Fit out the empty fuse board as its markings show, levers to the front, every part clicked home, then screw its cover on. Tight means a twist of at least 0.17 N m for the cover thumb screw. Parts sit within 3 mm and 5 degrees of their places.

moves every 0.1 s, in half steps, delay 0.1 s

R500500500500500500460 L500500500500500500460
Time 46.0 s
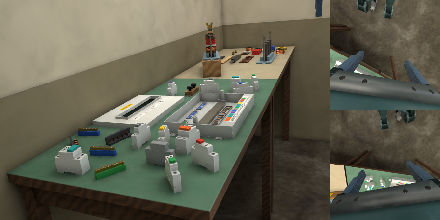C517 R642522549501600500496500400110e680480614 L636522465500600500496500400110e667479397

R500492503500504500460 L500490497500496500460
R501478507500510500460 L500476494500488500460
R504474519500530500462 L496472484500468500460
R507480534500558500500 L494480470500440500460
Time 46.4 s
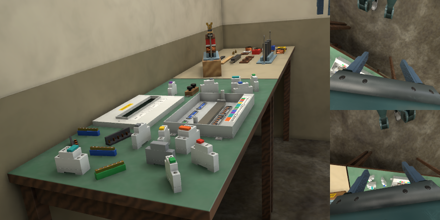C517 R642519550501600500490500400084e680479614 L636519464500600500503500400082e667478397

R507490548500580500500e539500527 L491490459500418500460e528492477
R508496555500592500500e544502530 L490496452500406500460e531492474
R509502560500598500500e546510531 L489500450500400500468e531496474
R509506560500600500500e544516532 L489500450500398500500e529500475
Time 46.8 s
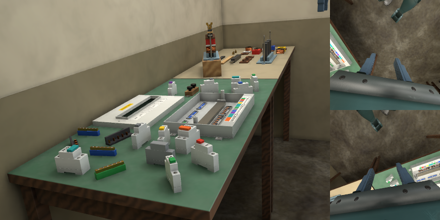C517 R643517561500600500435500424060e688479619 L634517455500600500560500420046e672477393

R509526560500600500500e544526532 L489500450500398500500e528502477
R509552560500600500500e544538535 L490500449500398500500e528502477
R508574561500600500500e543548537 L490500449500398500500e528502480
R508586561500600500500e543554534 L489500450500398500500e525500482
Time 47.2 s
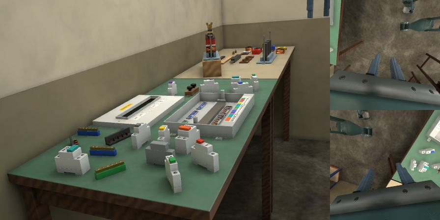C517 R645525574500600500401500487060e697485626 L632517444500600500599500483028e678477388

R509592560500600500500e544558530 L489506450500398500500e523504481
R509592560500600500500e544558527 L490516449500398500500e523508481
R508592558500600500500e545558521 L490540449500398500500e520518478
R509592560500600500500e543556517 L490566449500398500500e518528475
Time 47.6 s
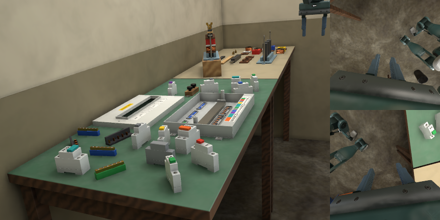C517 R647544587500600500418500558060e706497632 L630520433500600501583500555028e684478384

R508590555500594500500e542554513 L487586449499398499500e516534474
R507586551500584500500 L487594449500398500500
R506568538500564500500 L490596449499398501500e512552475
R505544523500538500500 L490596449500398500500e509562475
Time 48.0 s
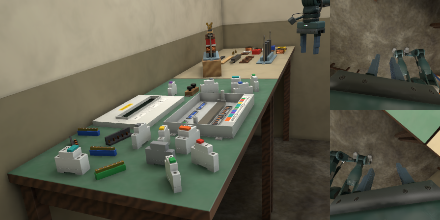C517 R649563599500600500471500596060e715508635 L627538422500600501523499597028e687485378

R501522510500516500500 L490596449500398500500e508558479
L490594449500398500500e509548483
L490592452499404501500e507544487
L491590456499412501500e506532492
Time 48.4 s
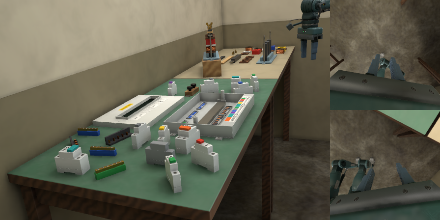C517 R649568601500600500482500598060e717510636 L625558412500600501450500587028e689497374

L494574467500434500500e502522496
L496548481500460500500e500518497
L497524491500482500500
hold
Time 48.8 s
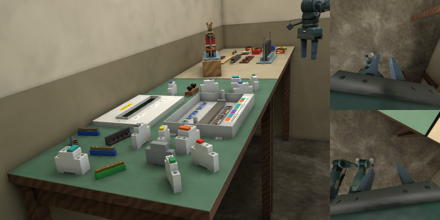C517 R649567601500600500482500598060e717510636 L624572406500600500419500559028e690503373

hold
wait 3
B504502498
B511504495
B518507492
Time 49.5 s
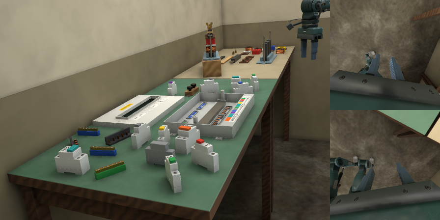C517 R649567601500600500482500598060e717510635 L624572406500600500419500558028e689503372

B525510489
B532513486
B539516483
B545518480
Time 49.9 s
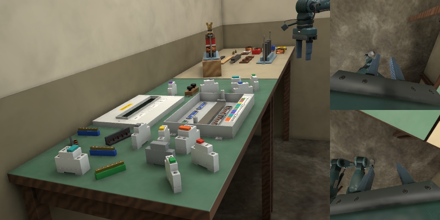C517 R642567600500600500485500599060e711510632 L610572406500600500421500561028e675503370

B550520477
B554521475
B558523474
B561524473
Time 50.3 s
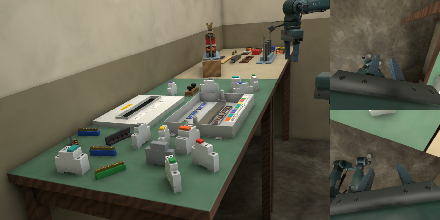C517 R628567598500600500491500600060e698510626 L583572406500600500425500566028e645503367

B564525471
B566526470
B568526470
B568526470
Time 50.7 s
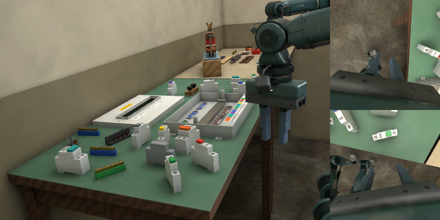C517 R609567598500600500500500600060e682510619 L548572410500600500431500572028e606503366

B567526470
B566526470
B564525471
B561524473
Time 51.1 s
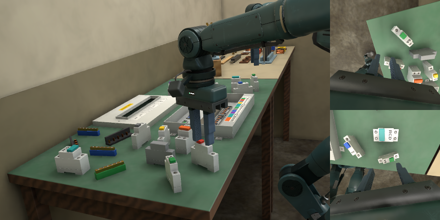C517 R588567599500600500509500600060e663510614 L511572418500600500438500578028e565503368

B557522475
B553520476
B548519478
B542517481
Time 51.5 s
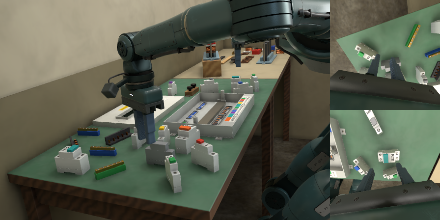C517 R571567602500600500517500599060e647510611 L480573427500600500444500583028e530503373

B536515484
B530512487
B523509489
B516506492
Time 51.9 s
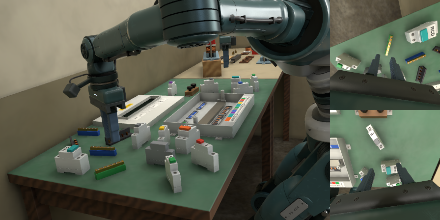C517 R560567604500600500522500598060e636510609 L460573434500600500448500586028e507503378

B509504496
hold
hold
hold
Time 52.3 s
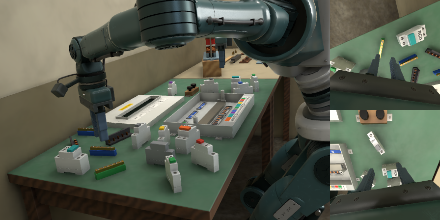C517 R557567605500600500523500597060e633510609 L454573436500600500449500586028e501503380

hold
hold
hold
L506506492500498500500
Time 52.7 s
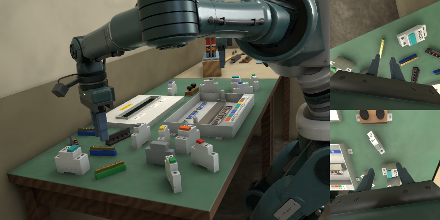C517 R557567605500600500523500597060e633510609 L454572436500600500449500586028e501503379

L512518483
L510544485500498500500
L506566492
L502578496
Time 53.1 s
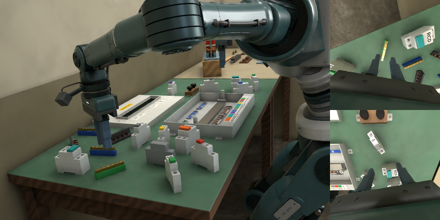C517 R557567605500600500523500597060e633510609 L456579434500600500448500585028e502505378

L501578499
L501558499
L500534500
L499514501
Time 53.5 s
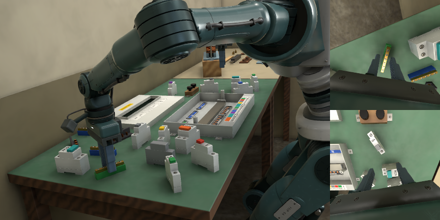C517 R557567605500600500523500597060e633510609 L456593433501600500448500585028e500508380

hold
hold
L500498500500500500472
L500500500
hold
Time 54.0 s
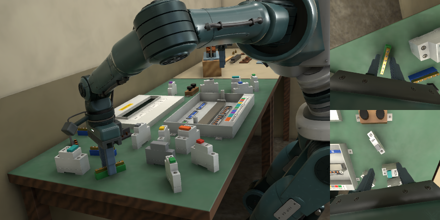C517 R557567605500600500523500597060e633510609 L456594433500600500448500585023e500509380

hold
hold
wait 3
L500488500
L503470503500504500500
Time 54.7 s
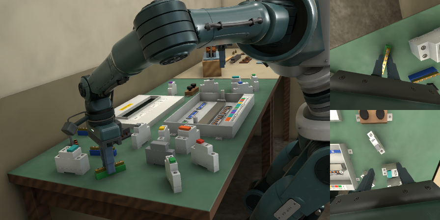C517 R557567605500600500523500597060e633510609 L456594433500600500448500585013e500509380

L514440520500520500500
L526420542500538500500
L542420568500564500500
L557434587500586500500
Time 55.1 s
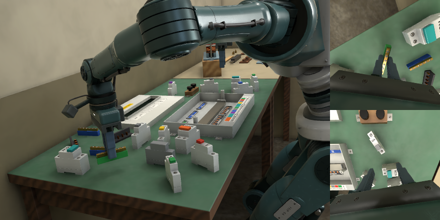C517 R557567605500600500523500597060e633510609 L458585436500600500457500590013e501507379

L565462598500596500500
L568486601499600499500
L569498603499600499500
L569500603501600499500e455480578
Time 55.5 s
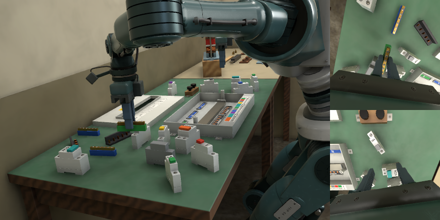C517 R557567605500600500523500597060e633510609 L472574457500600500528501596013e494503388

L566500603501600499500e456482588
L566500603501600499500e460484598
L568500601501600499500e466492604
L568502601501600499500e473494608
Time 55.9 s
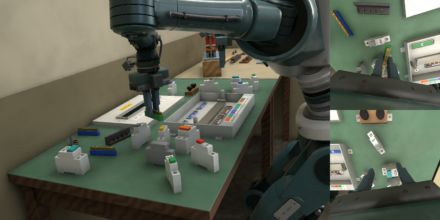C517 R557567605500600500523500597060e633510609 L487574479500600499586500552013e485499407

L566514600501598499500e479504615
L564532594501594501500e487518614
L551556575501576501500e493530595
L535570552501552499500
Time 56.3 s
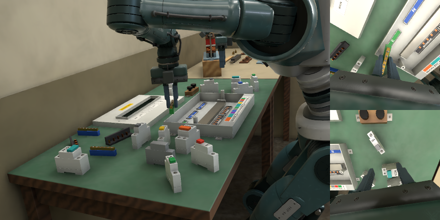C517 R557567605500600500523500597060e633510609 L501577499500600499598500482013e480500431

L518560527501528499500
L505536509
L500516500
hold
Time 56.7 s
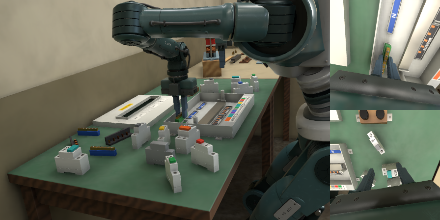C517 R557567605500600500523500597060e633510609 L506589507500600500590500457013e480507442

hold
hold
L496502498
L494508497
L497512497
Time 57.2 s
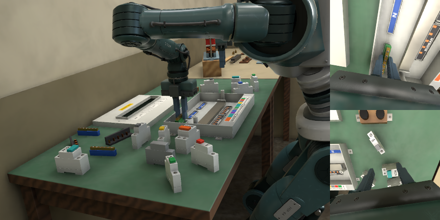C517 R557567605500600500523500597060e633510609 L505590507500600500591500458013e480507442

L499512499
L500510500
L500512500
L500516500
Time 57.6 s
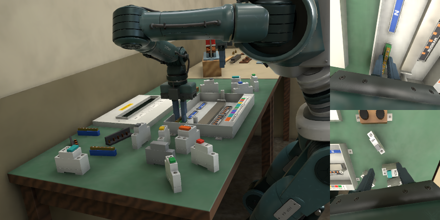C517 R557567605500600500523500597060e633510609 L505592506500600500591500458013e480509442

L499520499
L499526499
L499532499
L499534499
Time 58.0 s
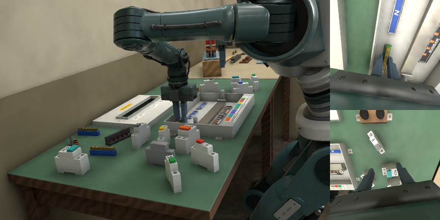C517 R557567605500600500523500597060e633510609 L505593507500600500591500458013e480510442

L499534499499500499500
hold
hold
L499514499
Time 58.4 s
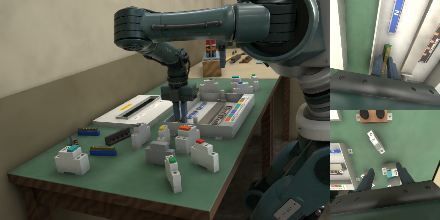C517 R557567604500600500523500597060e633510609 L505593507500600500591500458013e480510442

L499500499
L499496499
hold
hold
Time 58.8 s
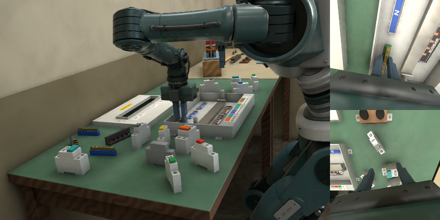C517 R557568605500600500523500597060e633510609 L505593507500600500591500458013e480510442

hold
L499496499499500501510
L499496499499500501508
hold
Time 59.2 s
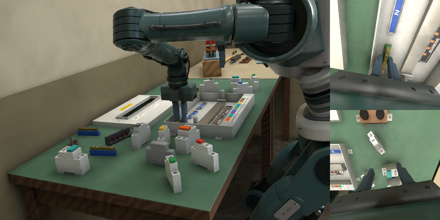C517 R557567605500600500523500597060e633510609 L505593506500600500591500458019e480510442

hold
L500498500
L500484500
L499466499
L485440490500488500500
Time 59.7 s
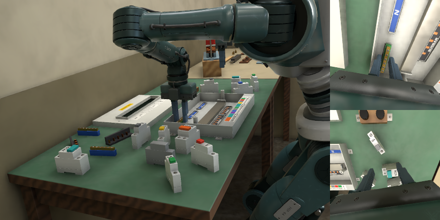C517 R557567605500600500523500597060e633510609 L505591506500600500591500458021e480509442

L468424478501472499507e501454452
L440438457501450499500e504458431
L417466438499430499500e504482414
L400488426499416499500e507500408
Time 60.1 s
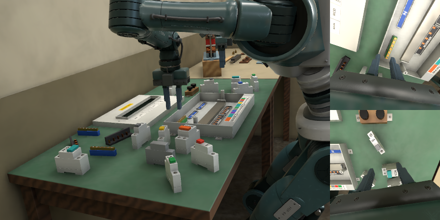C517 R557567605500600500523500597060e633510609 L498578501500600500597500477028e480500432

L396498422500410500500e513500414
L396500422499410501500
L395500423499410501500
L395500423499410501500
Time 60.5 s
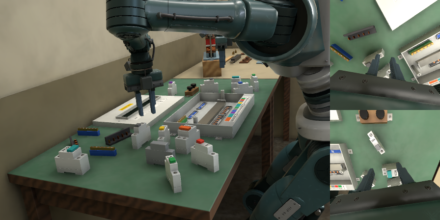C517 R557567605500600500523500597060e633510609 L477576486501600500592499540028e482500414

L396504422499410501500
L405512428499416501500
L416524437500428500500
L442530459501452501500
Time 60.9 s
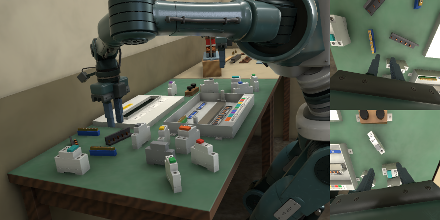C517 R557567605500600500523500597060e633510609 L457577471500600500554500584028e485503404

L468530478500474503500e499508501
L489518491499490501500e498500504
hold
hold
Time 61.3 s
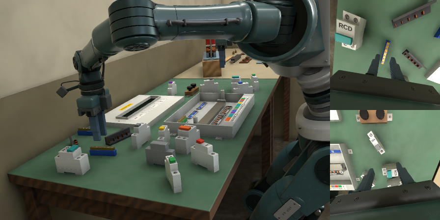C517 R557567605500600500523500597060e633510609 L446583463500600500524500597028e485505404

hold
hold
L501500501
hold
L501500501
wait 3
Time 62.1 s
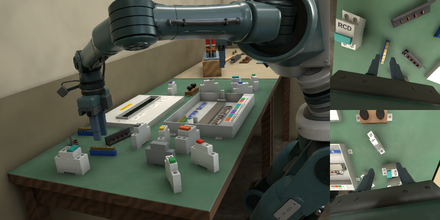C517 R557567605500600500523500597060e633510609 L446583464500600500525500597028e485505404

L500514500500502500500
L500528500500504500500
L499538499
L499542499500502500500
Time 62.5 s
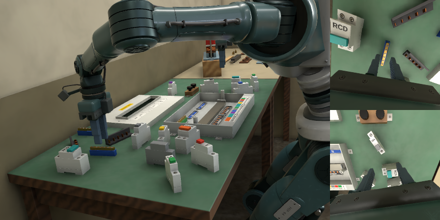C517 R557567605500600500523500597060e633510609 L446587464500600500526500596028e485506404

L500538500
L500528500
L500514500
hold
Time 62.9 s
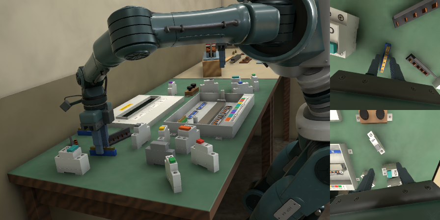C517 R557567605500600500523500597060e633510609 L446594464500600500527500596028e484510406

hold
L500500500500500500472
hold
hold
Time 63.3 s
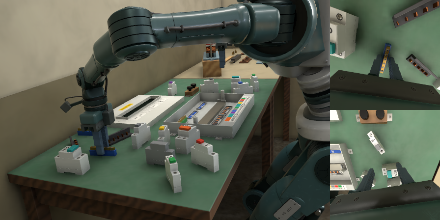C517 R557567605500600500523500597060e633510609 L446594464500600500527500596017e484510406

hold
hold
hold
L500486500
L504466504500504500500
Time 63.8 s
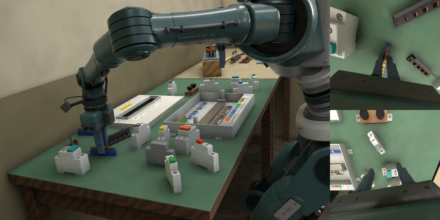C517 R557567605500600500523500597060e633510609 L446594463500600500527500596013e484510406

L519436520500514500500
L541416538500528500500
L565410563500546500500e500454514
L582418582500558500500
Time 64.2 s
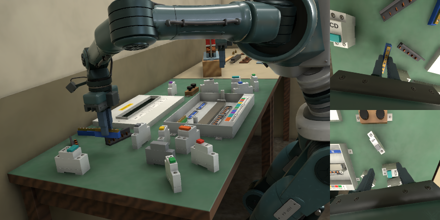C517 R557567605500600500523500597060e633510609 L451582468500600500537500593013e485505405

L592448589499564499500
L593478591499566499500
L593496591501568499500
L593498591501568499500e488490580
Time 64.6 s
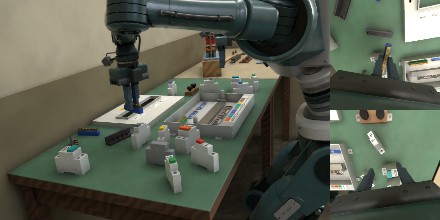C517 R557567605500600500523500597060e633510609 L472570488500600499579501562013e483498414

L593500591501566499500
L595500592500566500500
L593502591500566500500
L593504591501566499500
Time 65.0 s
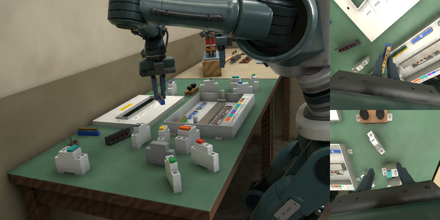C517 R557567605500600500523500597060e633510609 L492570507500600499599500516013e481497433

L592524589501564499500
L588548585500562500500e521528607
L573572569500552500500e525538597
L554582551503538500500
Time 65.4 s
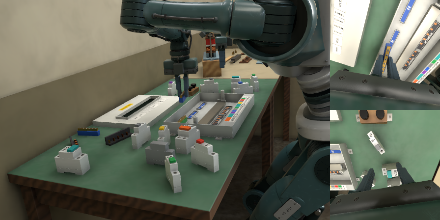C517 R557567605500600500523500597060e633510609 L511577525500600499595500470013e484501456

L527566526503520500500
L508540509
L501516501
hold
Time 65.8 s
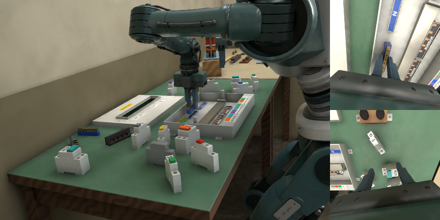C517 R557567605500600500523500597060e633510609 L516589530500600500591500458013e487509466

L499500499
hold
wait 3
L497500500
hold
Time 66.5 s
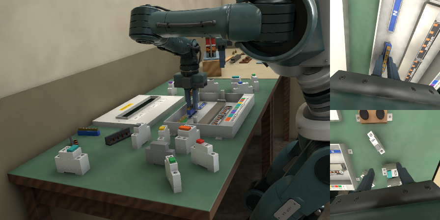C517 R557567605500600500523500597060e633510609 L516589530500600500591500458013e487509466

hold
hold
L500504500
L499508499
L500510500499502499500
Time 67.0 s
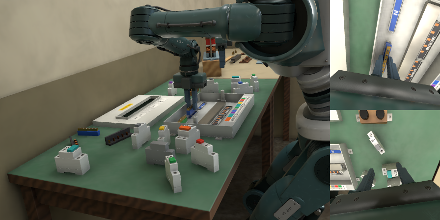C517 R557567605500600500523500597060e633510609 L516590530500600500591500458013e487509466

L500510500
L500512500500500500500
L500512500
L500514500
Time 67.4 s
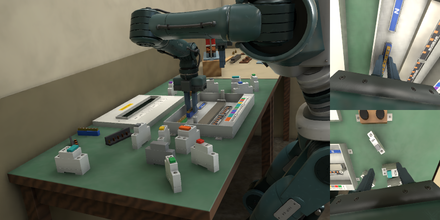C517 R557567605500600500523500597060e633510609 L516592530500600500590500457013e487511467

L500520500
L500526500
L500532500
L500534500
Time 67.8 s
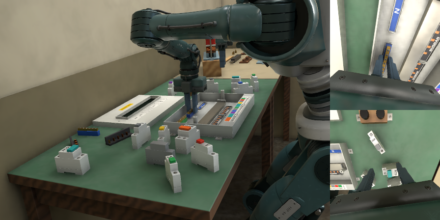C517 R557567604500600500523500597060e633510609 L516593530500600500590500457013e487512467

hold
hold
L500516500
L500500500
L500496500
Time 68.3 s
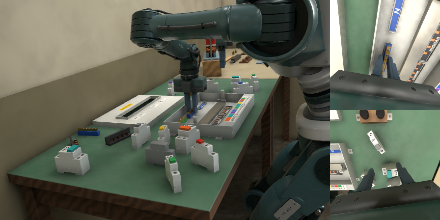C517 R557568605500600500523500597060e633510609 L516593530500600500590500457013e487512467

hold
hold
hold
L500496500500500500510
L500496500500500500508
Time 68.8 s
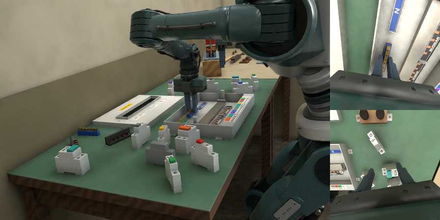C517 R557567605500600500523500597060e633510609 L516593530500600500590500457013e487511467

hold
hold
L500498500
L501484499
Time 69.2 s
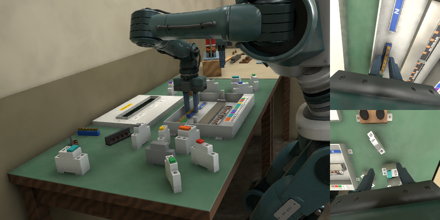C517 R557567605500600500523500597060e633510609 L516593530500600500590500457021e487511467

L499468499500498500500
L487450493500486500500
L475440485499468499500
L454456472499440499500
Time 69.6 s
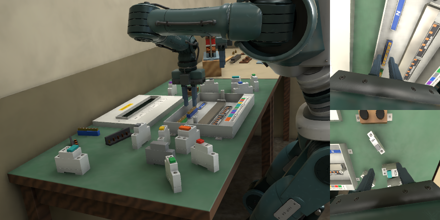C517 R557567605500600500523500597060e633510609 L514584529500600500593500464021e486507465

L435484457500416500500
L424498451500402500500e482484437
L419500449500396500500
L418500448500394500500
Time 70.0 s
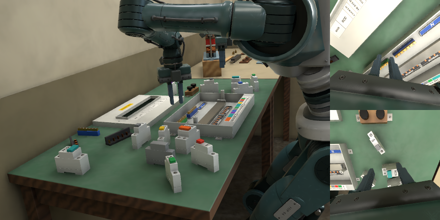C517 R557567605500600500523500597060e633510609 L500580520500600500597500526021e483503453

L418502448500394500500
L419502449500394500500
L419500449500394500500
L418500448500394500500
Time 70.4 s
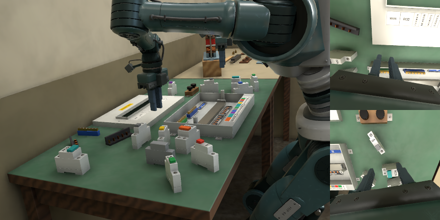C517 R557567605500600500523500597060e633510609 L483580510500600501550499587021e480502440

L418500448497394500500e500496459
L419500449497394500500e501494466
L421500451500396500500e501498469
L425500452501402501500e502496470
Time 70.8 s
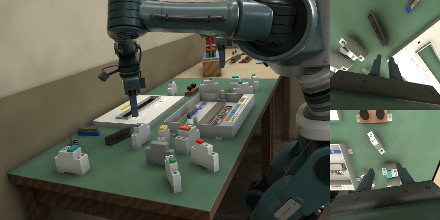C517 R557567605500600500523500597060e633510609 L468580500500600500483500599021e480502430

L435502457500414500500
L457510472500442500500
L476518484499468501500
L492514494499488501500
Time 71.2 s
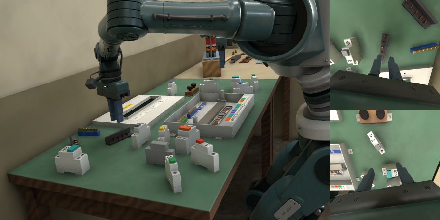C517 R557567605500600500523500597060e633510609 L454582491500600500428500569021e480502425

hold
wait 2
L500500500
L500502500500500500500
L499510499
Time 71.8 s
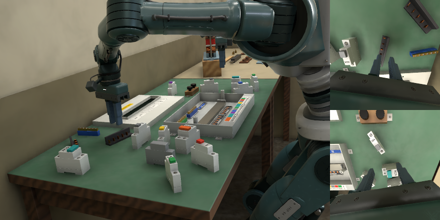C517 R557567605500600500523500597060e633510609 L453583491500600500426500567021e480503426

L499520499
L501530499
L501534499
L500528500
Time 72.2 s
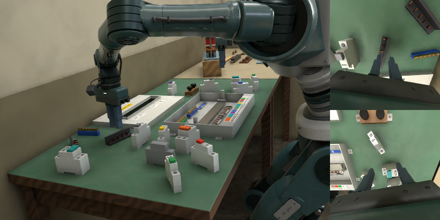C517 R557567605500600500523500597060e633510609 L453587491500600500426500567021e480505426

L500520500
L500510500
hold
hold
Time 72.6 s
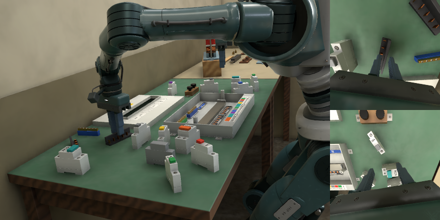C517 R557567605500600500523500597060e633510609 L453591491500600500426500567021e480507427

L500500500500500500479
hold
hold
hold
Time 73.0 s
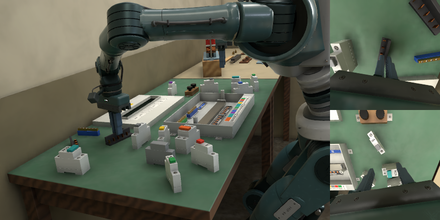C517 R557567605500600500523500597060e633510609 L453591491500600500426500567005e480507427

hold
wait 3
L500488500
L504470502500504500500
L521446511500518500500
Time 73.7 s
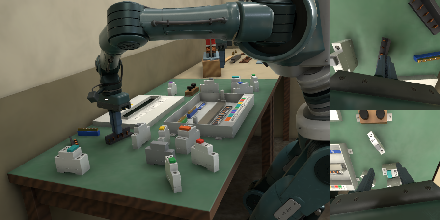C517 R557567605500600500523500597060e633510609 L453590491500600500426500567005e480507427

L545434521500538500500
L575450533500562500500
L598476543499582499500
L610494550499594499500
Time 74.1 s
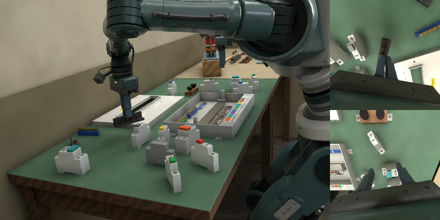C517 R557567605500600500523500597060e633510609 L465579496500600500454500589005e480501426

L612498552500598500500e500490544
L614500552501598499500e501490551
L616500550501596499500
L616500550500596500500
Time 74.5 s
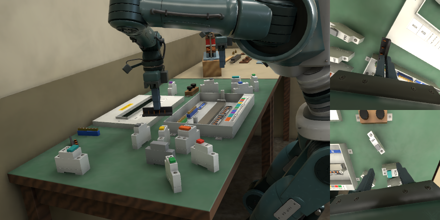C517 R557567605500600500523500597060e633510609 L489578506500600500524500597005e480499435

L614500552500598500500
L614500552500598500500
L615500549500596500500
L615500549500596500500
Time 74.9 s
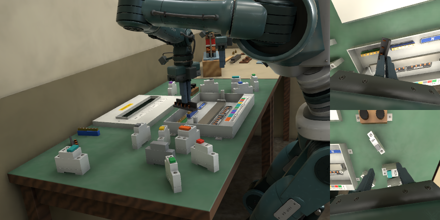C517 R557567605500600500523500597060e633510609 L514578517499600500582501557005e483499451

L614498552500598497500
L613500550500596497500e544504590
L606504546501590499500e551510589
L584520537501572501500e545516571
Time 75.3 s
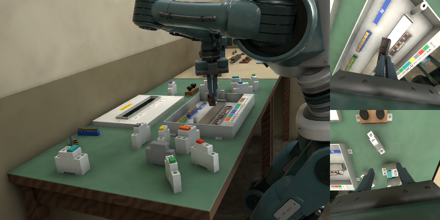C517 R557568605500600500523500597060e633510609 L538579527500600500599500489005e490501471

L560536526500550500500e537526553
L532540514501528499500
L511530506
L500518500
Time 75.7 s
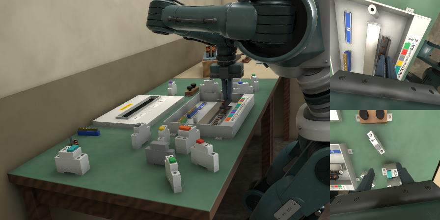C517 R557567605500600500523500597060e633510609 L549585532500600500591500458005e498506483

hold
hold
hold
L497504500
L496510501499500499500
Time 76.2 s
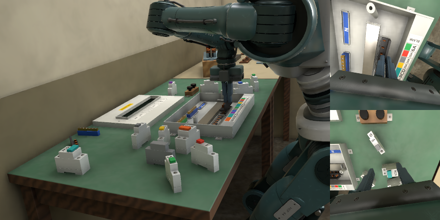C517 R557567605500600500523500597060e633510609 L549587532500600500591500458005e498507483

L496512501
L499512501
L500512500
L501512499
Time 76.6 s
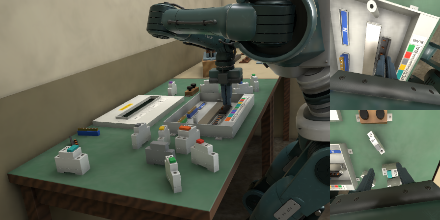C517 R557567605500600500523500597060e633510609 L548590532501600500591499458005e498508483

L500516500
L500520500
L500528500
L500534500
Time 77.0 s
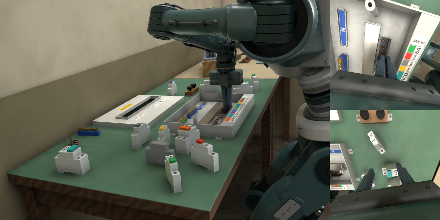C517 R557567604500600500523500597060e633510609 L549591532501600500591500458005e498509483

L499534499
L499534499
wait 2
L499514499
L499500499
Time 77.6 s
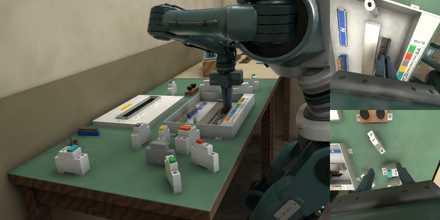C517 R557567604500600500523500597060e633510609 L549591532501600500591500458005e498510483

L499496499
hold
hold
hold
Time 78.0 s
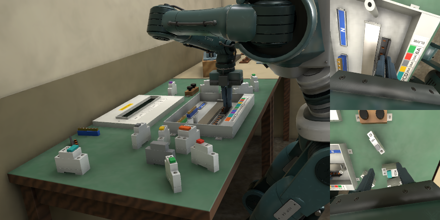C517 R557567605500600500523500597060e633511609 L549591532501600500591499458005e498510483

L499496499499500501510
hold
L500496500
hold
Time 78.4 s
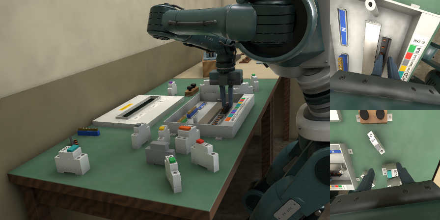C517 R557567605500600500523500597060e633510609 L548590532500600500591500458015e498509483

L500498500
L500486500
L497468500500498500500
L483456494500486500500
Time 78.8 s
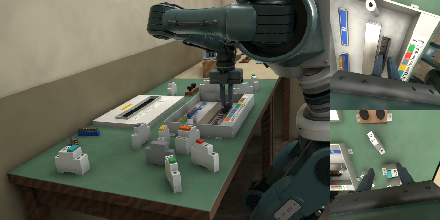C517 R557567605500600500523500597060e633510609 L548589532500600500591500458015e498508483

L464452485500470500505
L433468472500442500500
L405490463500418500500
L388500454499404499500
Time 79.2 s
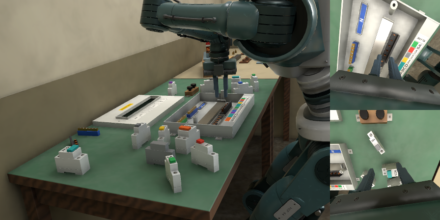C517 R557567605500600500523500597060e633510609 L541580529500600500598500480020e493503476

L383502451500398500500
L381502452500396500500
L381500452500396500500e476486416
L380500451499396501500e481490419
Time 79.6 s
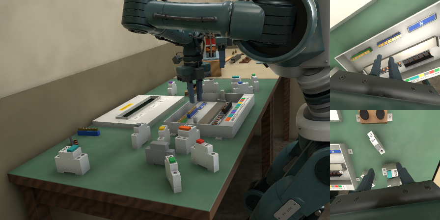C517 R557567605500600500523500597060e633510609 L516580519501600501586499551020e484501456

L380500451499396501500e487496425
L381502452499396499500e491500429
L381500452500396500500
L383500451499396501500
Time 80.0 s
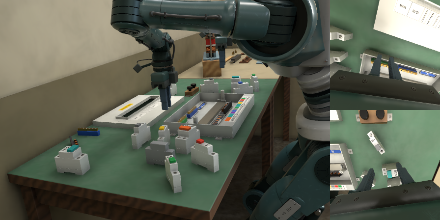C517 R557567605500600500523500597060e633510609 L491580509501600501525499597020e480500439

L383500451499396501500
L383500451500396500500
L383502451500398500500
L383502451500398500500e500504489
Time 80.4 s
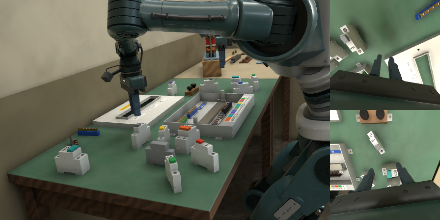C517 R557567605500600500523500597060e633510609 L465580499500600500450500587020e480501429

L383500451499396501500
L381498452499396501500
L384500453500398500500
L391502454500404500500
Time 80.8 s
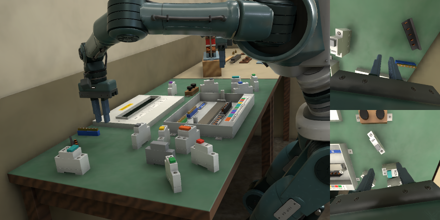C517 R557567605500600500523500597060e633510609 L440580489500600500404500528020e480504429

L406502462499416501500
L437510474499444501500
L465516486500470503500
L485514495500488503500
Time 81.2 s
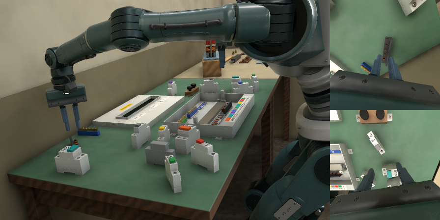C517 R557567605500600500523500597060e633510609 L421581481501600500405501468020e479510438

hold
hold
hold
L500510500
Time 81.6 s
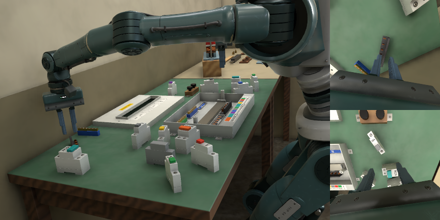C517 R557567605500600500523500597060e633510609 L419583480500600500407500463020e480512439

L499522501500502500500
L499534501
L499536501
L500532500
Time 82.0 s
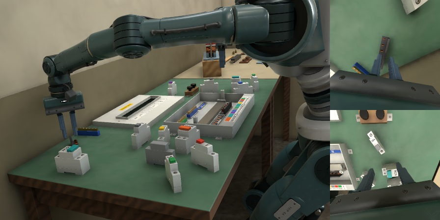C517 R557567605500600500523500597060e633510609 L419587480500600500407500464020e480514440

L500522500
L500512500
hold
hold
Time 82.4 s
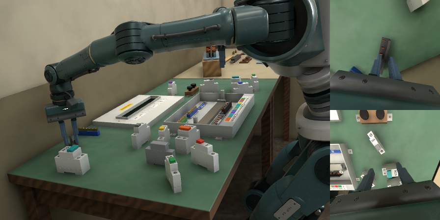C517 R557567605500600500523500597060e633510609 L419592480500600500407500464020e480517442

L500502500500500500480
L500504500
hold
hold
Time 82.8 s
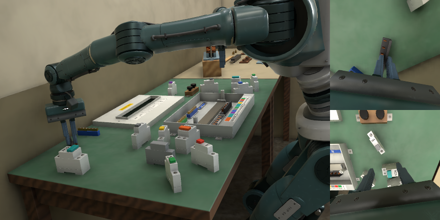C517 R557567605500600500523500597060e633510609 L419592480500600500407500464005e480517442

hold
hold
L500490500
L501472501500502500500
L511440503500512500500
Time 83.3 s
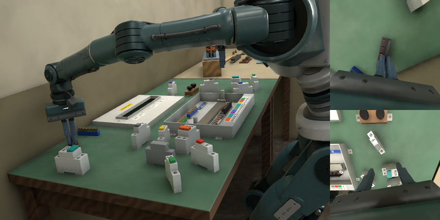C517 R557567605500600500523500597060e633510609 L419590481500600500407500464005e480517442

L528420507500526500500
L553426513500552500500
L579446519500576497500
L596472523499592499500
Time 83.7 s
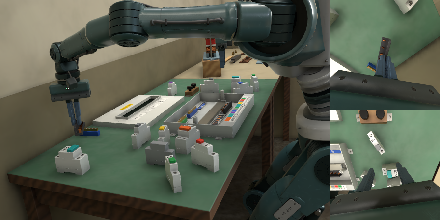C517 R557567605500600500523500597060e633510609 L427576482499600500400499492005e479506433

L603490524499598499500e508470456
L605500524499600499500e507478469
L605500524500602497500
L607500526500602497500
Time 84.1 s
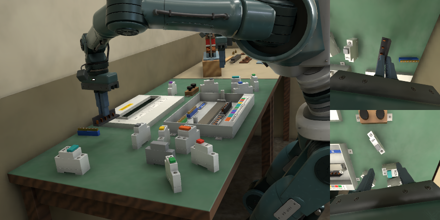C517 R557567605500600500523500597060e633510609 L449574487499600500420500560005e481499423

L605500527501600499500
L604500526500600500500
L604500526500600500500
L604500526499600499500e499490520
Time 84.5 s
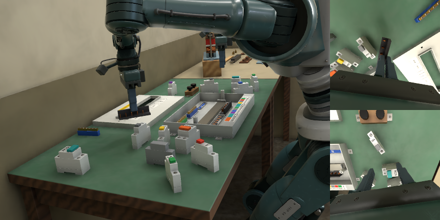C517 R557567605500600500523500597060e633510609 L471574493499600500482500598005e481498421

L605502524499600499500e499488528
L605500524499600499500
L604500526501598499500
L604500526501598499500
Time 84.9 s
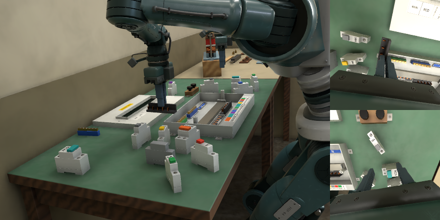C517 R557567605500600500523500597060e633510609 L494574498500600499554501584005e481496427

L605500524500600500500
L605500524500600500500
L604502526499600499500e506494574
L604506526499598499500
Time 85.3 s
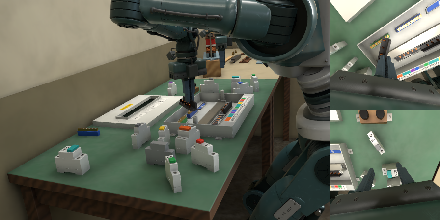C517 R557567605500600500523500597060e633510609 L516574503500600500597501526005e481497438

L598516523500592500500
L579540519501574499500
L556560513501554499500
L529554508501528499500
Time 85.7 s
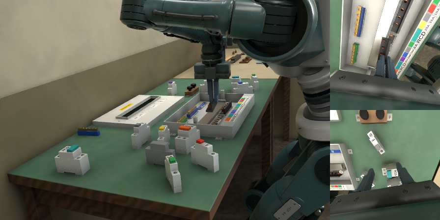C517 R557567605500600500523500597060e633510609 L535580507500600500594500465005e484499456

L510534502500510500500
L500516500
hold
L500500500
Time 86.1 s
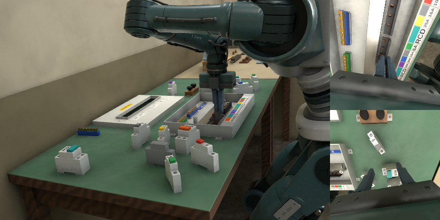C517 R557567605500600500523500597060e633510609 L537586508500600500590500457005e485504461

hold
L500500500
L500506500
L500510500499500499500
L500512500
L500512500
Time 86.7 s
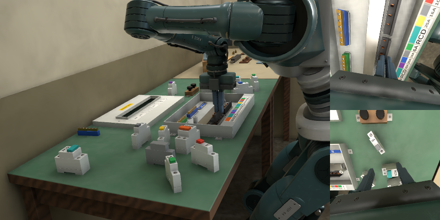C517 R557567605500600500523500597060e633510609 L537588508500600499590500457005e485505462

L501512499
L501512499
L500514500
L500518500
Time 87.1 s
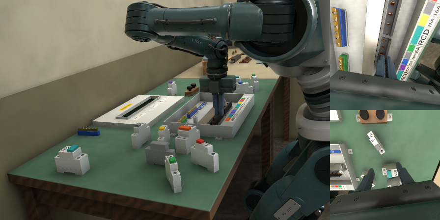C517 R557567605500600500523500597060e633510609 L537590508500600499590499457005e485507462

L499522499
L499528499
L499528499
hold
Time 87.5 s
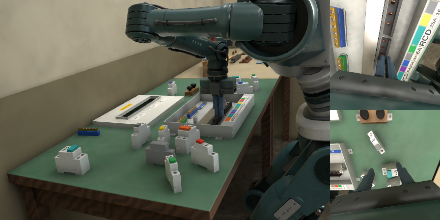C517 R557567604500600500523500597060e633510609 L537591508500600499590500457005e485508462

hold
L499512499
L499498499
L499496499
hold
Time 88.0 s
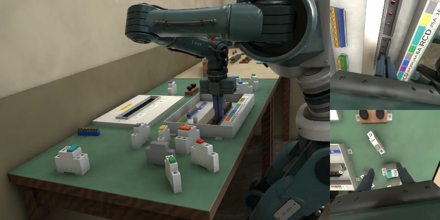C517 R557568605500600500523500597060e633510609 L537591508500600499590499457005e485508462

hold
hold
L499496499500500500510
hold
hold
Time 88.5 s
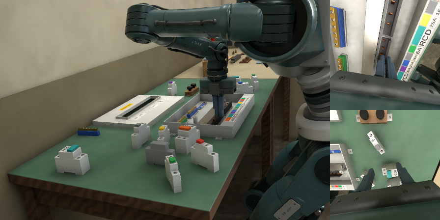C517 R557567605500600500523500597060e633510609 L537591508500600499590499457007e485508462

L500498500
L500496500e501492501
L496484501500498500500e500482497
L487468501501492499500
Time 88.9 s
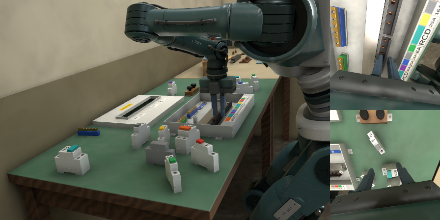C517 R557567605500600500523500597060e633510609 L537590507500600499590499457015e485507462

L456454500504480499500
L422450499506468497513
L394468498509454497500
L376490499509446497500
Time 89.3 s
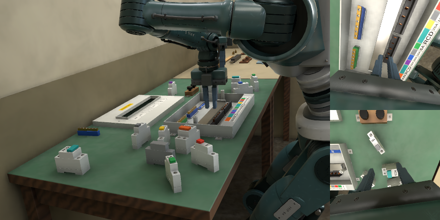C517 R557567605500600500523500597060e633510609 L528582508501600502595499470015e483501452

L367500499508444500500
L367500499510442502500e495504433
L367500499510442502500e499500446
L367500499510442505500
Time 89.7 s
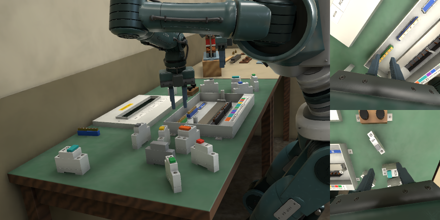C517 R557567605500600500523500597060e633510609 L501580508500600510599499511028e480502435

L364500499510444505500
L366500497508444506500
L366500497508442506500
L366500497508442509500
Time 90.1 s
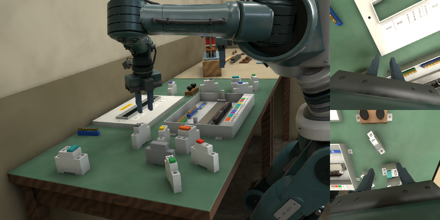C517 R557567605500600500523500597060e633510609 L472580507492599515586499551028e480504428

L366500497507444510500
L367500499507444510500e497510535
L376500499505448509500e500508541
L393502497505454509500
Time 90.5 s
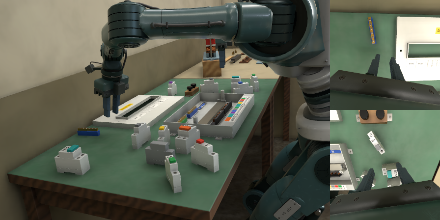C517 R557567605500600500523500597060e633510609 L447580507482597514561500579028e479507432

L426510498501468507500
L460516502501482504500
L486512502
L497504503
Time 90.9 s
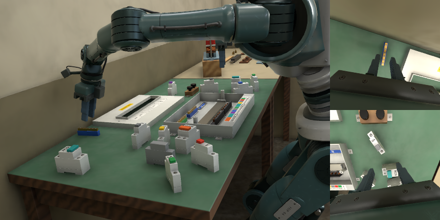C517 R557567605500600500523500597060e633510609 L426582506474596510535500594028e480510439

hold
hold
hold
L500500500
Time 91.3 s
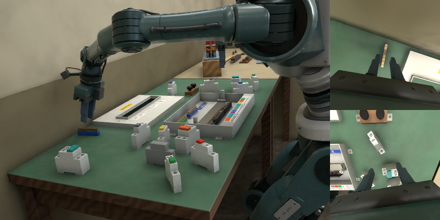C517 R557567605500600500523500597060e633510609 L426582506473596510534500594028e480510440

L500506500499498501500
L499518499500496500500
L499532499500496500500
L499542499500496500500
L500542500
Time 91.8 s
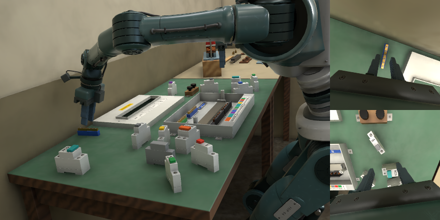C517 R557567605500600500523500597060e633510609 L426586506473596510532500595028e480512440

L500532500
L500520500
hold
hold
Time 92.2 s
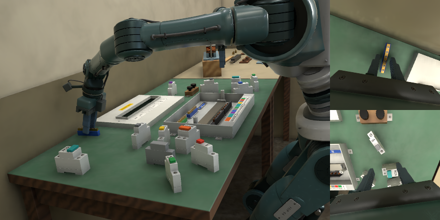C517 R557567605500600500523500597060e633510609 L426593506472596509531500595028e480516442

L500500500500500500472
hold
hold
hold
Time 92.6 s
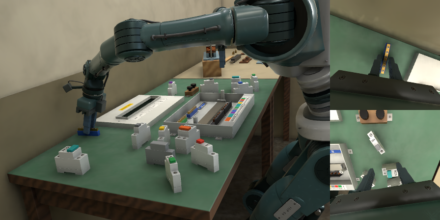C517 R557567605500600500523500597060e633510609 L426593506472596509531500595016e480516442

hold
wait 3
L501488499
L504470502500502500500
L521442511500512500500
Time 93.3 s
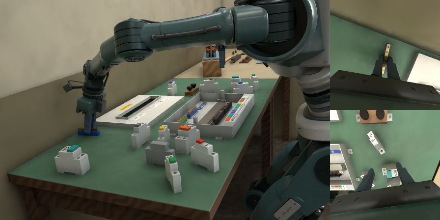C517 R557567605500600500523500597060e633510609 L426592506472596509531500595013e480516442

L542420521500524500500
L571410535500540500500
L595410545500552500500
L609424551500560500500
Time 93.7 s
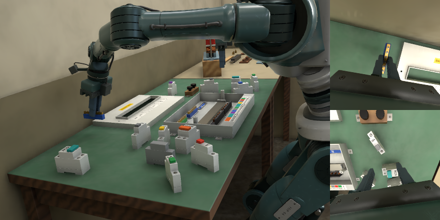C517 R557567605500600500523500597060e633510609 L435577510474596514547500588013e480507437

L616442553499562499500e506462497
L616468553499562499500e504476510
L617488555499564499500e502492520
L616500553501564499500e501502527
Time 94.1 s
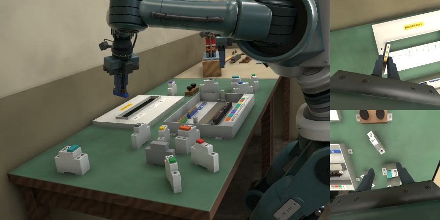C517 R557567605500600500523500597060e633510609 L458565521482596523581501559013e480499436

L617502552501562499500
L617500552501562499500
L616500550499562499500
L616500550500562500500
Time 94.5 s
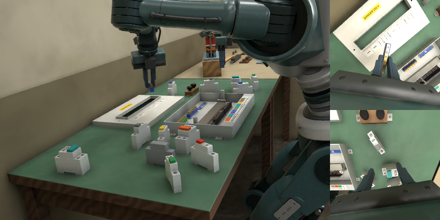C517 R557567605500600500523500597060e633510609 L483565532495596529599500516013e481499442

L616500547500562500500
L606500543501556499500
L589502537501548499500
L559508524500532500500
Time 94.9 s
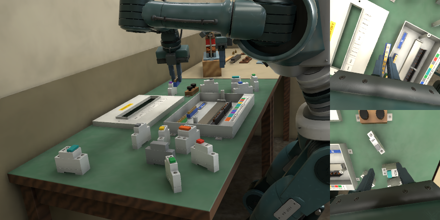C517 R557567605500600500523500597060e633510609 L508565542508596528596500472013e483501455

L531516512500516500500
L511512503500506500500
hold
L500500500
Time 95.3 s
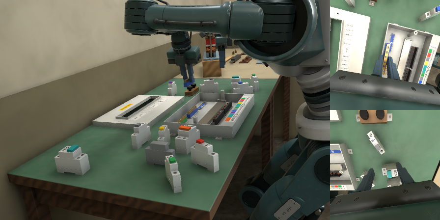C517 R557567605500600500523500597060e633510609 L516567545512596526590500457013e485504461

hold
hold
B498495501
B494487501
B490478502
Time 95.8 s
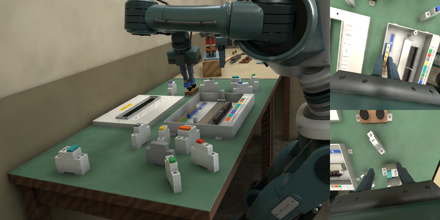C517 R557567605500600500523500597060e633510609 L516567545512596526590500457013e486504461

B489473502
B489473503
B491477502
B493485502
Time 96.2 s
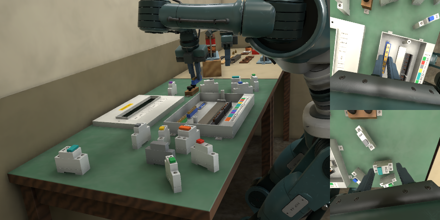C517 R565567612500600500522500597060e641510617 L525567553512596526590500457013e494504468

hold
hold
hold
hold
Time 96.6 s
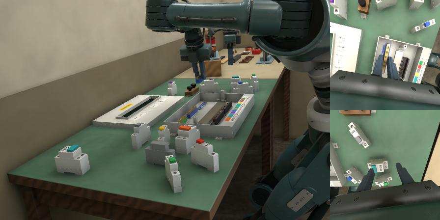C517 R568567615500600500522500598060e644510620 L528567555512596526591500458013e497504470

hold
hold
hold
L500504500
L500514500
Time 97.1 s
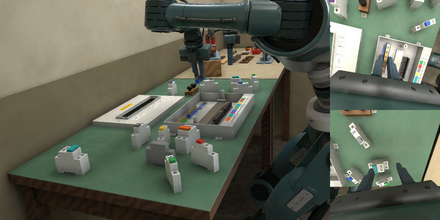C517 R567567615500600500522500598060e643510620 L527567555512596526591500458013e497504470

L500540500
L500564500
L500580500
L500582500
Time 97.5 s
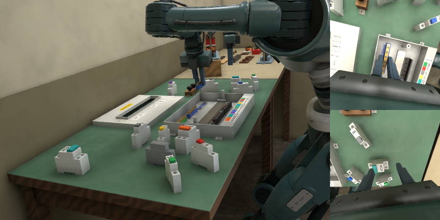C517 R568567615500600500522500598060e643510620 L527575555512596526591500458013e497508471

L501562499
L501536499
L499514499
hold
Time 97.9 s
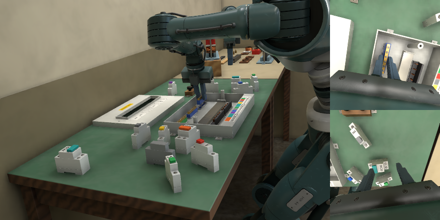C517 R567567615500600500522500598060e643510620 L528588555512596526591500458013e498515472

hold
hold
L499504501
L499508501
L500512500
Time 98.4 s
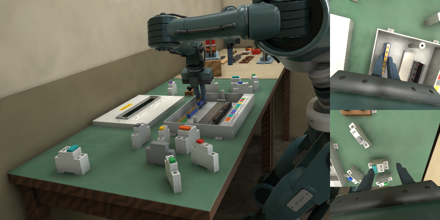C517 R568567615500600500522500598060e643510620 L527589555512596526591500458013e498516472

L500512500
L500512500
L500512500
L500514500
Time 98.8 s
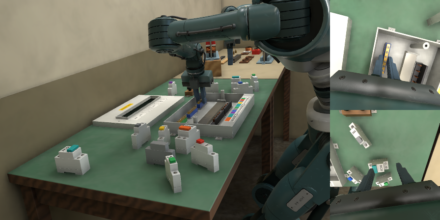C517 R568567615500600500522500598060e643510620 L527591555512596526591500458013e498517472

L500520500
L500528500
L501536499
L500536500
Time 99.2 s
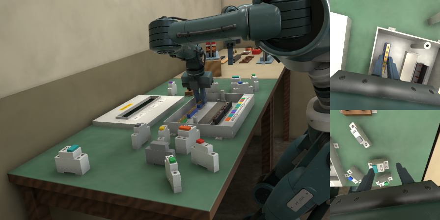C517 R568567614500600500522500598060e643510620 L527592555512595527591500458013e498518472

L500536500
hold
hold
L500516500
L500500500
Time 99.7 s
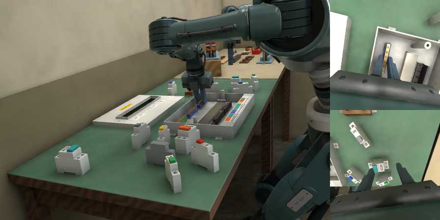C517 R568567614500600500522500598060e643510620 L527592555512595528591501458013e498518472

L500496500
hold
hold
hold
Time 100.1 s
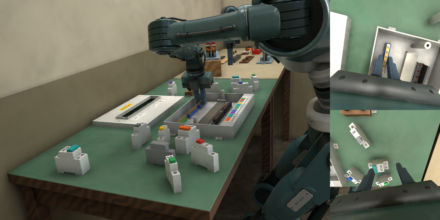C517 R568567615500600500522500598060e643510620 L527592555512595527591500458013e498518472

L500496500499500499510
L500496500499500499508
hold
hold
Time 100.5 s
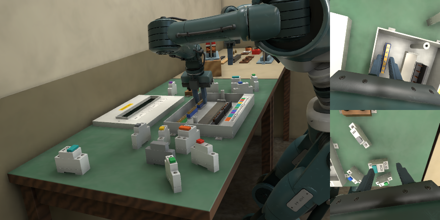C517 R568567615500600500522500598060e643510620 L527592555513595527591500458021e498518472

L500500500
L500486500
L501468499
L499442493499504501500
L495422480499512501539
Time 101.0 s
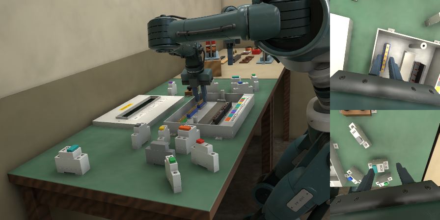C517 R568567615500600500522500598060e643510620 L527589555513596527591500458021e498516472

L490426449497528503500
L486442415493544504500e482458434
L479468390491556505500
L475490378491564508500
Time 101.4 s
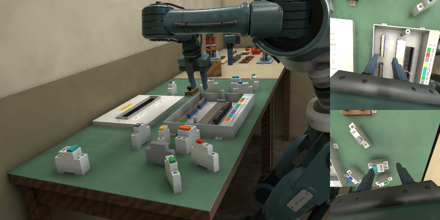C517 R568567615500600500522500598060e643510620 L526575547515596523584500445039e495507463

L474502370493568510500
L474504370493570510500
L474504370493570510500
L471504370494568511500e512488398
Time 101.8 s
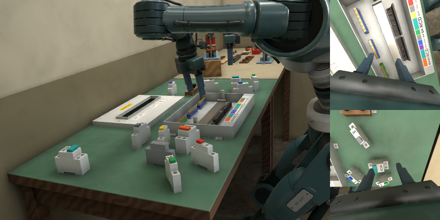C517 R567567615500600500522500598060e643510620 L520572518516598509544501410060e492505442

L471502370495568513500
L471502373498568513500
L471504373498568513500
L470504375500568511500
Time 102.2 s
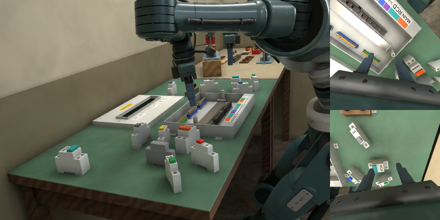C517 R568567615500600500522500598060e643510620 L514572491509600501495501400060e496504418

L472502383501564510500
L478504397501554510500
L485512432501538507500
L491518464500520503500
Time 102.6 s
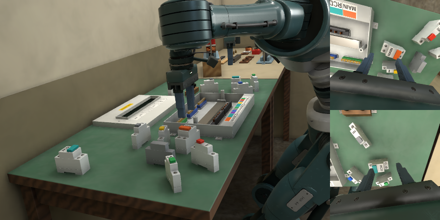C517 R568567615500600500522500598060e643510620 L509573467501600500452501412060e510507393

L495514486499508501500
hold
hold
hold
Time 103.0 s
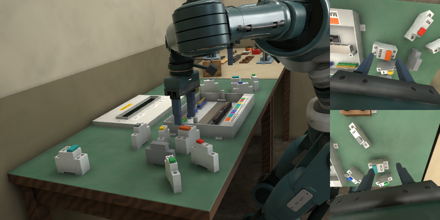C517 R568567615500600500522500598060e643510620 L508575462500600500444500417060e514509388

L503512500
L504524502
L504534502e493502510
L501538501
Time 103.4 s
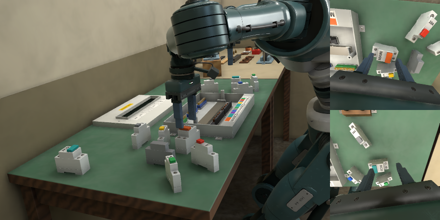C517 R568567615500600500522500598060e643510620 L508579462500600500444500417060e514510389

L500532500
L501522499
L501512499
hold
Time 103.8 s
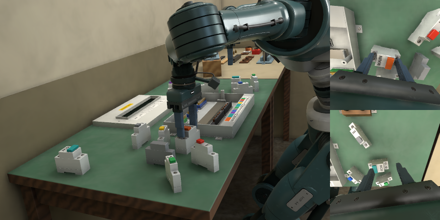C517 R568567615500600500522500598060e643510620 L509585462500600500444500417060e513511390

hold
L501500501500500500472
hold
L500500500
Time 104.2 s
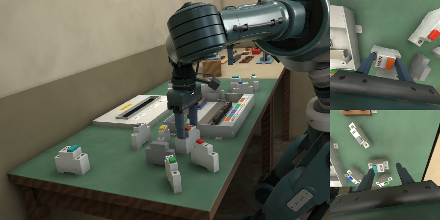C517 R568567615500600500522500598060e643510620 L509585462500600500444500417054e512511390

hold
hold
hold
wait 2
L500484503500496500500
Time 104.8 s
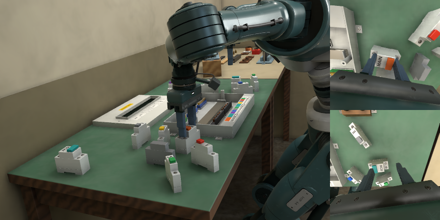C517 R568567615500600500522500598060e643510620 L509585462500600500444500417044e512511390

L503464509500488500500
L509434527500464500500
L514414547500438500500
L519418564501414499500e460456557
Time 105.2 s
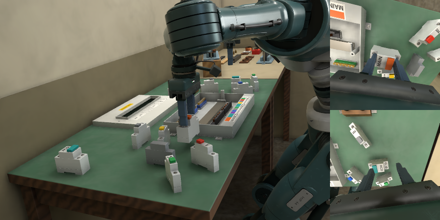C517 R568567615500600500522500598060e643510620 L510575466500600500460500408044e511509391

L525438573501400499500
L526464577500392500500
L527488579500390500500
L527506579501390499500e462484594
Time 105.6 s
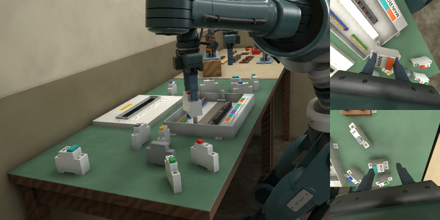C517 R568567615500600500522500598060e643510620 L515564481500600499532499405044e502501406

L526518574503394500500e469490590
L521544560503412500500e476508577
L514566544501436499500
L508560523500464500500
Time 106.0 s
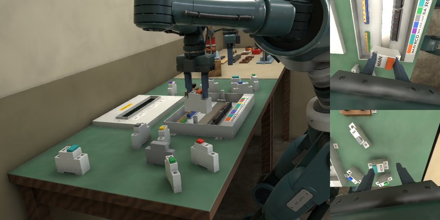C517 R568567615500600500522500598060e643510620 L520571496500600500585500448044e495499425

L503538509500486500500
L500516500501496501500
L499506499
hold
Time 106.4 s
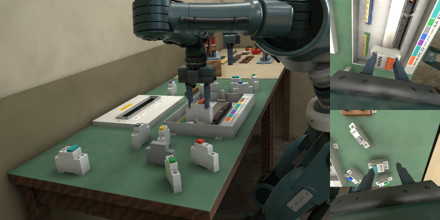C517 R567567615500600500522500598060e643510620 L520578498500600500591500458044e493504431

L500498500
L501498499
L502500496
L499504493499500499500
L499508493
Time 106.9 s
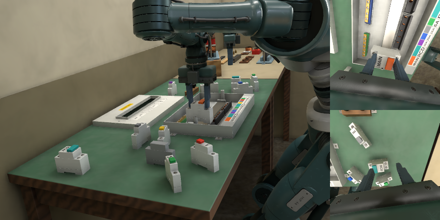C517 R568567615500600500522500598060e643510620 L520578497500600500591500458044e493504430

L500512497
L500514500
L500516500
L500520500
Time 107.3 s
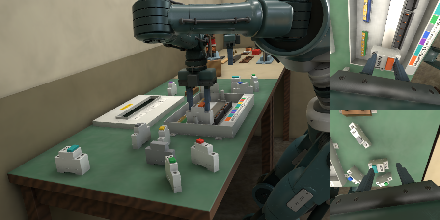C517 R568567615500600500522500598060e643510620 L520580497500600499591499458044e493506430

L500522500
L500526500
L500534500
L500534500
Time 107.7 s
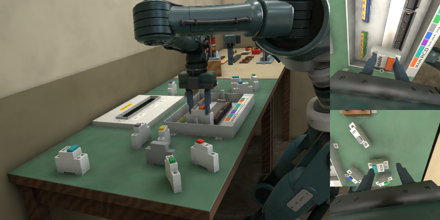C517 R568567615500600500522500598060e643510620 L520582497500600499591499458044e493507431

hold
hold
L499516499
L499500499
L500496500
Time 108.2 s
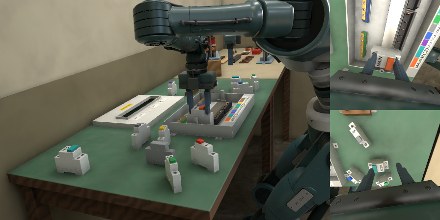C517 R568568615500600500522500598060e643510620 L520582497500600499591499458044e493507431

hold
hold
hold
L500496500500500500510
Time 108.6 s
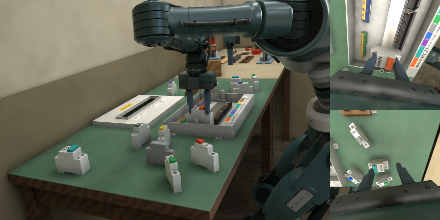C517 R567567615500600500522500598060e643510620 L520582497500600499591499458044e493507430

L500496500500500500509
hold
hold
L500498500
L499484499e502484496
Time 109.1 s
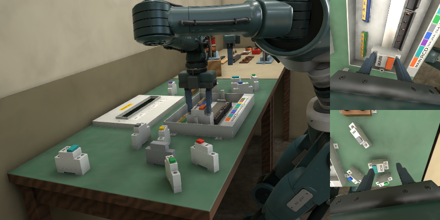C517 R567567615500600500522500598060e643510620 L520582497500600499591500458053e493507430

L493468496
L475460485
L450458470500500500507
L422474452500498500500
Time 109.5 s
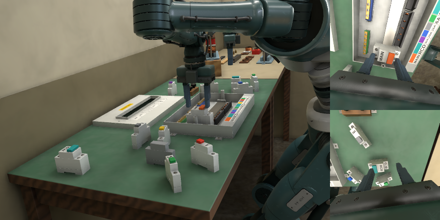C517 R568567615500600500522500598060e643510620 L518576495500600499591500458053e494503427

L401492439
L389500431500498500500
L386500431500496500500
L386502431e524506453
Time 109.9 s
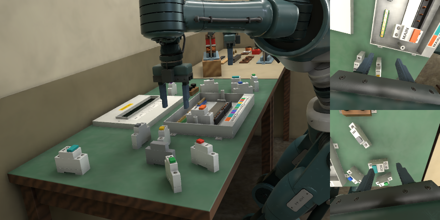C517 R568567615500600500522500598060e643510620 L499573484500600500591500459060e499503410

L387502433499498501500e519498465
L387500433499498501500
L387500433499498501500
L389500431500498500500
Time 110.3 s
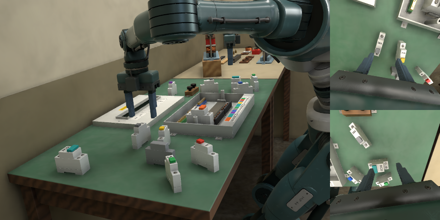C517 R568567615500600500522500598060e643510620 L474573469501600500592499461060e504504402

L387500433
L387502433499496501500
L390502436
L397500440500498503500
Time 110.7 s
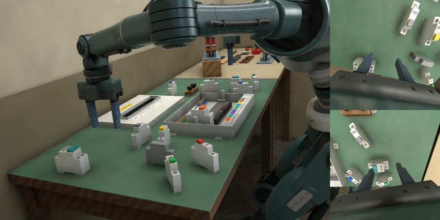C517 R568567615500600500522500598060e643510620 L450573455501600500593499463060e503506403

L410502448
L436510464
L465518483499500501500
L486514497
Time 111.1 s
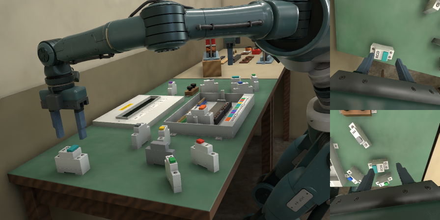C517 R567567615500600500522500598060e643510620 L432574443501600500593500464060e498509411

hold
hold
hold
L501512501
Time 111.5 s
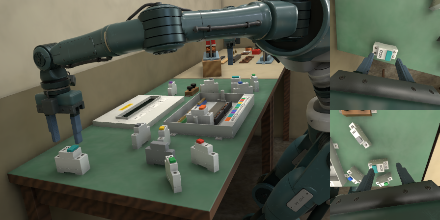C517 R568567615500600500522500598060e643510620 L430575443500600500593500464060e498510413

L501524501
L500534503
L499536501
L501532501
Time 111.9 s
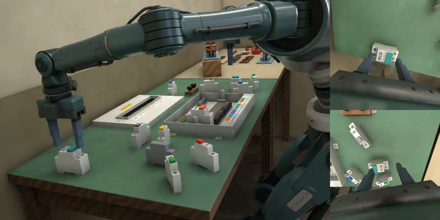C517 R568567615500600500522500598060e643510620 L430580443500600500593500464060e497511414

L500522500
L500512500
hold
hold
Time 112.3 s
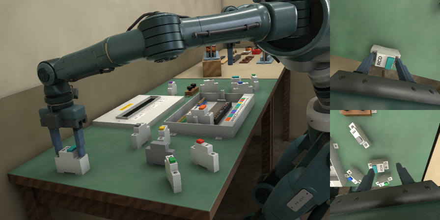C517 R568567615500600500522500598060e643510620 L430585443500600500593500464060e497514415

L500500500500500500472
hold
hold
hold
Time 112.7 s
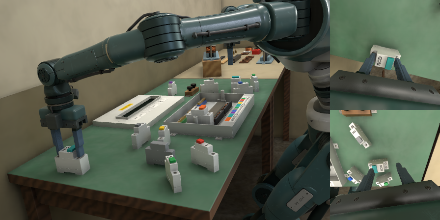C517 R568567615500600500522500598060e643510620 L430585443500600500593500464048e497514415

hold
hold
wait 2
L501486501e500488497
L504468504e502478496
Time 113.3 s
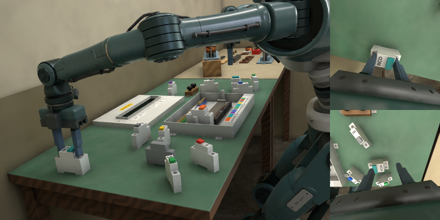C517 R568567615500600500522500598060e643510620 L430585443500600500593500464044e497514414

L519438515
L543416528
L569410547
L591420562501502499500
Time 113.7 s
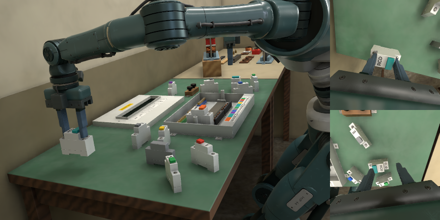C517 R567567615500600500522500598060e643510620 L436571447500600500593500464044e499507410

L603450568
L605478571500502500500
L607496573500502500500e509488489
L607498573501502499500
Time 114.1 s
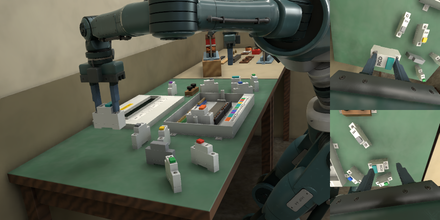C517 R567567615500600500522500598060e643510620 L458562462499600500593501462044e503503403

L607500573501504499500
L607500573
L607500573
L608500574500502497500e479484545
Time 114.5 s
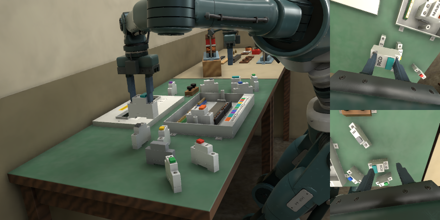C517 R567567615500600500522500598060e643510620 L481562477499600500592501461044e503501404

L608500574e477478554
L607500573501502499500
L607498573501502499500
L604498573501504499500
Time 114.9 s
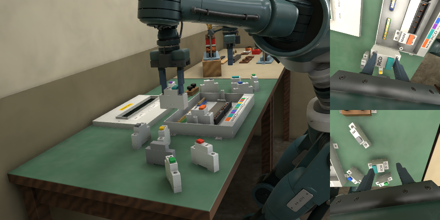C517 R568567615500600500522500598060e643510620 L503562492500600500591500459044e498497416

L597500565
L583502556e489484585
L555512536
L528526518
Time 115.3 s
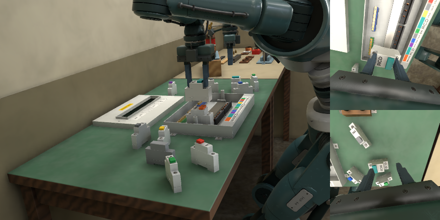C517 R567567615500600500522500598060e643510620 L522563504500600500591500458044e494494435

L510554507
L501570501
L500560500500502500500
L499536499
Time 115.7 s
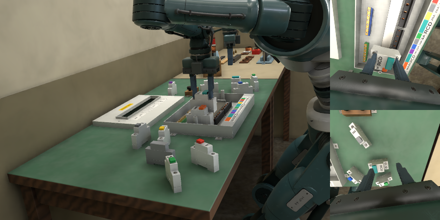C517 R567567615500600500522500598060e643510620 L525573506500600500591500458044e493499441

L500516500
hold
hold
hold
L496500496
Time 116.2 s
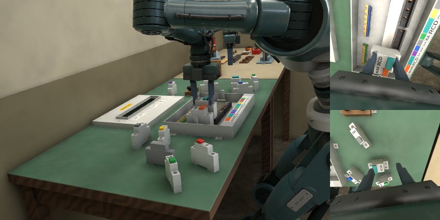C517 R568567615500600500522500598060e643510620 L525578506500600500590500457044e492502441

L495504491
L496508493
L500510497
L500512500
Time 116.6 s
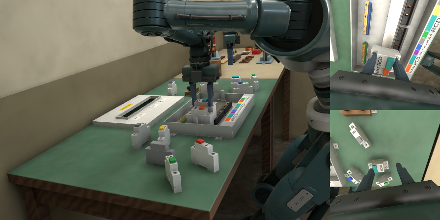C517 R567567615500600500522500598060e643510620 L524579505500600500590500457044e492502440

L500516500
L500520500
L500524500
L500526500e500510508
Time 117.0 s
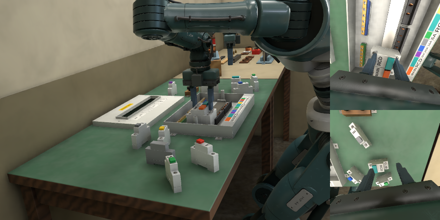C517 R568567615500600500522500598060e643510620 L524582504500600500590500457044e492504441

L500532500e500512508
L499534499
L499532499500500500500
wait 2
L499514499
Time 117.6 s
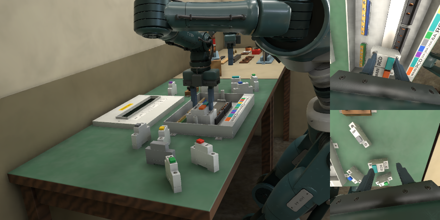C517 R568567614500600500522500598060e643510620 L524582505500600499590500457044e492504441

L499498499
L500494500
hold
hold
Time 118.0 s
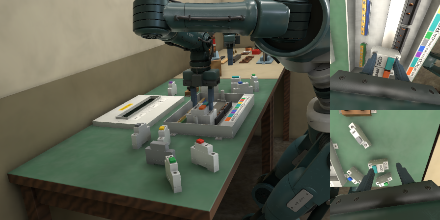C517 R567568615500600500522500598060e643510620 L524582505500600499590500457044e492504441

hold
R492486500 L500496500500500500510
R477474496 L500496500500500500509
R445474494500502500500
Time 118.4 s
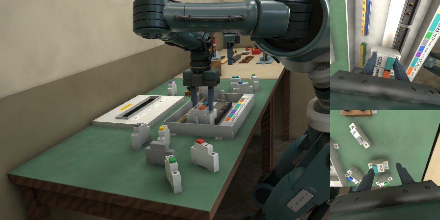C517 R567566615500600500522500598060e643509620 L524582505500600500590500457048e492504441

R414484493500504500500
R391494490500506500500
R382498488500506500500e374448500 L499498499
R376500488500506500500 L499484499
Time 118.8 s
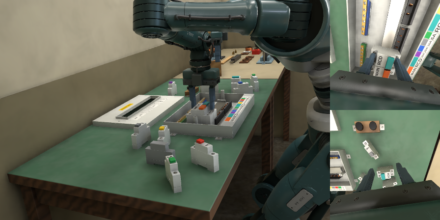C517 R550562613500600500525500597060e625500623 L524582505500600500590500457053e492504441

R373500488500506500500 L496466493500504500500
R373506488500506500500 L485442475500518500500
R374516489500506500500 L470426451500534500507
R386540489501506501500 L453440421500554500500
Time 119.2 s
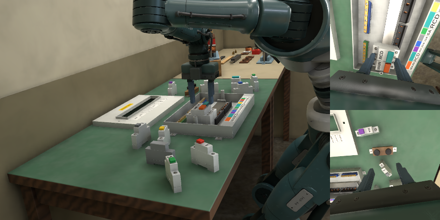C517 R527563611501600500528500596060e597494619 L523577503500600499589500455053e493500437

R401560491500506503500 L441466399499568499500e535500365
R432556495 L434488389499576499500e550512363
R463538499501502501500 L431498386499578501500
R486518502 L433502385499580501500
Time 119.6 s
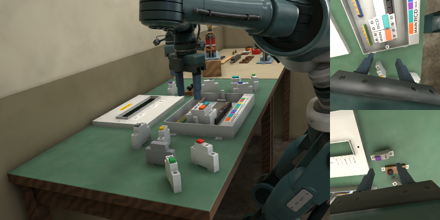C517 R503573608501600499532500595060e577500611 L511566483500600500558500418060e500498410

L434502383497580500500
L431502383497580500500
R501502501 L433502385499578501500
L437502392499574501500
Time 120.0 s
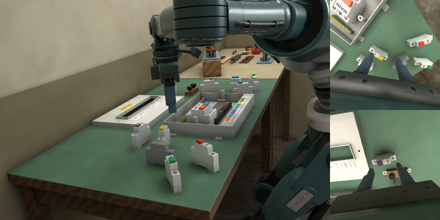C517 R501575608500600500533500595060e575501610 L497566459500600501503501400060e516506387

L444504405497566500500
L461512435497546500500
L478518465497524500500
L489514486499510501500
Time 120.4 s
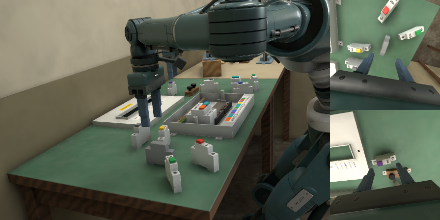C517 R501575608500600500533500595060e575502610 L486567440501600501458501409060e527511378

hold
hold
hold
R496512498
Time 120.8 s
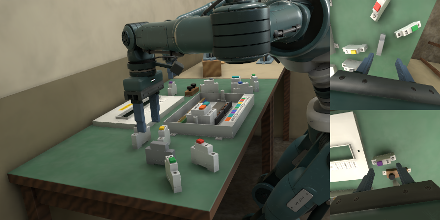C517 R501575608500600500533500595060e575502610 L484568438500600500454500411060e528511377

R493526498
R493538498
R494540500
R497534500
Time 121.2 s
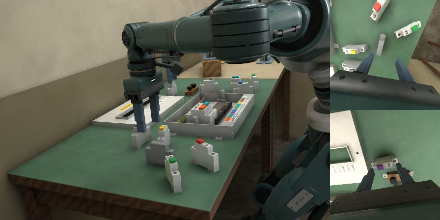C517 R500581608500600500533500595060e573504609 L484568438500600500454500411060e528511377

R500524500
R501514499
hold
hold
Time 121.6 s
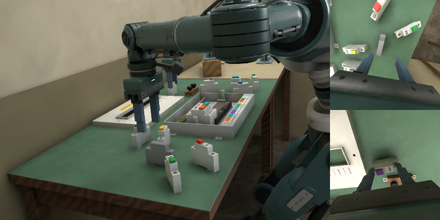C517 R500586608500600500532500595060e572507608 L484568438500600500454500411060e528511377

R500500500500502500473
hold
hold
hold
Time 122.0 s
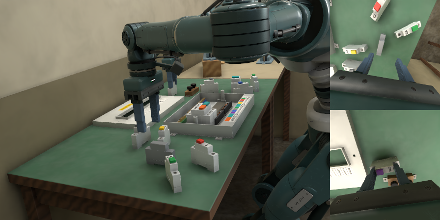C517 R500586608500600500533500594045e572507608 L484568438500600500454500411060e528511377

hold
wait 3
R500486500500498500500
R500470494500496500500e503478500
R506446475500490500500e511462503
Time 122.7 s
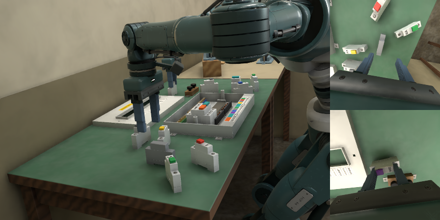C517 R500585608500600500533500594044e572507609 L484568438500600500454500411060e528511377

R514434451500480500500e515456505
R522448421500466500500
R529474396500454500500
R533492384500448500500
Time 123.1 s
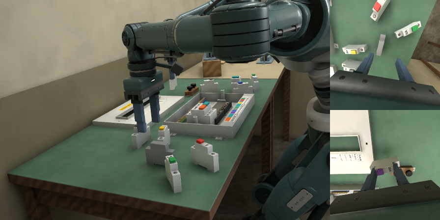C517 R502574598500600500518500598044e575498609 L484568438500600500454500411060e528511377

R533498381499446499500
R533500381499446499500
R532500379500446500500
R533500381500448500500e470482471
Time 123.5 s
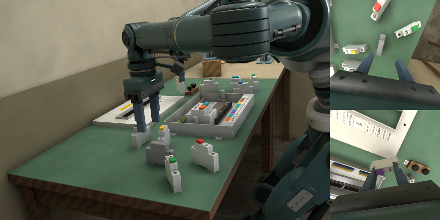C517 R510573572500600500479500598044e573496607 L484568438500600500454500411060e528511377

R533498381500448500500
R533498381499446499500
R532500379499446499500
R533500381500448500500
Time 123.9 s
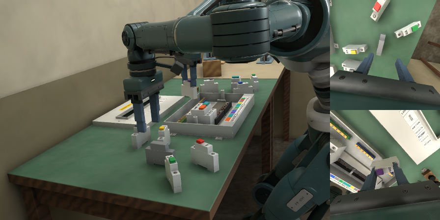C517 R517573547500600500443500582044e565493600 L484568438500600500454500411060e528511377

R533502381499448501500
R532510391497452500500
R527518406499458499500
R518524437500472500500
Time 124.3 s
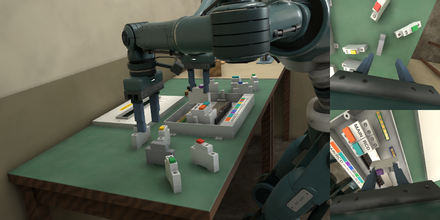C517 R524574522500600500416500555044e555494587 L484568438500600500454500411060e528511377

R510526466500486500500
R503518489
R500506497500498500500
hold
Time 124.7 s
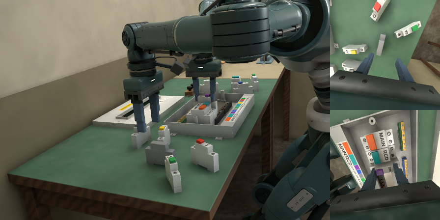C517 R527578512500600500410500543044e550497580 L484568438500600500454500411060e528511377

hold
R500502497
R503506494497502500500
R503510494
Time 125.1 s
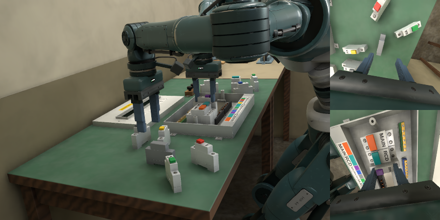C517 R527579512500600500409500542044e550497579 L484568438500600500454500411060e528511377

R501512499
R500512500
R500514500e497502494
R500520500
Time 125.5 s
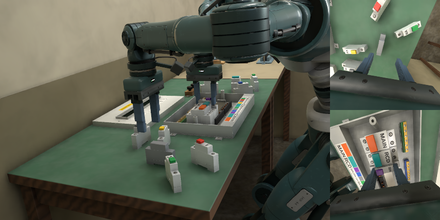C517 R527581511500600499410501543044e549498579 L484568438500600500454500411060e528511377

R500524500
R500526500
R501532499
hold
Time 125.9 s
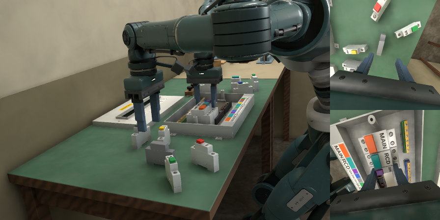C517 R527583511500600499410500543044e549499579 L485568438500600500454500411060e528511377

hold
hold
hold
R500514500
R501498499
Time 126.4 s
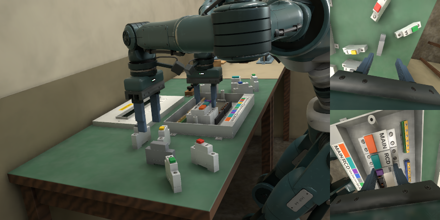C517 R527583511500600499410500543044e549499579 L485568438500600500454500411060e528511377

R501496499
R501494499
hold
hold
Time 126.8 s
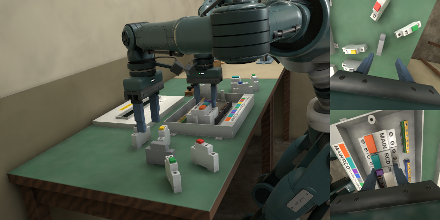C517 R527583511500600499410500543044e549499579 L484568438500600500454500411060e528511377

R501496499500498500510
hold
R500498500500500500500
R499500501
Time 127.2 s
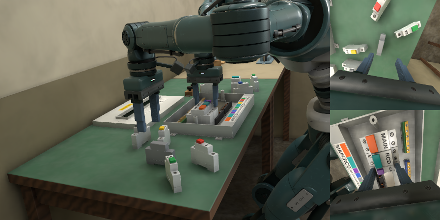C517 R527583511500600499409500542054e549499579 L484568438500600500454500411060e528511377

R499498501
R501484501
R501468504500506500500
R504454521500524500500
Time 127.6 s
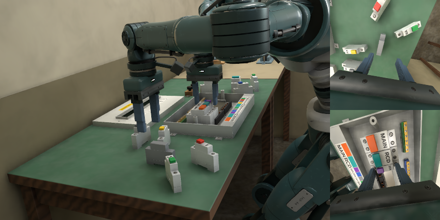C517 R527580511500600499410501543054e549498579 L484568438500600500454500411060e528511377

R510448543500544500506
R515464568500570500500
R520486586499592499500e553472565
R521500595499602499500e560476567
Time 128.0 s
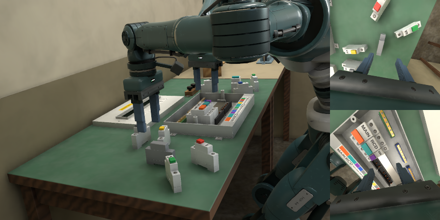C517 R529572522500600499434501575060e556491587 L484568438500600500454500411060e528511377

R521500595500606500500
R521500595501606499500
R522500597501606499500
R522502597501606499500
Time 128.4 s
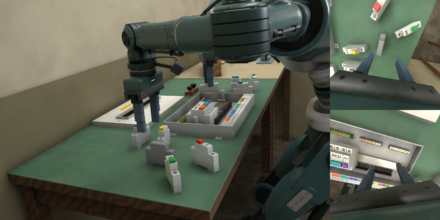C517 R534572543499600499505501600060e570488602 L484568438500600500454500411060e528511377

R522502597499606499500e578496548
R521500595499604499500
R521500595501604499500
R518502590501598499500e574522538
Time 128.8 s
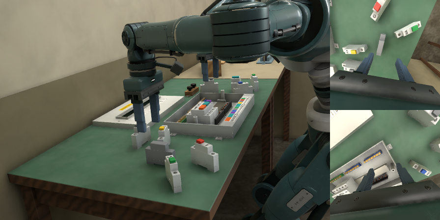C517 R539572564500600499574501567060e587487613 L484568438500600500454500411060e528511377

R516502578500586500500e568528532
R512510554500558500500e542526518
R508516529501530499500e515516508
R502514511501512499500e501504501
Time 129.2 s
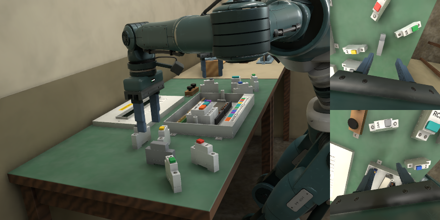C517 R542573579500600499598500519060e601492619 L484568438500600500454500411060e528511377

hold
hold
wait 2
B499500500
B491498500
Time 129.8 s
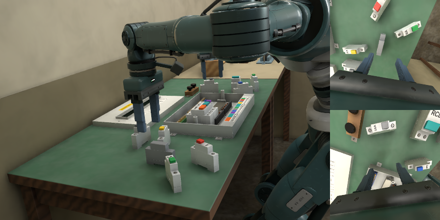C517 R542574579500600500599500516060e601493619 L484568438500600500454500411060e528511377

B477494500
L504498499 B462491501
B452488501
R501498499 B449487501
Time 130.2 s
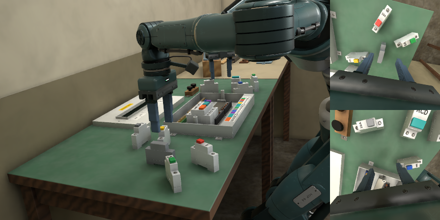C517 R553574577500600500599500517060e609493618 L496568436500600500455500411060e536511375

B453488500
B463491500
B478495500
hold
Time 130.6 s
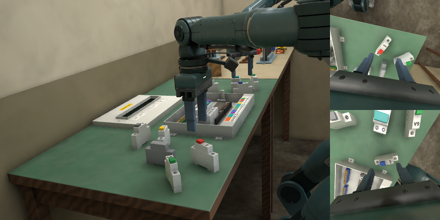C517 R572574573500600500599500517060e629493614 L515568432500600500455500411060e557511371

hold
hold
hold
hold
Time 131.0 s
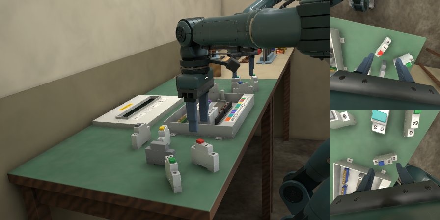C517 R572574573500600500599500517060e631493613 L515569432500600500455500411060e559511371

hold
R500514503e501516504
R501528504500502500500e503528509
R501540504e498528507
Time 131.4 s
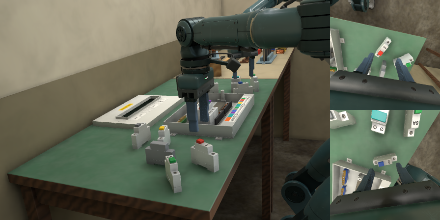C517 R572576573500600500599500517060e631494614 L515569432500600500455500411060e558511371

R500544503e493524504
R500538503e490518501
R501526501
R500514500
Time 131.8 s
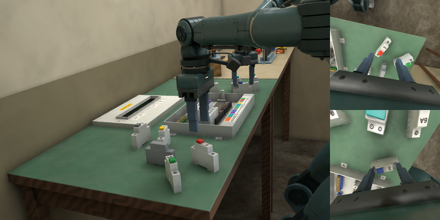C517 R572584574500600500599500516060e630499614 L515568432500600500455500411060e559511371

hold
hold
R500500500500500500473
hold
hold
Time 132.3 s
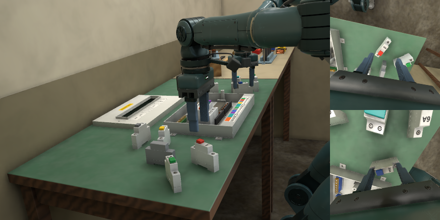C517 R572586574500600500599500516060e629500614 L515568432500600500455500411060e559511371

hold
hold
hold
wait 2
R500488500
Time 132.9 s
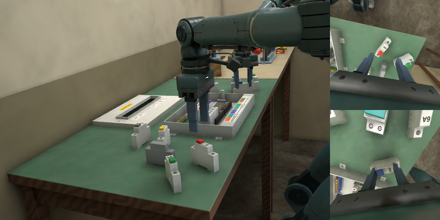C517 R572586574500600500599500516044e629500614 L515568432500600500455500411060e559511371

R499470496500496500500
R488442484500480500500
R477424470500462500500
R461430449500436500500
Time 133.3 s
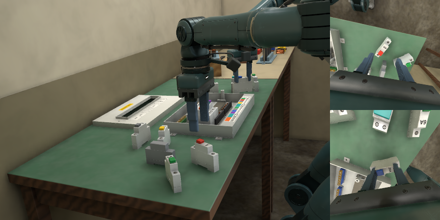C517 R571577572500600500597500526044e629497614 L515568432500600500455500411060e559511371

R451452433500414500500e430470467
R443476425500404500500
R442492423501400501500
R443500422501400501500
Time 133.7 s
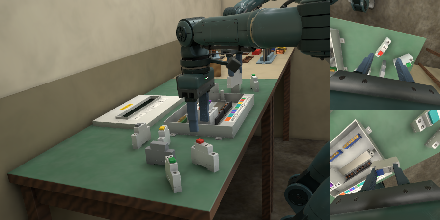C517 R560568557501600500563500578044e616491608 L515568432500600500455500411060e559511371

R442500423500400500500
R440500422500400500500
R440500422499398501500e431512441
R442500423499398501500e435512437
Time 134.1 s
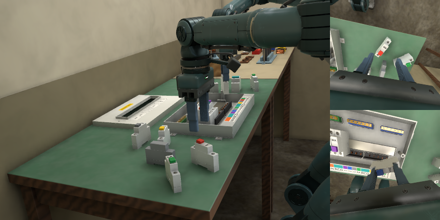C517 R547569540501600500494500600044e598494597 L515568432500600500455500411060e559511371

R442498423500400500500e438514432
R442502423500402500500e444522432
R446508428499406501500e450522429
R457528442500424503500e462526442
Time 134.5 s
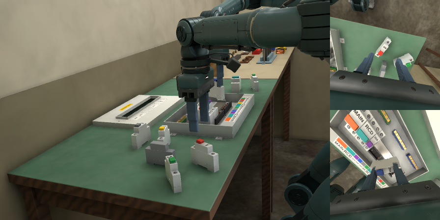C517 R535569524501600500429501570044e585497582 L515568432500600500455500411060e559511371

R469546461500446503500e472538458
R484546480500472500500e485534478
R495532494500490500500e493518490
R500516500
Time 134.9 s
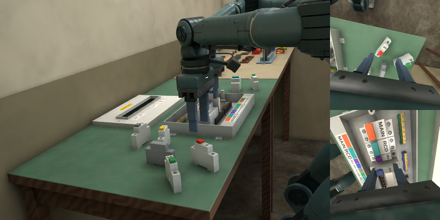C517 R530577516500600500409500542044e578504572 L515569432500600500455500411060e559511371

hold
hold
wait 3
R499498501
hold
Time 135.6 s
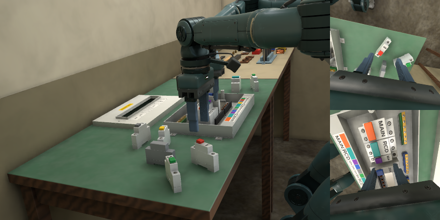C517 R530579516500600500409500542044e578505572 L515568432500600500455500411060e559511371

hold
hold
R497502494
R495506491499500499500
R496510493
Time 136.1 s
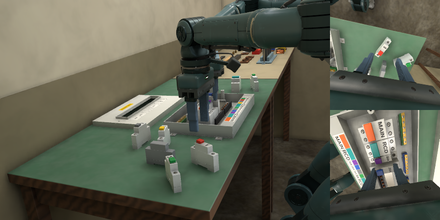C517 R529579516500600500409500542044e578505572 L515568432500600500455500411060e559511371

R499512496
R500514500
R500516500
R500522500
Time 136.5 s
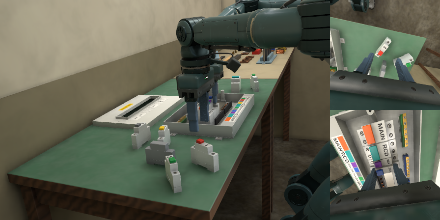C517 R529581515501600499409501542044e577507570 L515568432500600500455500411060e559511371

R500526500
R500526500
R500532500
R500534500
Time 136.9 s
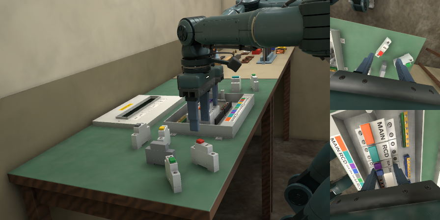C517 R529583515501600500409501542044e577508570 L515568432500600500455500411060e559511371

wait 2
R500516500
R500500500
R500496500
hold
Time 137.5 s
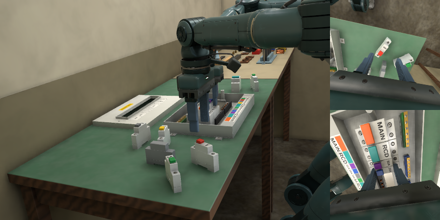C517 R529583515501600500409501542044e577508570 L515569432500600500455500411060e559511371

hold
hold
R499496499500500500510 L494488505
L487476515
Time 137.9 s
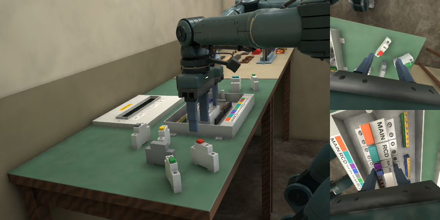C517 R529583515501600500409501542044e577508570 L515568432500600500455500411060e559511371

L468474536
R501500501500500500500 L449482556
L434492576500502500500
R500498503 L425498584
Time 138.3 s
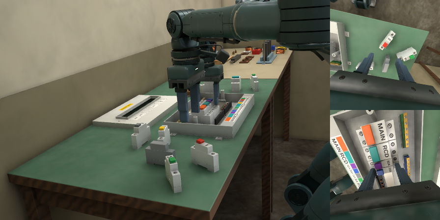C517 R529582515501600500409501542054e577508570 L508564439500600500455500411060e550508377

R501486501500502500500 L421500588e427476588
R505472509500504500500 L421502588e432480597
R516454532500514500500 L419508589501502501500e439486604
R528442559500526500506 L422518587e447502604
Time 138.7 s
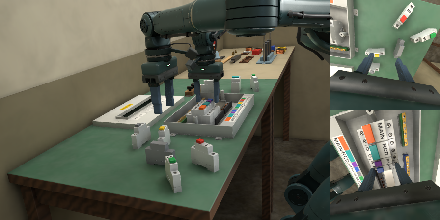C517 R529580516500600500410500544054e578506571 L492563457500600500454500411060e534503396

R540456583500538500500 L430540580e457516601
R548482601500546500500 L440556567
R552498608500550500500 L458552543
R553500609500552500500 L478534521
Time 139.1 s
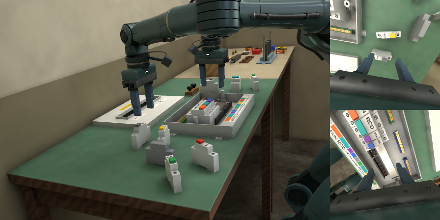C517 R537571532500600500424500565060e588499587 L477571474501600500453500412060e525506418

R555500608499552499500 L491516505
R553500609500550497500e583494565 L497504500500502500500
R552502611501550499500e587496558
R552502611501550499500e593498552 L500500500
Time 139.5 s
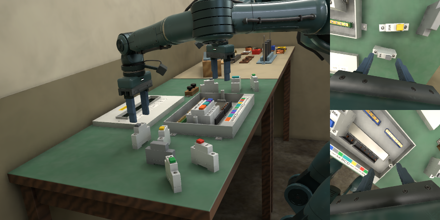C517 R548571556500600499454501589060e606498603 L474575477500600500453500412060e524508422

R553500609500550500500e593502544
R552500608500550500500
R552500608501550499500
R552502608501550499500
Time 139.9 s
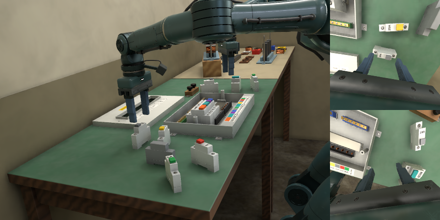C517 R559571580499600499490501599060e626499613 L474575477500600500452500412060e524508422

R546508599500546500500
R540516586500538500500
R527524557501526499500
R513526529501514499500
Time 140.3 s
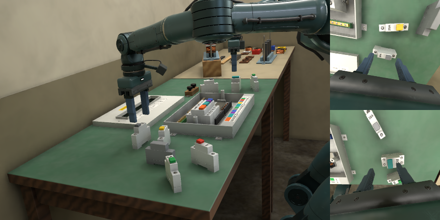C517 R569573601499600499523501597060e643503617 L474575477500600500452500412060e524508422

R504516510
hold
R500500500500500500500
hold
L500502500
L500512500
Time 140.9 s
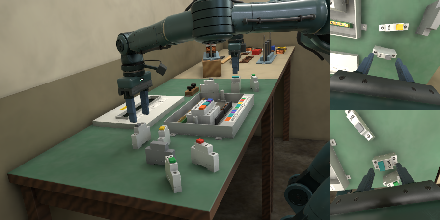C517 R571576605500600500530500595060e644504617 L474575477500600500452500412060e524508422

L500522500
L500532500
L500538500
L500532500
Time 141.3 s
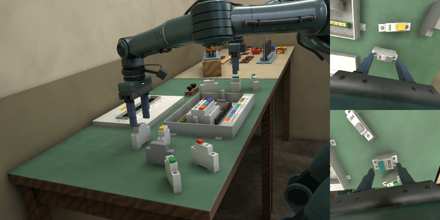C517 R571576605500600500530500595060e644504617 L474579477501600500452500412060e524510423

L501524501
L501512501
hold
hold
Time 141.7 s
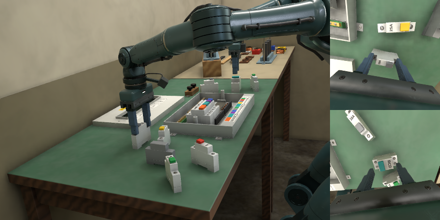C517 R571576605500600500530500595060e644504617 L474585477500600500452500412060e523513424

L500500500500500500472
hold
hold
hold
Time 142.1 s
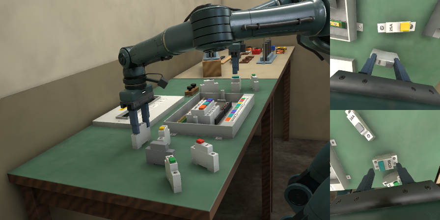C517 R571576605500600500530500595060e644504617 L474585477500600500452500412044e523513424

hold
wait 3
L500488500
L506470503500496500500
L519442515501484501500
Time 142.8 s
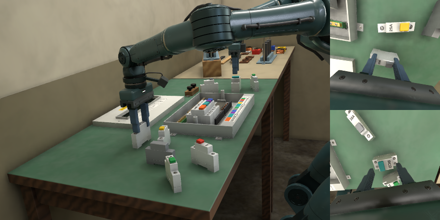C517 R571576605500600500530500595060e644504617 L474583477500600500453500412044e523512423

L537418528500470500500
L561408547500450500500
L581412566500432500500
L594432574500424500500e504450519
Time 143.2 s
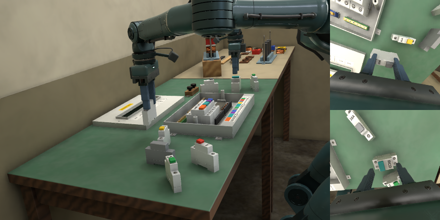C517 R571576605500600500530500595060e644504617 L484566485500600500479500402044e524505421

L598456575501420499500
L597480574501418499500
L597494577501418499500
L597498577501418499500
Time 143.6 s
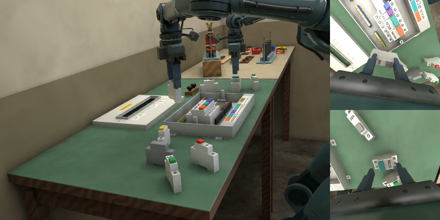C517 R571576605500600500530500595060e644504617 L505558500499600500537500407044e525496427

L598500575501420499500
L593502569501424499500e506476565
L583508562500432500500e508480564
L557528543500452500500e504500548
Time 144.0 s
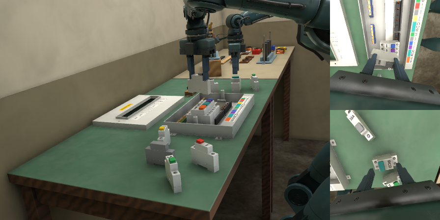C517 R571576605500600500530500595060e644504617 L525559516499600500581500441044e525493440

L532552525501472499500e499520534
L512574510501486499500
L503578503
L500560500
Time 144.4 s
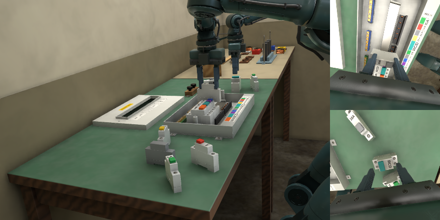C517 R571576605500600500530500595060e644504617 L532571520500600500591500458044e525495448

L499534499
L500514500
hold
L500500500
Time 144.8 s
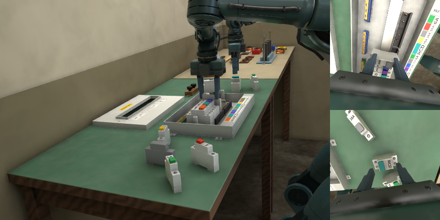C517 R571576605500600500530500595060e644504617 L532578520500600500591500458044e524500449

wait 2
L497504497
L494508497
L493512496
L496518496
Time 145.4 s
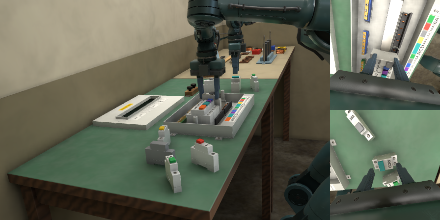C517 R571576605500600500530500595060e644504617 L532578520501600500591499458044e524500449

L496524496
L496532496
L496542496
L497552494
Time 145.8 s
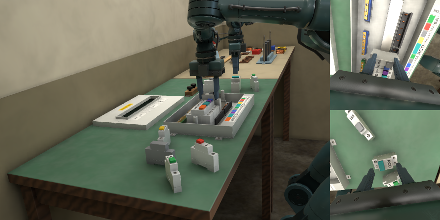C517 R571576605500600500530500595060e644504617 L531578521502600500591498458044e524501449

L499556493
L496502501500500500500
L496502501
hold
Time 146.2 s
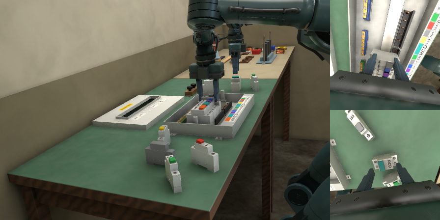C517 R571576605500600500530500595060e644504617 L530580520502600499591498458044e524502450

R500500500 L501500499501500501500
hold
hold
L501498501501500501500
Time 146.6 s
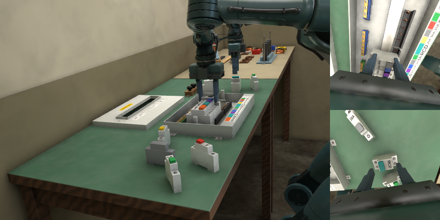C517 R571576605500600500530500595060e644504617 L531581520502600499591498458044e524502450

L504496499501500504500
L504490499
L501484499
L500488500
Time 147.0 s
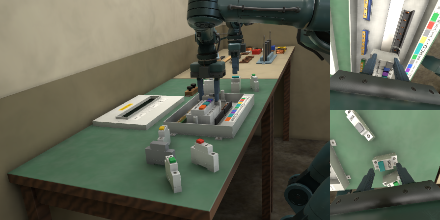C517 R571576605500600500530500595060e644504617 L531579520500600500591500457044e524501449

hold
hold
L499500501
L499504501501500501500
L500508500
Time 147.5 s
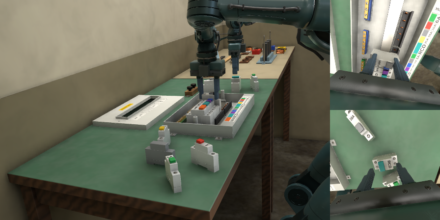C517 R571576605500600500530500595060e644504617 L531578520500600500591500458044e524501449

L499512499
L499514499
L500516500
L501520501
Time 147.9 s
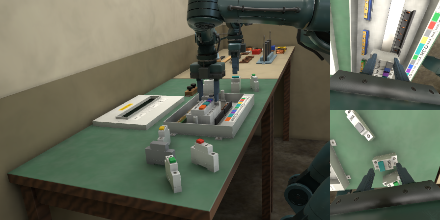C517 R571576605500600500530500595060e644504617 L531580520499600501591501458044e524502449

L500524500
L500524500
L500532500
L500534500
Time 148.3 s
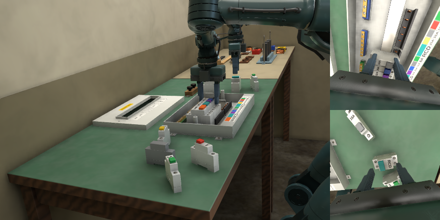C517 R571576605500600500530500595060e644504617 L531582520499600500591501458044e524503450

hold
hold
L501514501
L501500501
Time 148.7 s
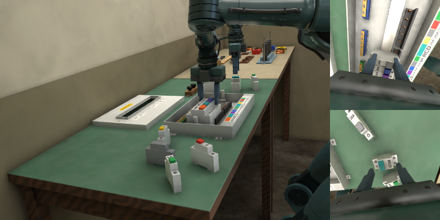C517 R571576604500600500530500595060e644504617 L531583520499600500591501458044e524503450

R499500501 L500496503
hold
L500496503
hold
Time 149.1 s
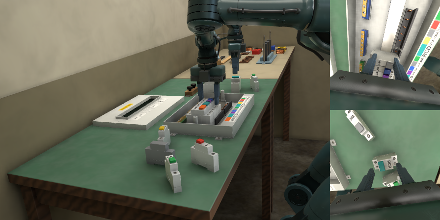C517 R571576605500600500530500595060e644504617 L531583520499600500591501458044e524503449

L500496503500500500510
hold
hold
hold
L500498497
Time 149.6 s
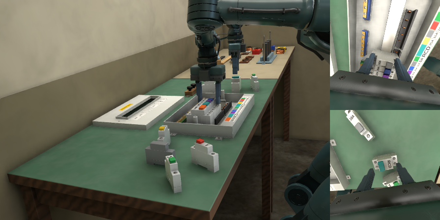C517 R571576605500600500530500595060e644504617 L531582520499600500591501458054e524503450

L500484494500502500500
L496468487500504500500
L486458459500510500500
L475456427500518500506
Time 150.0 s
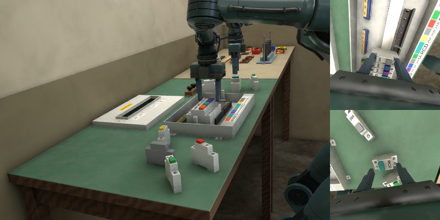C517 R571576605500600500530500595060e644504617 L531579519499600500590501456054e524501448

L465472398500526500500e502480394
L460490381500530500500e509492381
L459500374499530499500e518502376
L460502373497530500500
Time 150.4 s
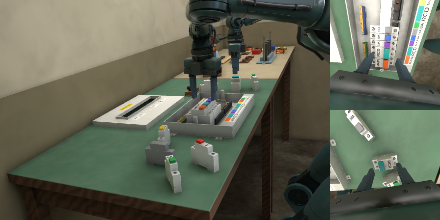C517 R571576605500600500530500595060e644504617 L524573499499600501581502442060e524497426

L460502373497532500500
L460500373497532500500
L457500373500532500500
L459502371499532499500e558518407
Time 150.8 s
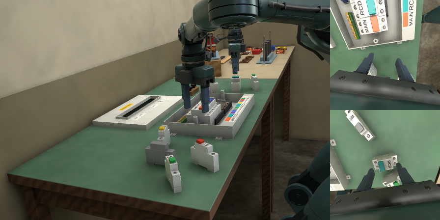C517 R571576605500600500530500595060e644504617 L515573472499600501566501425060e532500401

L460502373497532500500e561516418
L459500374497532500500
L457500373499532501500
L460500373499532501500
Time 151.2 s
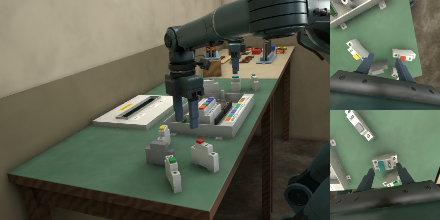C517 R571576605500600500530500595060e644504617 L507573445500600501546501411060e545505382

L464500383497530500500
L468502396497526500500
L477510429497518500500
L487516463499510499500
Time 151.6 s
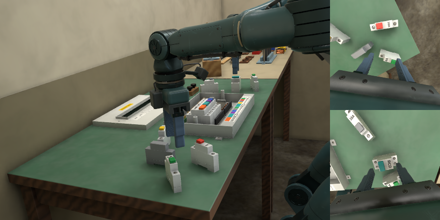C517 R571576605500600500530500595060e644504617 L499573420500600501526501404060e556510372

L495512489500504500500
hold
L500502500
hold
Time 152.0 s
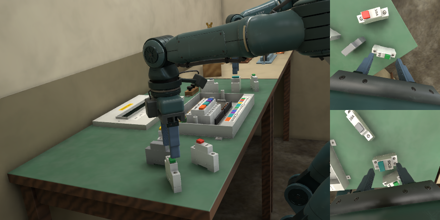C517 R571576605500600500530500595060e644504617 L497575415500600501522501402060e557511372

hold
L501510504
L503522506
L503534506
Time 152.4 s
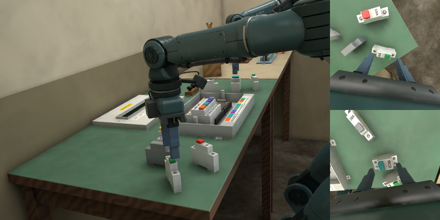C517 R571576605500600500530500595060e644504617 L497576416500600501522501402060e557511372

L500538503
L500534500
L500524500
hold
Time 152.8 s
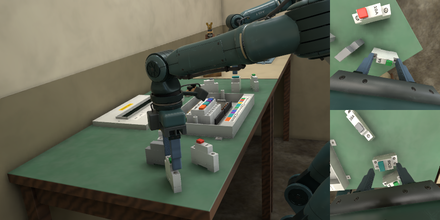C517 R571576605500600500530500595060e644504617 L497584416500600500522500402060e556511373

L500502500
L500500500500500500473
hold
hold
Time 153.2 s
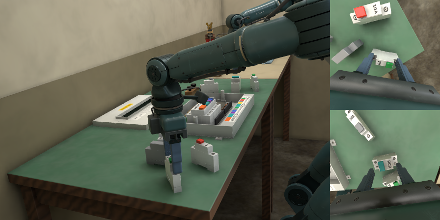C517 R571576605500600500530500595060e644504617 L497585416500600501522501402056e556511373

hold
hold
hold
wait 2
L500486500
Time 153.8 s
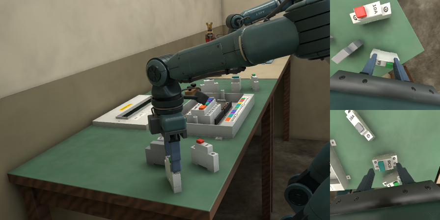C517 R571576605500600500530500595060e644504617 L497585416500600501522501402044e556511373

L500466503
L501436510500498500500
L508414523500496500500
L518404554500488500500
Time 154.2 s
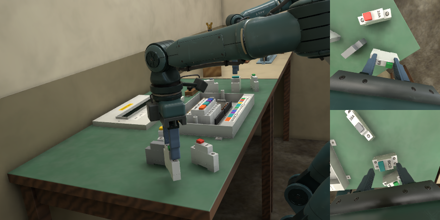C517 R571576605500600500530500595060e644504617 L497578417500600501523501403044e556511372

L530410587500480500500e472470523
L535436610499474499500e458462534
L537466621500470500500e449462545
L540488624501470499500e443464559
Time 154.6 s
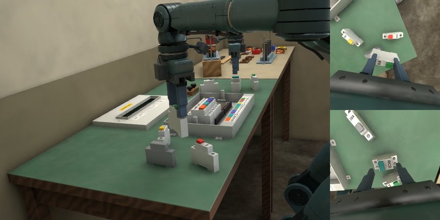C517 R571576605500600500530500595060e644504617 L504559437500600500538500407044e551505376

L541496626501470499500
L541500626501470499500
L541502626503470500500
L541502626503470500500e448470596
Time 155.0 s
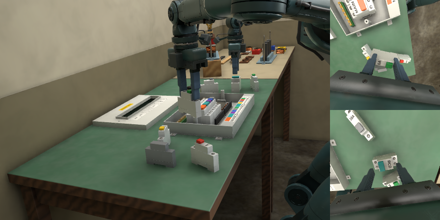C517 R571576605500600500530500595060e644504617 L513558463500600499557499418044e539498391

L541500626501470501500e453468607
L540500627501468501500e460474612
L541500626503468500500e468482618
L541500626501470499500e478482620
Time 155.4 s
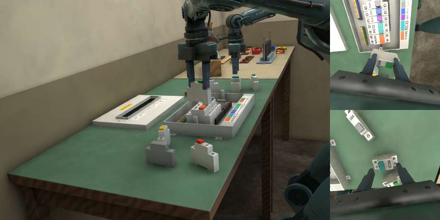C517 R571576605500600500530500595060e644504617 L522559489499600499574500433044e529492413

L540500624501470499500e488488624
L539500620503472500500e498492620
L536504611503474500500e505498608
L527522584501480501500e507508587
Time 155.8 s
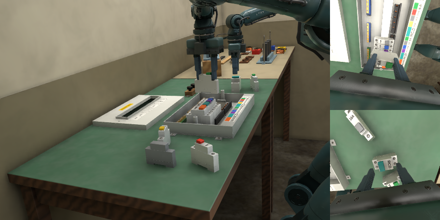C517 R571576605500600500530500595060e644504617 L530559515500600500587500450044e526489439

L517546553500486500500
L505570523
L500582506
L500566500
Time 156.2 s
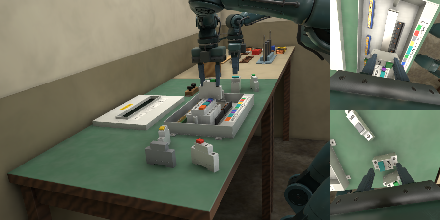C517 R571576605500600500530500595060e644504617 L534570525500600499591500458044e527493454

L500538500
L500516500
hold
hold
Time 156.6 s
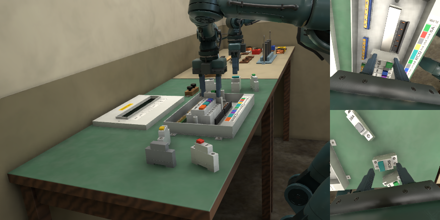C517 R571576605500600500530500595060e644504617 L534578525500600500591500458044e526499455

hold
L497502494
L495506491
L496510493
L497512497
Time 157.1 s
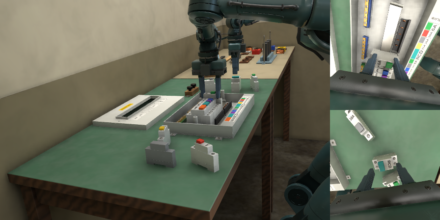C517 R571576605500600500530500595060e644504617 L533579524500600500591500458044e526499454

L500512500
L500514500
L500520500
L500524500
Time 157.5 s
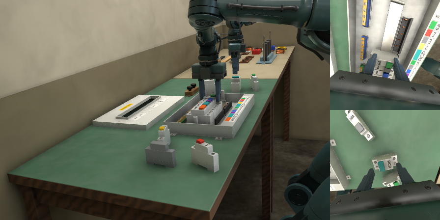C517 R571576605500600500530500595060e644504617 L533582524500600500591500458044e525501454

L500526500
L500532500
L500534500
hold
hold
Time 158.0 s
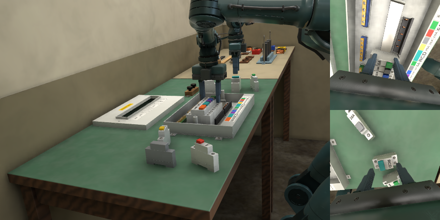C517 R571576604500600500530500595060e644504617 L533582524500600500591500458044e525502455

L499516499
L500500500
L500496500
hold
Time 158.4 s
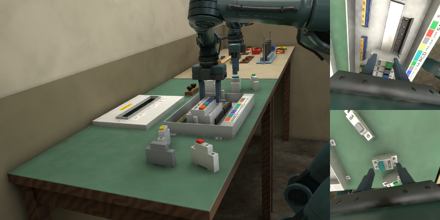C517 R571577605500600500530500595060e644504617 L533582524500600500591500458044e525501454

hold
hold
R500512500 L500496500500500500510
R500526500500502500500
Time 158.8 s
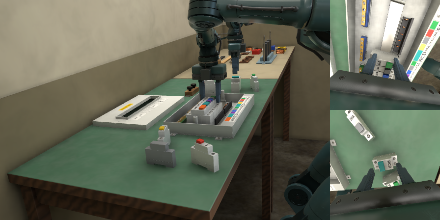C517 R571576605500600500530500595060e644504617 L533582524500600500591500458044e525501454

R501534501
R501538501
R500532500 L500502500
R500524500500500500473 L500500500
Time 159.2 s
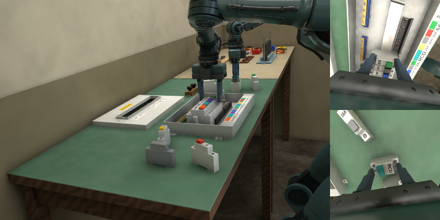C517 R571584605500600500530500595060e643506617 L533582524500600500591500458054e525501454

R499512501 L499486499
R500506500 L496470496500502500500e502478493
L486458480500514500500
L473456460499526501506
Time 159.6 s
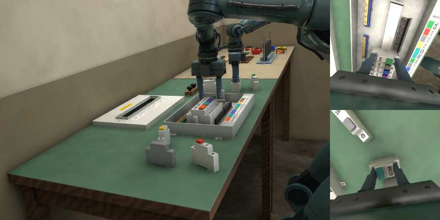C517 R571586605500600500531500595044e642507617 L532578523500600500590500456054e525499454

L454472433500544500500
L438490413500558500500
L428500400500566500500
L428502397499568501500
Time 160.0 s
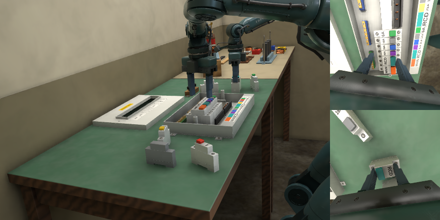C517 R571586605500600500530500595044e642507617 L521573508500600500569500428060e524497439

L430502399499568501500e510506408
L430500399497570500500e514508418
L427498399499570499500e518508423
L430502399499568499500
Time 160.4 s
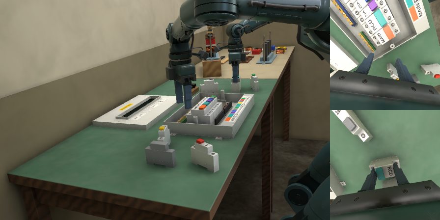C517 R571586605500600500530500595044e642507617 L506573486500600500525500403060e526499419

L435502407499562501500
L444504420499556501500
L463508447500538500500
L481516471500520500500
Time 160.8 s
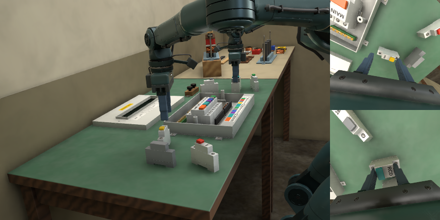C517 R571586605500600500530500595044e642507617 L493573468500600500483500401060e530502405

L492512491499508501500
L497506497
hold
hold
R500486500
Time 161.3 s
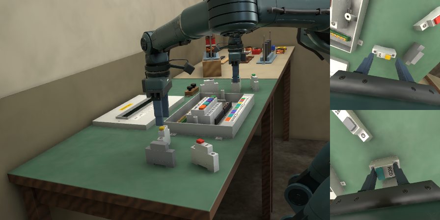C517 R571586605500600500530500595044e642507617 L492575466500600500477500403060e530503404

R497466494500498500500
R487436474500486500500
R475418450500472500500
R460430420500456500500e449468490
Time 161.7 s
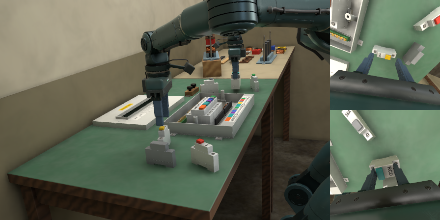C517 R570579603500600500527500596044e643505617 L492575466500600500478500403060e530503404

R451456398500442500500e423468482
R445480387500436500500e409478476
R446494384500436500500e406486470
R444500382500436500500e399490460
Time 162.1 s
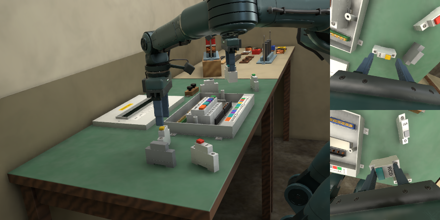C517 R560569583500600500488500599044e628499614 L492575466500600500478500403060e530503404

R444498382500434500500e400492452
R443498384499434501500e403496443
R444500385499436501500
R445500387500438500500
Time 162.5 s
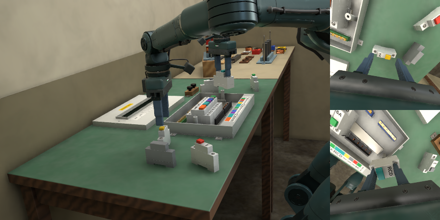C517 R548569557500600500443500582044e606497604 L492575466500600500478500403060e530503404

R448504389501440501500
R456524410499450501500
R467544435499464501500
R483546467499480501500
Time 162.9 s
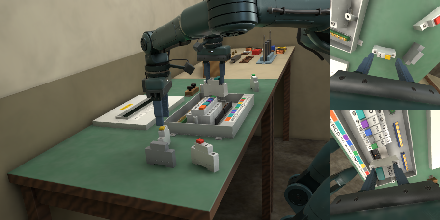C517 R538571534500600500413500550044e589500588 L492575466500600500478500403060e530503404

R495536489
R500518500
R499506501500500500500
R499500501
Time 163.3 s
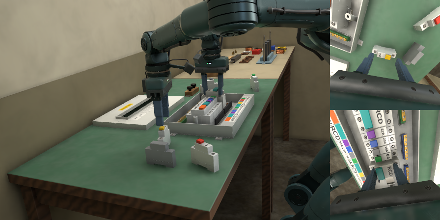C517 R536579529500600500409500542044e585505584 L492575466500600500478500403060e530503404

hold
hold
R497502497
R495506494500502500500
R496510496
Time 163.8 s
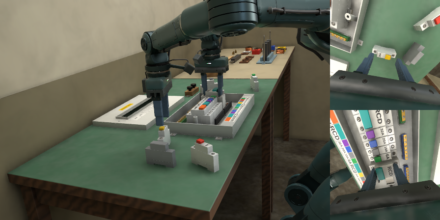C517 R535579529500600500409500542044e585505584 L492575466500600500478500403060e530503404

R499512499
R501512499
R500514500
R500520500
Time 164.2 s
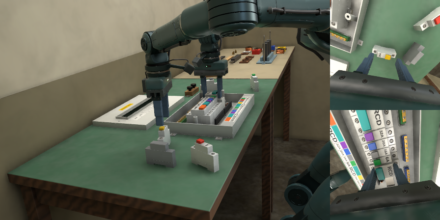C517 R535581529500600499410500543044e584507583 L492575466500600500478500403060e530503404

R500524500
R500528500
R500534500
R500536500
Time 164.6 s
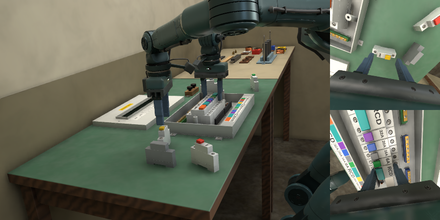C517 R535583529500600500409500543044e584508583 L492575466499600500478500403060e530503404

hold
hold
R500516503
R501500501
R500496500
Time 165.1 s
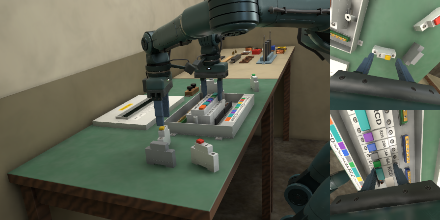C517 R535583529500600499409500543044e584508583 L492576466500600500478500403060e530503404

hold
hold
hold
R500494500
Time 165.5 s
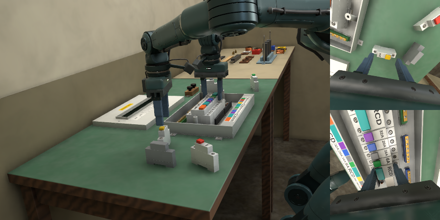C517 R535583529500600499410500543044e584508583 L492575466500600500478500403060e530503404

R500488500
R500482500
R500480500
R500486500
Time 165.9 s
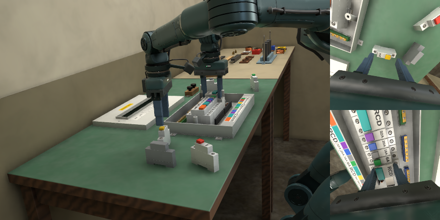C517 R535580529500600499410500543044e584507583 L492575466500600500478500403060e530503404

Re501492501
hold
hold
hold
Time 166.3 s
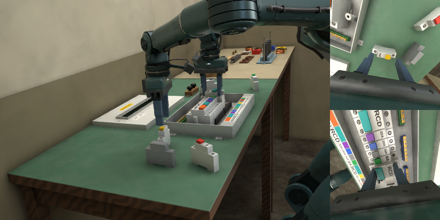C517 R535579529500600499410500543044e584505584 L492575466500600500478500403060e530502404

hold
hold
R501500499
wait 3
R500500500497500500500
hold
R500506500497500500500
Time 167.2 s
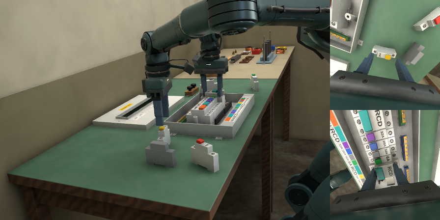C517 R535580528500600499410501543044e585505584 L492575466500600500478500403060e530502404

R500510500
R500514500
R500514500
R500522500
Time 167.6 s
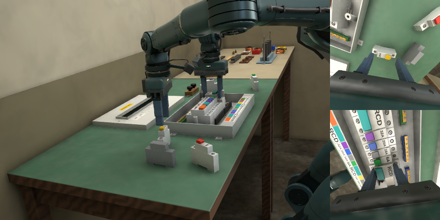C517 R535582529500600498410501543044e585507584 L492575466500600500478500403060e530502404

R500528500
R500534500
R500542500
R500544500
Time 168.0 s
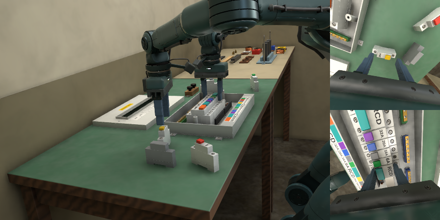C517 R535583529500600498410501543044e584508583 L492575466499600500478500403060e530502404

hold
hold
R500520500
R500500500
R500496500
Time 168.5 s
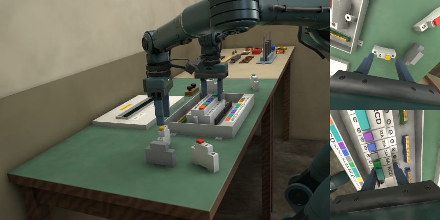C517 R535583529500600499410501543044e584508583 L492575466499600500478500403060e530503404

hold
hold
hold
R500496500497500500510 L501512501
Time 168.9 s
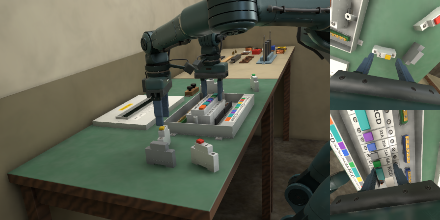C517 R535583529500600499410501543044e584508584 L492575466500600500478500403060e530503404

R500496500497500500509 L501524501
L501534501
L501540501
L501534501
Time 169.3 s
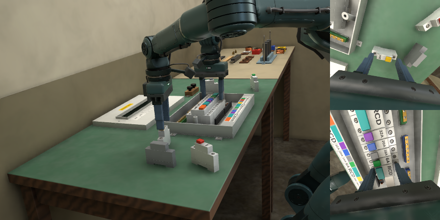C517 R535583529500600498410501543053e585508584 L492579466500600500478500403060e530504405

R500500500 L500524500500500500473
R501486501 L500512500
R501470507500498500500 L500506500
R503458527500494500500
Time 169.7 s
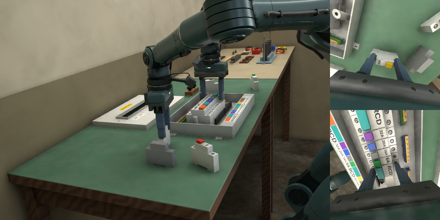C517 R535582529500600497410501543053e585507584 L492585466500600500478500403047e529506405

R504456554500488500507
R507472589501480499500
R508490613501476499500
R510500625503474500500e559496557
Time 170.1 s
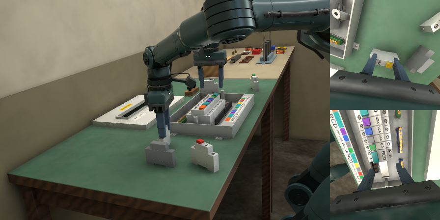C517 R536574540500600498406501534060e591503591 L492585466500600500478500403044e529506405

R510502628501472501500e561500553
R510500628501472501500e557502546
R510500630503472500500
R510500630503472500500
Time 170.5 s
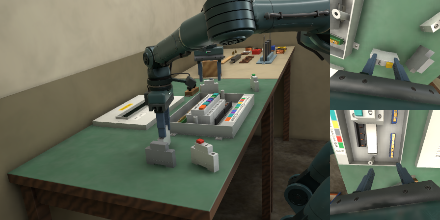C517 R538574567500600498401500515060e604503603 L492585466500600500478500403044e529507405

R510502628501472499500
R509500618500474500500
R508502602501476501500
R505510569501484501500
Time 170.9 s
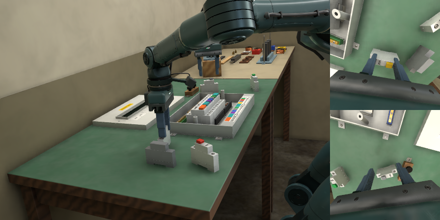C517 R540574594500600499400500495060e613505609 L492585466500600500478500403044e529507405

R503518538503492500500
R500514514
hold
hold
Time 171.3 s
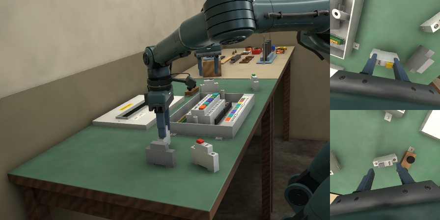C517 R541576605500600500401500487060e615507610 L492585466500600500478500403044e529507405

hold
hold
L500486500
L503468506500498500500
L513438523500488500500e501470504
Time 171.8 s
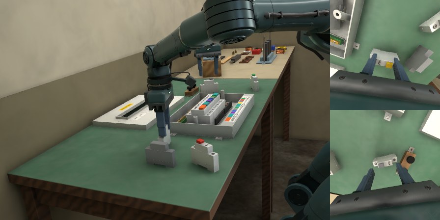C517 R541576604500600500401500488060e615507610 L492583466500600500478500402044e529507405

L528418545500476500500e500458514
L547412571500462500500e495454530
L561422591501450499500e489458549
L566450603501444499500e484466570
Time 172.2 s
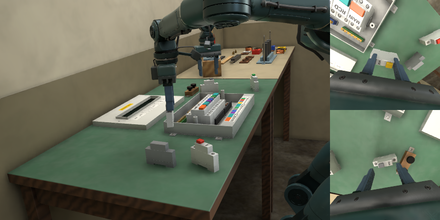C517 R541576604500600500401500488060e615507610 L500567477500600500499500400044e529499408

L569478605500442500500e483476579
L570494607500442500500e486482587
L569500605501442499500e490486592
L569500605501442499500e497486596
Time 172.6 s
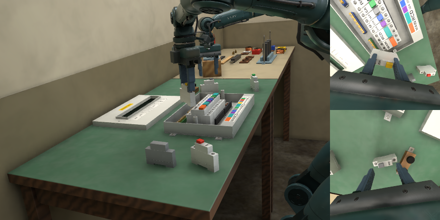C517 R541576604500600500401500488060e615507610 L514562500500600499540499408044e526493425

L569500605503442500500e504486601
L570498607503442500500e511486602
L568498604501442499500
L564500594500446500500
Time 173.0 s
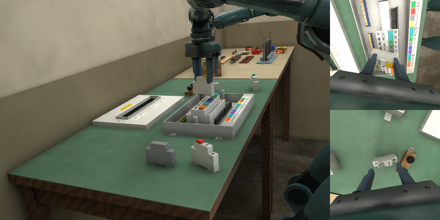C517 R541576604500600500401500488060e615507610 L529562522500600500575500433044e526490447

L553504579500456500500
L535512552503472500500
L516528526503484500500
L504552507
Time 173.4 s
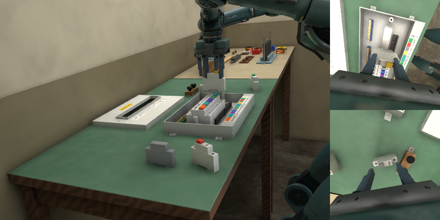C517 R541576604500600500401500488060e615507610 L539564537500600500590500456044e531490464

L500570500
L500560500
L500536500
L500516500
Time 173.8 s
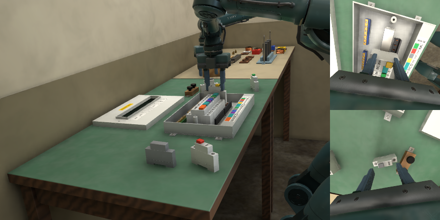C517 R541576604500600500401500488060e615507610 L539576537500600500591500458044e530497467

hold
hold
hold
L496502496497500500500
L493506493
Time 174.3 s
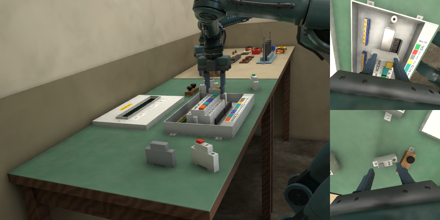C517 R541576604500600500401500488060e615507610 L539578537500600500591500458044e530498467

L495510494
L497512497
L500514500
L500516500
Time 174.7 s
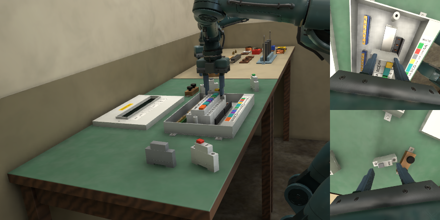C517 R541576604500600500401500488060e615507610 L538580536500600499591500458044e530499467

L501528499
L501540499
L501550499
L504558499
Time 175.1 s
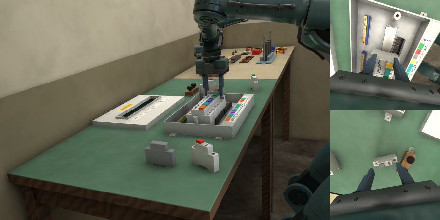C517 R541576604500600501401500488060e615507610 L538580536501600499591498458044e530500467

Le501516507
R497502503 L507556496
R497504503 L497502503500500500500
hold
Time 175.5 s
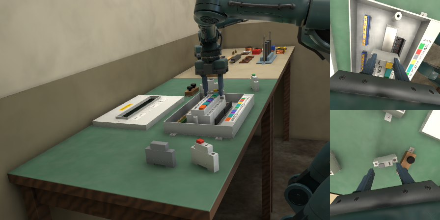C517 R541576604500600501401500488060e615507610 L537581537503600498591496458044e530500468

hold
hold
hold
L499496499501500504500
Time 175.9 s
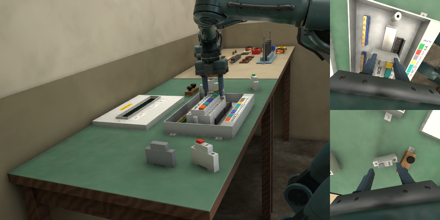C517 R541576604500600500401500488060e615508610 L538581537503600497591496458044e530501468

L503492497504500507500
L503484497504500507500
L501480499
L500486500
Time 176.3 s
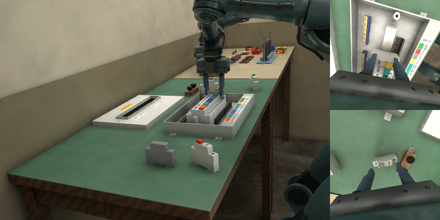C517 R541576604500600500401500488060e615507610 L538579536499600500591500458044e530498467

hold
hold
hold
L500502500503500503500
L503504500503500506500
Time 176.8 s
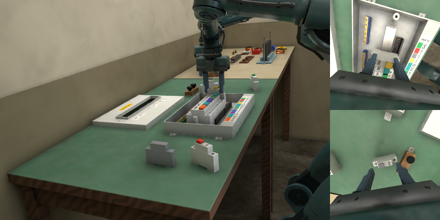C517 R541576604500600500401500488060e615507610 L538578536500600500591500458044e530497467

L501508499
L501512501
L500514500
L500516500
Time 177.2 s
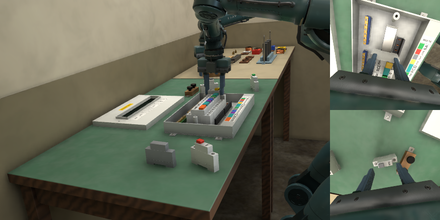C517 R541576604500600500401500488060e615507610 L538580536497600501591503458044e530497467

L500522500
L500528500
L499530501
L499540501
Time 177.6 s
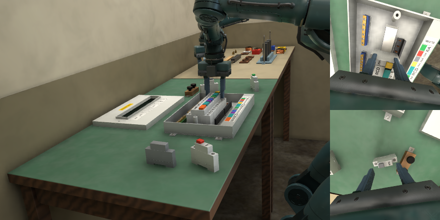C517 R541576604500600500401500488060e615507610 L538582536497600500591503458044e530499468

L497540500
hold
hold
hold
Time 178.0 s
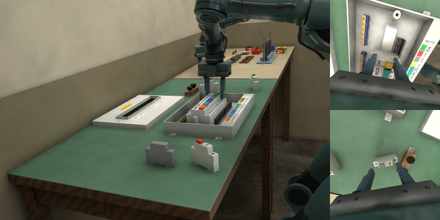C517 R541576604500600501401500488060e615507610 L538583536497600500591503458044e530500468

L499518501
L499500501
L499496501
hold
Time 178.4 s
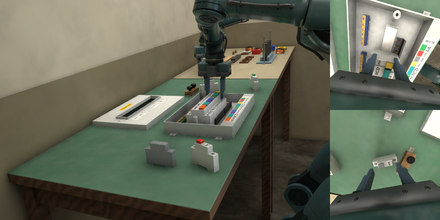C517 R541577604500600500401500488060e615508610 L538583536498600500591502458044e530499468

hold
hold
R500512500 L499496501501502501510
R500526500500502500500 L499496501501500501509
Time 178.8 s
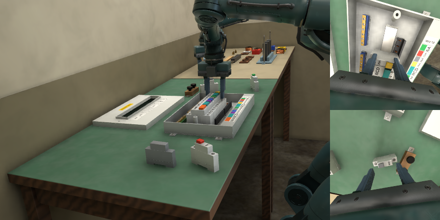C517 R541576604500600500401500488060e615507610 L538583536498600501591502458044e530499467

R500536500
R499538501
R500532500
R500522500500500500472 L500498500
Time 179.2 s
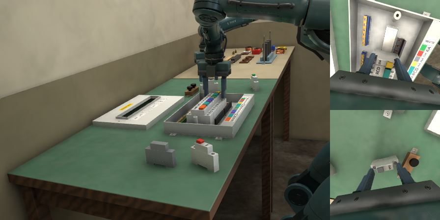C517 R541584604500600500401500488060e614510610 L538582536497600501591503458053e530499467

R500512500 L500484497
R500506500 L499468493500496500500
L492456471500478500500
L486456444500458500507
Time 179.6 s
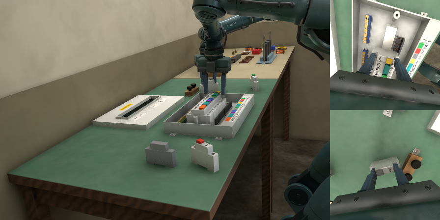C517 R540586604500600500401500488044e614512610 L538577535497600501592503460053e530497466

L480472409500434500500e487456419
L474492385500416497500e488460399
L471500373500406497500
L471500370500404497500
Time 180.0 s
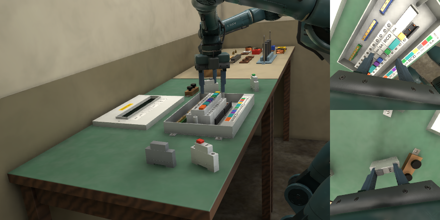C517 R540586604500600500401500488044e614512610 L533573515497600500599502511060e527488450

L471500370500404500500
L470502369500404500500e512504370
L471502370500404497500e519534359
L470502369500404497500e530554357
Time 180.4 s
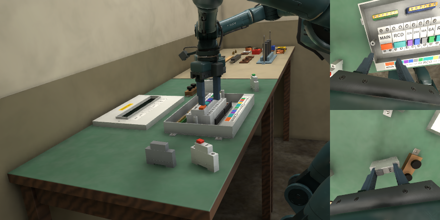C517 R540586604500600500401500488044e614512610 L528573487499600500568501573060e528486423

L470502369500404500500e547558360
L470500369500404500500e562554370
L470500369500404500500e574556381
L470500369500404500500
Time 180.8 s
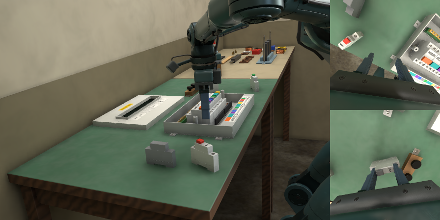C517 R540586604500600500401500488044e614512610 L522573460500600501504499600060e538498392

L471502376499410499500
L474502390497420500500
L481510424499446501500
L489518459499470501500
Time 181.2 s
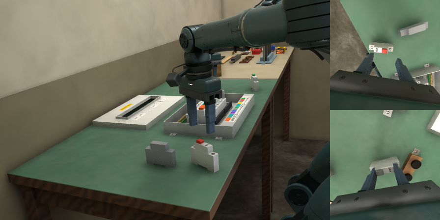C517 R540586604500600500401500488044e614512610 L516573436500600501445499583060e555508374

L495514483
hold
hold
L499500501500500500500
R500498500
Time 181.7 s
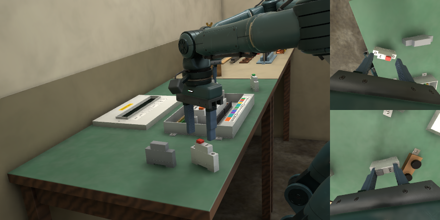C517 R540586604500600500401500488044e614512610 L515575432499600500438499579060e558510371

R500488500 L500500500
R500472494
R501446477500506500500
R500426456500512500500
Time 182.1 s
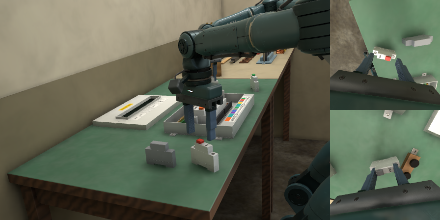C517 R541582603500600500401500489044e614511610 L515575433499600500438499579060e558510371

R499430426500518500500
R499450400500524500500
R499474385500528500500e472476482
R498492381499530501500e461482476
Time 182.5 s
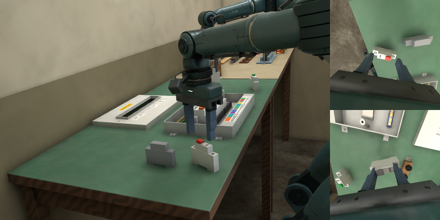C517 R540569586500600501400500504044e613504609 L515575432499600500438499579060e558510371

R499500383497530500500e458488473
R499502383499530499500
R499502383500530500500
R499508385500528500500
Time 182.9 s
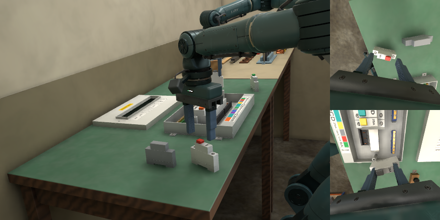C517 R540569561500600501403500526044e604501603 L515575433499600500438499579060e558510371

R499530402499524501500
R500548424499520501500
R500546456500512500500
R499530482500506500500
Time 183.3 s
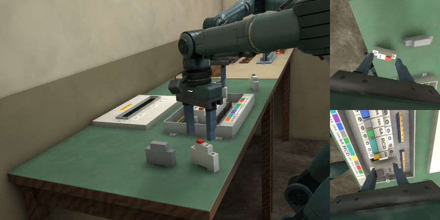C517 R540576542500600501409500541044e594503595 L515575432499600500438499579060e558510371

R500514497
hold
hold
hold
R499502496499500499500
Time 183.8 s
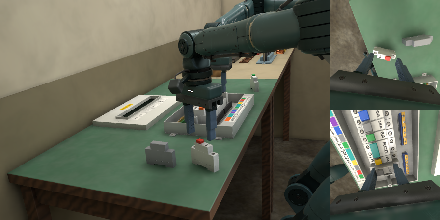C517 R540579541500600501409499542044e592505593 L515575432499600500438499579060e558510371

R496504493
R496508496
R499512499499500501500
R500514500
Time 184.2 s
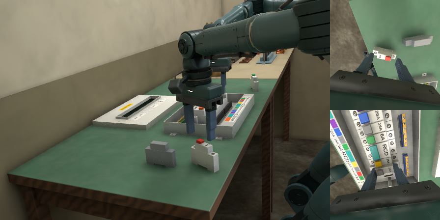C517 R540580540500600500410500543044e591506592 L515575432499600500438499579060e558510371

R500516500
R499522499
R499528499
R500534500
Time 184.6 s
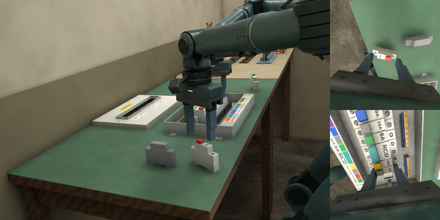C517 R540583540500600500409500543044e591508592 L515575432499600500438499579060e558510371

R499542499
R499544499
hold
hold
R499522499
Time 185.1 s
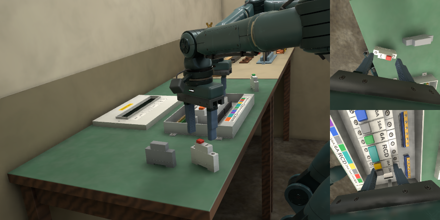C517 R540583540500600500409500543044e591508592 L516575432499600501438499579060e558510371

R499502499
R499498499
hold
hold
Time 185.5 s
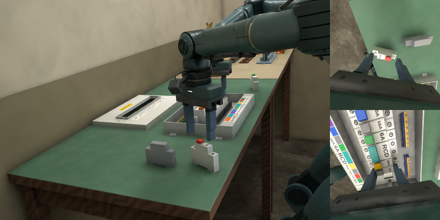C517 R540583540500600500409500543044e591508592 L515575432499600500438499579060e558510371

hold
R499498499500500500510 L501512501
L503524503
L503534503
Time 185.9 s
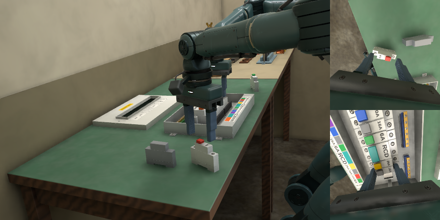C517 R540583540500600500409500543052e591508592 L515577433499600501438499579060e558510371

L503538503
L501532501
R500498500 L500524500500500500472
R501484501500498500500e503482500 L500514500
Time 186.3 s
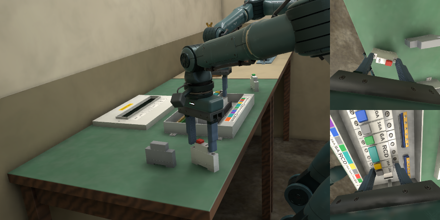C517 R540583540500600500410500543054e591508592 L516584433500600500438499579060e556510372

R505468506500494500500e508474506
R520456525500478500500
R538456546500458500506
R560476573500432500500
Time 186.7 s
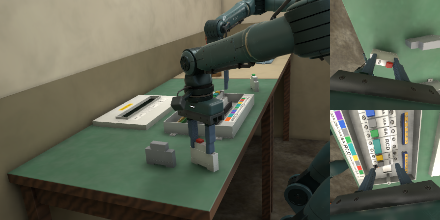C517 R543576543500600500405500532054e594504595 L516585433500600500438499579044e556511372

R575492591500414500500
R585500602501404499500
R586500603501402499500
R583502603501402499500e623504549 L500500500
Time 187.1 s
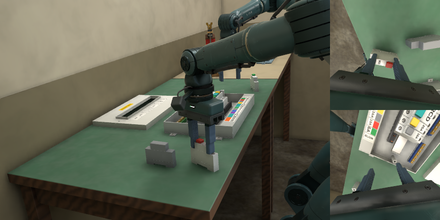C517 R559574563500600500405500470060e613503609 L516585433500600500438499579044e556511373

R583502603501402499500e625504536
R585500602501400499500e632512527
R585502602501402499500e631516514
R578502597501408499500e622520504
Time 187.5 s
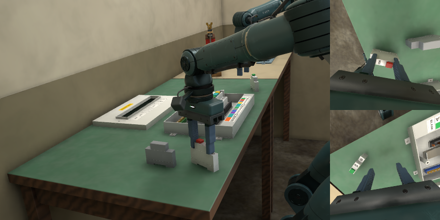C517 R577574585500600500449500414060e641505617 L516585433500600500438499579044e556510373

R568502584501418499500e602518495
R548510559501442499500
R526518533501468499500
R510514513501486499500
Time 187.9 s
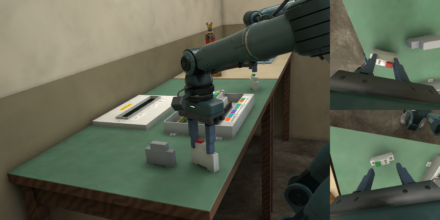C517 R589575600500600500497500400060e662509617 L516585433500600500438499579044e556510373

hold
hold
hold
L500484500500502500500
L501466507500504500500
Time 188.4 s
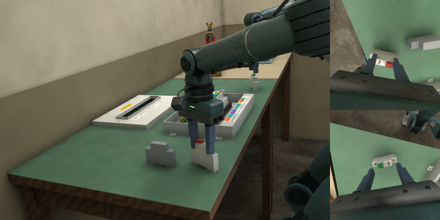C517 R590576601500600500501500400060e663509616 L516585433500600500438499579044e556510373

L506438527500518500500
L512418554499536499500
L520412586499558499500
L525424611500574500500
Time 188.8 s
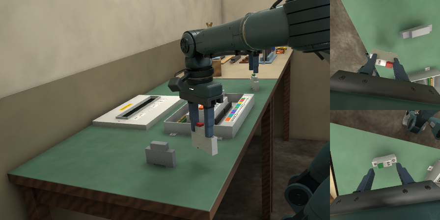C517 R590576601500600500501500400060e663509616 L517573439500600500450500586044e554508374

L529454624500582500500
L530482625500584500500
L530496625501586499500e432464605
L529500627501586499500e440468614
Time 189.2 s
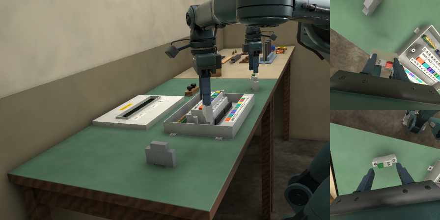C517 R590576601500600500501500400060e663509616 L523562463499600499506501600044e538499391

L529502627501584499500e448478620
L529500627503584500500
L530500628503586500500
R500500500 L529500627501586501500
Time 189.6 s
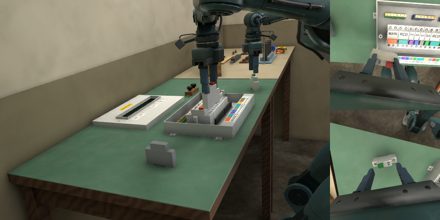C517 R590576601500600500501500400060e663509616 L529562490500600500564500577044e527494417

L529500627500584500500
L527500625500584500500
L527502625503586500500e512510623
L527500623503584500500
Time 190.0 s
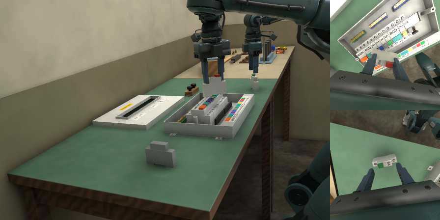C517 R590576601500600500501500400060e663509616 L536562517500600499597500524044e525495444

L525500614501576501500
L521502598501566501500
L512514565501546501500
R500500500 L502528534501524501500
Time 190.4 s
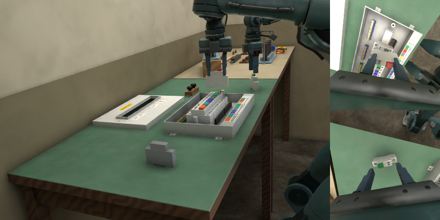C517 R590576601500600500501500400060e663509616 L542562541500600499595500468044e530498468

L497554511
L497572503
L497560500500500500500
L497536500
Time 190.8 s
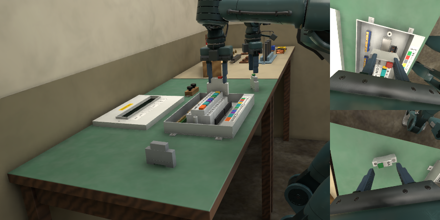C517 R590576601500600500501500400060e663509616 L543573545500600500591500458044e532505473

L499516499
hold
L500500500
hold
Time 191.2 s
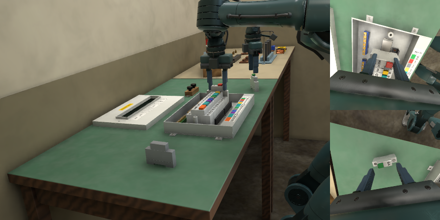C517 R590576601500600500501500400060e663509616 L542578545500600500591500458044e532507473

L500500500
L499502496
L496506493
L496510493
L499512499
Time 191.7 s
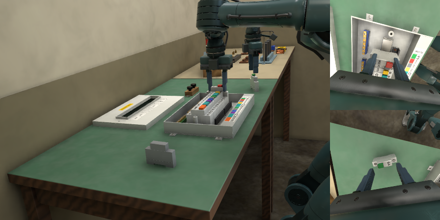C517 R590576601500600500501500400060e663509616 L542579544499600500591500458044e531507472

L500514500
L500516500
L500528500500500500500
L501540499
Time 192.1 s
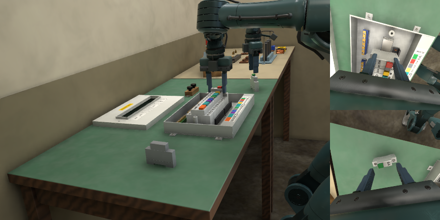C517 R590576601500600500501500400060e663509616 L542580544500600500590500457044e531509472

L501552499
L504558499
L500538500
hold
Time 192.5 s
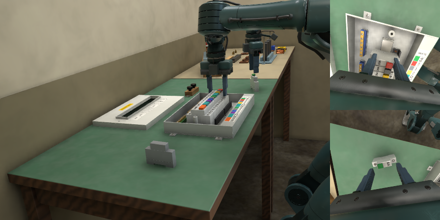C517 R590576601500600500501500400060e663509616 L542583544500600500591500457044e531511473

hold
L499518499
L497500500
L499496501
hold
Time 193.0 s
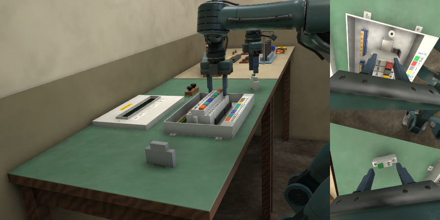C517 R590577601500600500501500400060e663509616 L542583544500600500591500457044e531510473

hold
hold
R500512500 L499496501500500500510
R500524500500502500500
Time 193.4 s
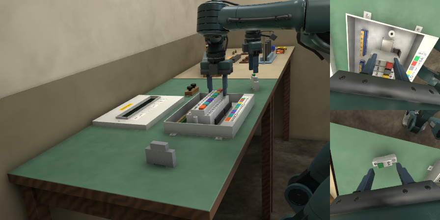C517 R590576601500600500501500400060e663509616 L542583544500600500591500457044e531510473

R499532501
R499536501
R500532500
R500524500499500501473 L501498499
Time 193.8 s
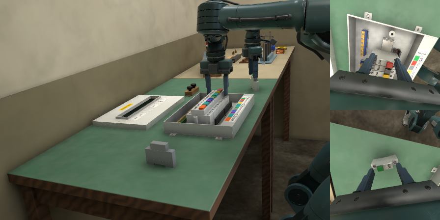C517 R590582602500600500500500400060e662510617 L542582544500600500591500457054e531510473

R500512500 L500484497
R500504500 L496470493
L487462477
L476462454500500500506
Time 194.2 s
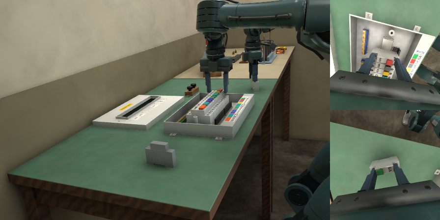C517 R590586602500600500500500400044e662511617 L542579544500600500591500458054e531508472

L460476422500502500500
L448490401
L443500389e474490387
L441500388500502500500e484486386
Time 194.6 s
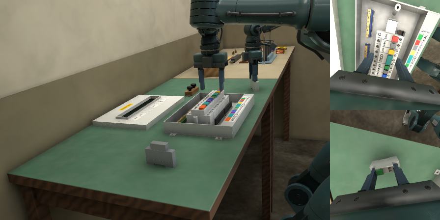C517 R590586601500600500500500400044e662511617 L534574529500600500590500457060e525504456

L441500385
L441502385499502499500
L441500385
L441500385497502500500
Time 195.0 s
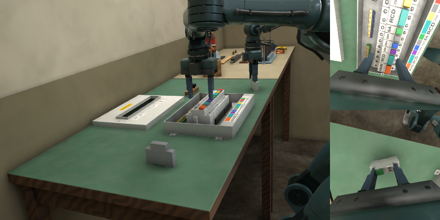C517 R590586601500600500500500400044e662511617 L521574505500600501590500456060e523503431

L441500385499502501500
L443502386499502501500
L443502386e534500413
L440500386500502500500
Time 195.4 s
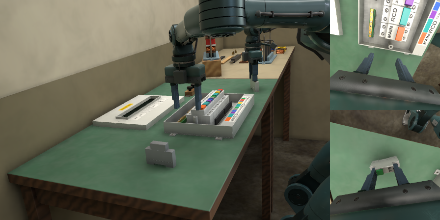C517 R590586601500600500500500400044e662511617 L509574480500600500589500454060e528504409

L440498386500502500500
L443500386497502500500
L448502395497502500500
L455504408
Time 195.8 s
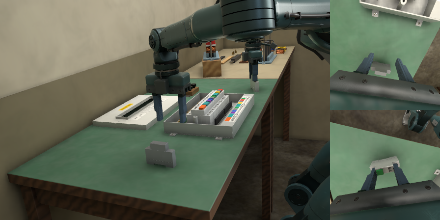C517 R590586601500600500500500400044e662511617 L496574456500600501588500453060e536506393

L469510438500502500500
L483516467
L492512488
hold
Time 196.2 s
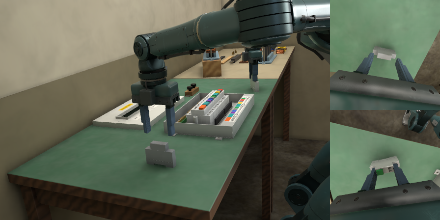C517 R590586601500600500500500400044e662511617 L489576442500600501588500452060e540508388

hold
hold
R500486500500502500500
R496466496500506500500
R481436477500524500500
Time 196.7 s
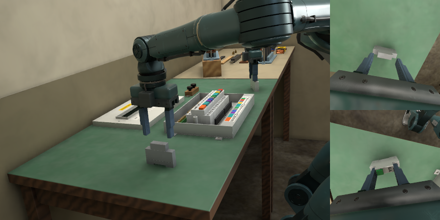C517 R590585601500600500499500400044e662511617 L489576441500600500588500452060e540508388

R463416458500546500500
R443420436500570500500e428462505
R429438419500590500500
R421464410500600500500
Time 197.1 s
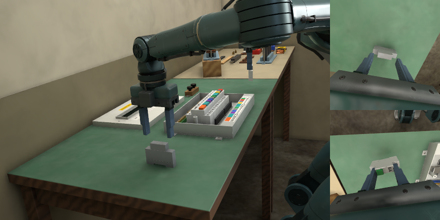C517 R582569593500600500468500405044e654506617 L489576442500600500588500452060e540508388

R418486407499604501500
R417498405499606501500e378476472
R415500404499608501500e377476459
R415504404499608501500e381482450
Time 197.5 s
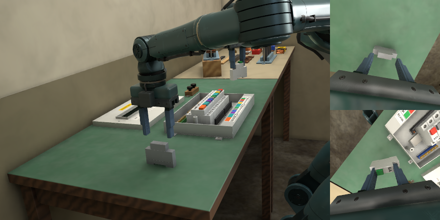C517 R567565576500600501417501444044e628500614 L489576442500600500588500452060e540508388

R417514405497606503500e387494441
R429538421499590501500e407508445
R445564442499568501500
R468562466499540501500
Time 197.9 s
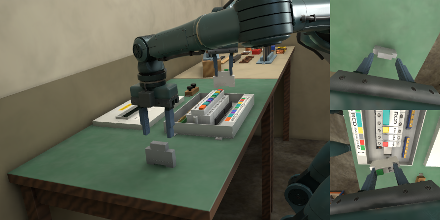C517 R548568554501600500403500524044e604498602 L489576442500600500588500452060e540508388

R488544487499518501500
R497522500
R500510503
hold
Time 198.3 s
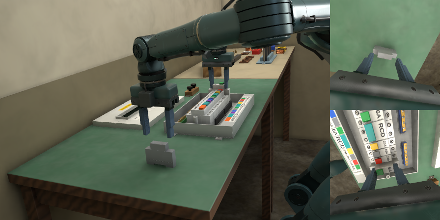C517 R544578549500600500409500542044e598503598 L489576442500600500588500452060e540508388

hold
R499502499
R497506494
R497510494
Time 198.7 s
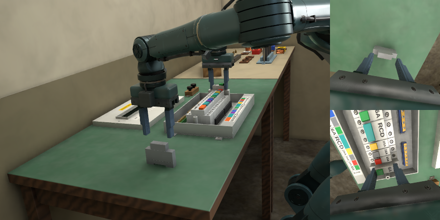C517 R544579549500600500409500542044e598503599 L489576442500600500588500452060e540508388

R499512499
R500512500
R500516500
R500522500
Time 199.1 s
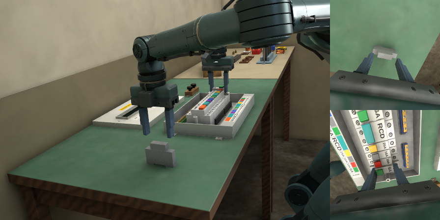C517 R544582548500600500409500542044e597504598 L489576442500600500588500452060e540508388

R500528500
R500532500
R499540501
R499542501
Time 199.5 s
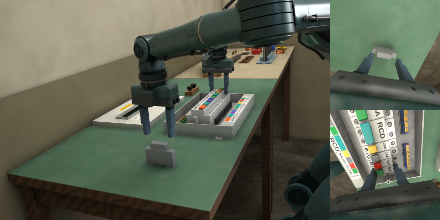C517 R544583548500600500409500542044e597506598 L490576441500600500588500452060e540508388

hold
hold
R500520500
R500502500
R500496500
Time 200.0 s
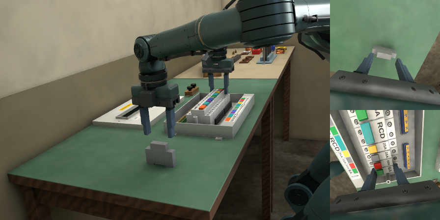C517 R544583548500600500409500542044e597506598 L489576441500600500588500452060e540508388

hold
hold
hold
R500496500500500500510 L501510501
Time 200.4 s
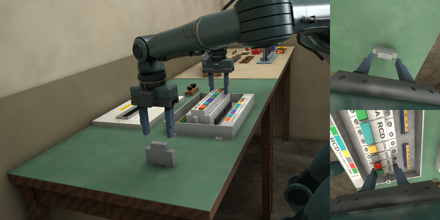C517 R544583548500600500409500542044e597506598 L489576442500600500588500452060e540508388

L501522501
R500498500 L501532501
L500536500e494502508
Re499498499 L500532500
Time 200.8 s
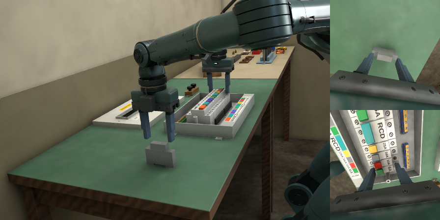C517 R544583548500600500409500542054e597505598 L489580442500600500588500452060e539509388

R500498500 L500520500499500501473
R503486503 L500512500
R510470510 L500506500500500500500
R530440532499502501500
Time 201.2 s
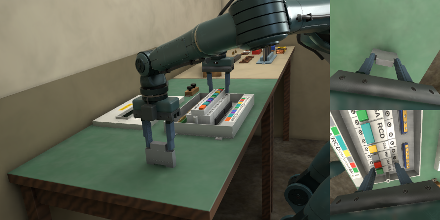C517 R544582549500600500409500542054e597504598 L489585442500600499588500452049e538509390

R552424555500504500516
R571440579
R582468590500502500500e610488556
R588490596500504500500e623498552
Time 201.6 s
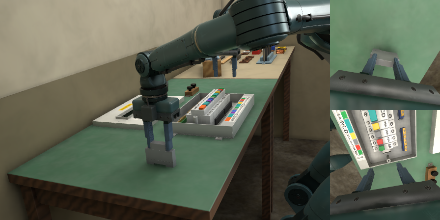C517 R553568559500600500410500544066e611498607 L489585442500600500588500452043e538509390

R589498595
R590502596500504497500
R589502598500504497500
R589502598501504499500
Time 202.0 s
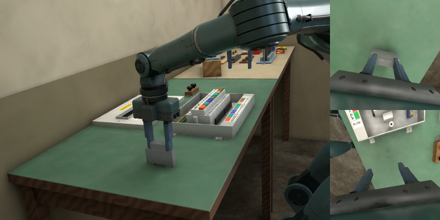C517 R572567580499600500411500546070e639500616 L489585442500600500588500452043e538509390

R588502596501504499500
R581502589501504499500
R570504580501504499500
R548510557
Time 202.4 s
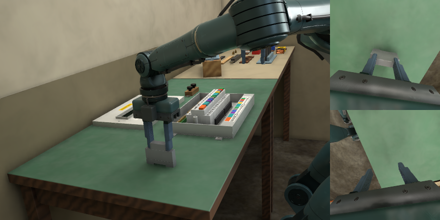C517 R591567600499600500413500549070e665508616 L489585442500600500588500452043e538509390

R526516531
R511514512
hold
hold
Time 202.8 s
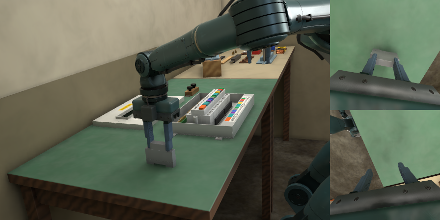C517 R598569608500600500413500549070e673511614 L489585442500600500588500452043e538509390

hold
L501486501
L504468504
L512440522
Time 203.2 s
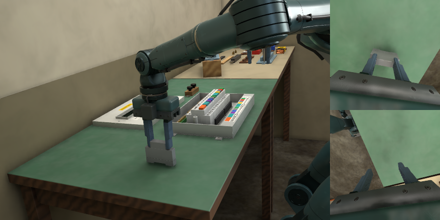C517 R598569608500600500413500549070e673511614 L489583442500600500588500452043e538508389

L523420545
L537414578500498500500
L549422599
L555450611
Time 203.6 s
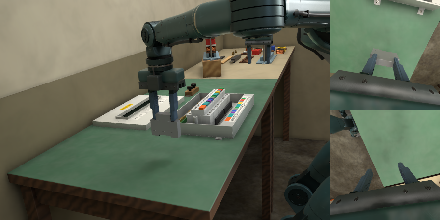C517 R598569608500600500413500549070e673511614 L496567454500600500588500453043e538504391

L557478614501498499500
L557496614
L557500614e466482581
L557502614500498500500e469482592
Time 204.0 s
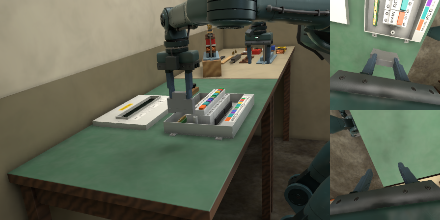C517 R598569608500600500413500549070e673511614 L508562478500600500589500454043e530500404

L556500612e474486595
L556500612501498499500e480492598
L557500614e487494603
L557500614503498500500e494496607
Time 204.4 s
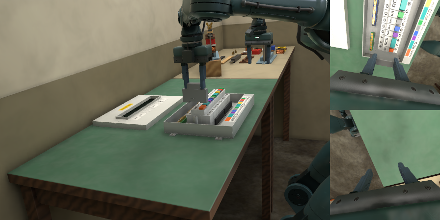C517 R598569608500600500413500549070e673511614 L520562502500600499589499455043e525497425

L556500612e502498610
L557498611500498500500e511498611
L559500612500498500500e520502615
L559500612e529502610
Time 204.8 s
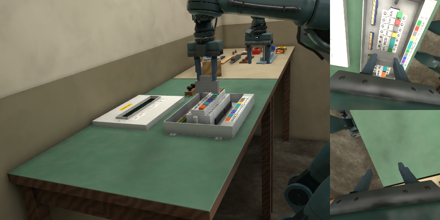C517 R598569608500600500413500549070e673511614 L532562526500600499590500456043e525496449

L556500609503498500500
L549500599
L543502583
L528514556
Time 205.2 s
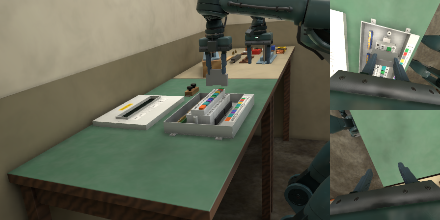C517 R598569608500600500413500549070e673511614 L543562548500600500590500457043e533498472

L513528529
L503554509500498500500
L500572500
L499560499
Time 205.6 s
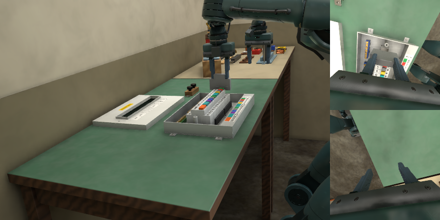C517 R598569608500600500413500549070e673511614 L546568554500600500591500458043e537502480

L499536499
L500516500
hold
hold
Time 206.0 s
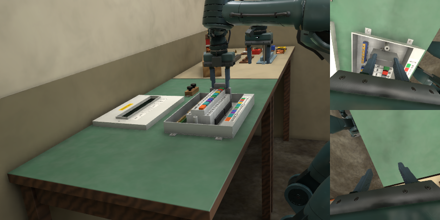C517 R598569608500600500413500549070e673511614 L546578554500600500591500458043e537507481

hold
L496502496
L495506491500502500500
L496512493
L499514499
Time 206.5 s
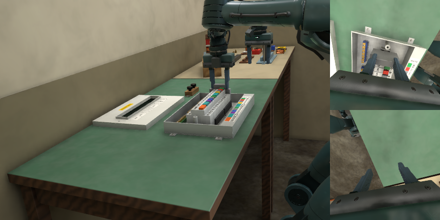C517 R598569608500600500413500549070e673511614 L546579552500600500590500457043e536507480

L500514500
L500516500499500501500
L500522500
L500528500
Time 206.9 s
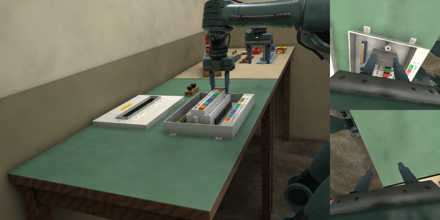C517 R598569608500600500413500549070e673511614 L546582552500600499590500457043e536509481

L500532500
L500542500
L500542500
hold
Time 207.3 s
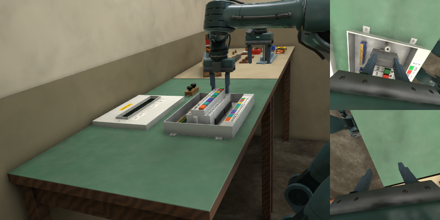C517 R598569608500600501413500549070e673510614 L546583552499600499591500458043e537510481

hold
L499520499
L497502500
L499496501
hold
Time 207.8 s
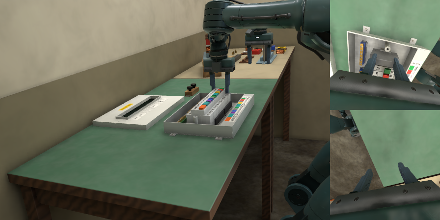C517 R598570608500600500413500549070e673511614 L546583552500600499591500458043e536510481

hold
hold
L499496501501500499510
hold
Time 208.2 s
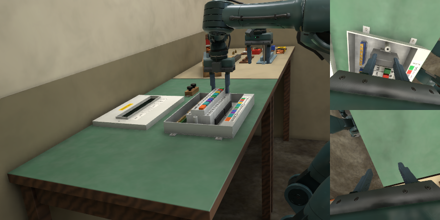C517 R598569608500600500413500549070e673511614 L546583552500600499591500457043e536510481

hold
hold
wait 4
R497498500 L501498499
R492486497 L500486500
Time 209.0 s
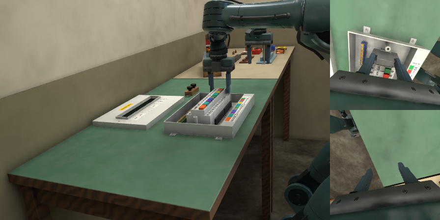C517 R598569608500600500413500549070e673511614 L546582553500600500591500458053e536509481

R478474491 L499468499
R448474477 L497440491500498500500
R419482464500498500500e412462517 L495424477500496500500
R398492453500496500500 L485438446500490500500
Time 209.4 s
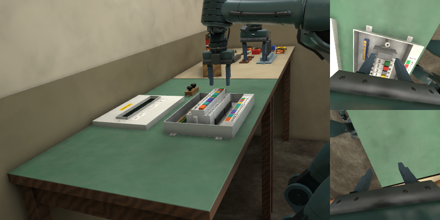C517 R590565605500600500413500549070e667508615 L545573551500600500591500458053e535506479

R387496450500496500500 L476466413500484500500
R383500445 L471486390500480500500e459470395
R381500447499496501500 L468496379500478500500
R383500448 L469500373499478499500
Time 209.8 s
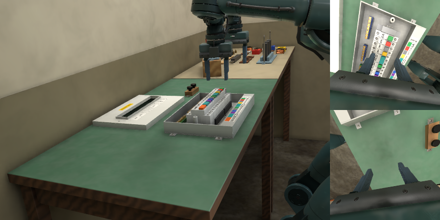C517 R566564594501600500412501547070e641500617 L540566532499600500595501470053e528498463

R383500448500496503500 L469502373499478499500
R383500448 L466502373497478500500
R383500448500496500500 L466502373497476500500
R383500448500496500500e388502430 L467502372500476500500e517498372
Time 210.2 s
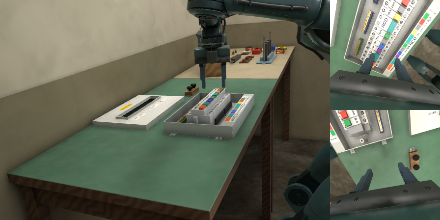C517 R541564582500600500411500545070e615498609 L533566505500600500599500485053e524496436

R383506448e395508420 L467502372500478500500
R391526454501498501500 L469500373499478499500
R405546460501496501500 L469500373499476499500
R436548475 L466502373499476501500
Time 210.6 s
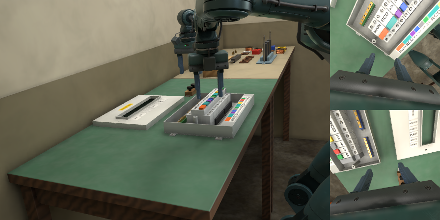C517 R517568571501600500410501543070e592501592 L527566478500600500600500503053e529497408

R465536489 L467502372499478501500
R486518500 L469500373497478500500
L470500375499478499500
L470500383499480499500
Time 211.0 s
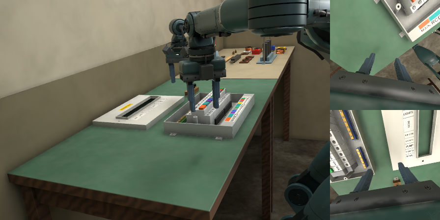C517 R510574568500600500409500542070e584507583 L521566455500600500598500517053e544503384

L474502396499482501500
L481510430499486501500
L490516463
R500502500 L495512486
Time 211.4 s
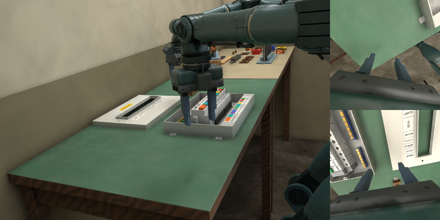C517 R510574569500600501409499542070e584507583 L515567433500600501595500531053e558510371

hold
hold
R500500500
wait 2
B502502500
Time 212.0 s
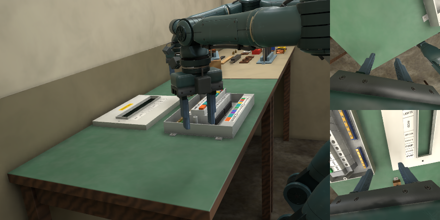C517 R510574569500600501409500542070e584507583 L515568432500600500595500531053e558510371

B508507500
L500502500 B516514501
B524521501
B531527501
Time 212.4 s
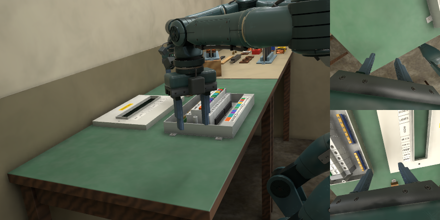C517 R504574567500600501409499542070e580507582 L509568430499600500595501531053e554510370

B536531500
B538533501
B537533501
B535531501
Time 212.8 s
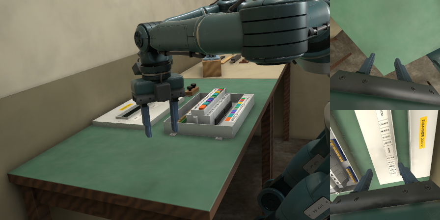C517 R484574561500600501409500542070e561507576 L490569424500600500595500531053e536510364

L500500500500498500500 B531528501
B526523501
B518516500
B510508500
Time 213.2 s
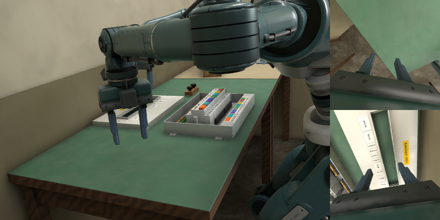C517 R468574555500600501409500541070e543507571 L473569419500600500595500532053e519510359

hold
hold
hold
hold
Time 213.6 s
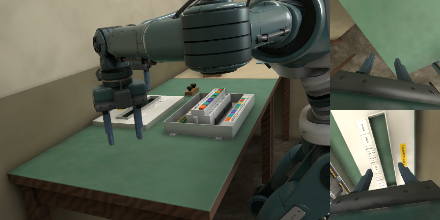C517 R467574555500600501409500541070e540507570 L472568419500600500595500532053e516510358

hold
R497512503
R494526505
R494544505499502499500
R496556504
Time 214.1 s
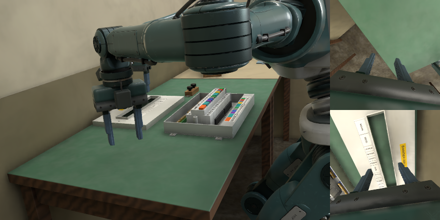C517 R466577556500600501409500541070e539509569 L472569419500600500595500532053e516510358

R499560501
R499554501
R499540501
R500526500
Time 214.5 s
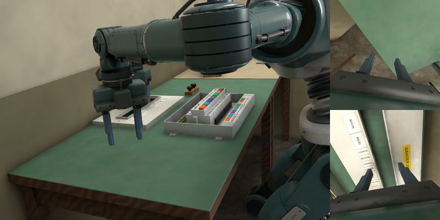C517 R465589556500600500409500542070e538516567 L472569419500600500595500532053e516510358

R500512500
hold
hold
R500500500500500500470
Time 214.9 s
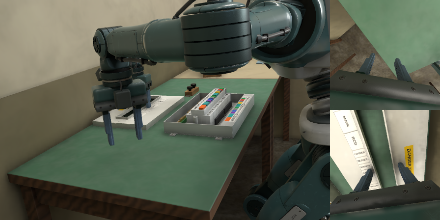C517 R465592556500600500409500542070e538518566 L472569419500600500595500532053e516510358

hold
hold
hold
hold
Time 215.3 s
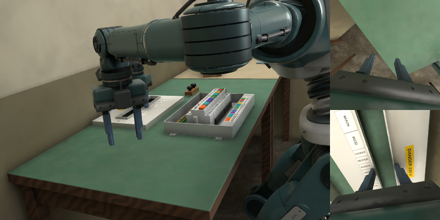C517 R465592556500600500409500542052e538518566 L472569419500600500595500532053e516510358

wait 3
R501486499
R506466497
R523434487
R546412476
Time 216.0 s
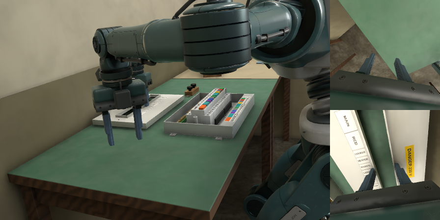C517 R466589556500600500409500542052e538516568 L472569419500600500595500532053e516510358

R575408463
R596416451
R609444444e558446553
R615472441e552464544
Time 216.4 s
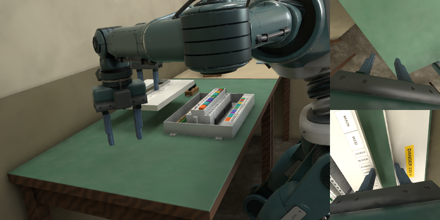C517 R480572549500600500409500542052e548503580 L472569419500600500595500532053e516510358

R618492441e548474537
R615498441500498500500e539478527
R615500441
R615498441
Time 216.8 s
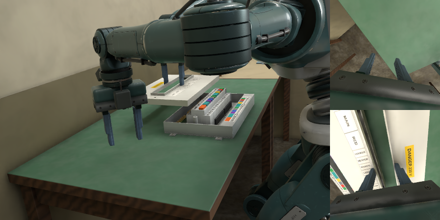C517 R504569537499600500409499542052e558496588 L472569419500600500595500532053e516510358

R608500445499500499500
R595502452
R566514465
R536528480e490508495
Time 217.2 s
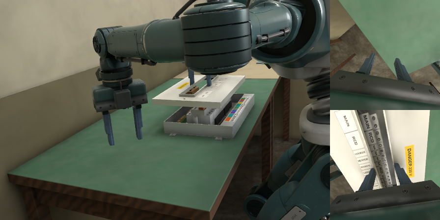C517 R527569525499600500409499542052e562494590 L472569419500600500595500532053e516510358

R514534492e489510494
R506528497
R501516499
hold
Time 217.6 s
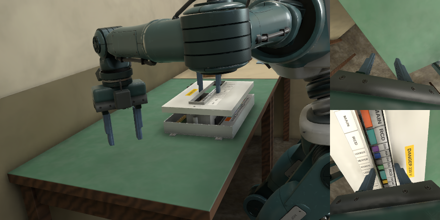C517 R532575523500600500409500542052e560496589 L472569419500600500595500532053e516510358

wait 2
R500498500
R500500500497500500500
R500504500
R501508501
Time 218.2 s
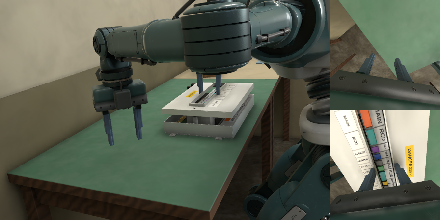C517 R532576523500600499409500542052e560497590 L472569419500600500595500532053e516510358

hold
R500500500
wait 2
R500500500
R500504500
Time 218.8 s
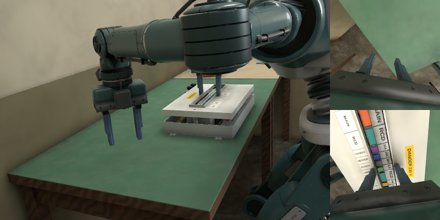C517 R532577523500600499409501542052e561498590 L472569419500600500595500532053e516510358

R500508500
R500510500
R500512500
R500514500
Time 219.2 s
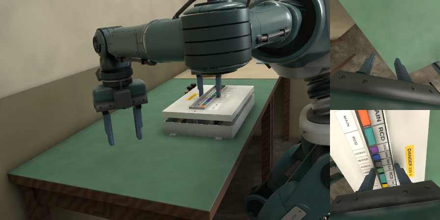C517 R532579523500600499409501542052e560499590 L472569419500600500595500532053e516510358

R500514500
R499512499
R500504500
R500498500
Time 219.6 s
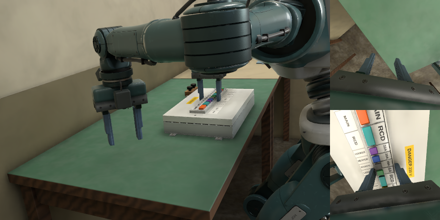C517 R532582523501600499409501542052e559501589 L472569419500600500595500532053e516510358

hold
hold
R499500499499500501510
R499500499499500501509
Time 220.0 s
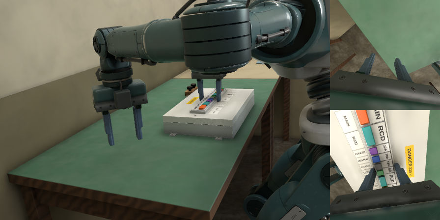C517 R532582523501600499409501542052e559501589 L472569419500600500595500532053e516510358

R500500500
hold
R500492500
R500478500
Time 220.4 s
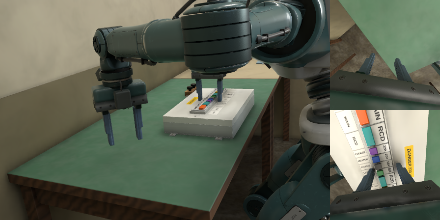C517 R532582523500600499409500542061e559501590 L472569419500600500595500532053e516510358

R500460508500496500500
R496446523500492500500
R493452551501486499476
R488474583501476499500
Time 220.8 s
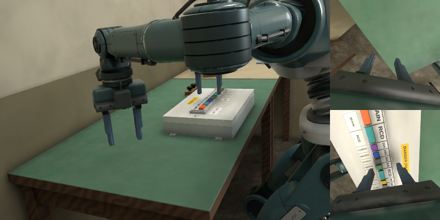C517 R531574525500600499408500540061e563497591 L472569419500600500595500532053e516510358

R483494607500468500500e581506542
R481500620500464500500e585508538
R481500622501462501500e576512528
R481502622503462500500e564514522
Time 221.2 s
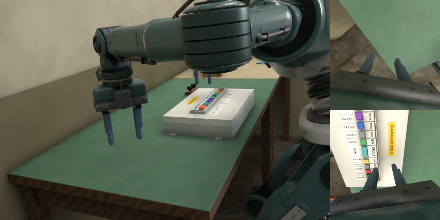C517 R528571546500600499402500519037e580497600 L472569419500600500595500532053e516510358

R479500624503462500500e553512516
R481500625501462499500e544512511
R481502625500460500500e532514508
R479504624501460501500e521510505
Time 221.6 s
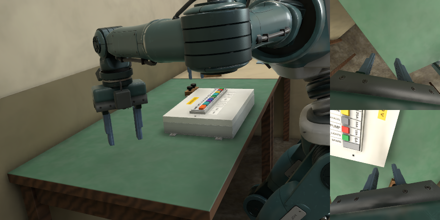C517 R524571573501600499400501492037e592500603 L472569419500600500595500532053e516510358

R481516617501464501500
R483536607503466500500
R485546583503474500500
R490542551501484501500
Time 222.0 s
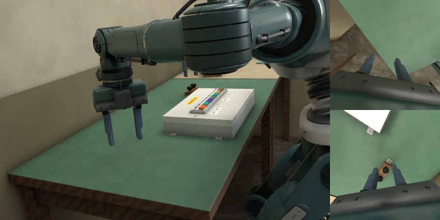C517 R520575598500600499406500466037e594503604 L472569419500600500595500532053e516510358

R494526522501492501500
R497512506
hold
hold
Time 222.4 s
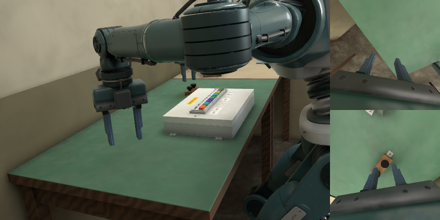C517 R519581605500600500409500459037e592506604 L472569419500600500595500532053e516510358

hold
R500508500
R499520501
R499530501
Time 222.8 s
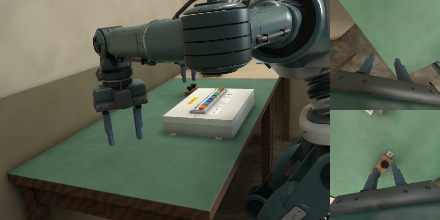C517 R519582605500600500409500459037e592506604 L472569419500600500595500532053e516510358

R500532500
R500526500
R500520500
R500510500
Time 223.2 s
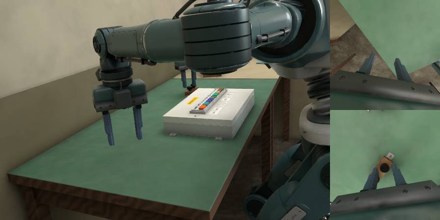C517 R518588605500600500409500459037e591508604 L472569419500600500595500532053e516510358

hold
R500500500
R500500500500500500476
hold
hold
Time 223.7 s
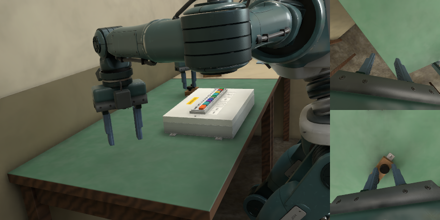C517 R518589605500600500409500459031e590509604 L472569419500600500595500532053e516510358

hold
hold
hold
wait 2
R500486500
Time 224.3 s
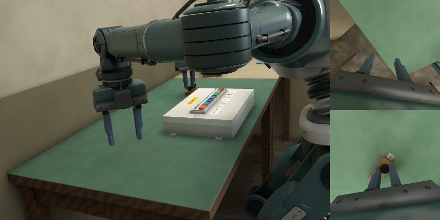C517 R518589605500600500409500459023e590509604 L472569419500600500595500532053e516510358

R500466500
R500436494500498500500
R500416486500492500500e513464499
R500412459500478500500
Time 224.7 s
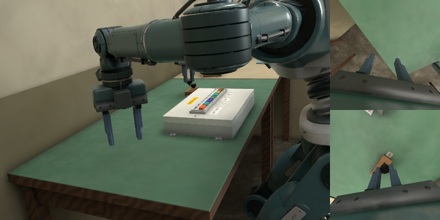C517 R518579604500600500409500458023e592507604 L472569419500600500595500532053e516510358

R499422426499460499500
R497450398500444497500
R497480380501434499500
R495496373500430500500
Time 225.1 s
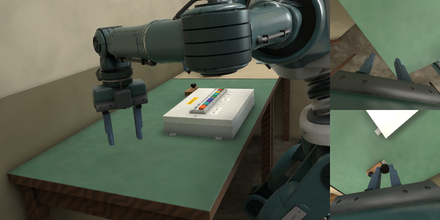C517 R518566587500600500428501431023e592500603 L472569419500600500595500532053e516511358

R496500370499430501500e452488487
R496500370499430501500e441484481
R497500371500428500500e433484475
R497502371499428499500
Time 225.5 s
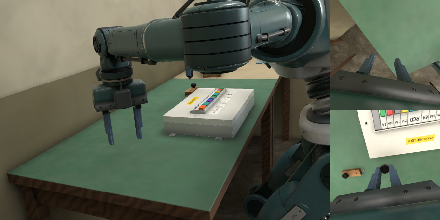C517 R517565560500600501472501404023e582498601 L472568419500600500595500532053e516510358

R496500370499430499500
R496500370500430500500
R497500371500430500500e411492441
R495500373500430500500e413492431
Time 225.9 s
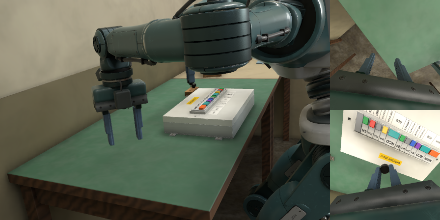C517 R517566531500600501525501403023e564496592 L472569419500600500595500532053e516510358

R495500373500430500500e415496421
R496500370497430500500e421502415
R495504373497432500500
R495522389500440500500
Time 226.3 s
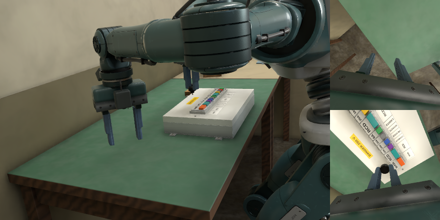C517 R516566504500600500570500429023e546495575 L472569419500600500595500532053e516510358

R496542411500452500500
R497544445499470501500
R499534476499486501500
R500518494
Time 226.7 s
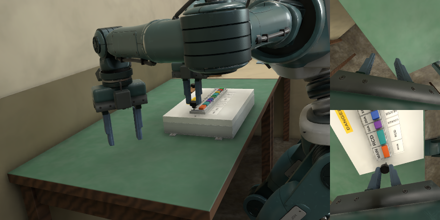C517 R515573487500600500588500453023e535500559 L472569419500600500595500532053e516510358

R500506500
hold
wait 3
R500500503
hold
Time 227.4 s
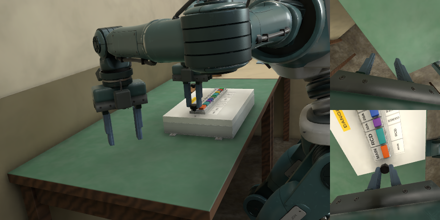C517 R516575487500600500589500454023e534501559 L472569419500600500595500532053e516510358

hold
hold
R503506497
R503512494
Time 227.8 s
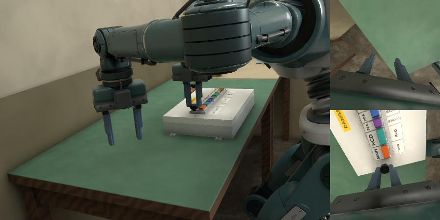C517 R516575487500600500589500454023e535501559 L472569419500600500595500532053e516510358

R503514497499502499500
R501512499
R500512500
R500512500
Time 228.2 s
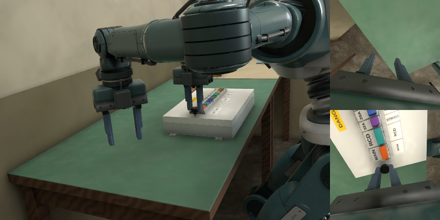C517 R516578487501600499588499453023e534503558 L472569419500600500595500532053e516510358

hold
hold
R501504499500548500500
R500502500500596500500e500490497
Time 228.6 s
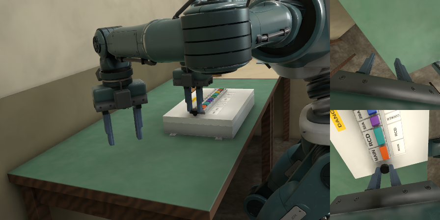C517 R516578487501600499586499450023e534504558 L472569419500600500595500532053e516510358

R500502500500616500500
R500500500500620500500
R501500501500620500500
R501500501500618500500
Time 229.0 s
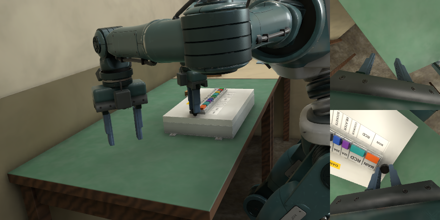C517 R516578487500600499519499402023e534502558 L472569419500600500595500532053e516510358

R503500500500618500500
R503500500499620499500
R503500500499620499500e500490497
R503500500500620500500
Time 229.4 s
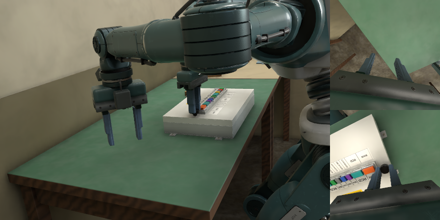C517 R516578487500600500437500422023e534501558 L472569419500600500595500532053e516510358

R503500500500618500500
R503500500499618501500
R503500500499618501500e501490499
R503500500499620501500
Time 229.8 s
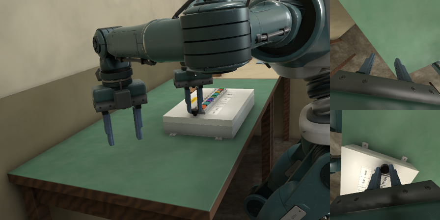C517 R516578487500600500400500498023e534500557 L472569419500600500595500532053e516510358

R503500500500620500500
R503500500500618500500e500486494
R504500499500618500500
R503500497500620500500
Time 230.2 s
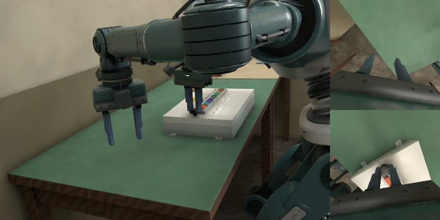C517 R516579487500600500434500575023e534497556 L472568419500600500595500532053e516510358

R503500497500620500500
R503500497500618500500
R503500497500618500500e502482493
R503500497499618499500
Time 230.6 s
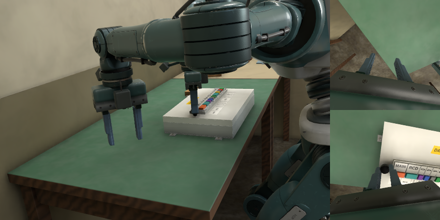C517 R516579487500600501516499599023e534495555 L472569419500600500595500532053e516510358

R503500497499620499500
R503500497500620500500
R503500497500618500500
R503500497497610500500
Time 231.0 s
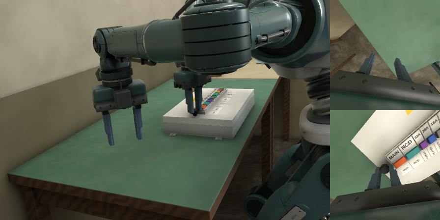C517 R516579487500600501586499551023e534492553 L472569419500600500595500532053e516510358

R501500499497570500500
R501500499500528500500
hold
hold
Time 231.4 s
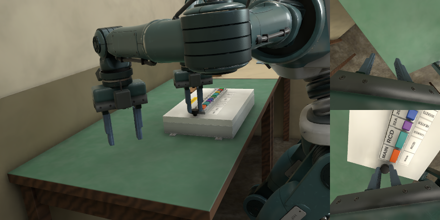C517 R516579487500600500599500510023e535490553 L472569419500600500595500532053e516510358

R501500499499498499510
R501500499499498499508
hold
hold
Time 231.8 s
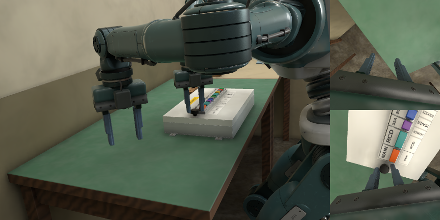C517 R516579487501600500599499511031e535490553 L472569419500600500595500532053e516510358

R500496500501500501506
R500484500
R500474506500496500500
R502476528500482500500
R504484554500466500500
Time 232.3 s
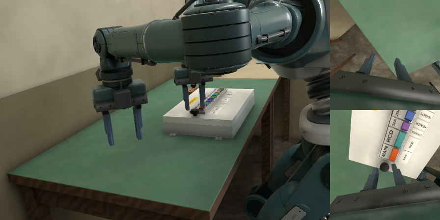C517 R516576487500600500599500512037e536489553 L472569419500600500595500532053e516510358

R506492585500446500500e537494575
R508498611500430500500e554500595
R507500625500420500500e568506601
R509502626500418500500e576514599
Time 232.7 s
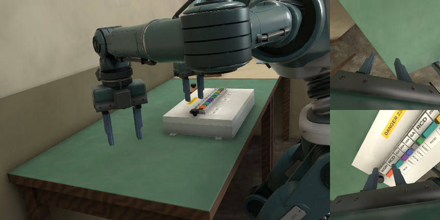C517 R517573504500600500588500547037e544487569 L472569419500600500595500532053e516510358

R509500626500418500500e582512587
R509500626501418499500
R507500628503416500500
R506502626501416501500
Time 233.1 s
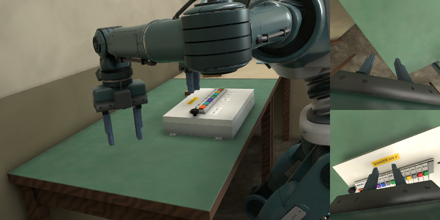C517 R519573531500600500546500589037e561490588 L472569419500600500595500532053e516510358

R507502628500416500500
R507500628500416500500
R507500625501416501500e573514528
R507500625503418500500
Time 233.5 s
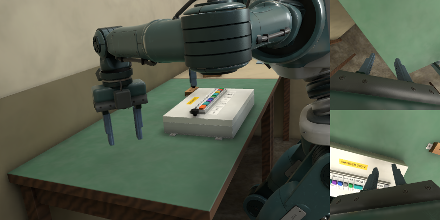C517 R520573559500600499487501599037e581496600 L472569419500600500595500532053e516510358

R506500626503418500500
R507500628500416500500
R507500628500416500500
R507502625501418501500
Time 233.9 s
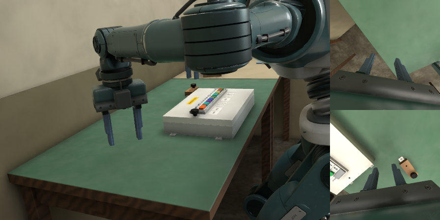C517 R522573586500600499433501574037e593499603 L472569419500600500595500532053e516510358

R508516616501422501500e511510503
R505528602503432500500
R502534569503454500500
R500530535500474500500
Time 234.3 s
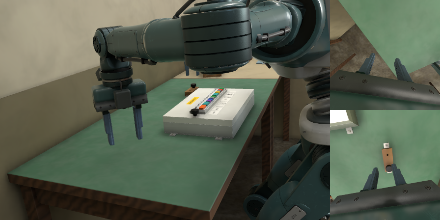C517 R523577611500600499404500528037e597502604 L472568419500600500595500532053e516510358

R500518514500488500500
hold
hold
hold
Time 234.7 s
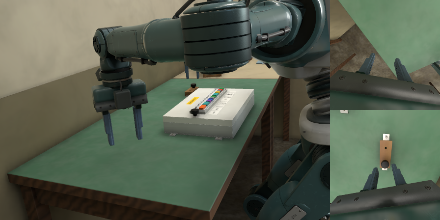C517 R524581616500600499401500516037e595504604 L472569419500600500595500532053e516510358

hold
hold
R500500497
hold
hold
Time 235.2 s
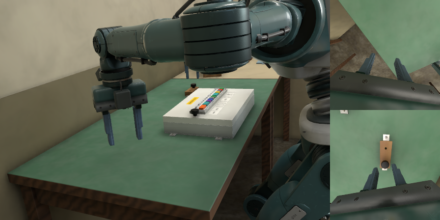C517 R524581616500600500401500516037e595504604 L472569419500600500595500532053e516510358

hold
R499508501
R500520503
R500530503
R500532503
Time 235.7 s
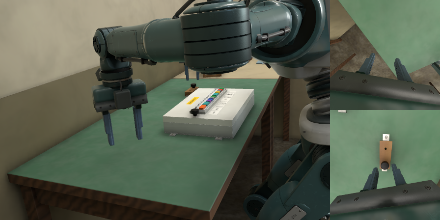C517 R523583616500600500401500516037e595505604 L472569419500600500595500532053e516510358

R499528501
R500520500
R501510499
hold
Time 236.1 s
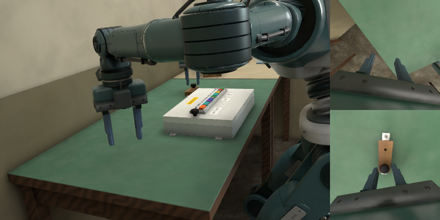C517 R523589616500600500401500516037e593507604 L472569419500600500595500532053e516510358

hold
R500500500500500500476
hold
hold
R500502500
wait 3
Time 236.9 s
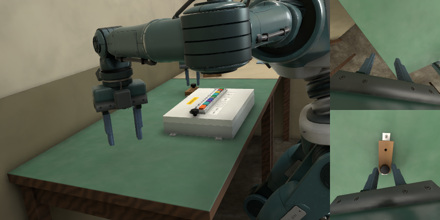C517 R524589616500600500401500516031e594507604 L472569419500600500595500532053e516510358

hold
hold
hold
R500484500 L505486509500494500480
R500466500 L514472520500484500500
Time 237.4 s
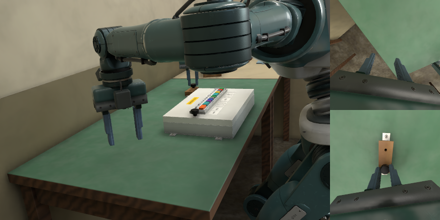C517 R524589616500600500401500516023e594507604 L472569419500600500595500532053e516510358

R501440499501498501500 L528474548500462500500
R504426493500492500500 L544484574500440500500
R512438472500470500500 L558492594500426500500
R521464453500448500500e531486501 L563498602501418499500
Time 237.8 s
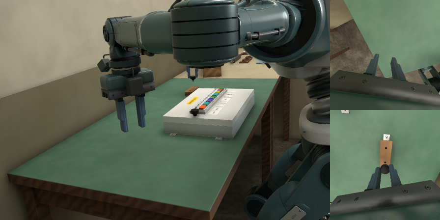C517 R524578616500600500401500514023e597504604 L478564428500600500583500556033e511508361

R530484433500426500500e534492501 L565500604501414499500e433468566
R537494416500410500500e537500501 L565500604501414499500e431464581
R541500409501404499500e534504501 L565500604500414500500e431464595
R541502409501402499500e528504501 L566500605501414501500e434470608
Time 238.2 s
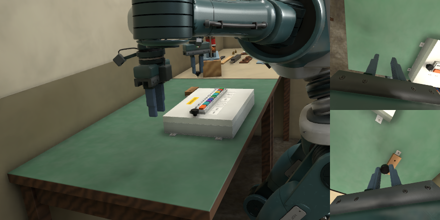C517 R530573602500600500407500463023e605502605 L491564450500600500536500593033e497501375

R540500408499400499500e521504499 L567500607503412500500e442470623
R541500406499398499500e516504499 L567502607503410497500e453474632
R541500406500396500500e508502500 L563514602501414499500e465482635
R543502405500396500500e501500499 L558534594501422499500e476498632
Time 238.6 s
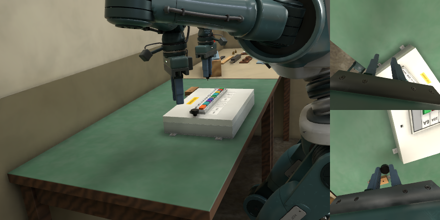C517 R539573582500600501456500410023e610503605 L506564472500600500474500596033e485495402

R540502411500402500500e494496500 L543540569501442499500
R535502418501412499500 L524536540501466499500
R526506440500436500500 L508522517503484500500
R514514465499462499500 L500510506
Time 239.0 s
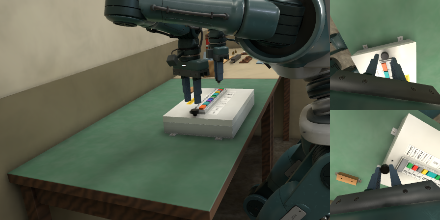C517 R547573563500600501527501404023e608502605 L515571486500600499436501577033e481496423

R506514486499484499500
hold
hold
R500500500
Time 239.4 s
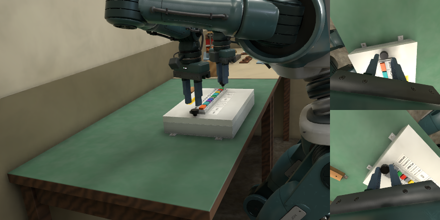C517 R549575558500600500543500410023e606503605 L515572487500600500434500575033e481496424

hold
hold
R500502503
hold
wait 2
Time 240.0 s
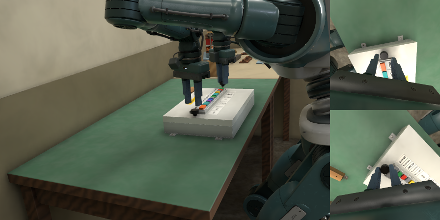C517 R549576559500600500543500410023e607503605 L515572487500600500434500576033e481496424

R497504503
R494510505
R494512505
R497512503
R500510500
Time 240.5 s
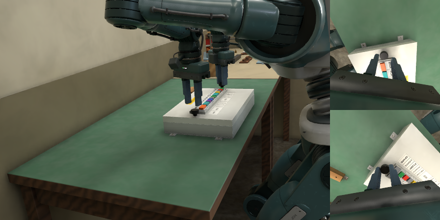C517 R548577560500600500543500410023e606503605 L515572487500600500434500576033e481496424

R500512500
hold
R500510500
hold
hold
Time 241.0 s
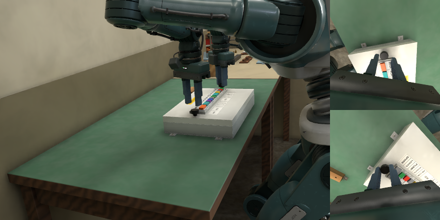C517 R548578560500600501543501410023e606504605 L515572487500600500434500576033e481496424

R501500499
R501492499
R501490499
hold
hold
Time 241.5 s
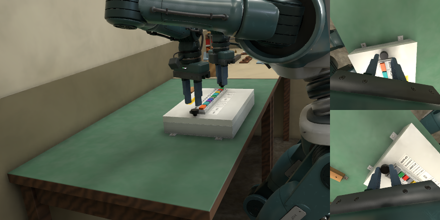C517 R549577559500600500543500410023e606504605 L515572487500600500434500576033e481496424

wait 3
R499504501
R499508501
R500512500
R501512499
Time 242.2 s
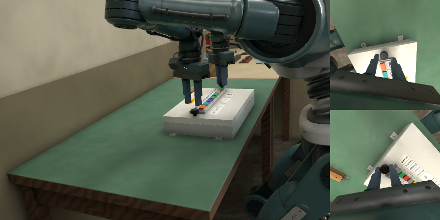C517 R548577560500600500543500410023e606504605 L515572487500600500434500576033e481496424

hold
hold
R501498499
R501490499
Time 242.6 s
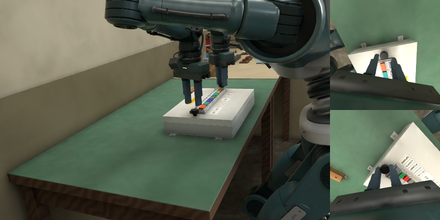C517 R548578560500600501543501410023e606504605 L515572487500600500434500576033e481496424

R500488500
hold
hold
hold
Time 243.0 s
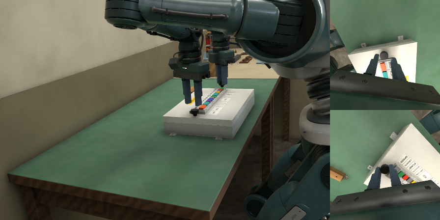C517 R548576559500600500543500410023e606504605 L515572487500600500434500576033e481496424

hold
R501502501
R500506503
R500510500
R500512500
R500512500
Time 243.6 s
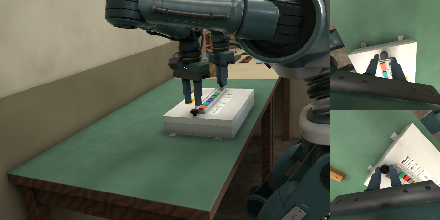C517 R548577560500600500543500410023e606504605 L515572487500600500434500576033e481496424

hold
hold
hold
R500498500
R499490499
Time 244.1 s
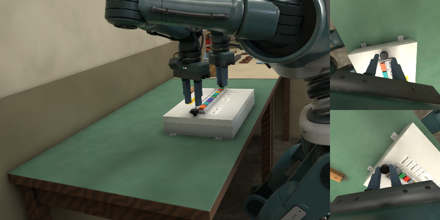C517 R549578560500600501543501410023e606504605 L515572487500600500434500576033e481496424

R500488497
hold
hold
hold
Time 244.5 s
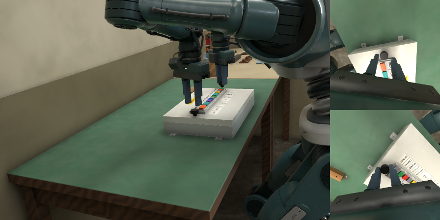C517 R549576559500600500543500410023e606504605 L515572487500600500434500576033e481496424

hold
R497502500
R497506500
R499510499
R501512499
R500512500
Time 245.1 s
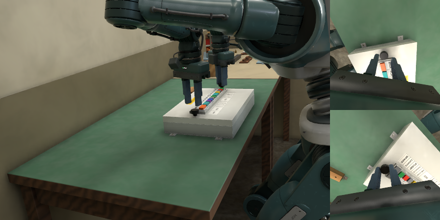C517 R548578559500600501543500410023e606504605 L515572487500600500434500576033e481496424

hold
hold
hold
R501498501e501494499
R501490501e504492499
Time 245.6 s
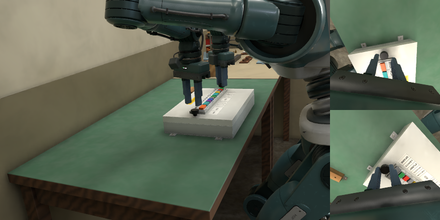C517 R548578559500600501543500410023e605504605 L515572487500600500434500576033e481496424

R500488500e507494502
Re504498502
hold
hold
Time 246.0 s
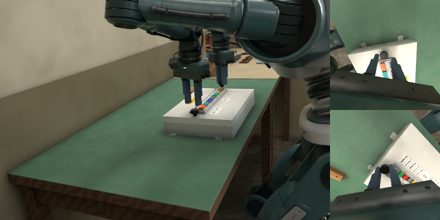C517 R548576559500600500543500410023e606503605 L515572487500600500434500576033e481496424

R499500501
R499502501
R499506501
R500510500
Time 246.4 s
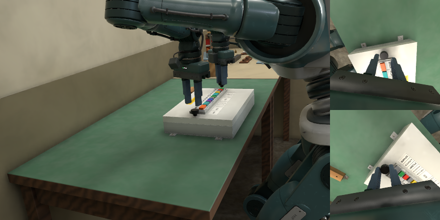C517 R548576560500600500543500410023e606503605 L515572487500600500434500576033e481496424

R500512500
R500512500
hold
hold
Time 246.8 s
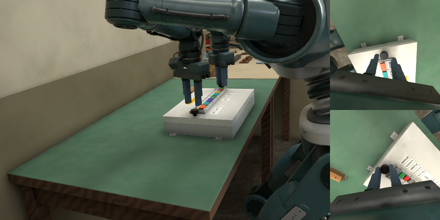C517 R548578560500600501543500410023e606504605 L515572487500600500434500576033e481496424

R500498500
R501490499
R501488499
hold
hold
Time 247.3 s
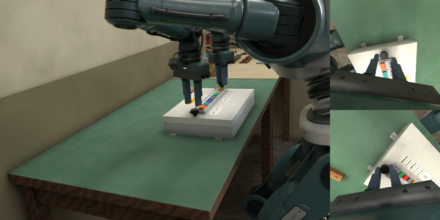C517 R548577559500600500543500410023e606503605 L515572487500600500434500576033e481496424

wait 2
R503502500
R503506500
R501510499
R500512500
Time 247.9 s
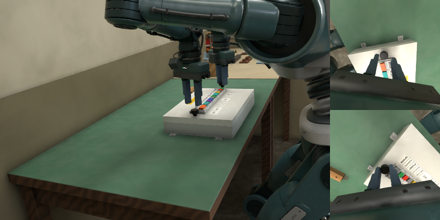C517 R549577559500600500543500410023e606504605 L515572487500600500434500576033e481496424

R500512500
hold
hold
R500504500499548501500
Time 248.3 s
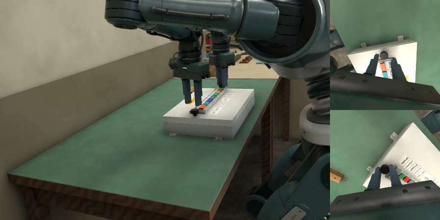C517 R549579559500600500543500410023e606504605 L515572487500600500434500576033e481496424

R499502501499596501500e499496499
R499502501499618499500
R497502500499620499500
R497502500499620501500
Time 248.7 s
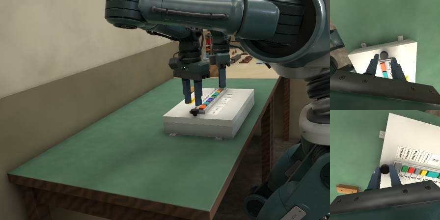C517 R549579559500600500489500401023e606504605 L515572487500600500434500576033e481496424

R499502501499620501500
R499502501499620501500e503498500
R499502501499620501500
R499500501499620501500
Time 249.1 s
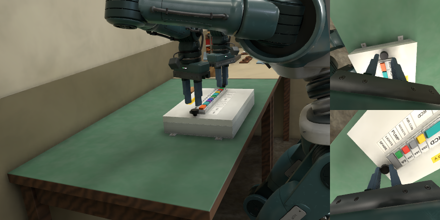C517 R549579559501600500417501445023e606505605 L515572487500600500434500576033e481496424

R499500501499620501500
R499500501499620501500
R497500503499620501500e506502500
R497500503499618501500
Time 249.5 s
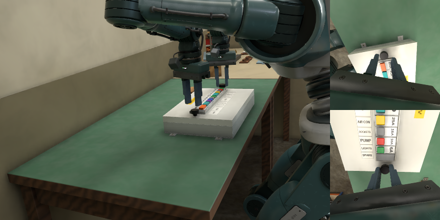C517 R548579559501600500404501529023e606506605 L515572487500600500434500576033e481496424

R497500503499618501500 L500500500
R499500501499620501500e501496499
R499500501500620500500
R499500501500618500500
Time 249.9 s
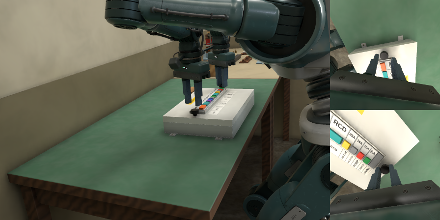C517 R548579559500600499461501592023e607506605 L515572487500600500434500576033e481496424

R499500501500618500500
R499500501500620500500
R500500503499620501500e504502499
R500500503499620501500
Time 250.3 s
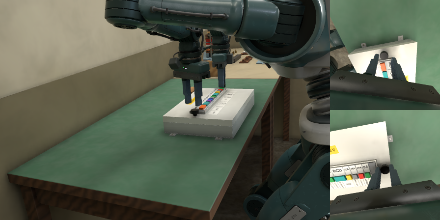C517 R548579559500600500545500589023e607507605 L515572487500600500434500576033e481496424

R499500501499618501500
R499500501499618501500e499502499
R499500501499620501500
R499500501499620501500
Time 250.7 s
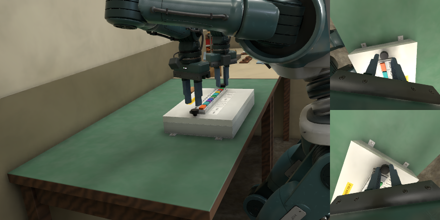C517 R548579559500600500597500523023e606507605 L515572487500600500434500576033e481496424

R499500501499612501500e503502500
R499500501499570501500
R499500501499526501500
hold
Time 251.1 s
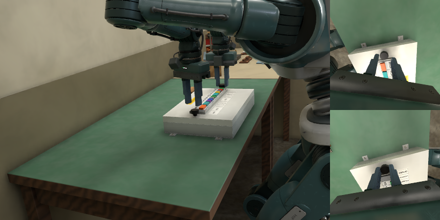C517 R549579559500600500588500452023e607507605 L515572487500600500434500576033e481496424

hold
R499500501501500501510 L501512499500500500497
R499500501501492501508 L504526499
R499500499500450500500 L504530499499500499500
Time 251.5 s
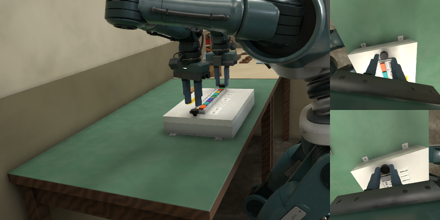C517 R548579560500600500586500449030e607507605 L515573487500600500434500576033e481497424

R499500499500406500500e496494498 L503526500
R500502500500384500500 L500516500
R500500500500382500500
R501500499500382500500
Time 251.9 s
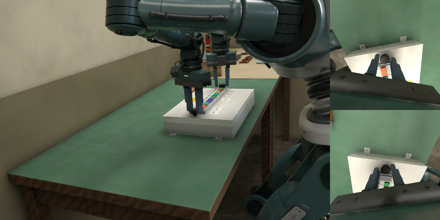C517 R548579559500600500600500504031e607507605 L516578487501600500434501576030e480500425

R500500500501380501500e499492499
R500500500503380500500 L500500500
R500500500503382500500
R500500500500382500500
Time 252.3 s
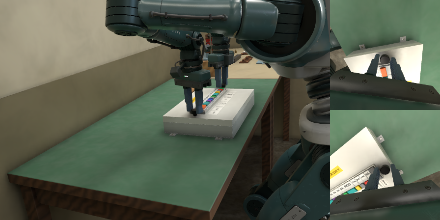C517 R548579559500600500561500579031e606506605 L516578487500600500434500576030e480500425

R500500500500380500500
R500500500500380500500e499496499
R500500500501382499500
R500500500501382501500
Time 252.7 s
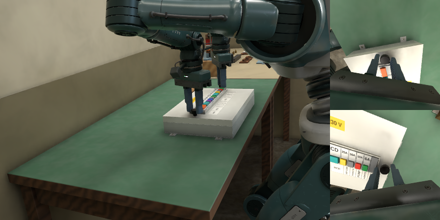C517 R548579559500600499478500598031e606506605 L516578487501600500434500575030e480500425

R500500500501380501500e499498499
R500500500500380500500
R500500500501382499500
R500500500501382501500e499492499
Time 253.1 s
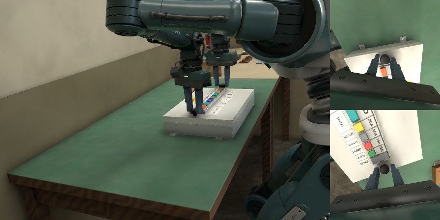C517 R548579559500600500411500546031e606506605 L516578487500600500434500576030e480500425

R500500500501380501500
R500500500500380500500
R500500500501382499500
R500500500501382499500
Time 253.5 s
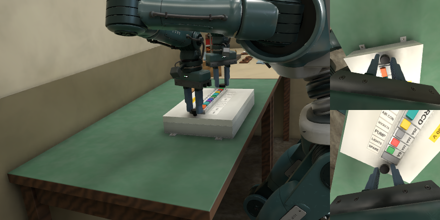C517 R548579559500600500408500461031e606505605 L516578487501600500434500575030e480500425

R500500500501380501500e497496497
R500500500500380500500
R500500500500382500500
R500500500501382501500e499494499
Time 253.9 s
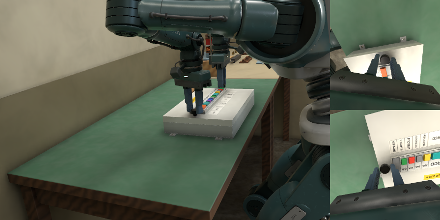C517 R548579559500600500471500404031e606504605 L516578487501600500434501575030e480500425

R500500500501390501469 L500500500500500500470
R500500500501428499500
hold
R499500501500496500500
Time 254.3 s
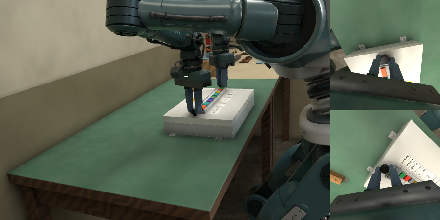C517 R548579559500600500542500409024e606504605 L516578487501600500434500576024e480500425

R499500501500508500500 L500500500499508501500
R499500501500550500500 L499500501500548500500
R499500501500594500500 L499500501500592500500
R499500501500616500500e503500500 L499500501500614500500e500494503
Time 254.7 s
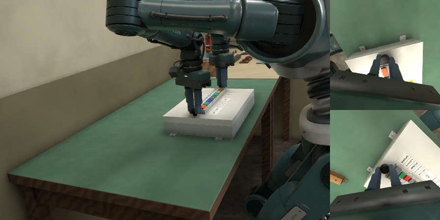C517 R548579559500600500531500405023e606504605 L516578487500600500446501584022e480500425

R499500501499620501500 L500500500500618500500
R499500501499620501500 L500500500500618500500
R499500501499620501500e503498500 L500500500500620500500
R500500500499620501500 L500500500500620500500
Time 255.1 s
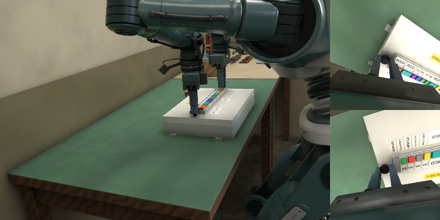C517 R548579559500600500448500415023e606505605 L516578487500600500527500596022e480500426

R500500500499620501500 L500500500500620500500e500496500
R500500500499618501500 L500500500500620500500
R500500500499618501500 L500500500500620500500
R499500499497620503500 L499500499500618500500e501496501
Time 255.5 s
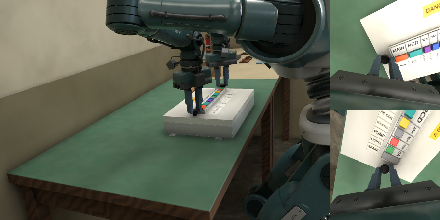C517 R548579560501600501401501485023e605505605 L516578487500600499592500540022e480499426

R497500500497620503500 L499500499500618500500
R497500500499620501500e504496502 L499500499500620500500
R497500500499620501500 L499500499500620500500
R497500500499620501500 L499500499500620500500
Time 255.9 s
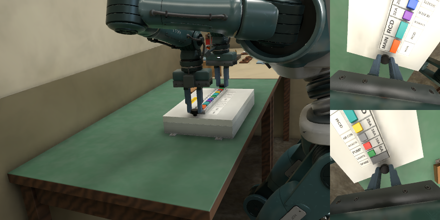C517 R549579559501600500426501567023e606506605 L516578487500600499589500455022e480499426

R496500501500620500500 L499500499500620500500e500494497
R496500501500618500500 L499500499500618500500
R496500501499618501500e499496499 L499500499500618500500
R496500501499620501500 L497500500500620500500
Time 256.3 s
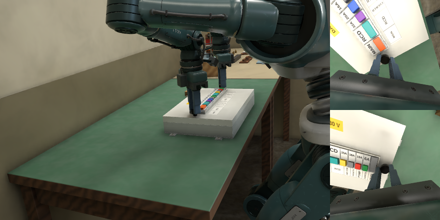C517 R549579559501600500504500600023e606507605 L516578487500600500523500403022e481499426

R497498503499620501500 L497500500500620500500
R497498503499620501500 L497500500500620500500e500494497
R497498503499620501500 L497500500500620500500
R497498503499620501500e506500500 L497500500500618500500
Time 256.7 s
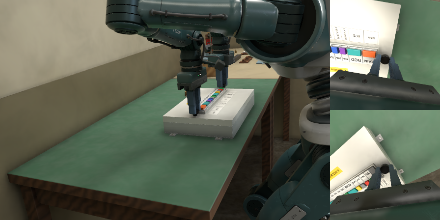C517 R549579559501600500579500561023e606507605 L516578487500600499440500420022e481499426

R497498503499620501500 L497500500500618500500
R498498504500620503500 L497500500500620500500
R498498504501612501500 L499500501500612500500e499498499
R498498504501570501500 L499500501500570500500
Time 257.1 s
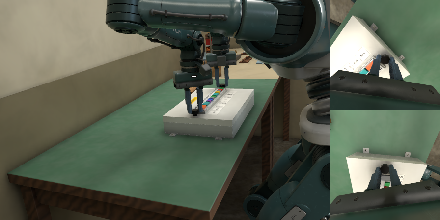C517 R548579559500600499598499478023e606507605 L516578487500600499400500495022e481499426

R498498504501526501500 L499500501500526500500
hold
hold
R500498503501500501510 L499500501500500500510
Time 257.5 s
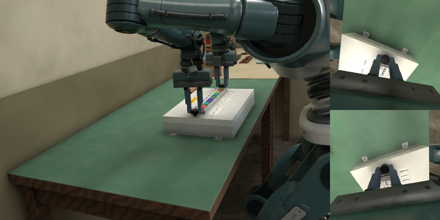C517 R548579559500600499586499449023e606508605 L516578487500600499404500527022e481499426

R500498503501500501509 L499500501500500500509
hold
hold
R500500500500492500500 L500498500501492499500
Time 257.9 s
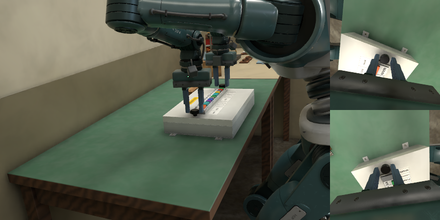C517 R548579559500600500586500449032e607508605 L516578487500600499404500527031e481499426

R500500500500452500500 L500492500503452500500
R500500503503408500500e500494500 L500488500503408500500e502490493
R500500503503384500500 L499490501501386499500e503486497
R500500500503380500500 L499496501500382500500e500494500
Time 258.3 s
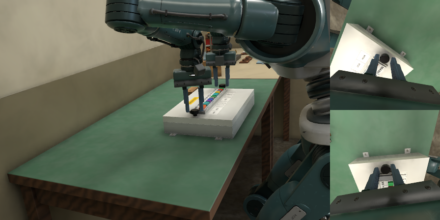C517 R548579560500600500598500480032e607507605 L516577487500600501400500493031e481498425

R500500500501380499500 L500500500499380499500
R500500500501380499500 L501500499500380497500
R500500500501382499500e500496500 L500500500501382499500e501498501
R500500500501382499500 L500500500500382500500
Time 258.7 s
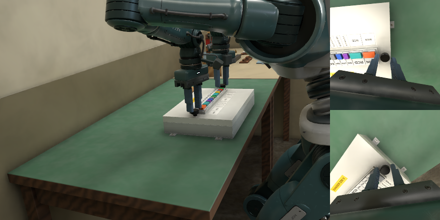C517 R548579560500600501577500563032e607507605 L516576487500600501442501419031e481498425

R500500500500380500500 L500500500500382500500
R500500500500380500500e501496499 L500500500500380497500e501496501
R500500500503382500500 L500500500501380499500
R500500500503382500500 L500500500501382499500
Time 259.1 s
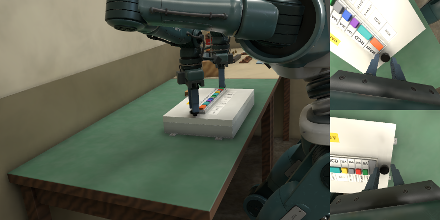C517 R548579560500600500501500600032e607506605 L516576487500600500524500403031e481497425

R501500499501380499500 L500500500501382499500
R500500500501380499500e500494500 L500500500499382499500e500500503
R500500500501380499500 L500500500499382499500
R500500500501382499500 L500500500501382499500
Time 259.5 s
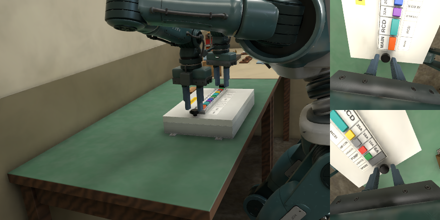C517 R548579560499600501431499573032e606506605 L516576487500600501585501447031e481497425

R500500500501382499500e500496500 L500500500501380499500e500498497
R500500500500380500500 L500500500500380500500
R500500500500380500500 L500500500499382499500
R500500500501382499500e497496500 L500500500500382497500e501500501
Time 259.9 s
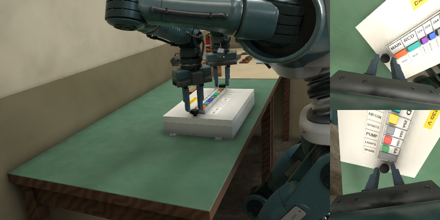C517 R548579560499600501401499483032e606505605 L516576487500600501591500541031e481497425

R500500500503382500500 L500500500501382499500
R500500500501380499500 L500500500500382500500
R500500500501380499500e497494500 L500500500499382499500e500496500
R499500499501380499500 L500500500499380499500
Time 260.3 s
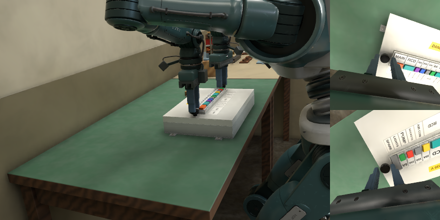C517 R548579560499600500450500413032e606505605 L516576487500600501528499596031e481497425

R500498500503382500500 L500506500500380500500
R500500500501390499500 L500512500500390500500
R500500500500430500500e500494500 L500510500501430499500e500502500
R500500500500472500500 L500504500
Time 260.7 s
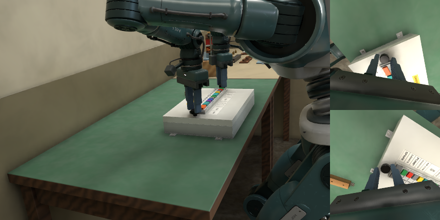C517 R548579560500600501532501405032e606504605 L516578487500600500446500584031e481498426

L500500500500496500500
R500500500500500500469 L500500500500500500469
hold
hold
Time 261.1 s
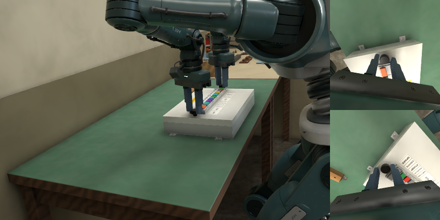C517 R548579560500600500544501410031e606503605 L516578487500600501436499577028e481497426

hold
R498500504500508500500 L499500501500508500500
R498500504500550500500 L499500501500548500500
R498500504500594500500 L499500501499594501500
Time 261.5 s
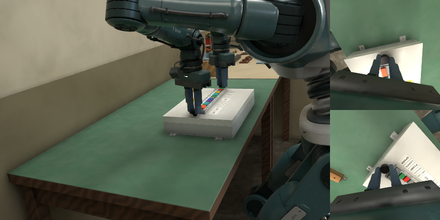C517 R548579559500600500542500409023e606503605 L516578487500600501438500578022e481497426

R498500504500616500500 L499500501500616503500
R498500504499620501500e500500500 L499500501500618503500e501494501
R498500504499622501500 L500500500501618501500
R498500504499622501500 L500500500501620501500
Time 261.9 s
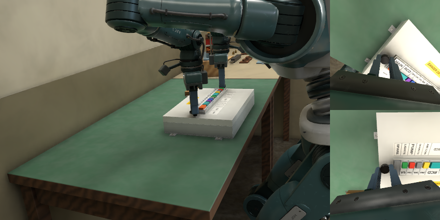C517 R548579559500600501468501405023e606504605 L516578487500600500509500600022e481498426

R497500503499622501500 L500500500500620503500
R497500503497622503500e506500500 L500500500500620503500e500492500
R497500503498622504500 L497500500501620501500
R497500503500622503500 L497500500499620501500
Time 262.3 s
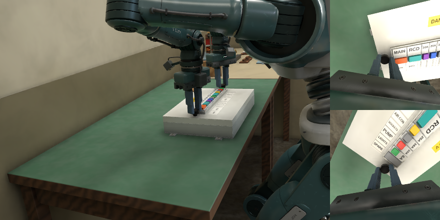C517 R548579559501600500407501464023e606505605 L516578487500600501582500557022e481497426

R497500503500620503500 L497500500500618503500
R497500503500620503500e506502500 L497500500500618503500e500496500
R497500503500622503500 L497500500500620503500
R497500503500622503500 L497500500500620503500
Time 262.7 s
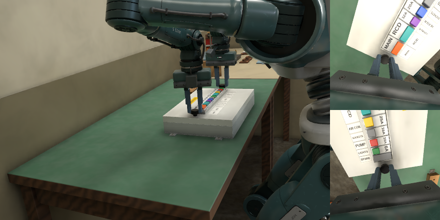C517 R549579559501600500412500548023e606505605 L516578487501600501596500473022e481497426

R497500503500620503500e506500500 L497500500500620503500e499494499
R497500503500620503500 L497500500500618503500
R497500503500622503500 L497500500501618504500
R497500503500622503500 L497500500503620503500
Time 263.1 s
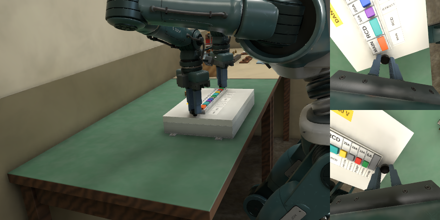C517 R549579559500600500481500598023e606506605 L516578487501600500541500409022e481497426

R496500504500622503500e503500500 L496500501501620501500e500494497
R497500506499622501500 L496498501501620501500
R497500506499620501500 L496498501501620501500
R497500506500620503500e507498502 L496498501501618501500
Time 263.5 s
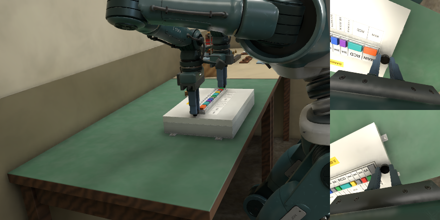C517 R549579559500600500564500577023e606506605 L516578487501600500456500410023e481497426

R497498506500622503500 L497498503503618503500
R497498506500622503500 L497498503503620503500e501494499
R497498506500622503500 L497498503501620501500
R497498506500614503500 L497498503501612501500
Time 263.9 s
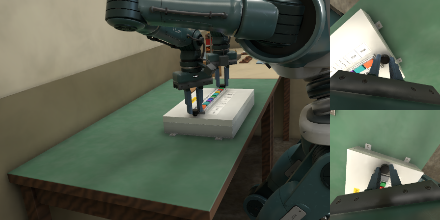C517 R548579559500600500600500501023e606507605 L516578487500600500403501477023e481497426

R497498506500572503500 L497498503501570501500
R497498506501528501500 L497498503501526501500
hold
R498498504501502501500
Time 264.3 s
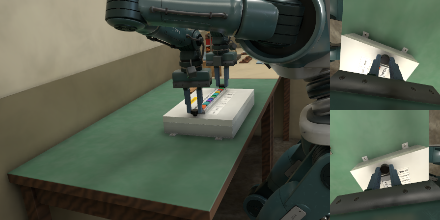C517 R548579559500600500586500449023e607508605 L516578487501600500404501529023e481497426

R498498504501502501510 L497498503501500501510
R498498504501500501508 L497498503501500501508
R498498504501500501500
hold
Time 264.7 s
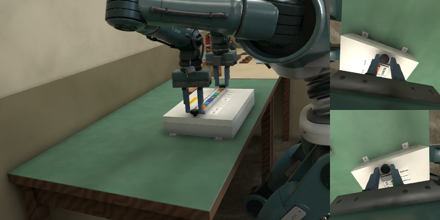C517 R548579560500600500586500449031e607508605 L515578487501600501405500530031e481497426

R500500500500492500500 L503500500500490500500
R500500500500452500500e497492500 L501494501500450503500e503488506
R499502501503408500500 L501488501500408503500
R499500501503386500500 L500488500500386500500
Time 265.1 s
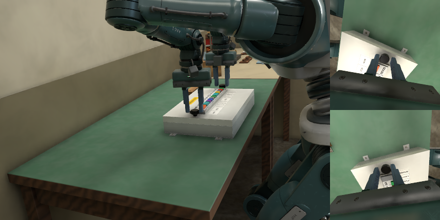C517 R548579560500600500592500461031e607507605 L516578487500600501401500515031e481496426

R500500500501382499500 L500496500501380499500e500496500
R500500500501380499500 L500500500501380499500
R500500500501380499500 L500500500501380499500
R500500500501380499500e500494500 L500500500501380499500e501496501
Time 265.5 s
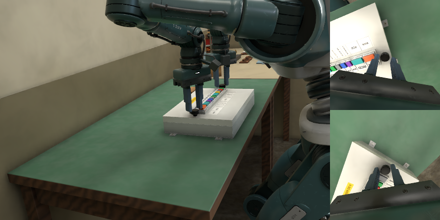C517 R548579560499600501590500544031e607507605 L516576487499600500424499435031e481495426

R500500500501382499500 L500500500501380499500
R500500500503382500500 L500500500501380499500
R500500500501380499500e500496500 L500500500501380499500e500498500
R500500500501380499500 L500500500501380499500
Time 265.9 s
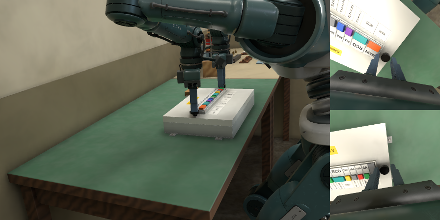C517 R548579560499600501523499597031e606506605 L516576487499600500501500400031e481495426

R500500500501382499500 L500500500501382499500
R500500500501382499500e501496499 L500500500501382499500e501498501
R500500500501380499500 L500500500501380499500
R500500500501380499500 L500500500501380499500
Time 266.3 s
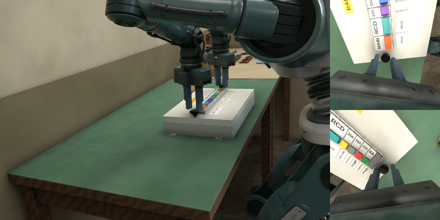C517 R548579560499600501440499580032e606506605 L516576487499600500578501437031e481495426

R500500500501382499500e500496500 L500500500500380500500e500496503
R500500500501382499500 L500500500500380500500
R500500500501380499500 L500500500503380500500
R500500500501380499500e500494500 L500500500503382500500e501498501
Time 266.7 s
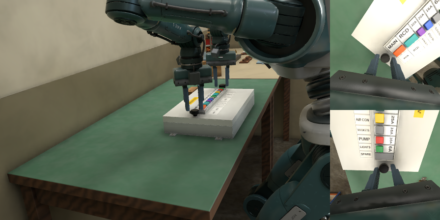C517 R548579560499600501400499506031e606505605 L516576487499600500598501520031e481494427

R500500500501382499500 L500500500501382499500
R500500500501380499500 L500500500500380497500e501494501
R500500500501380499500 L500500500501380499500
R500498500501382499500e500494500 L499500501500380500500
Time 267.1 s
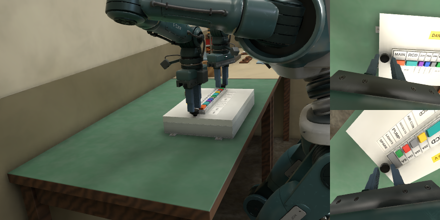C517 R548579560499600501432500427031e606504605 L516576487499600501547500588031e482494426

R500500500501382499500 L500500500501380499500
R500500500501380499500 L500506500501380499500
R500500500501388499500 L500512500501390499500e500502506
R500500500501430499500 L500510500500430500500
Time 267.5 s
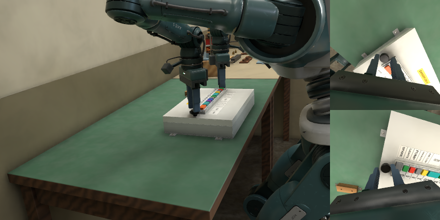C517 R548579560499600501513501401031e606504605 L516577487499600501462499593031e481494427

R500500500500474500500 L500504500500472500500
hold
R500500500500500500469 L500500500500500500469
hold
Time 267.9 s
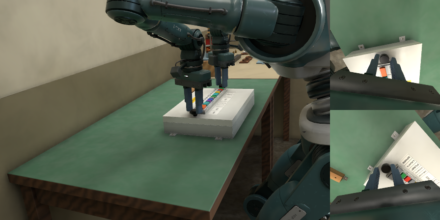C517 R548579560499600501543501410031e606504605 L516578487499600500435499576031e481494428

hold
hold
R497500506501510501500 L497500503500508500500
R497500506501550501500 L497500503500550500500
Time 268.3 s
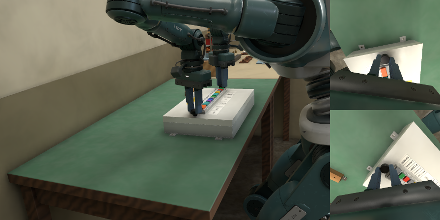C517 R548579559500600500543500410023e606504605 L516578487499600500435499576023e482494428

R497500506500592500500e501498501 L497500503500594500500
R497500506499616501500 L497500503499616501500
R497500506499622501500 L497500503499620501500
R498500504499622501500e503500500 L497500503499620501500e501496501
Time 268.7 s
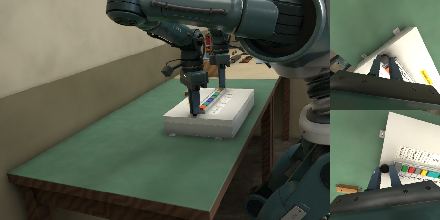C517 R548579559500600501489501401023e606504605 L516578487499600500485500599022e481495427

R498500504499620501500 L497498503499620501500
R498500504497620503500 L497498503500622503500
R498500504498622504500e508502500 L497498503500622503500
R498500504500622503500 L497498503500620503500
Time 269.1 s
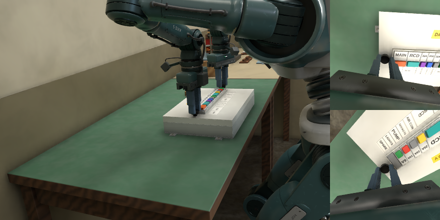C517 R548579559500600501417501444023e606505605 L516578487500600500567500575022e481495427

R496500504500622503500 L497498503500620503500e501494501
R496500504498622504500 L497498503500622503500
R496500504498622504500 L497498503498622504500
R496500504500622503500e506500500 L497498503500622503500e501496504
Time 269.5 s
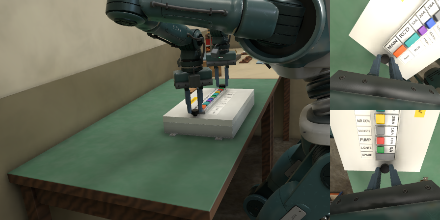C517 R549579559501600501404500529023e606505605 L516578487500600500600500497022e481495427

R496500504500622503500 L497498503500620503500
R496500504501622504500 L497498503500620503500
R496500504501622504500e503502500 L497498503500620503500
R496500504500622503500 L497498503500620503500
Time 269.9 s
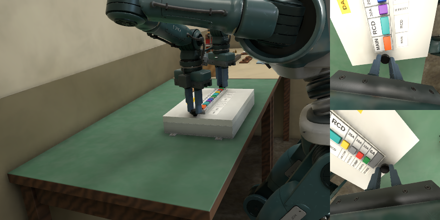C517 R549579559501600500461500592023e606506605 L516578487500600500561500421022e481495427

R494500505500620503500 L497498503500618503500e501494501
R494500505500620503500e503502500 L497498503501618501500
R496500507500622503500e501500499 L497498503501620501500
R496500507500622503500e501500499 L497498503500620503500
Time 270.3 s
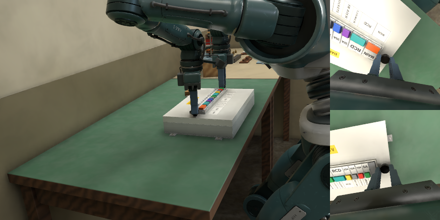C517 R549579559500600500545500589023e606506605 L516578487500600500478500402022e481495427

R496500507500622503500e507500502 L497498503500620503500
R496500507500622503500e507502502 L497498503500620503500
R496500507501622504500e507506502 L497498503500620503500
R496500507501622504500e507504502 L497498503500618503500
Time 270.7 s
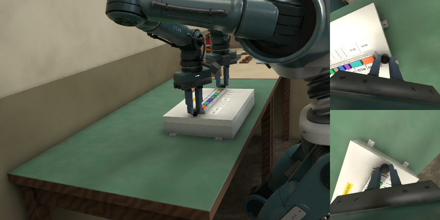C517 R549579559501600500597499522023e606506605 L516578487500600500411500455022e481495427

R496500507501614504500e507504502 L497498503500610503500
R497500508501574504500e504498499 L497498503500570503500
Re504498499 L497498503500528503500
hold
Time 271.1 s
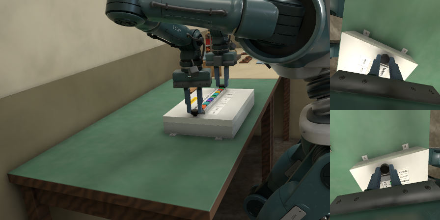C517 R548579559500600500587500451023e606507605 L516578487500600500403500526022e481495427

hold
R498498507503502503510 L497498503500498503510
R498498507503502503508 L497498503500498503509
R497500506501502501500
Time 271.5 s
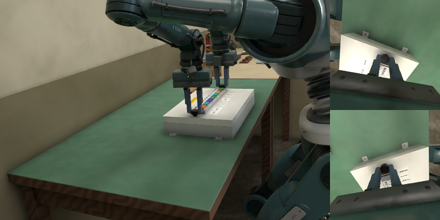C517 R548579559500600500586500449026e606507605 L516578487500600500404500528027e481495427

L501500499
R500500500500492500500 L501500499500492500500
R500500500501452501500 L500494500500452500500
R499500501503408500500 L500486500500408500500
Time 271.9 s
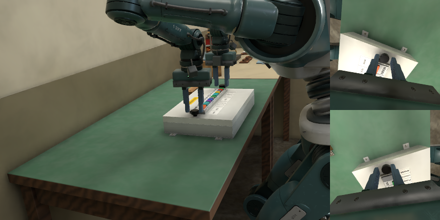C517 R548579560500600501587501450031e607507605 L516578487499600500403499526031e481494427

R499500501503386500500 L500488500501386501500e503490500
R499500501501382499500 L500496500503380500500e501492499
R500500500501380499500 L500502500501380499500
R500500500501380499500e499492499 L500502500501380499500e500500503
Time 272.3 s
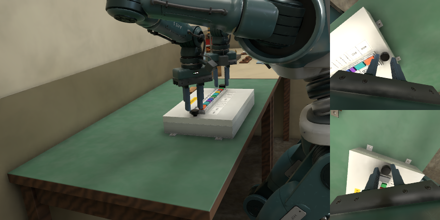C517 R548579560499600501597501523031e607507605 L516576487498600500412499452031e482493427

R500500500501382499500 L500500500501382499500
R500498500503382500500 L500498500501382499500e503496503
R501500499503380500500 L500500500501380499500
R500500500501380499500 L500500500503380500500
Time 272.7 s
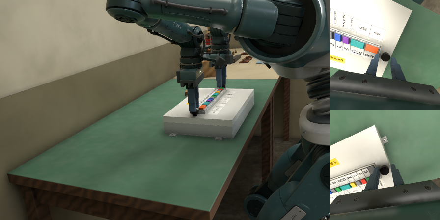C517 R548579560499600501544500590031e607506605 L516576487499600500480500402031e482493427

R500500500503380497500e497494500 L500500500503380500500e501494501
R501500501503382497500 L500500500501382499500
R501500501501382499500 L500500500501382499500
R500500503501380499500e501496499 L500500500501380499500e503494503
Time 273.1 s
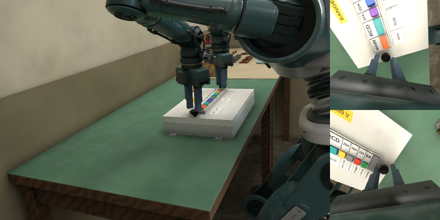C517 R548579560499600501469499595032e606506605 L515576487499600500554501416031e482492428

R500500503503380500500 L500500500501380501500
R500500503503382500500 L500500500501382501500
R500500500501382499500e496492498 L500500500501382499500
R499500499503380497500 L500500500501380499500
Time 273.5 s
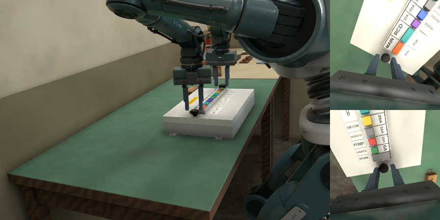C517 R548579560499600501404499527031e607506605 L516576487498600500600502498031e482491428

R500500500503380500500 L500500500501380499500e503492503
R501500501501380499500 L500500500503382500500
R500500500501382499500 L500500500503382500500
R499500499503382497500e496494498 L500500500501380499500e503494506
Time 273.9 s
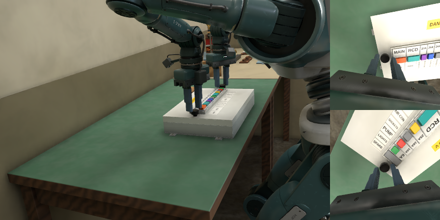C517 R548579560499600501412499453031e607505605 L515576487499600500573501568031e483490428

R500500500503380500500 L500500500501380499500
R500500500501380499500 L500500500500380500500
R501500499501380499500e500494500 L500506500500382500500
R500500500501388499500 L500512500503390500500
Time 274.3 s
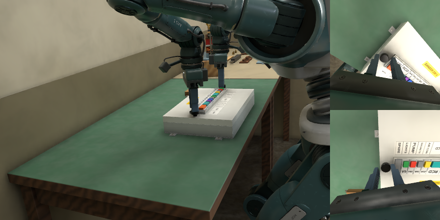C517 R548579560499600501491501400031e606504605 L516576487499600500483500599031e483489428

R500500500503430500500 L500510500503430500500
R500500503503474500500 L500504500500472500500
hold
R500500503500500500469 L501500501500500500469
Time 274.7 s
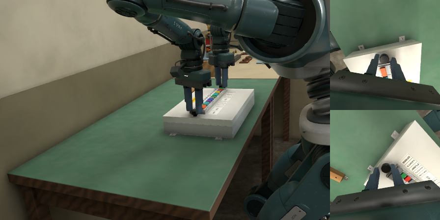C517 R548579560499600501543501410032e606504605 L515578487498600500435499576031e483490429

hold
hold
hold
R496500507501510501500 L497500503500508500500e501494501
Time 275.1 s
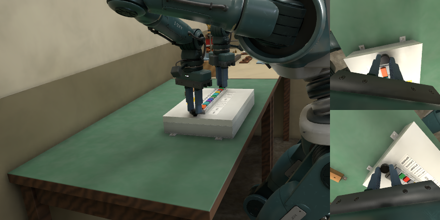C517 R548579559499600500544501410023e606504605 L516578487499600500435499576023e483490429

R497500506500550500500 L497500503500550500500e501494499
R497500506500594500500 L497500503499594501500
R497500506500618500500 L497500503497616500500
R497500506499622501500e504498502 L497500503497620500500
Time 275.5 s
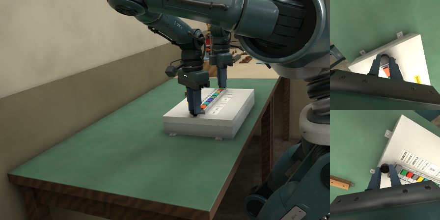C517 R548579559499600501511501401023e606504605 L516578487499600500465499594023e483490429

R497500506500622503500 L497500503499620501500
R497500506500622503500 L497500503499620501500e500498500
R496500507498622504500 L497500503497620503500
R496500507498622504500 L497500503497622503500
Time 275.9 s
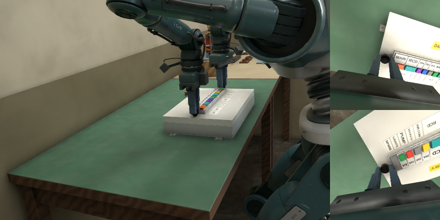C517 R548579559500600501431501428023e606504605 L516578487500600501549500587023e482491428

R496500507498622504500e504502499 L497500503497622503500
R496500507498622504500e504498499 L497498503497620503500
R496500507498622504500e504500499 L497498503498620504500
R496500507500622503500e503502500 L497498503498622504500
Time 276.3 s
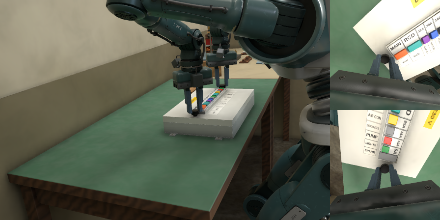C517 R548579559500600500400500507023e606505605 L516578487500600500598500518023e482492428

R496500507501622504500e503502500 L497498503500622503500
R496500507501624504500 L497498503500622503500
R496500507500624503500 L497498503500624503500
R496500507500622503500 L497498503500626503500e503496503
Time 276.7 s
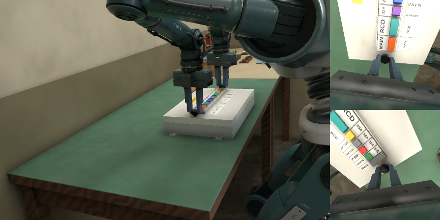C517 R549579559500600500442500581023e606505605 L516578487500600500578500437023e482492428

R496498507500622503500 L497498503499626501500
R496498507500622503500e503498500 L497500503499624501500
R496498507500622503500e503496500 L497500503499624501500
R494498508500624503500 L498500504500624500500
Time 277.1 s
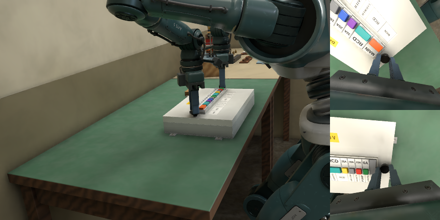C517 R549579559500600500524500597023e607506605 L516578487499600499501499400023e482492429

R494498508500626503500 L500500503499624501500e500500500
R494498508500626503500 L501500501499622501500
R500498506500626503500 L503500500497624500500
R500500503499626501500e503500500 L501500499497624500500e501500504
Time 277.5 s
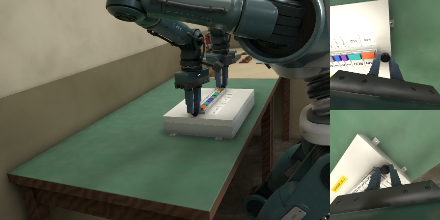C517 R548579560499600501590500544024e607507605 L515578487499600501424499435024e482492428

R499500501497624503500 L500500500499624501500
R497500500497614503500 L499500499497614503500
R494500500499576501500 L499500499499574501500
R493498501500532503500
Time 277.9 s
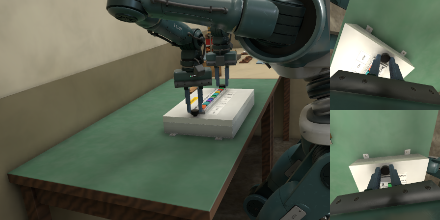C517 R549579560500600501592500460024e607507605 L516578487499600500401499515024e482493428

L497500500
L497500500499504501500
hold
hold
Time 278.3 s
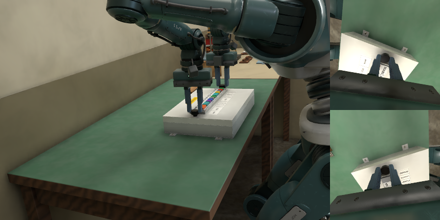C517 R549579560500600501586500449023e607508605 L516578487499600500404499527023e482493428

R493498501500502503510 L497500500501502501510
R493498501500502503508 L497500500501502501509
R494500500
hold
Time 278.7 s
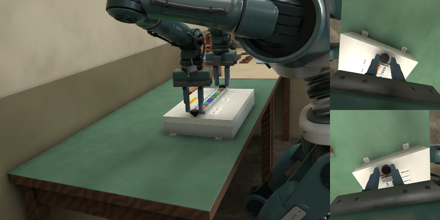C517 R548579560500600501585501448032e607508605 L515578487499600501404499528031e482493428

hold
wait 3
R499498501 L499498499
R503488506 L499488493500496500500
R511474514501504501500 L498474483500492500500
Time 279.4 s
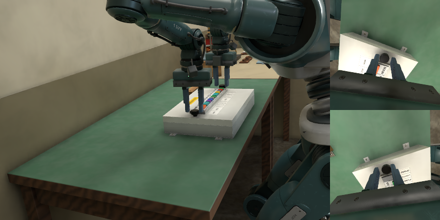C517 R548579560499600501585501448032e607508605 L515578487499600500404498529031e482493428

R527450535501512501500 L493450457500480500500
R545428554500518500540 L487428430500466500540e520458404
R561416571500524500540 L482416407500454500540e534456369
R570418580500528500540 L479416396500450500540e548472353
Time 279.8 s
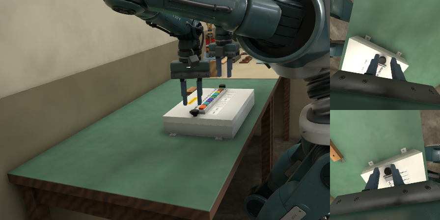C517 R553569567499600501581502441032e620508604 L514568479498600500401498514034e484487415

R564432577500526500540 L482428399499452499540e555492360
R556450565500522497540 L486448415499460499540e552508386
R537480545500514497540 L489480444499472499540
R518506525501508499540 L494504470499486499540
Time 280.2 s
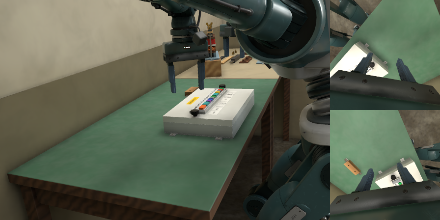C517 R567554583498600501569502427068e640514597 L510553458499600501402499481070e495485386

R507512510501504499533 L496510487497494500500
hold
L500502500
hold
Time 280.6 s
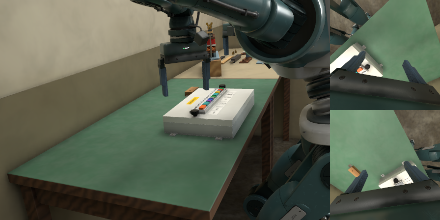C517 R569555586499600501566502425100e643516595 L509554455499600500404499474102e496487382

hold
hold
hold
hold
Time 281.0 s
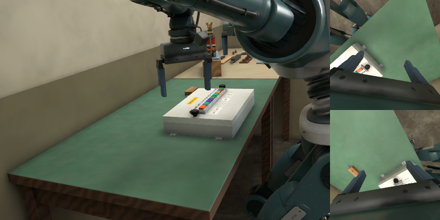C517 R569555586499600501566502425110e643516595 L509554455499600500403499474110e496487382

hold
hold
hold
hold
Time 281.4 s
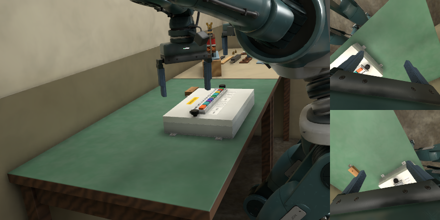C517 R569555586499600501566502425110e643516595 L509554455499600500403499474110e496487382

done
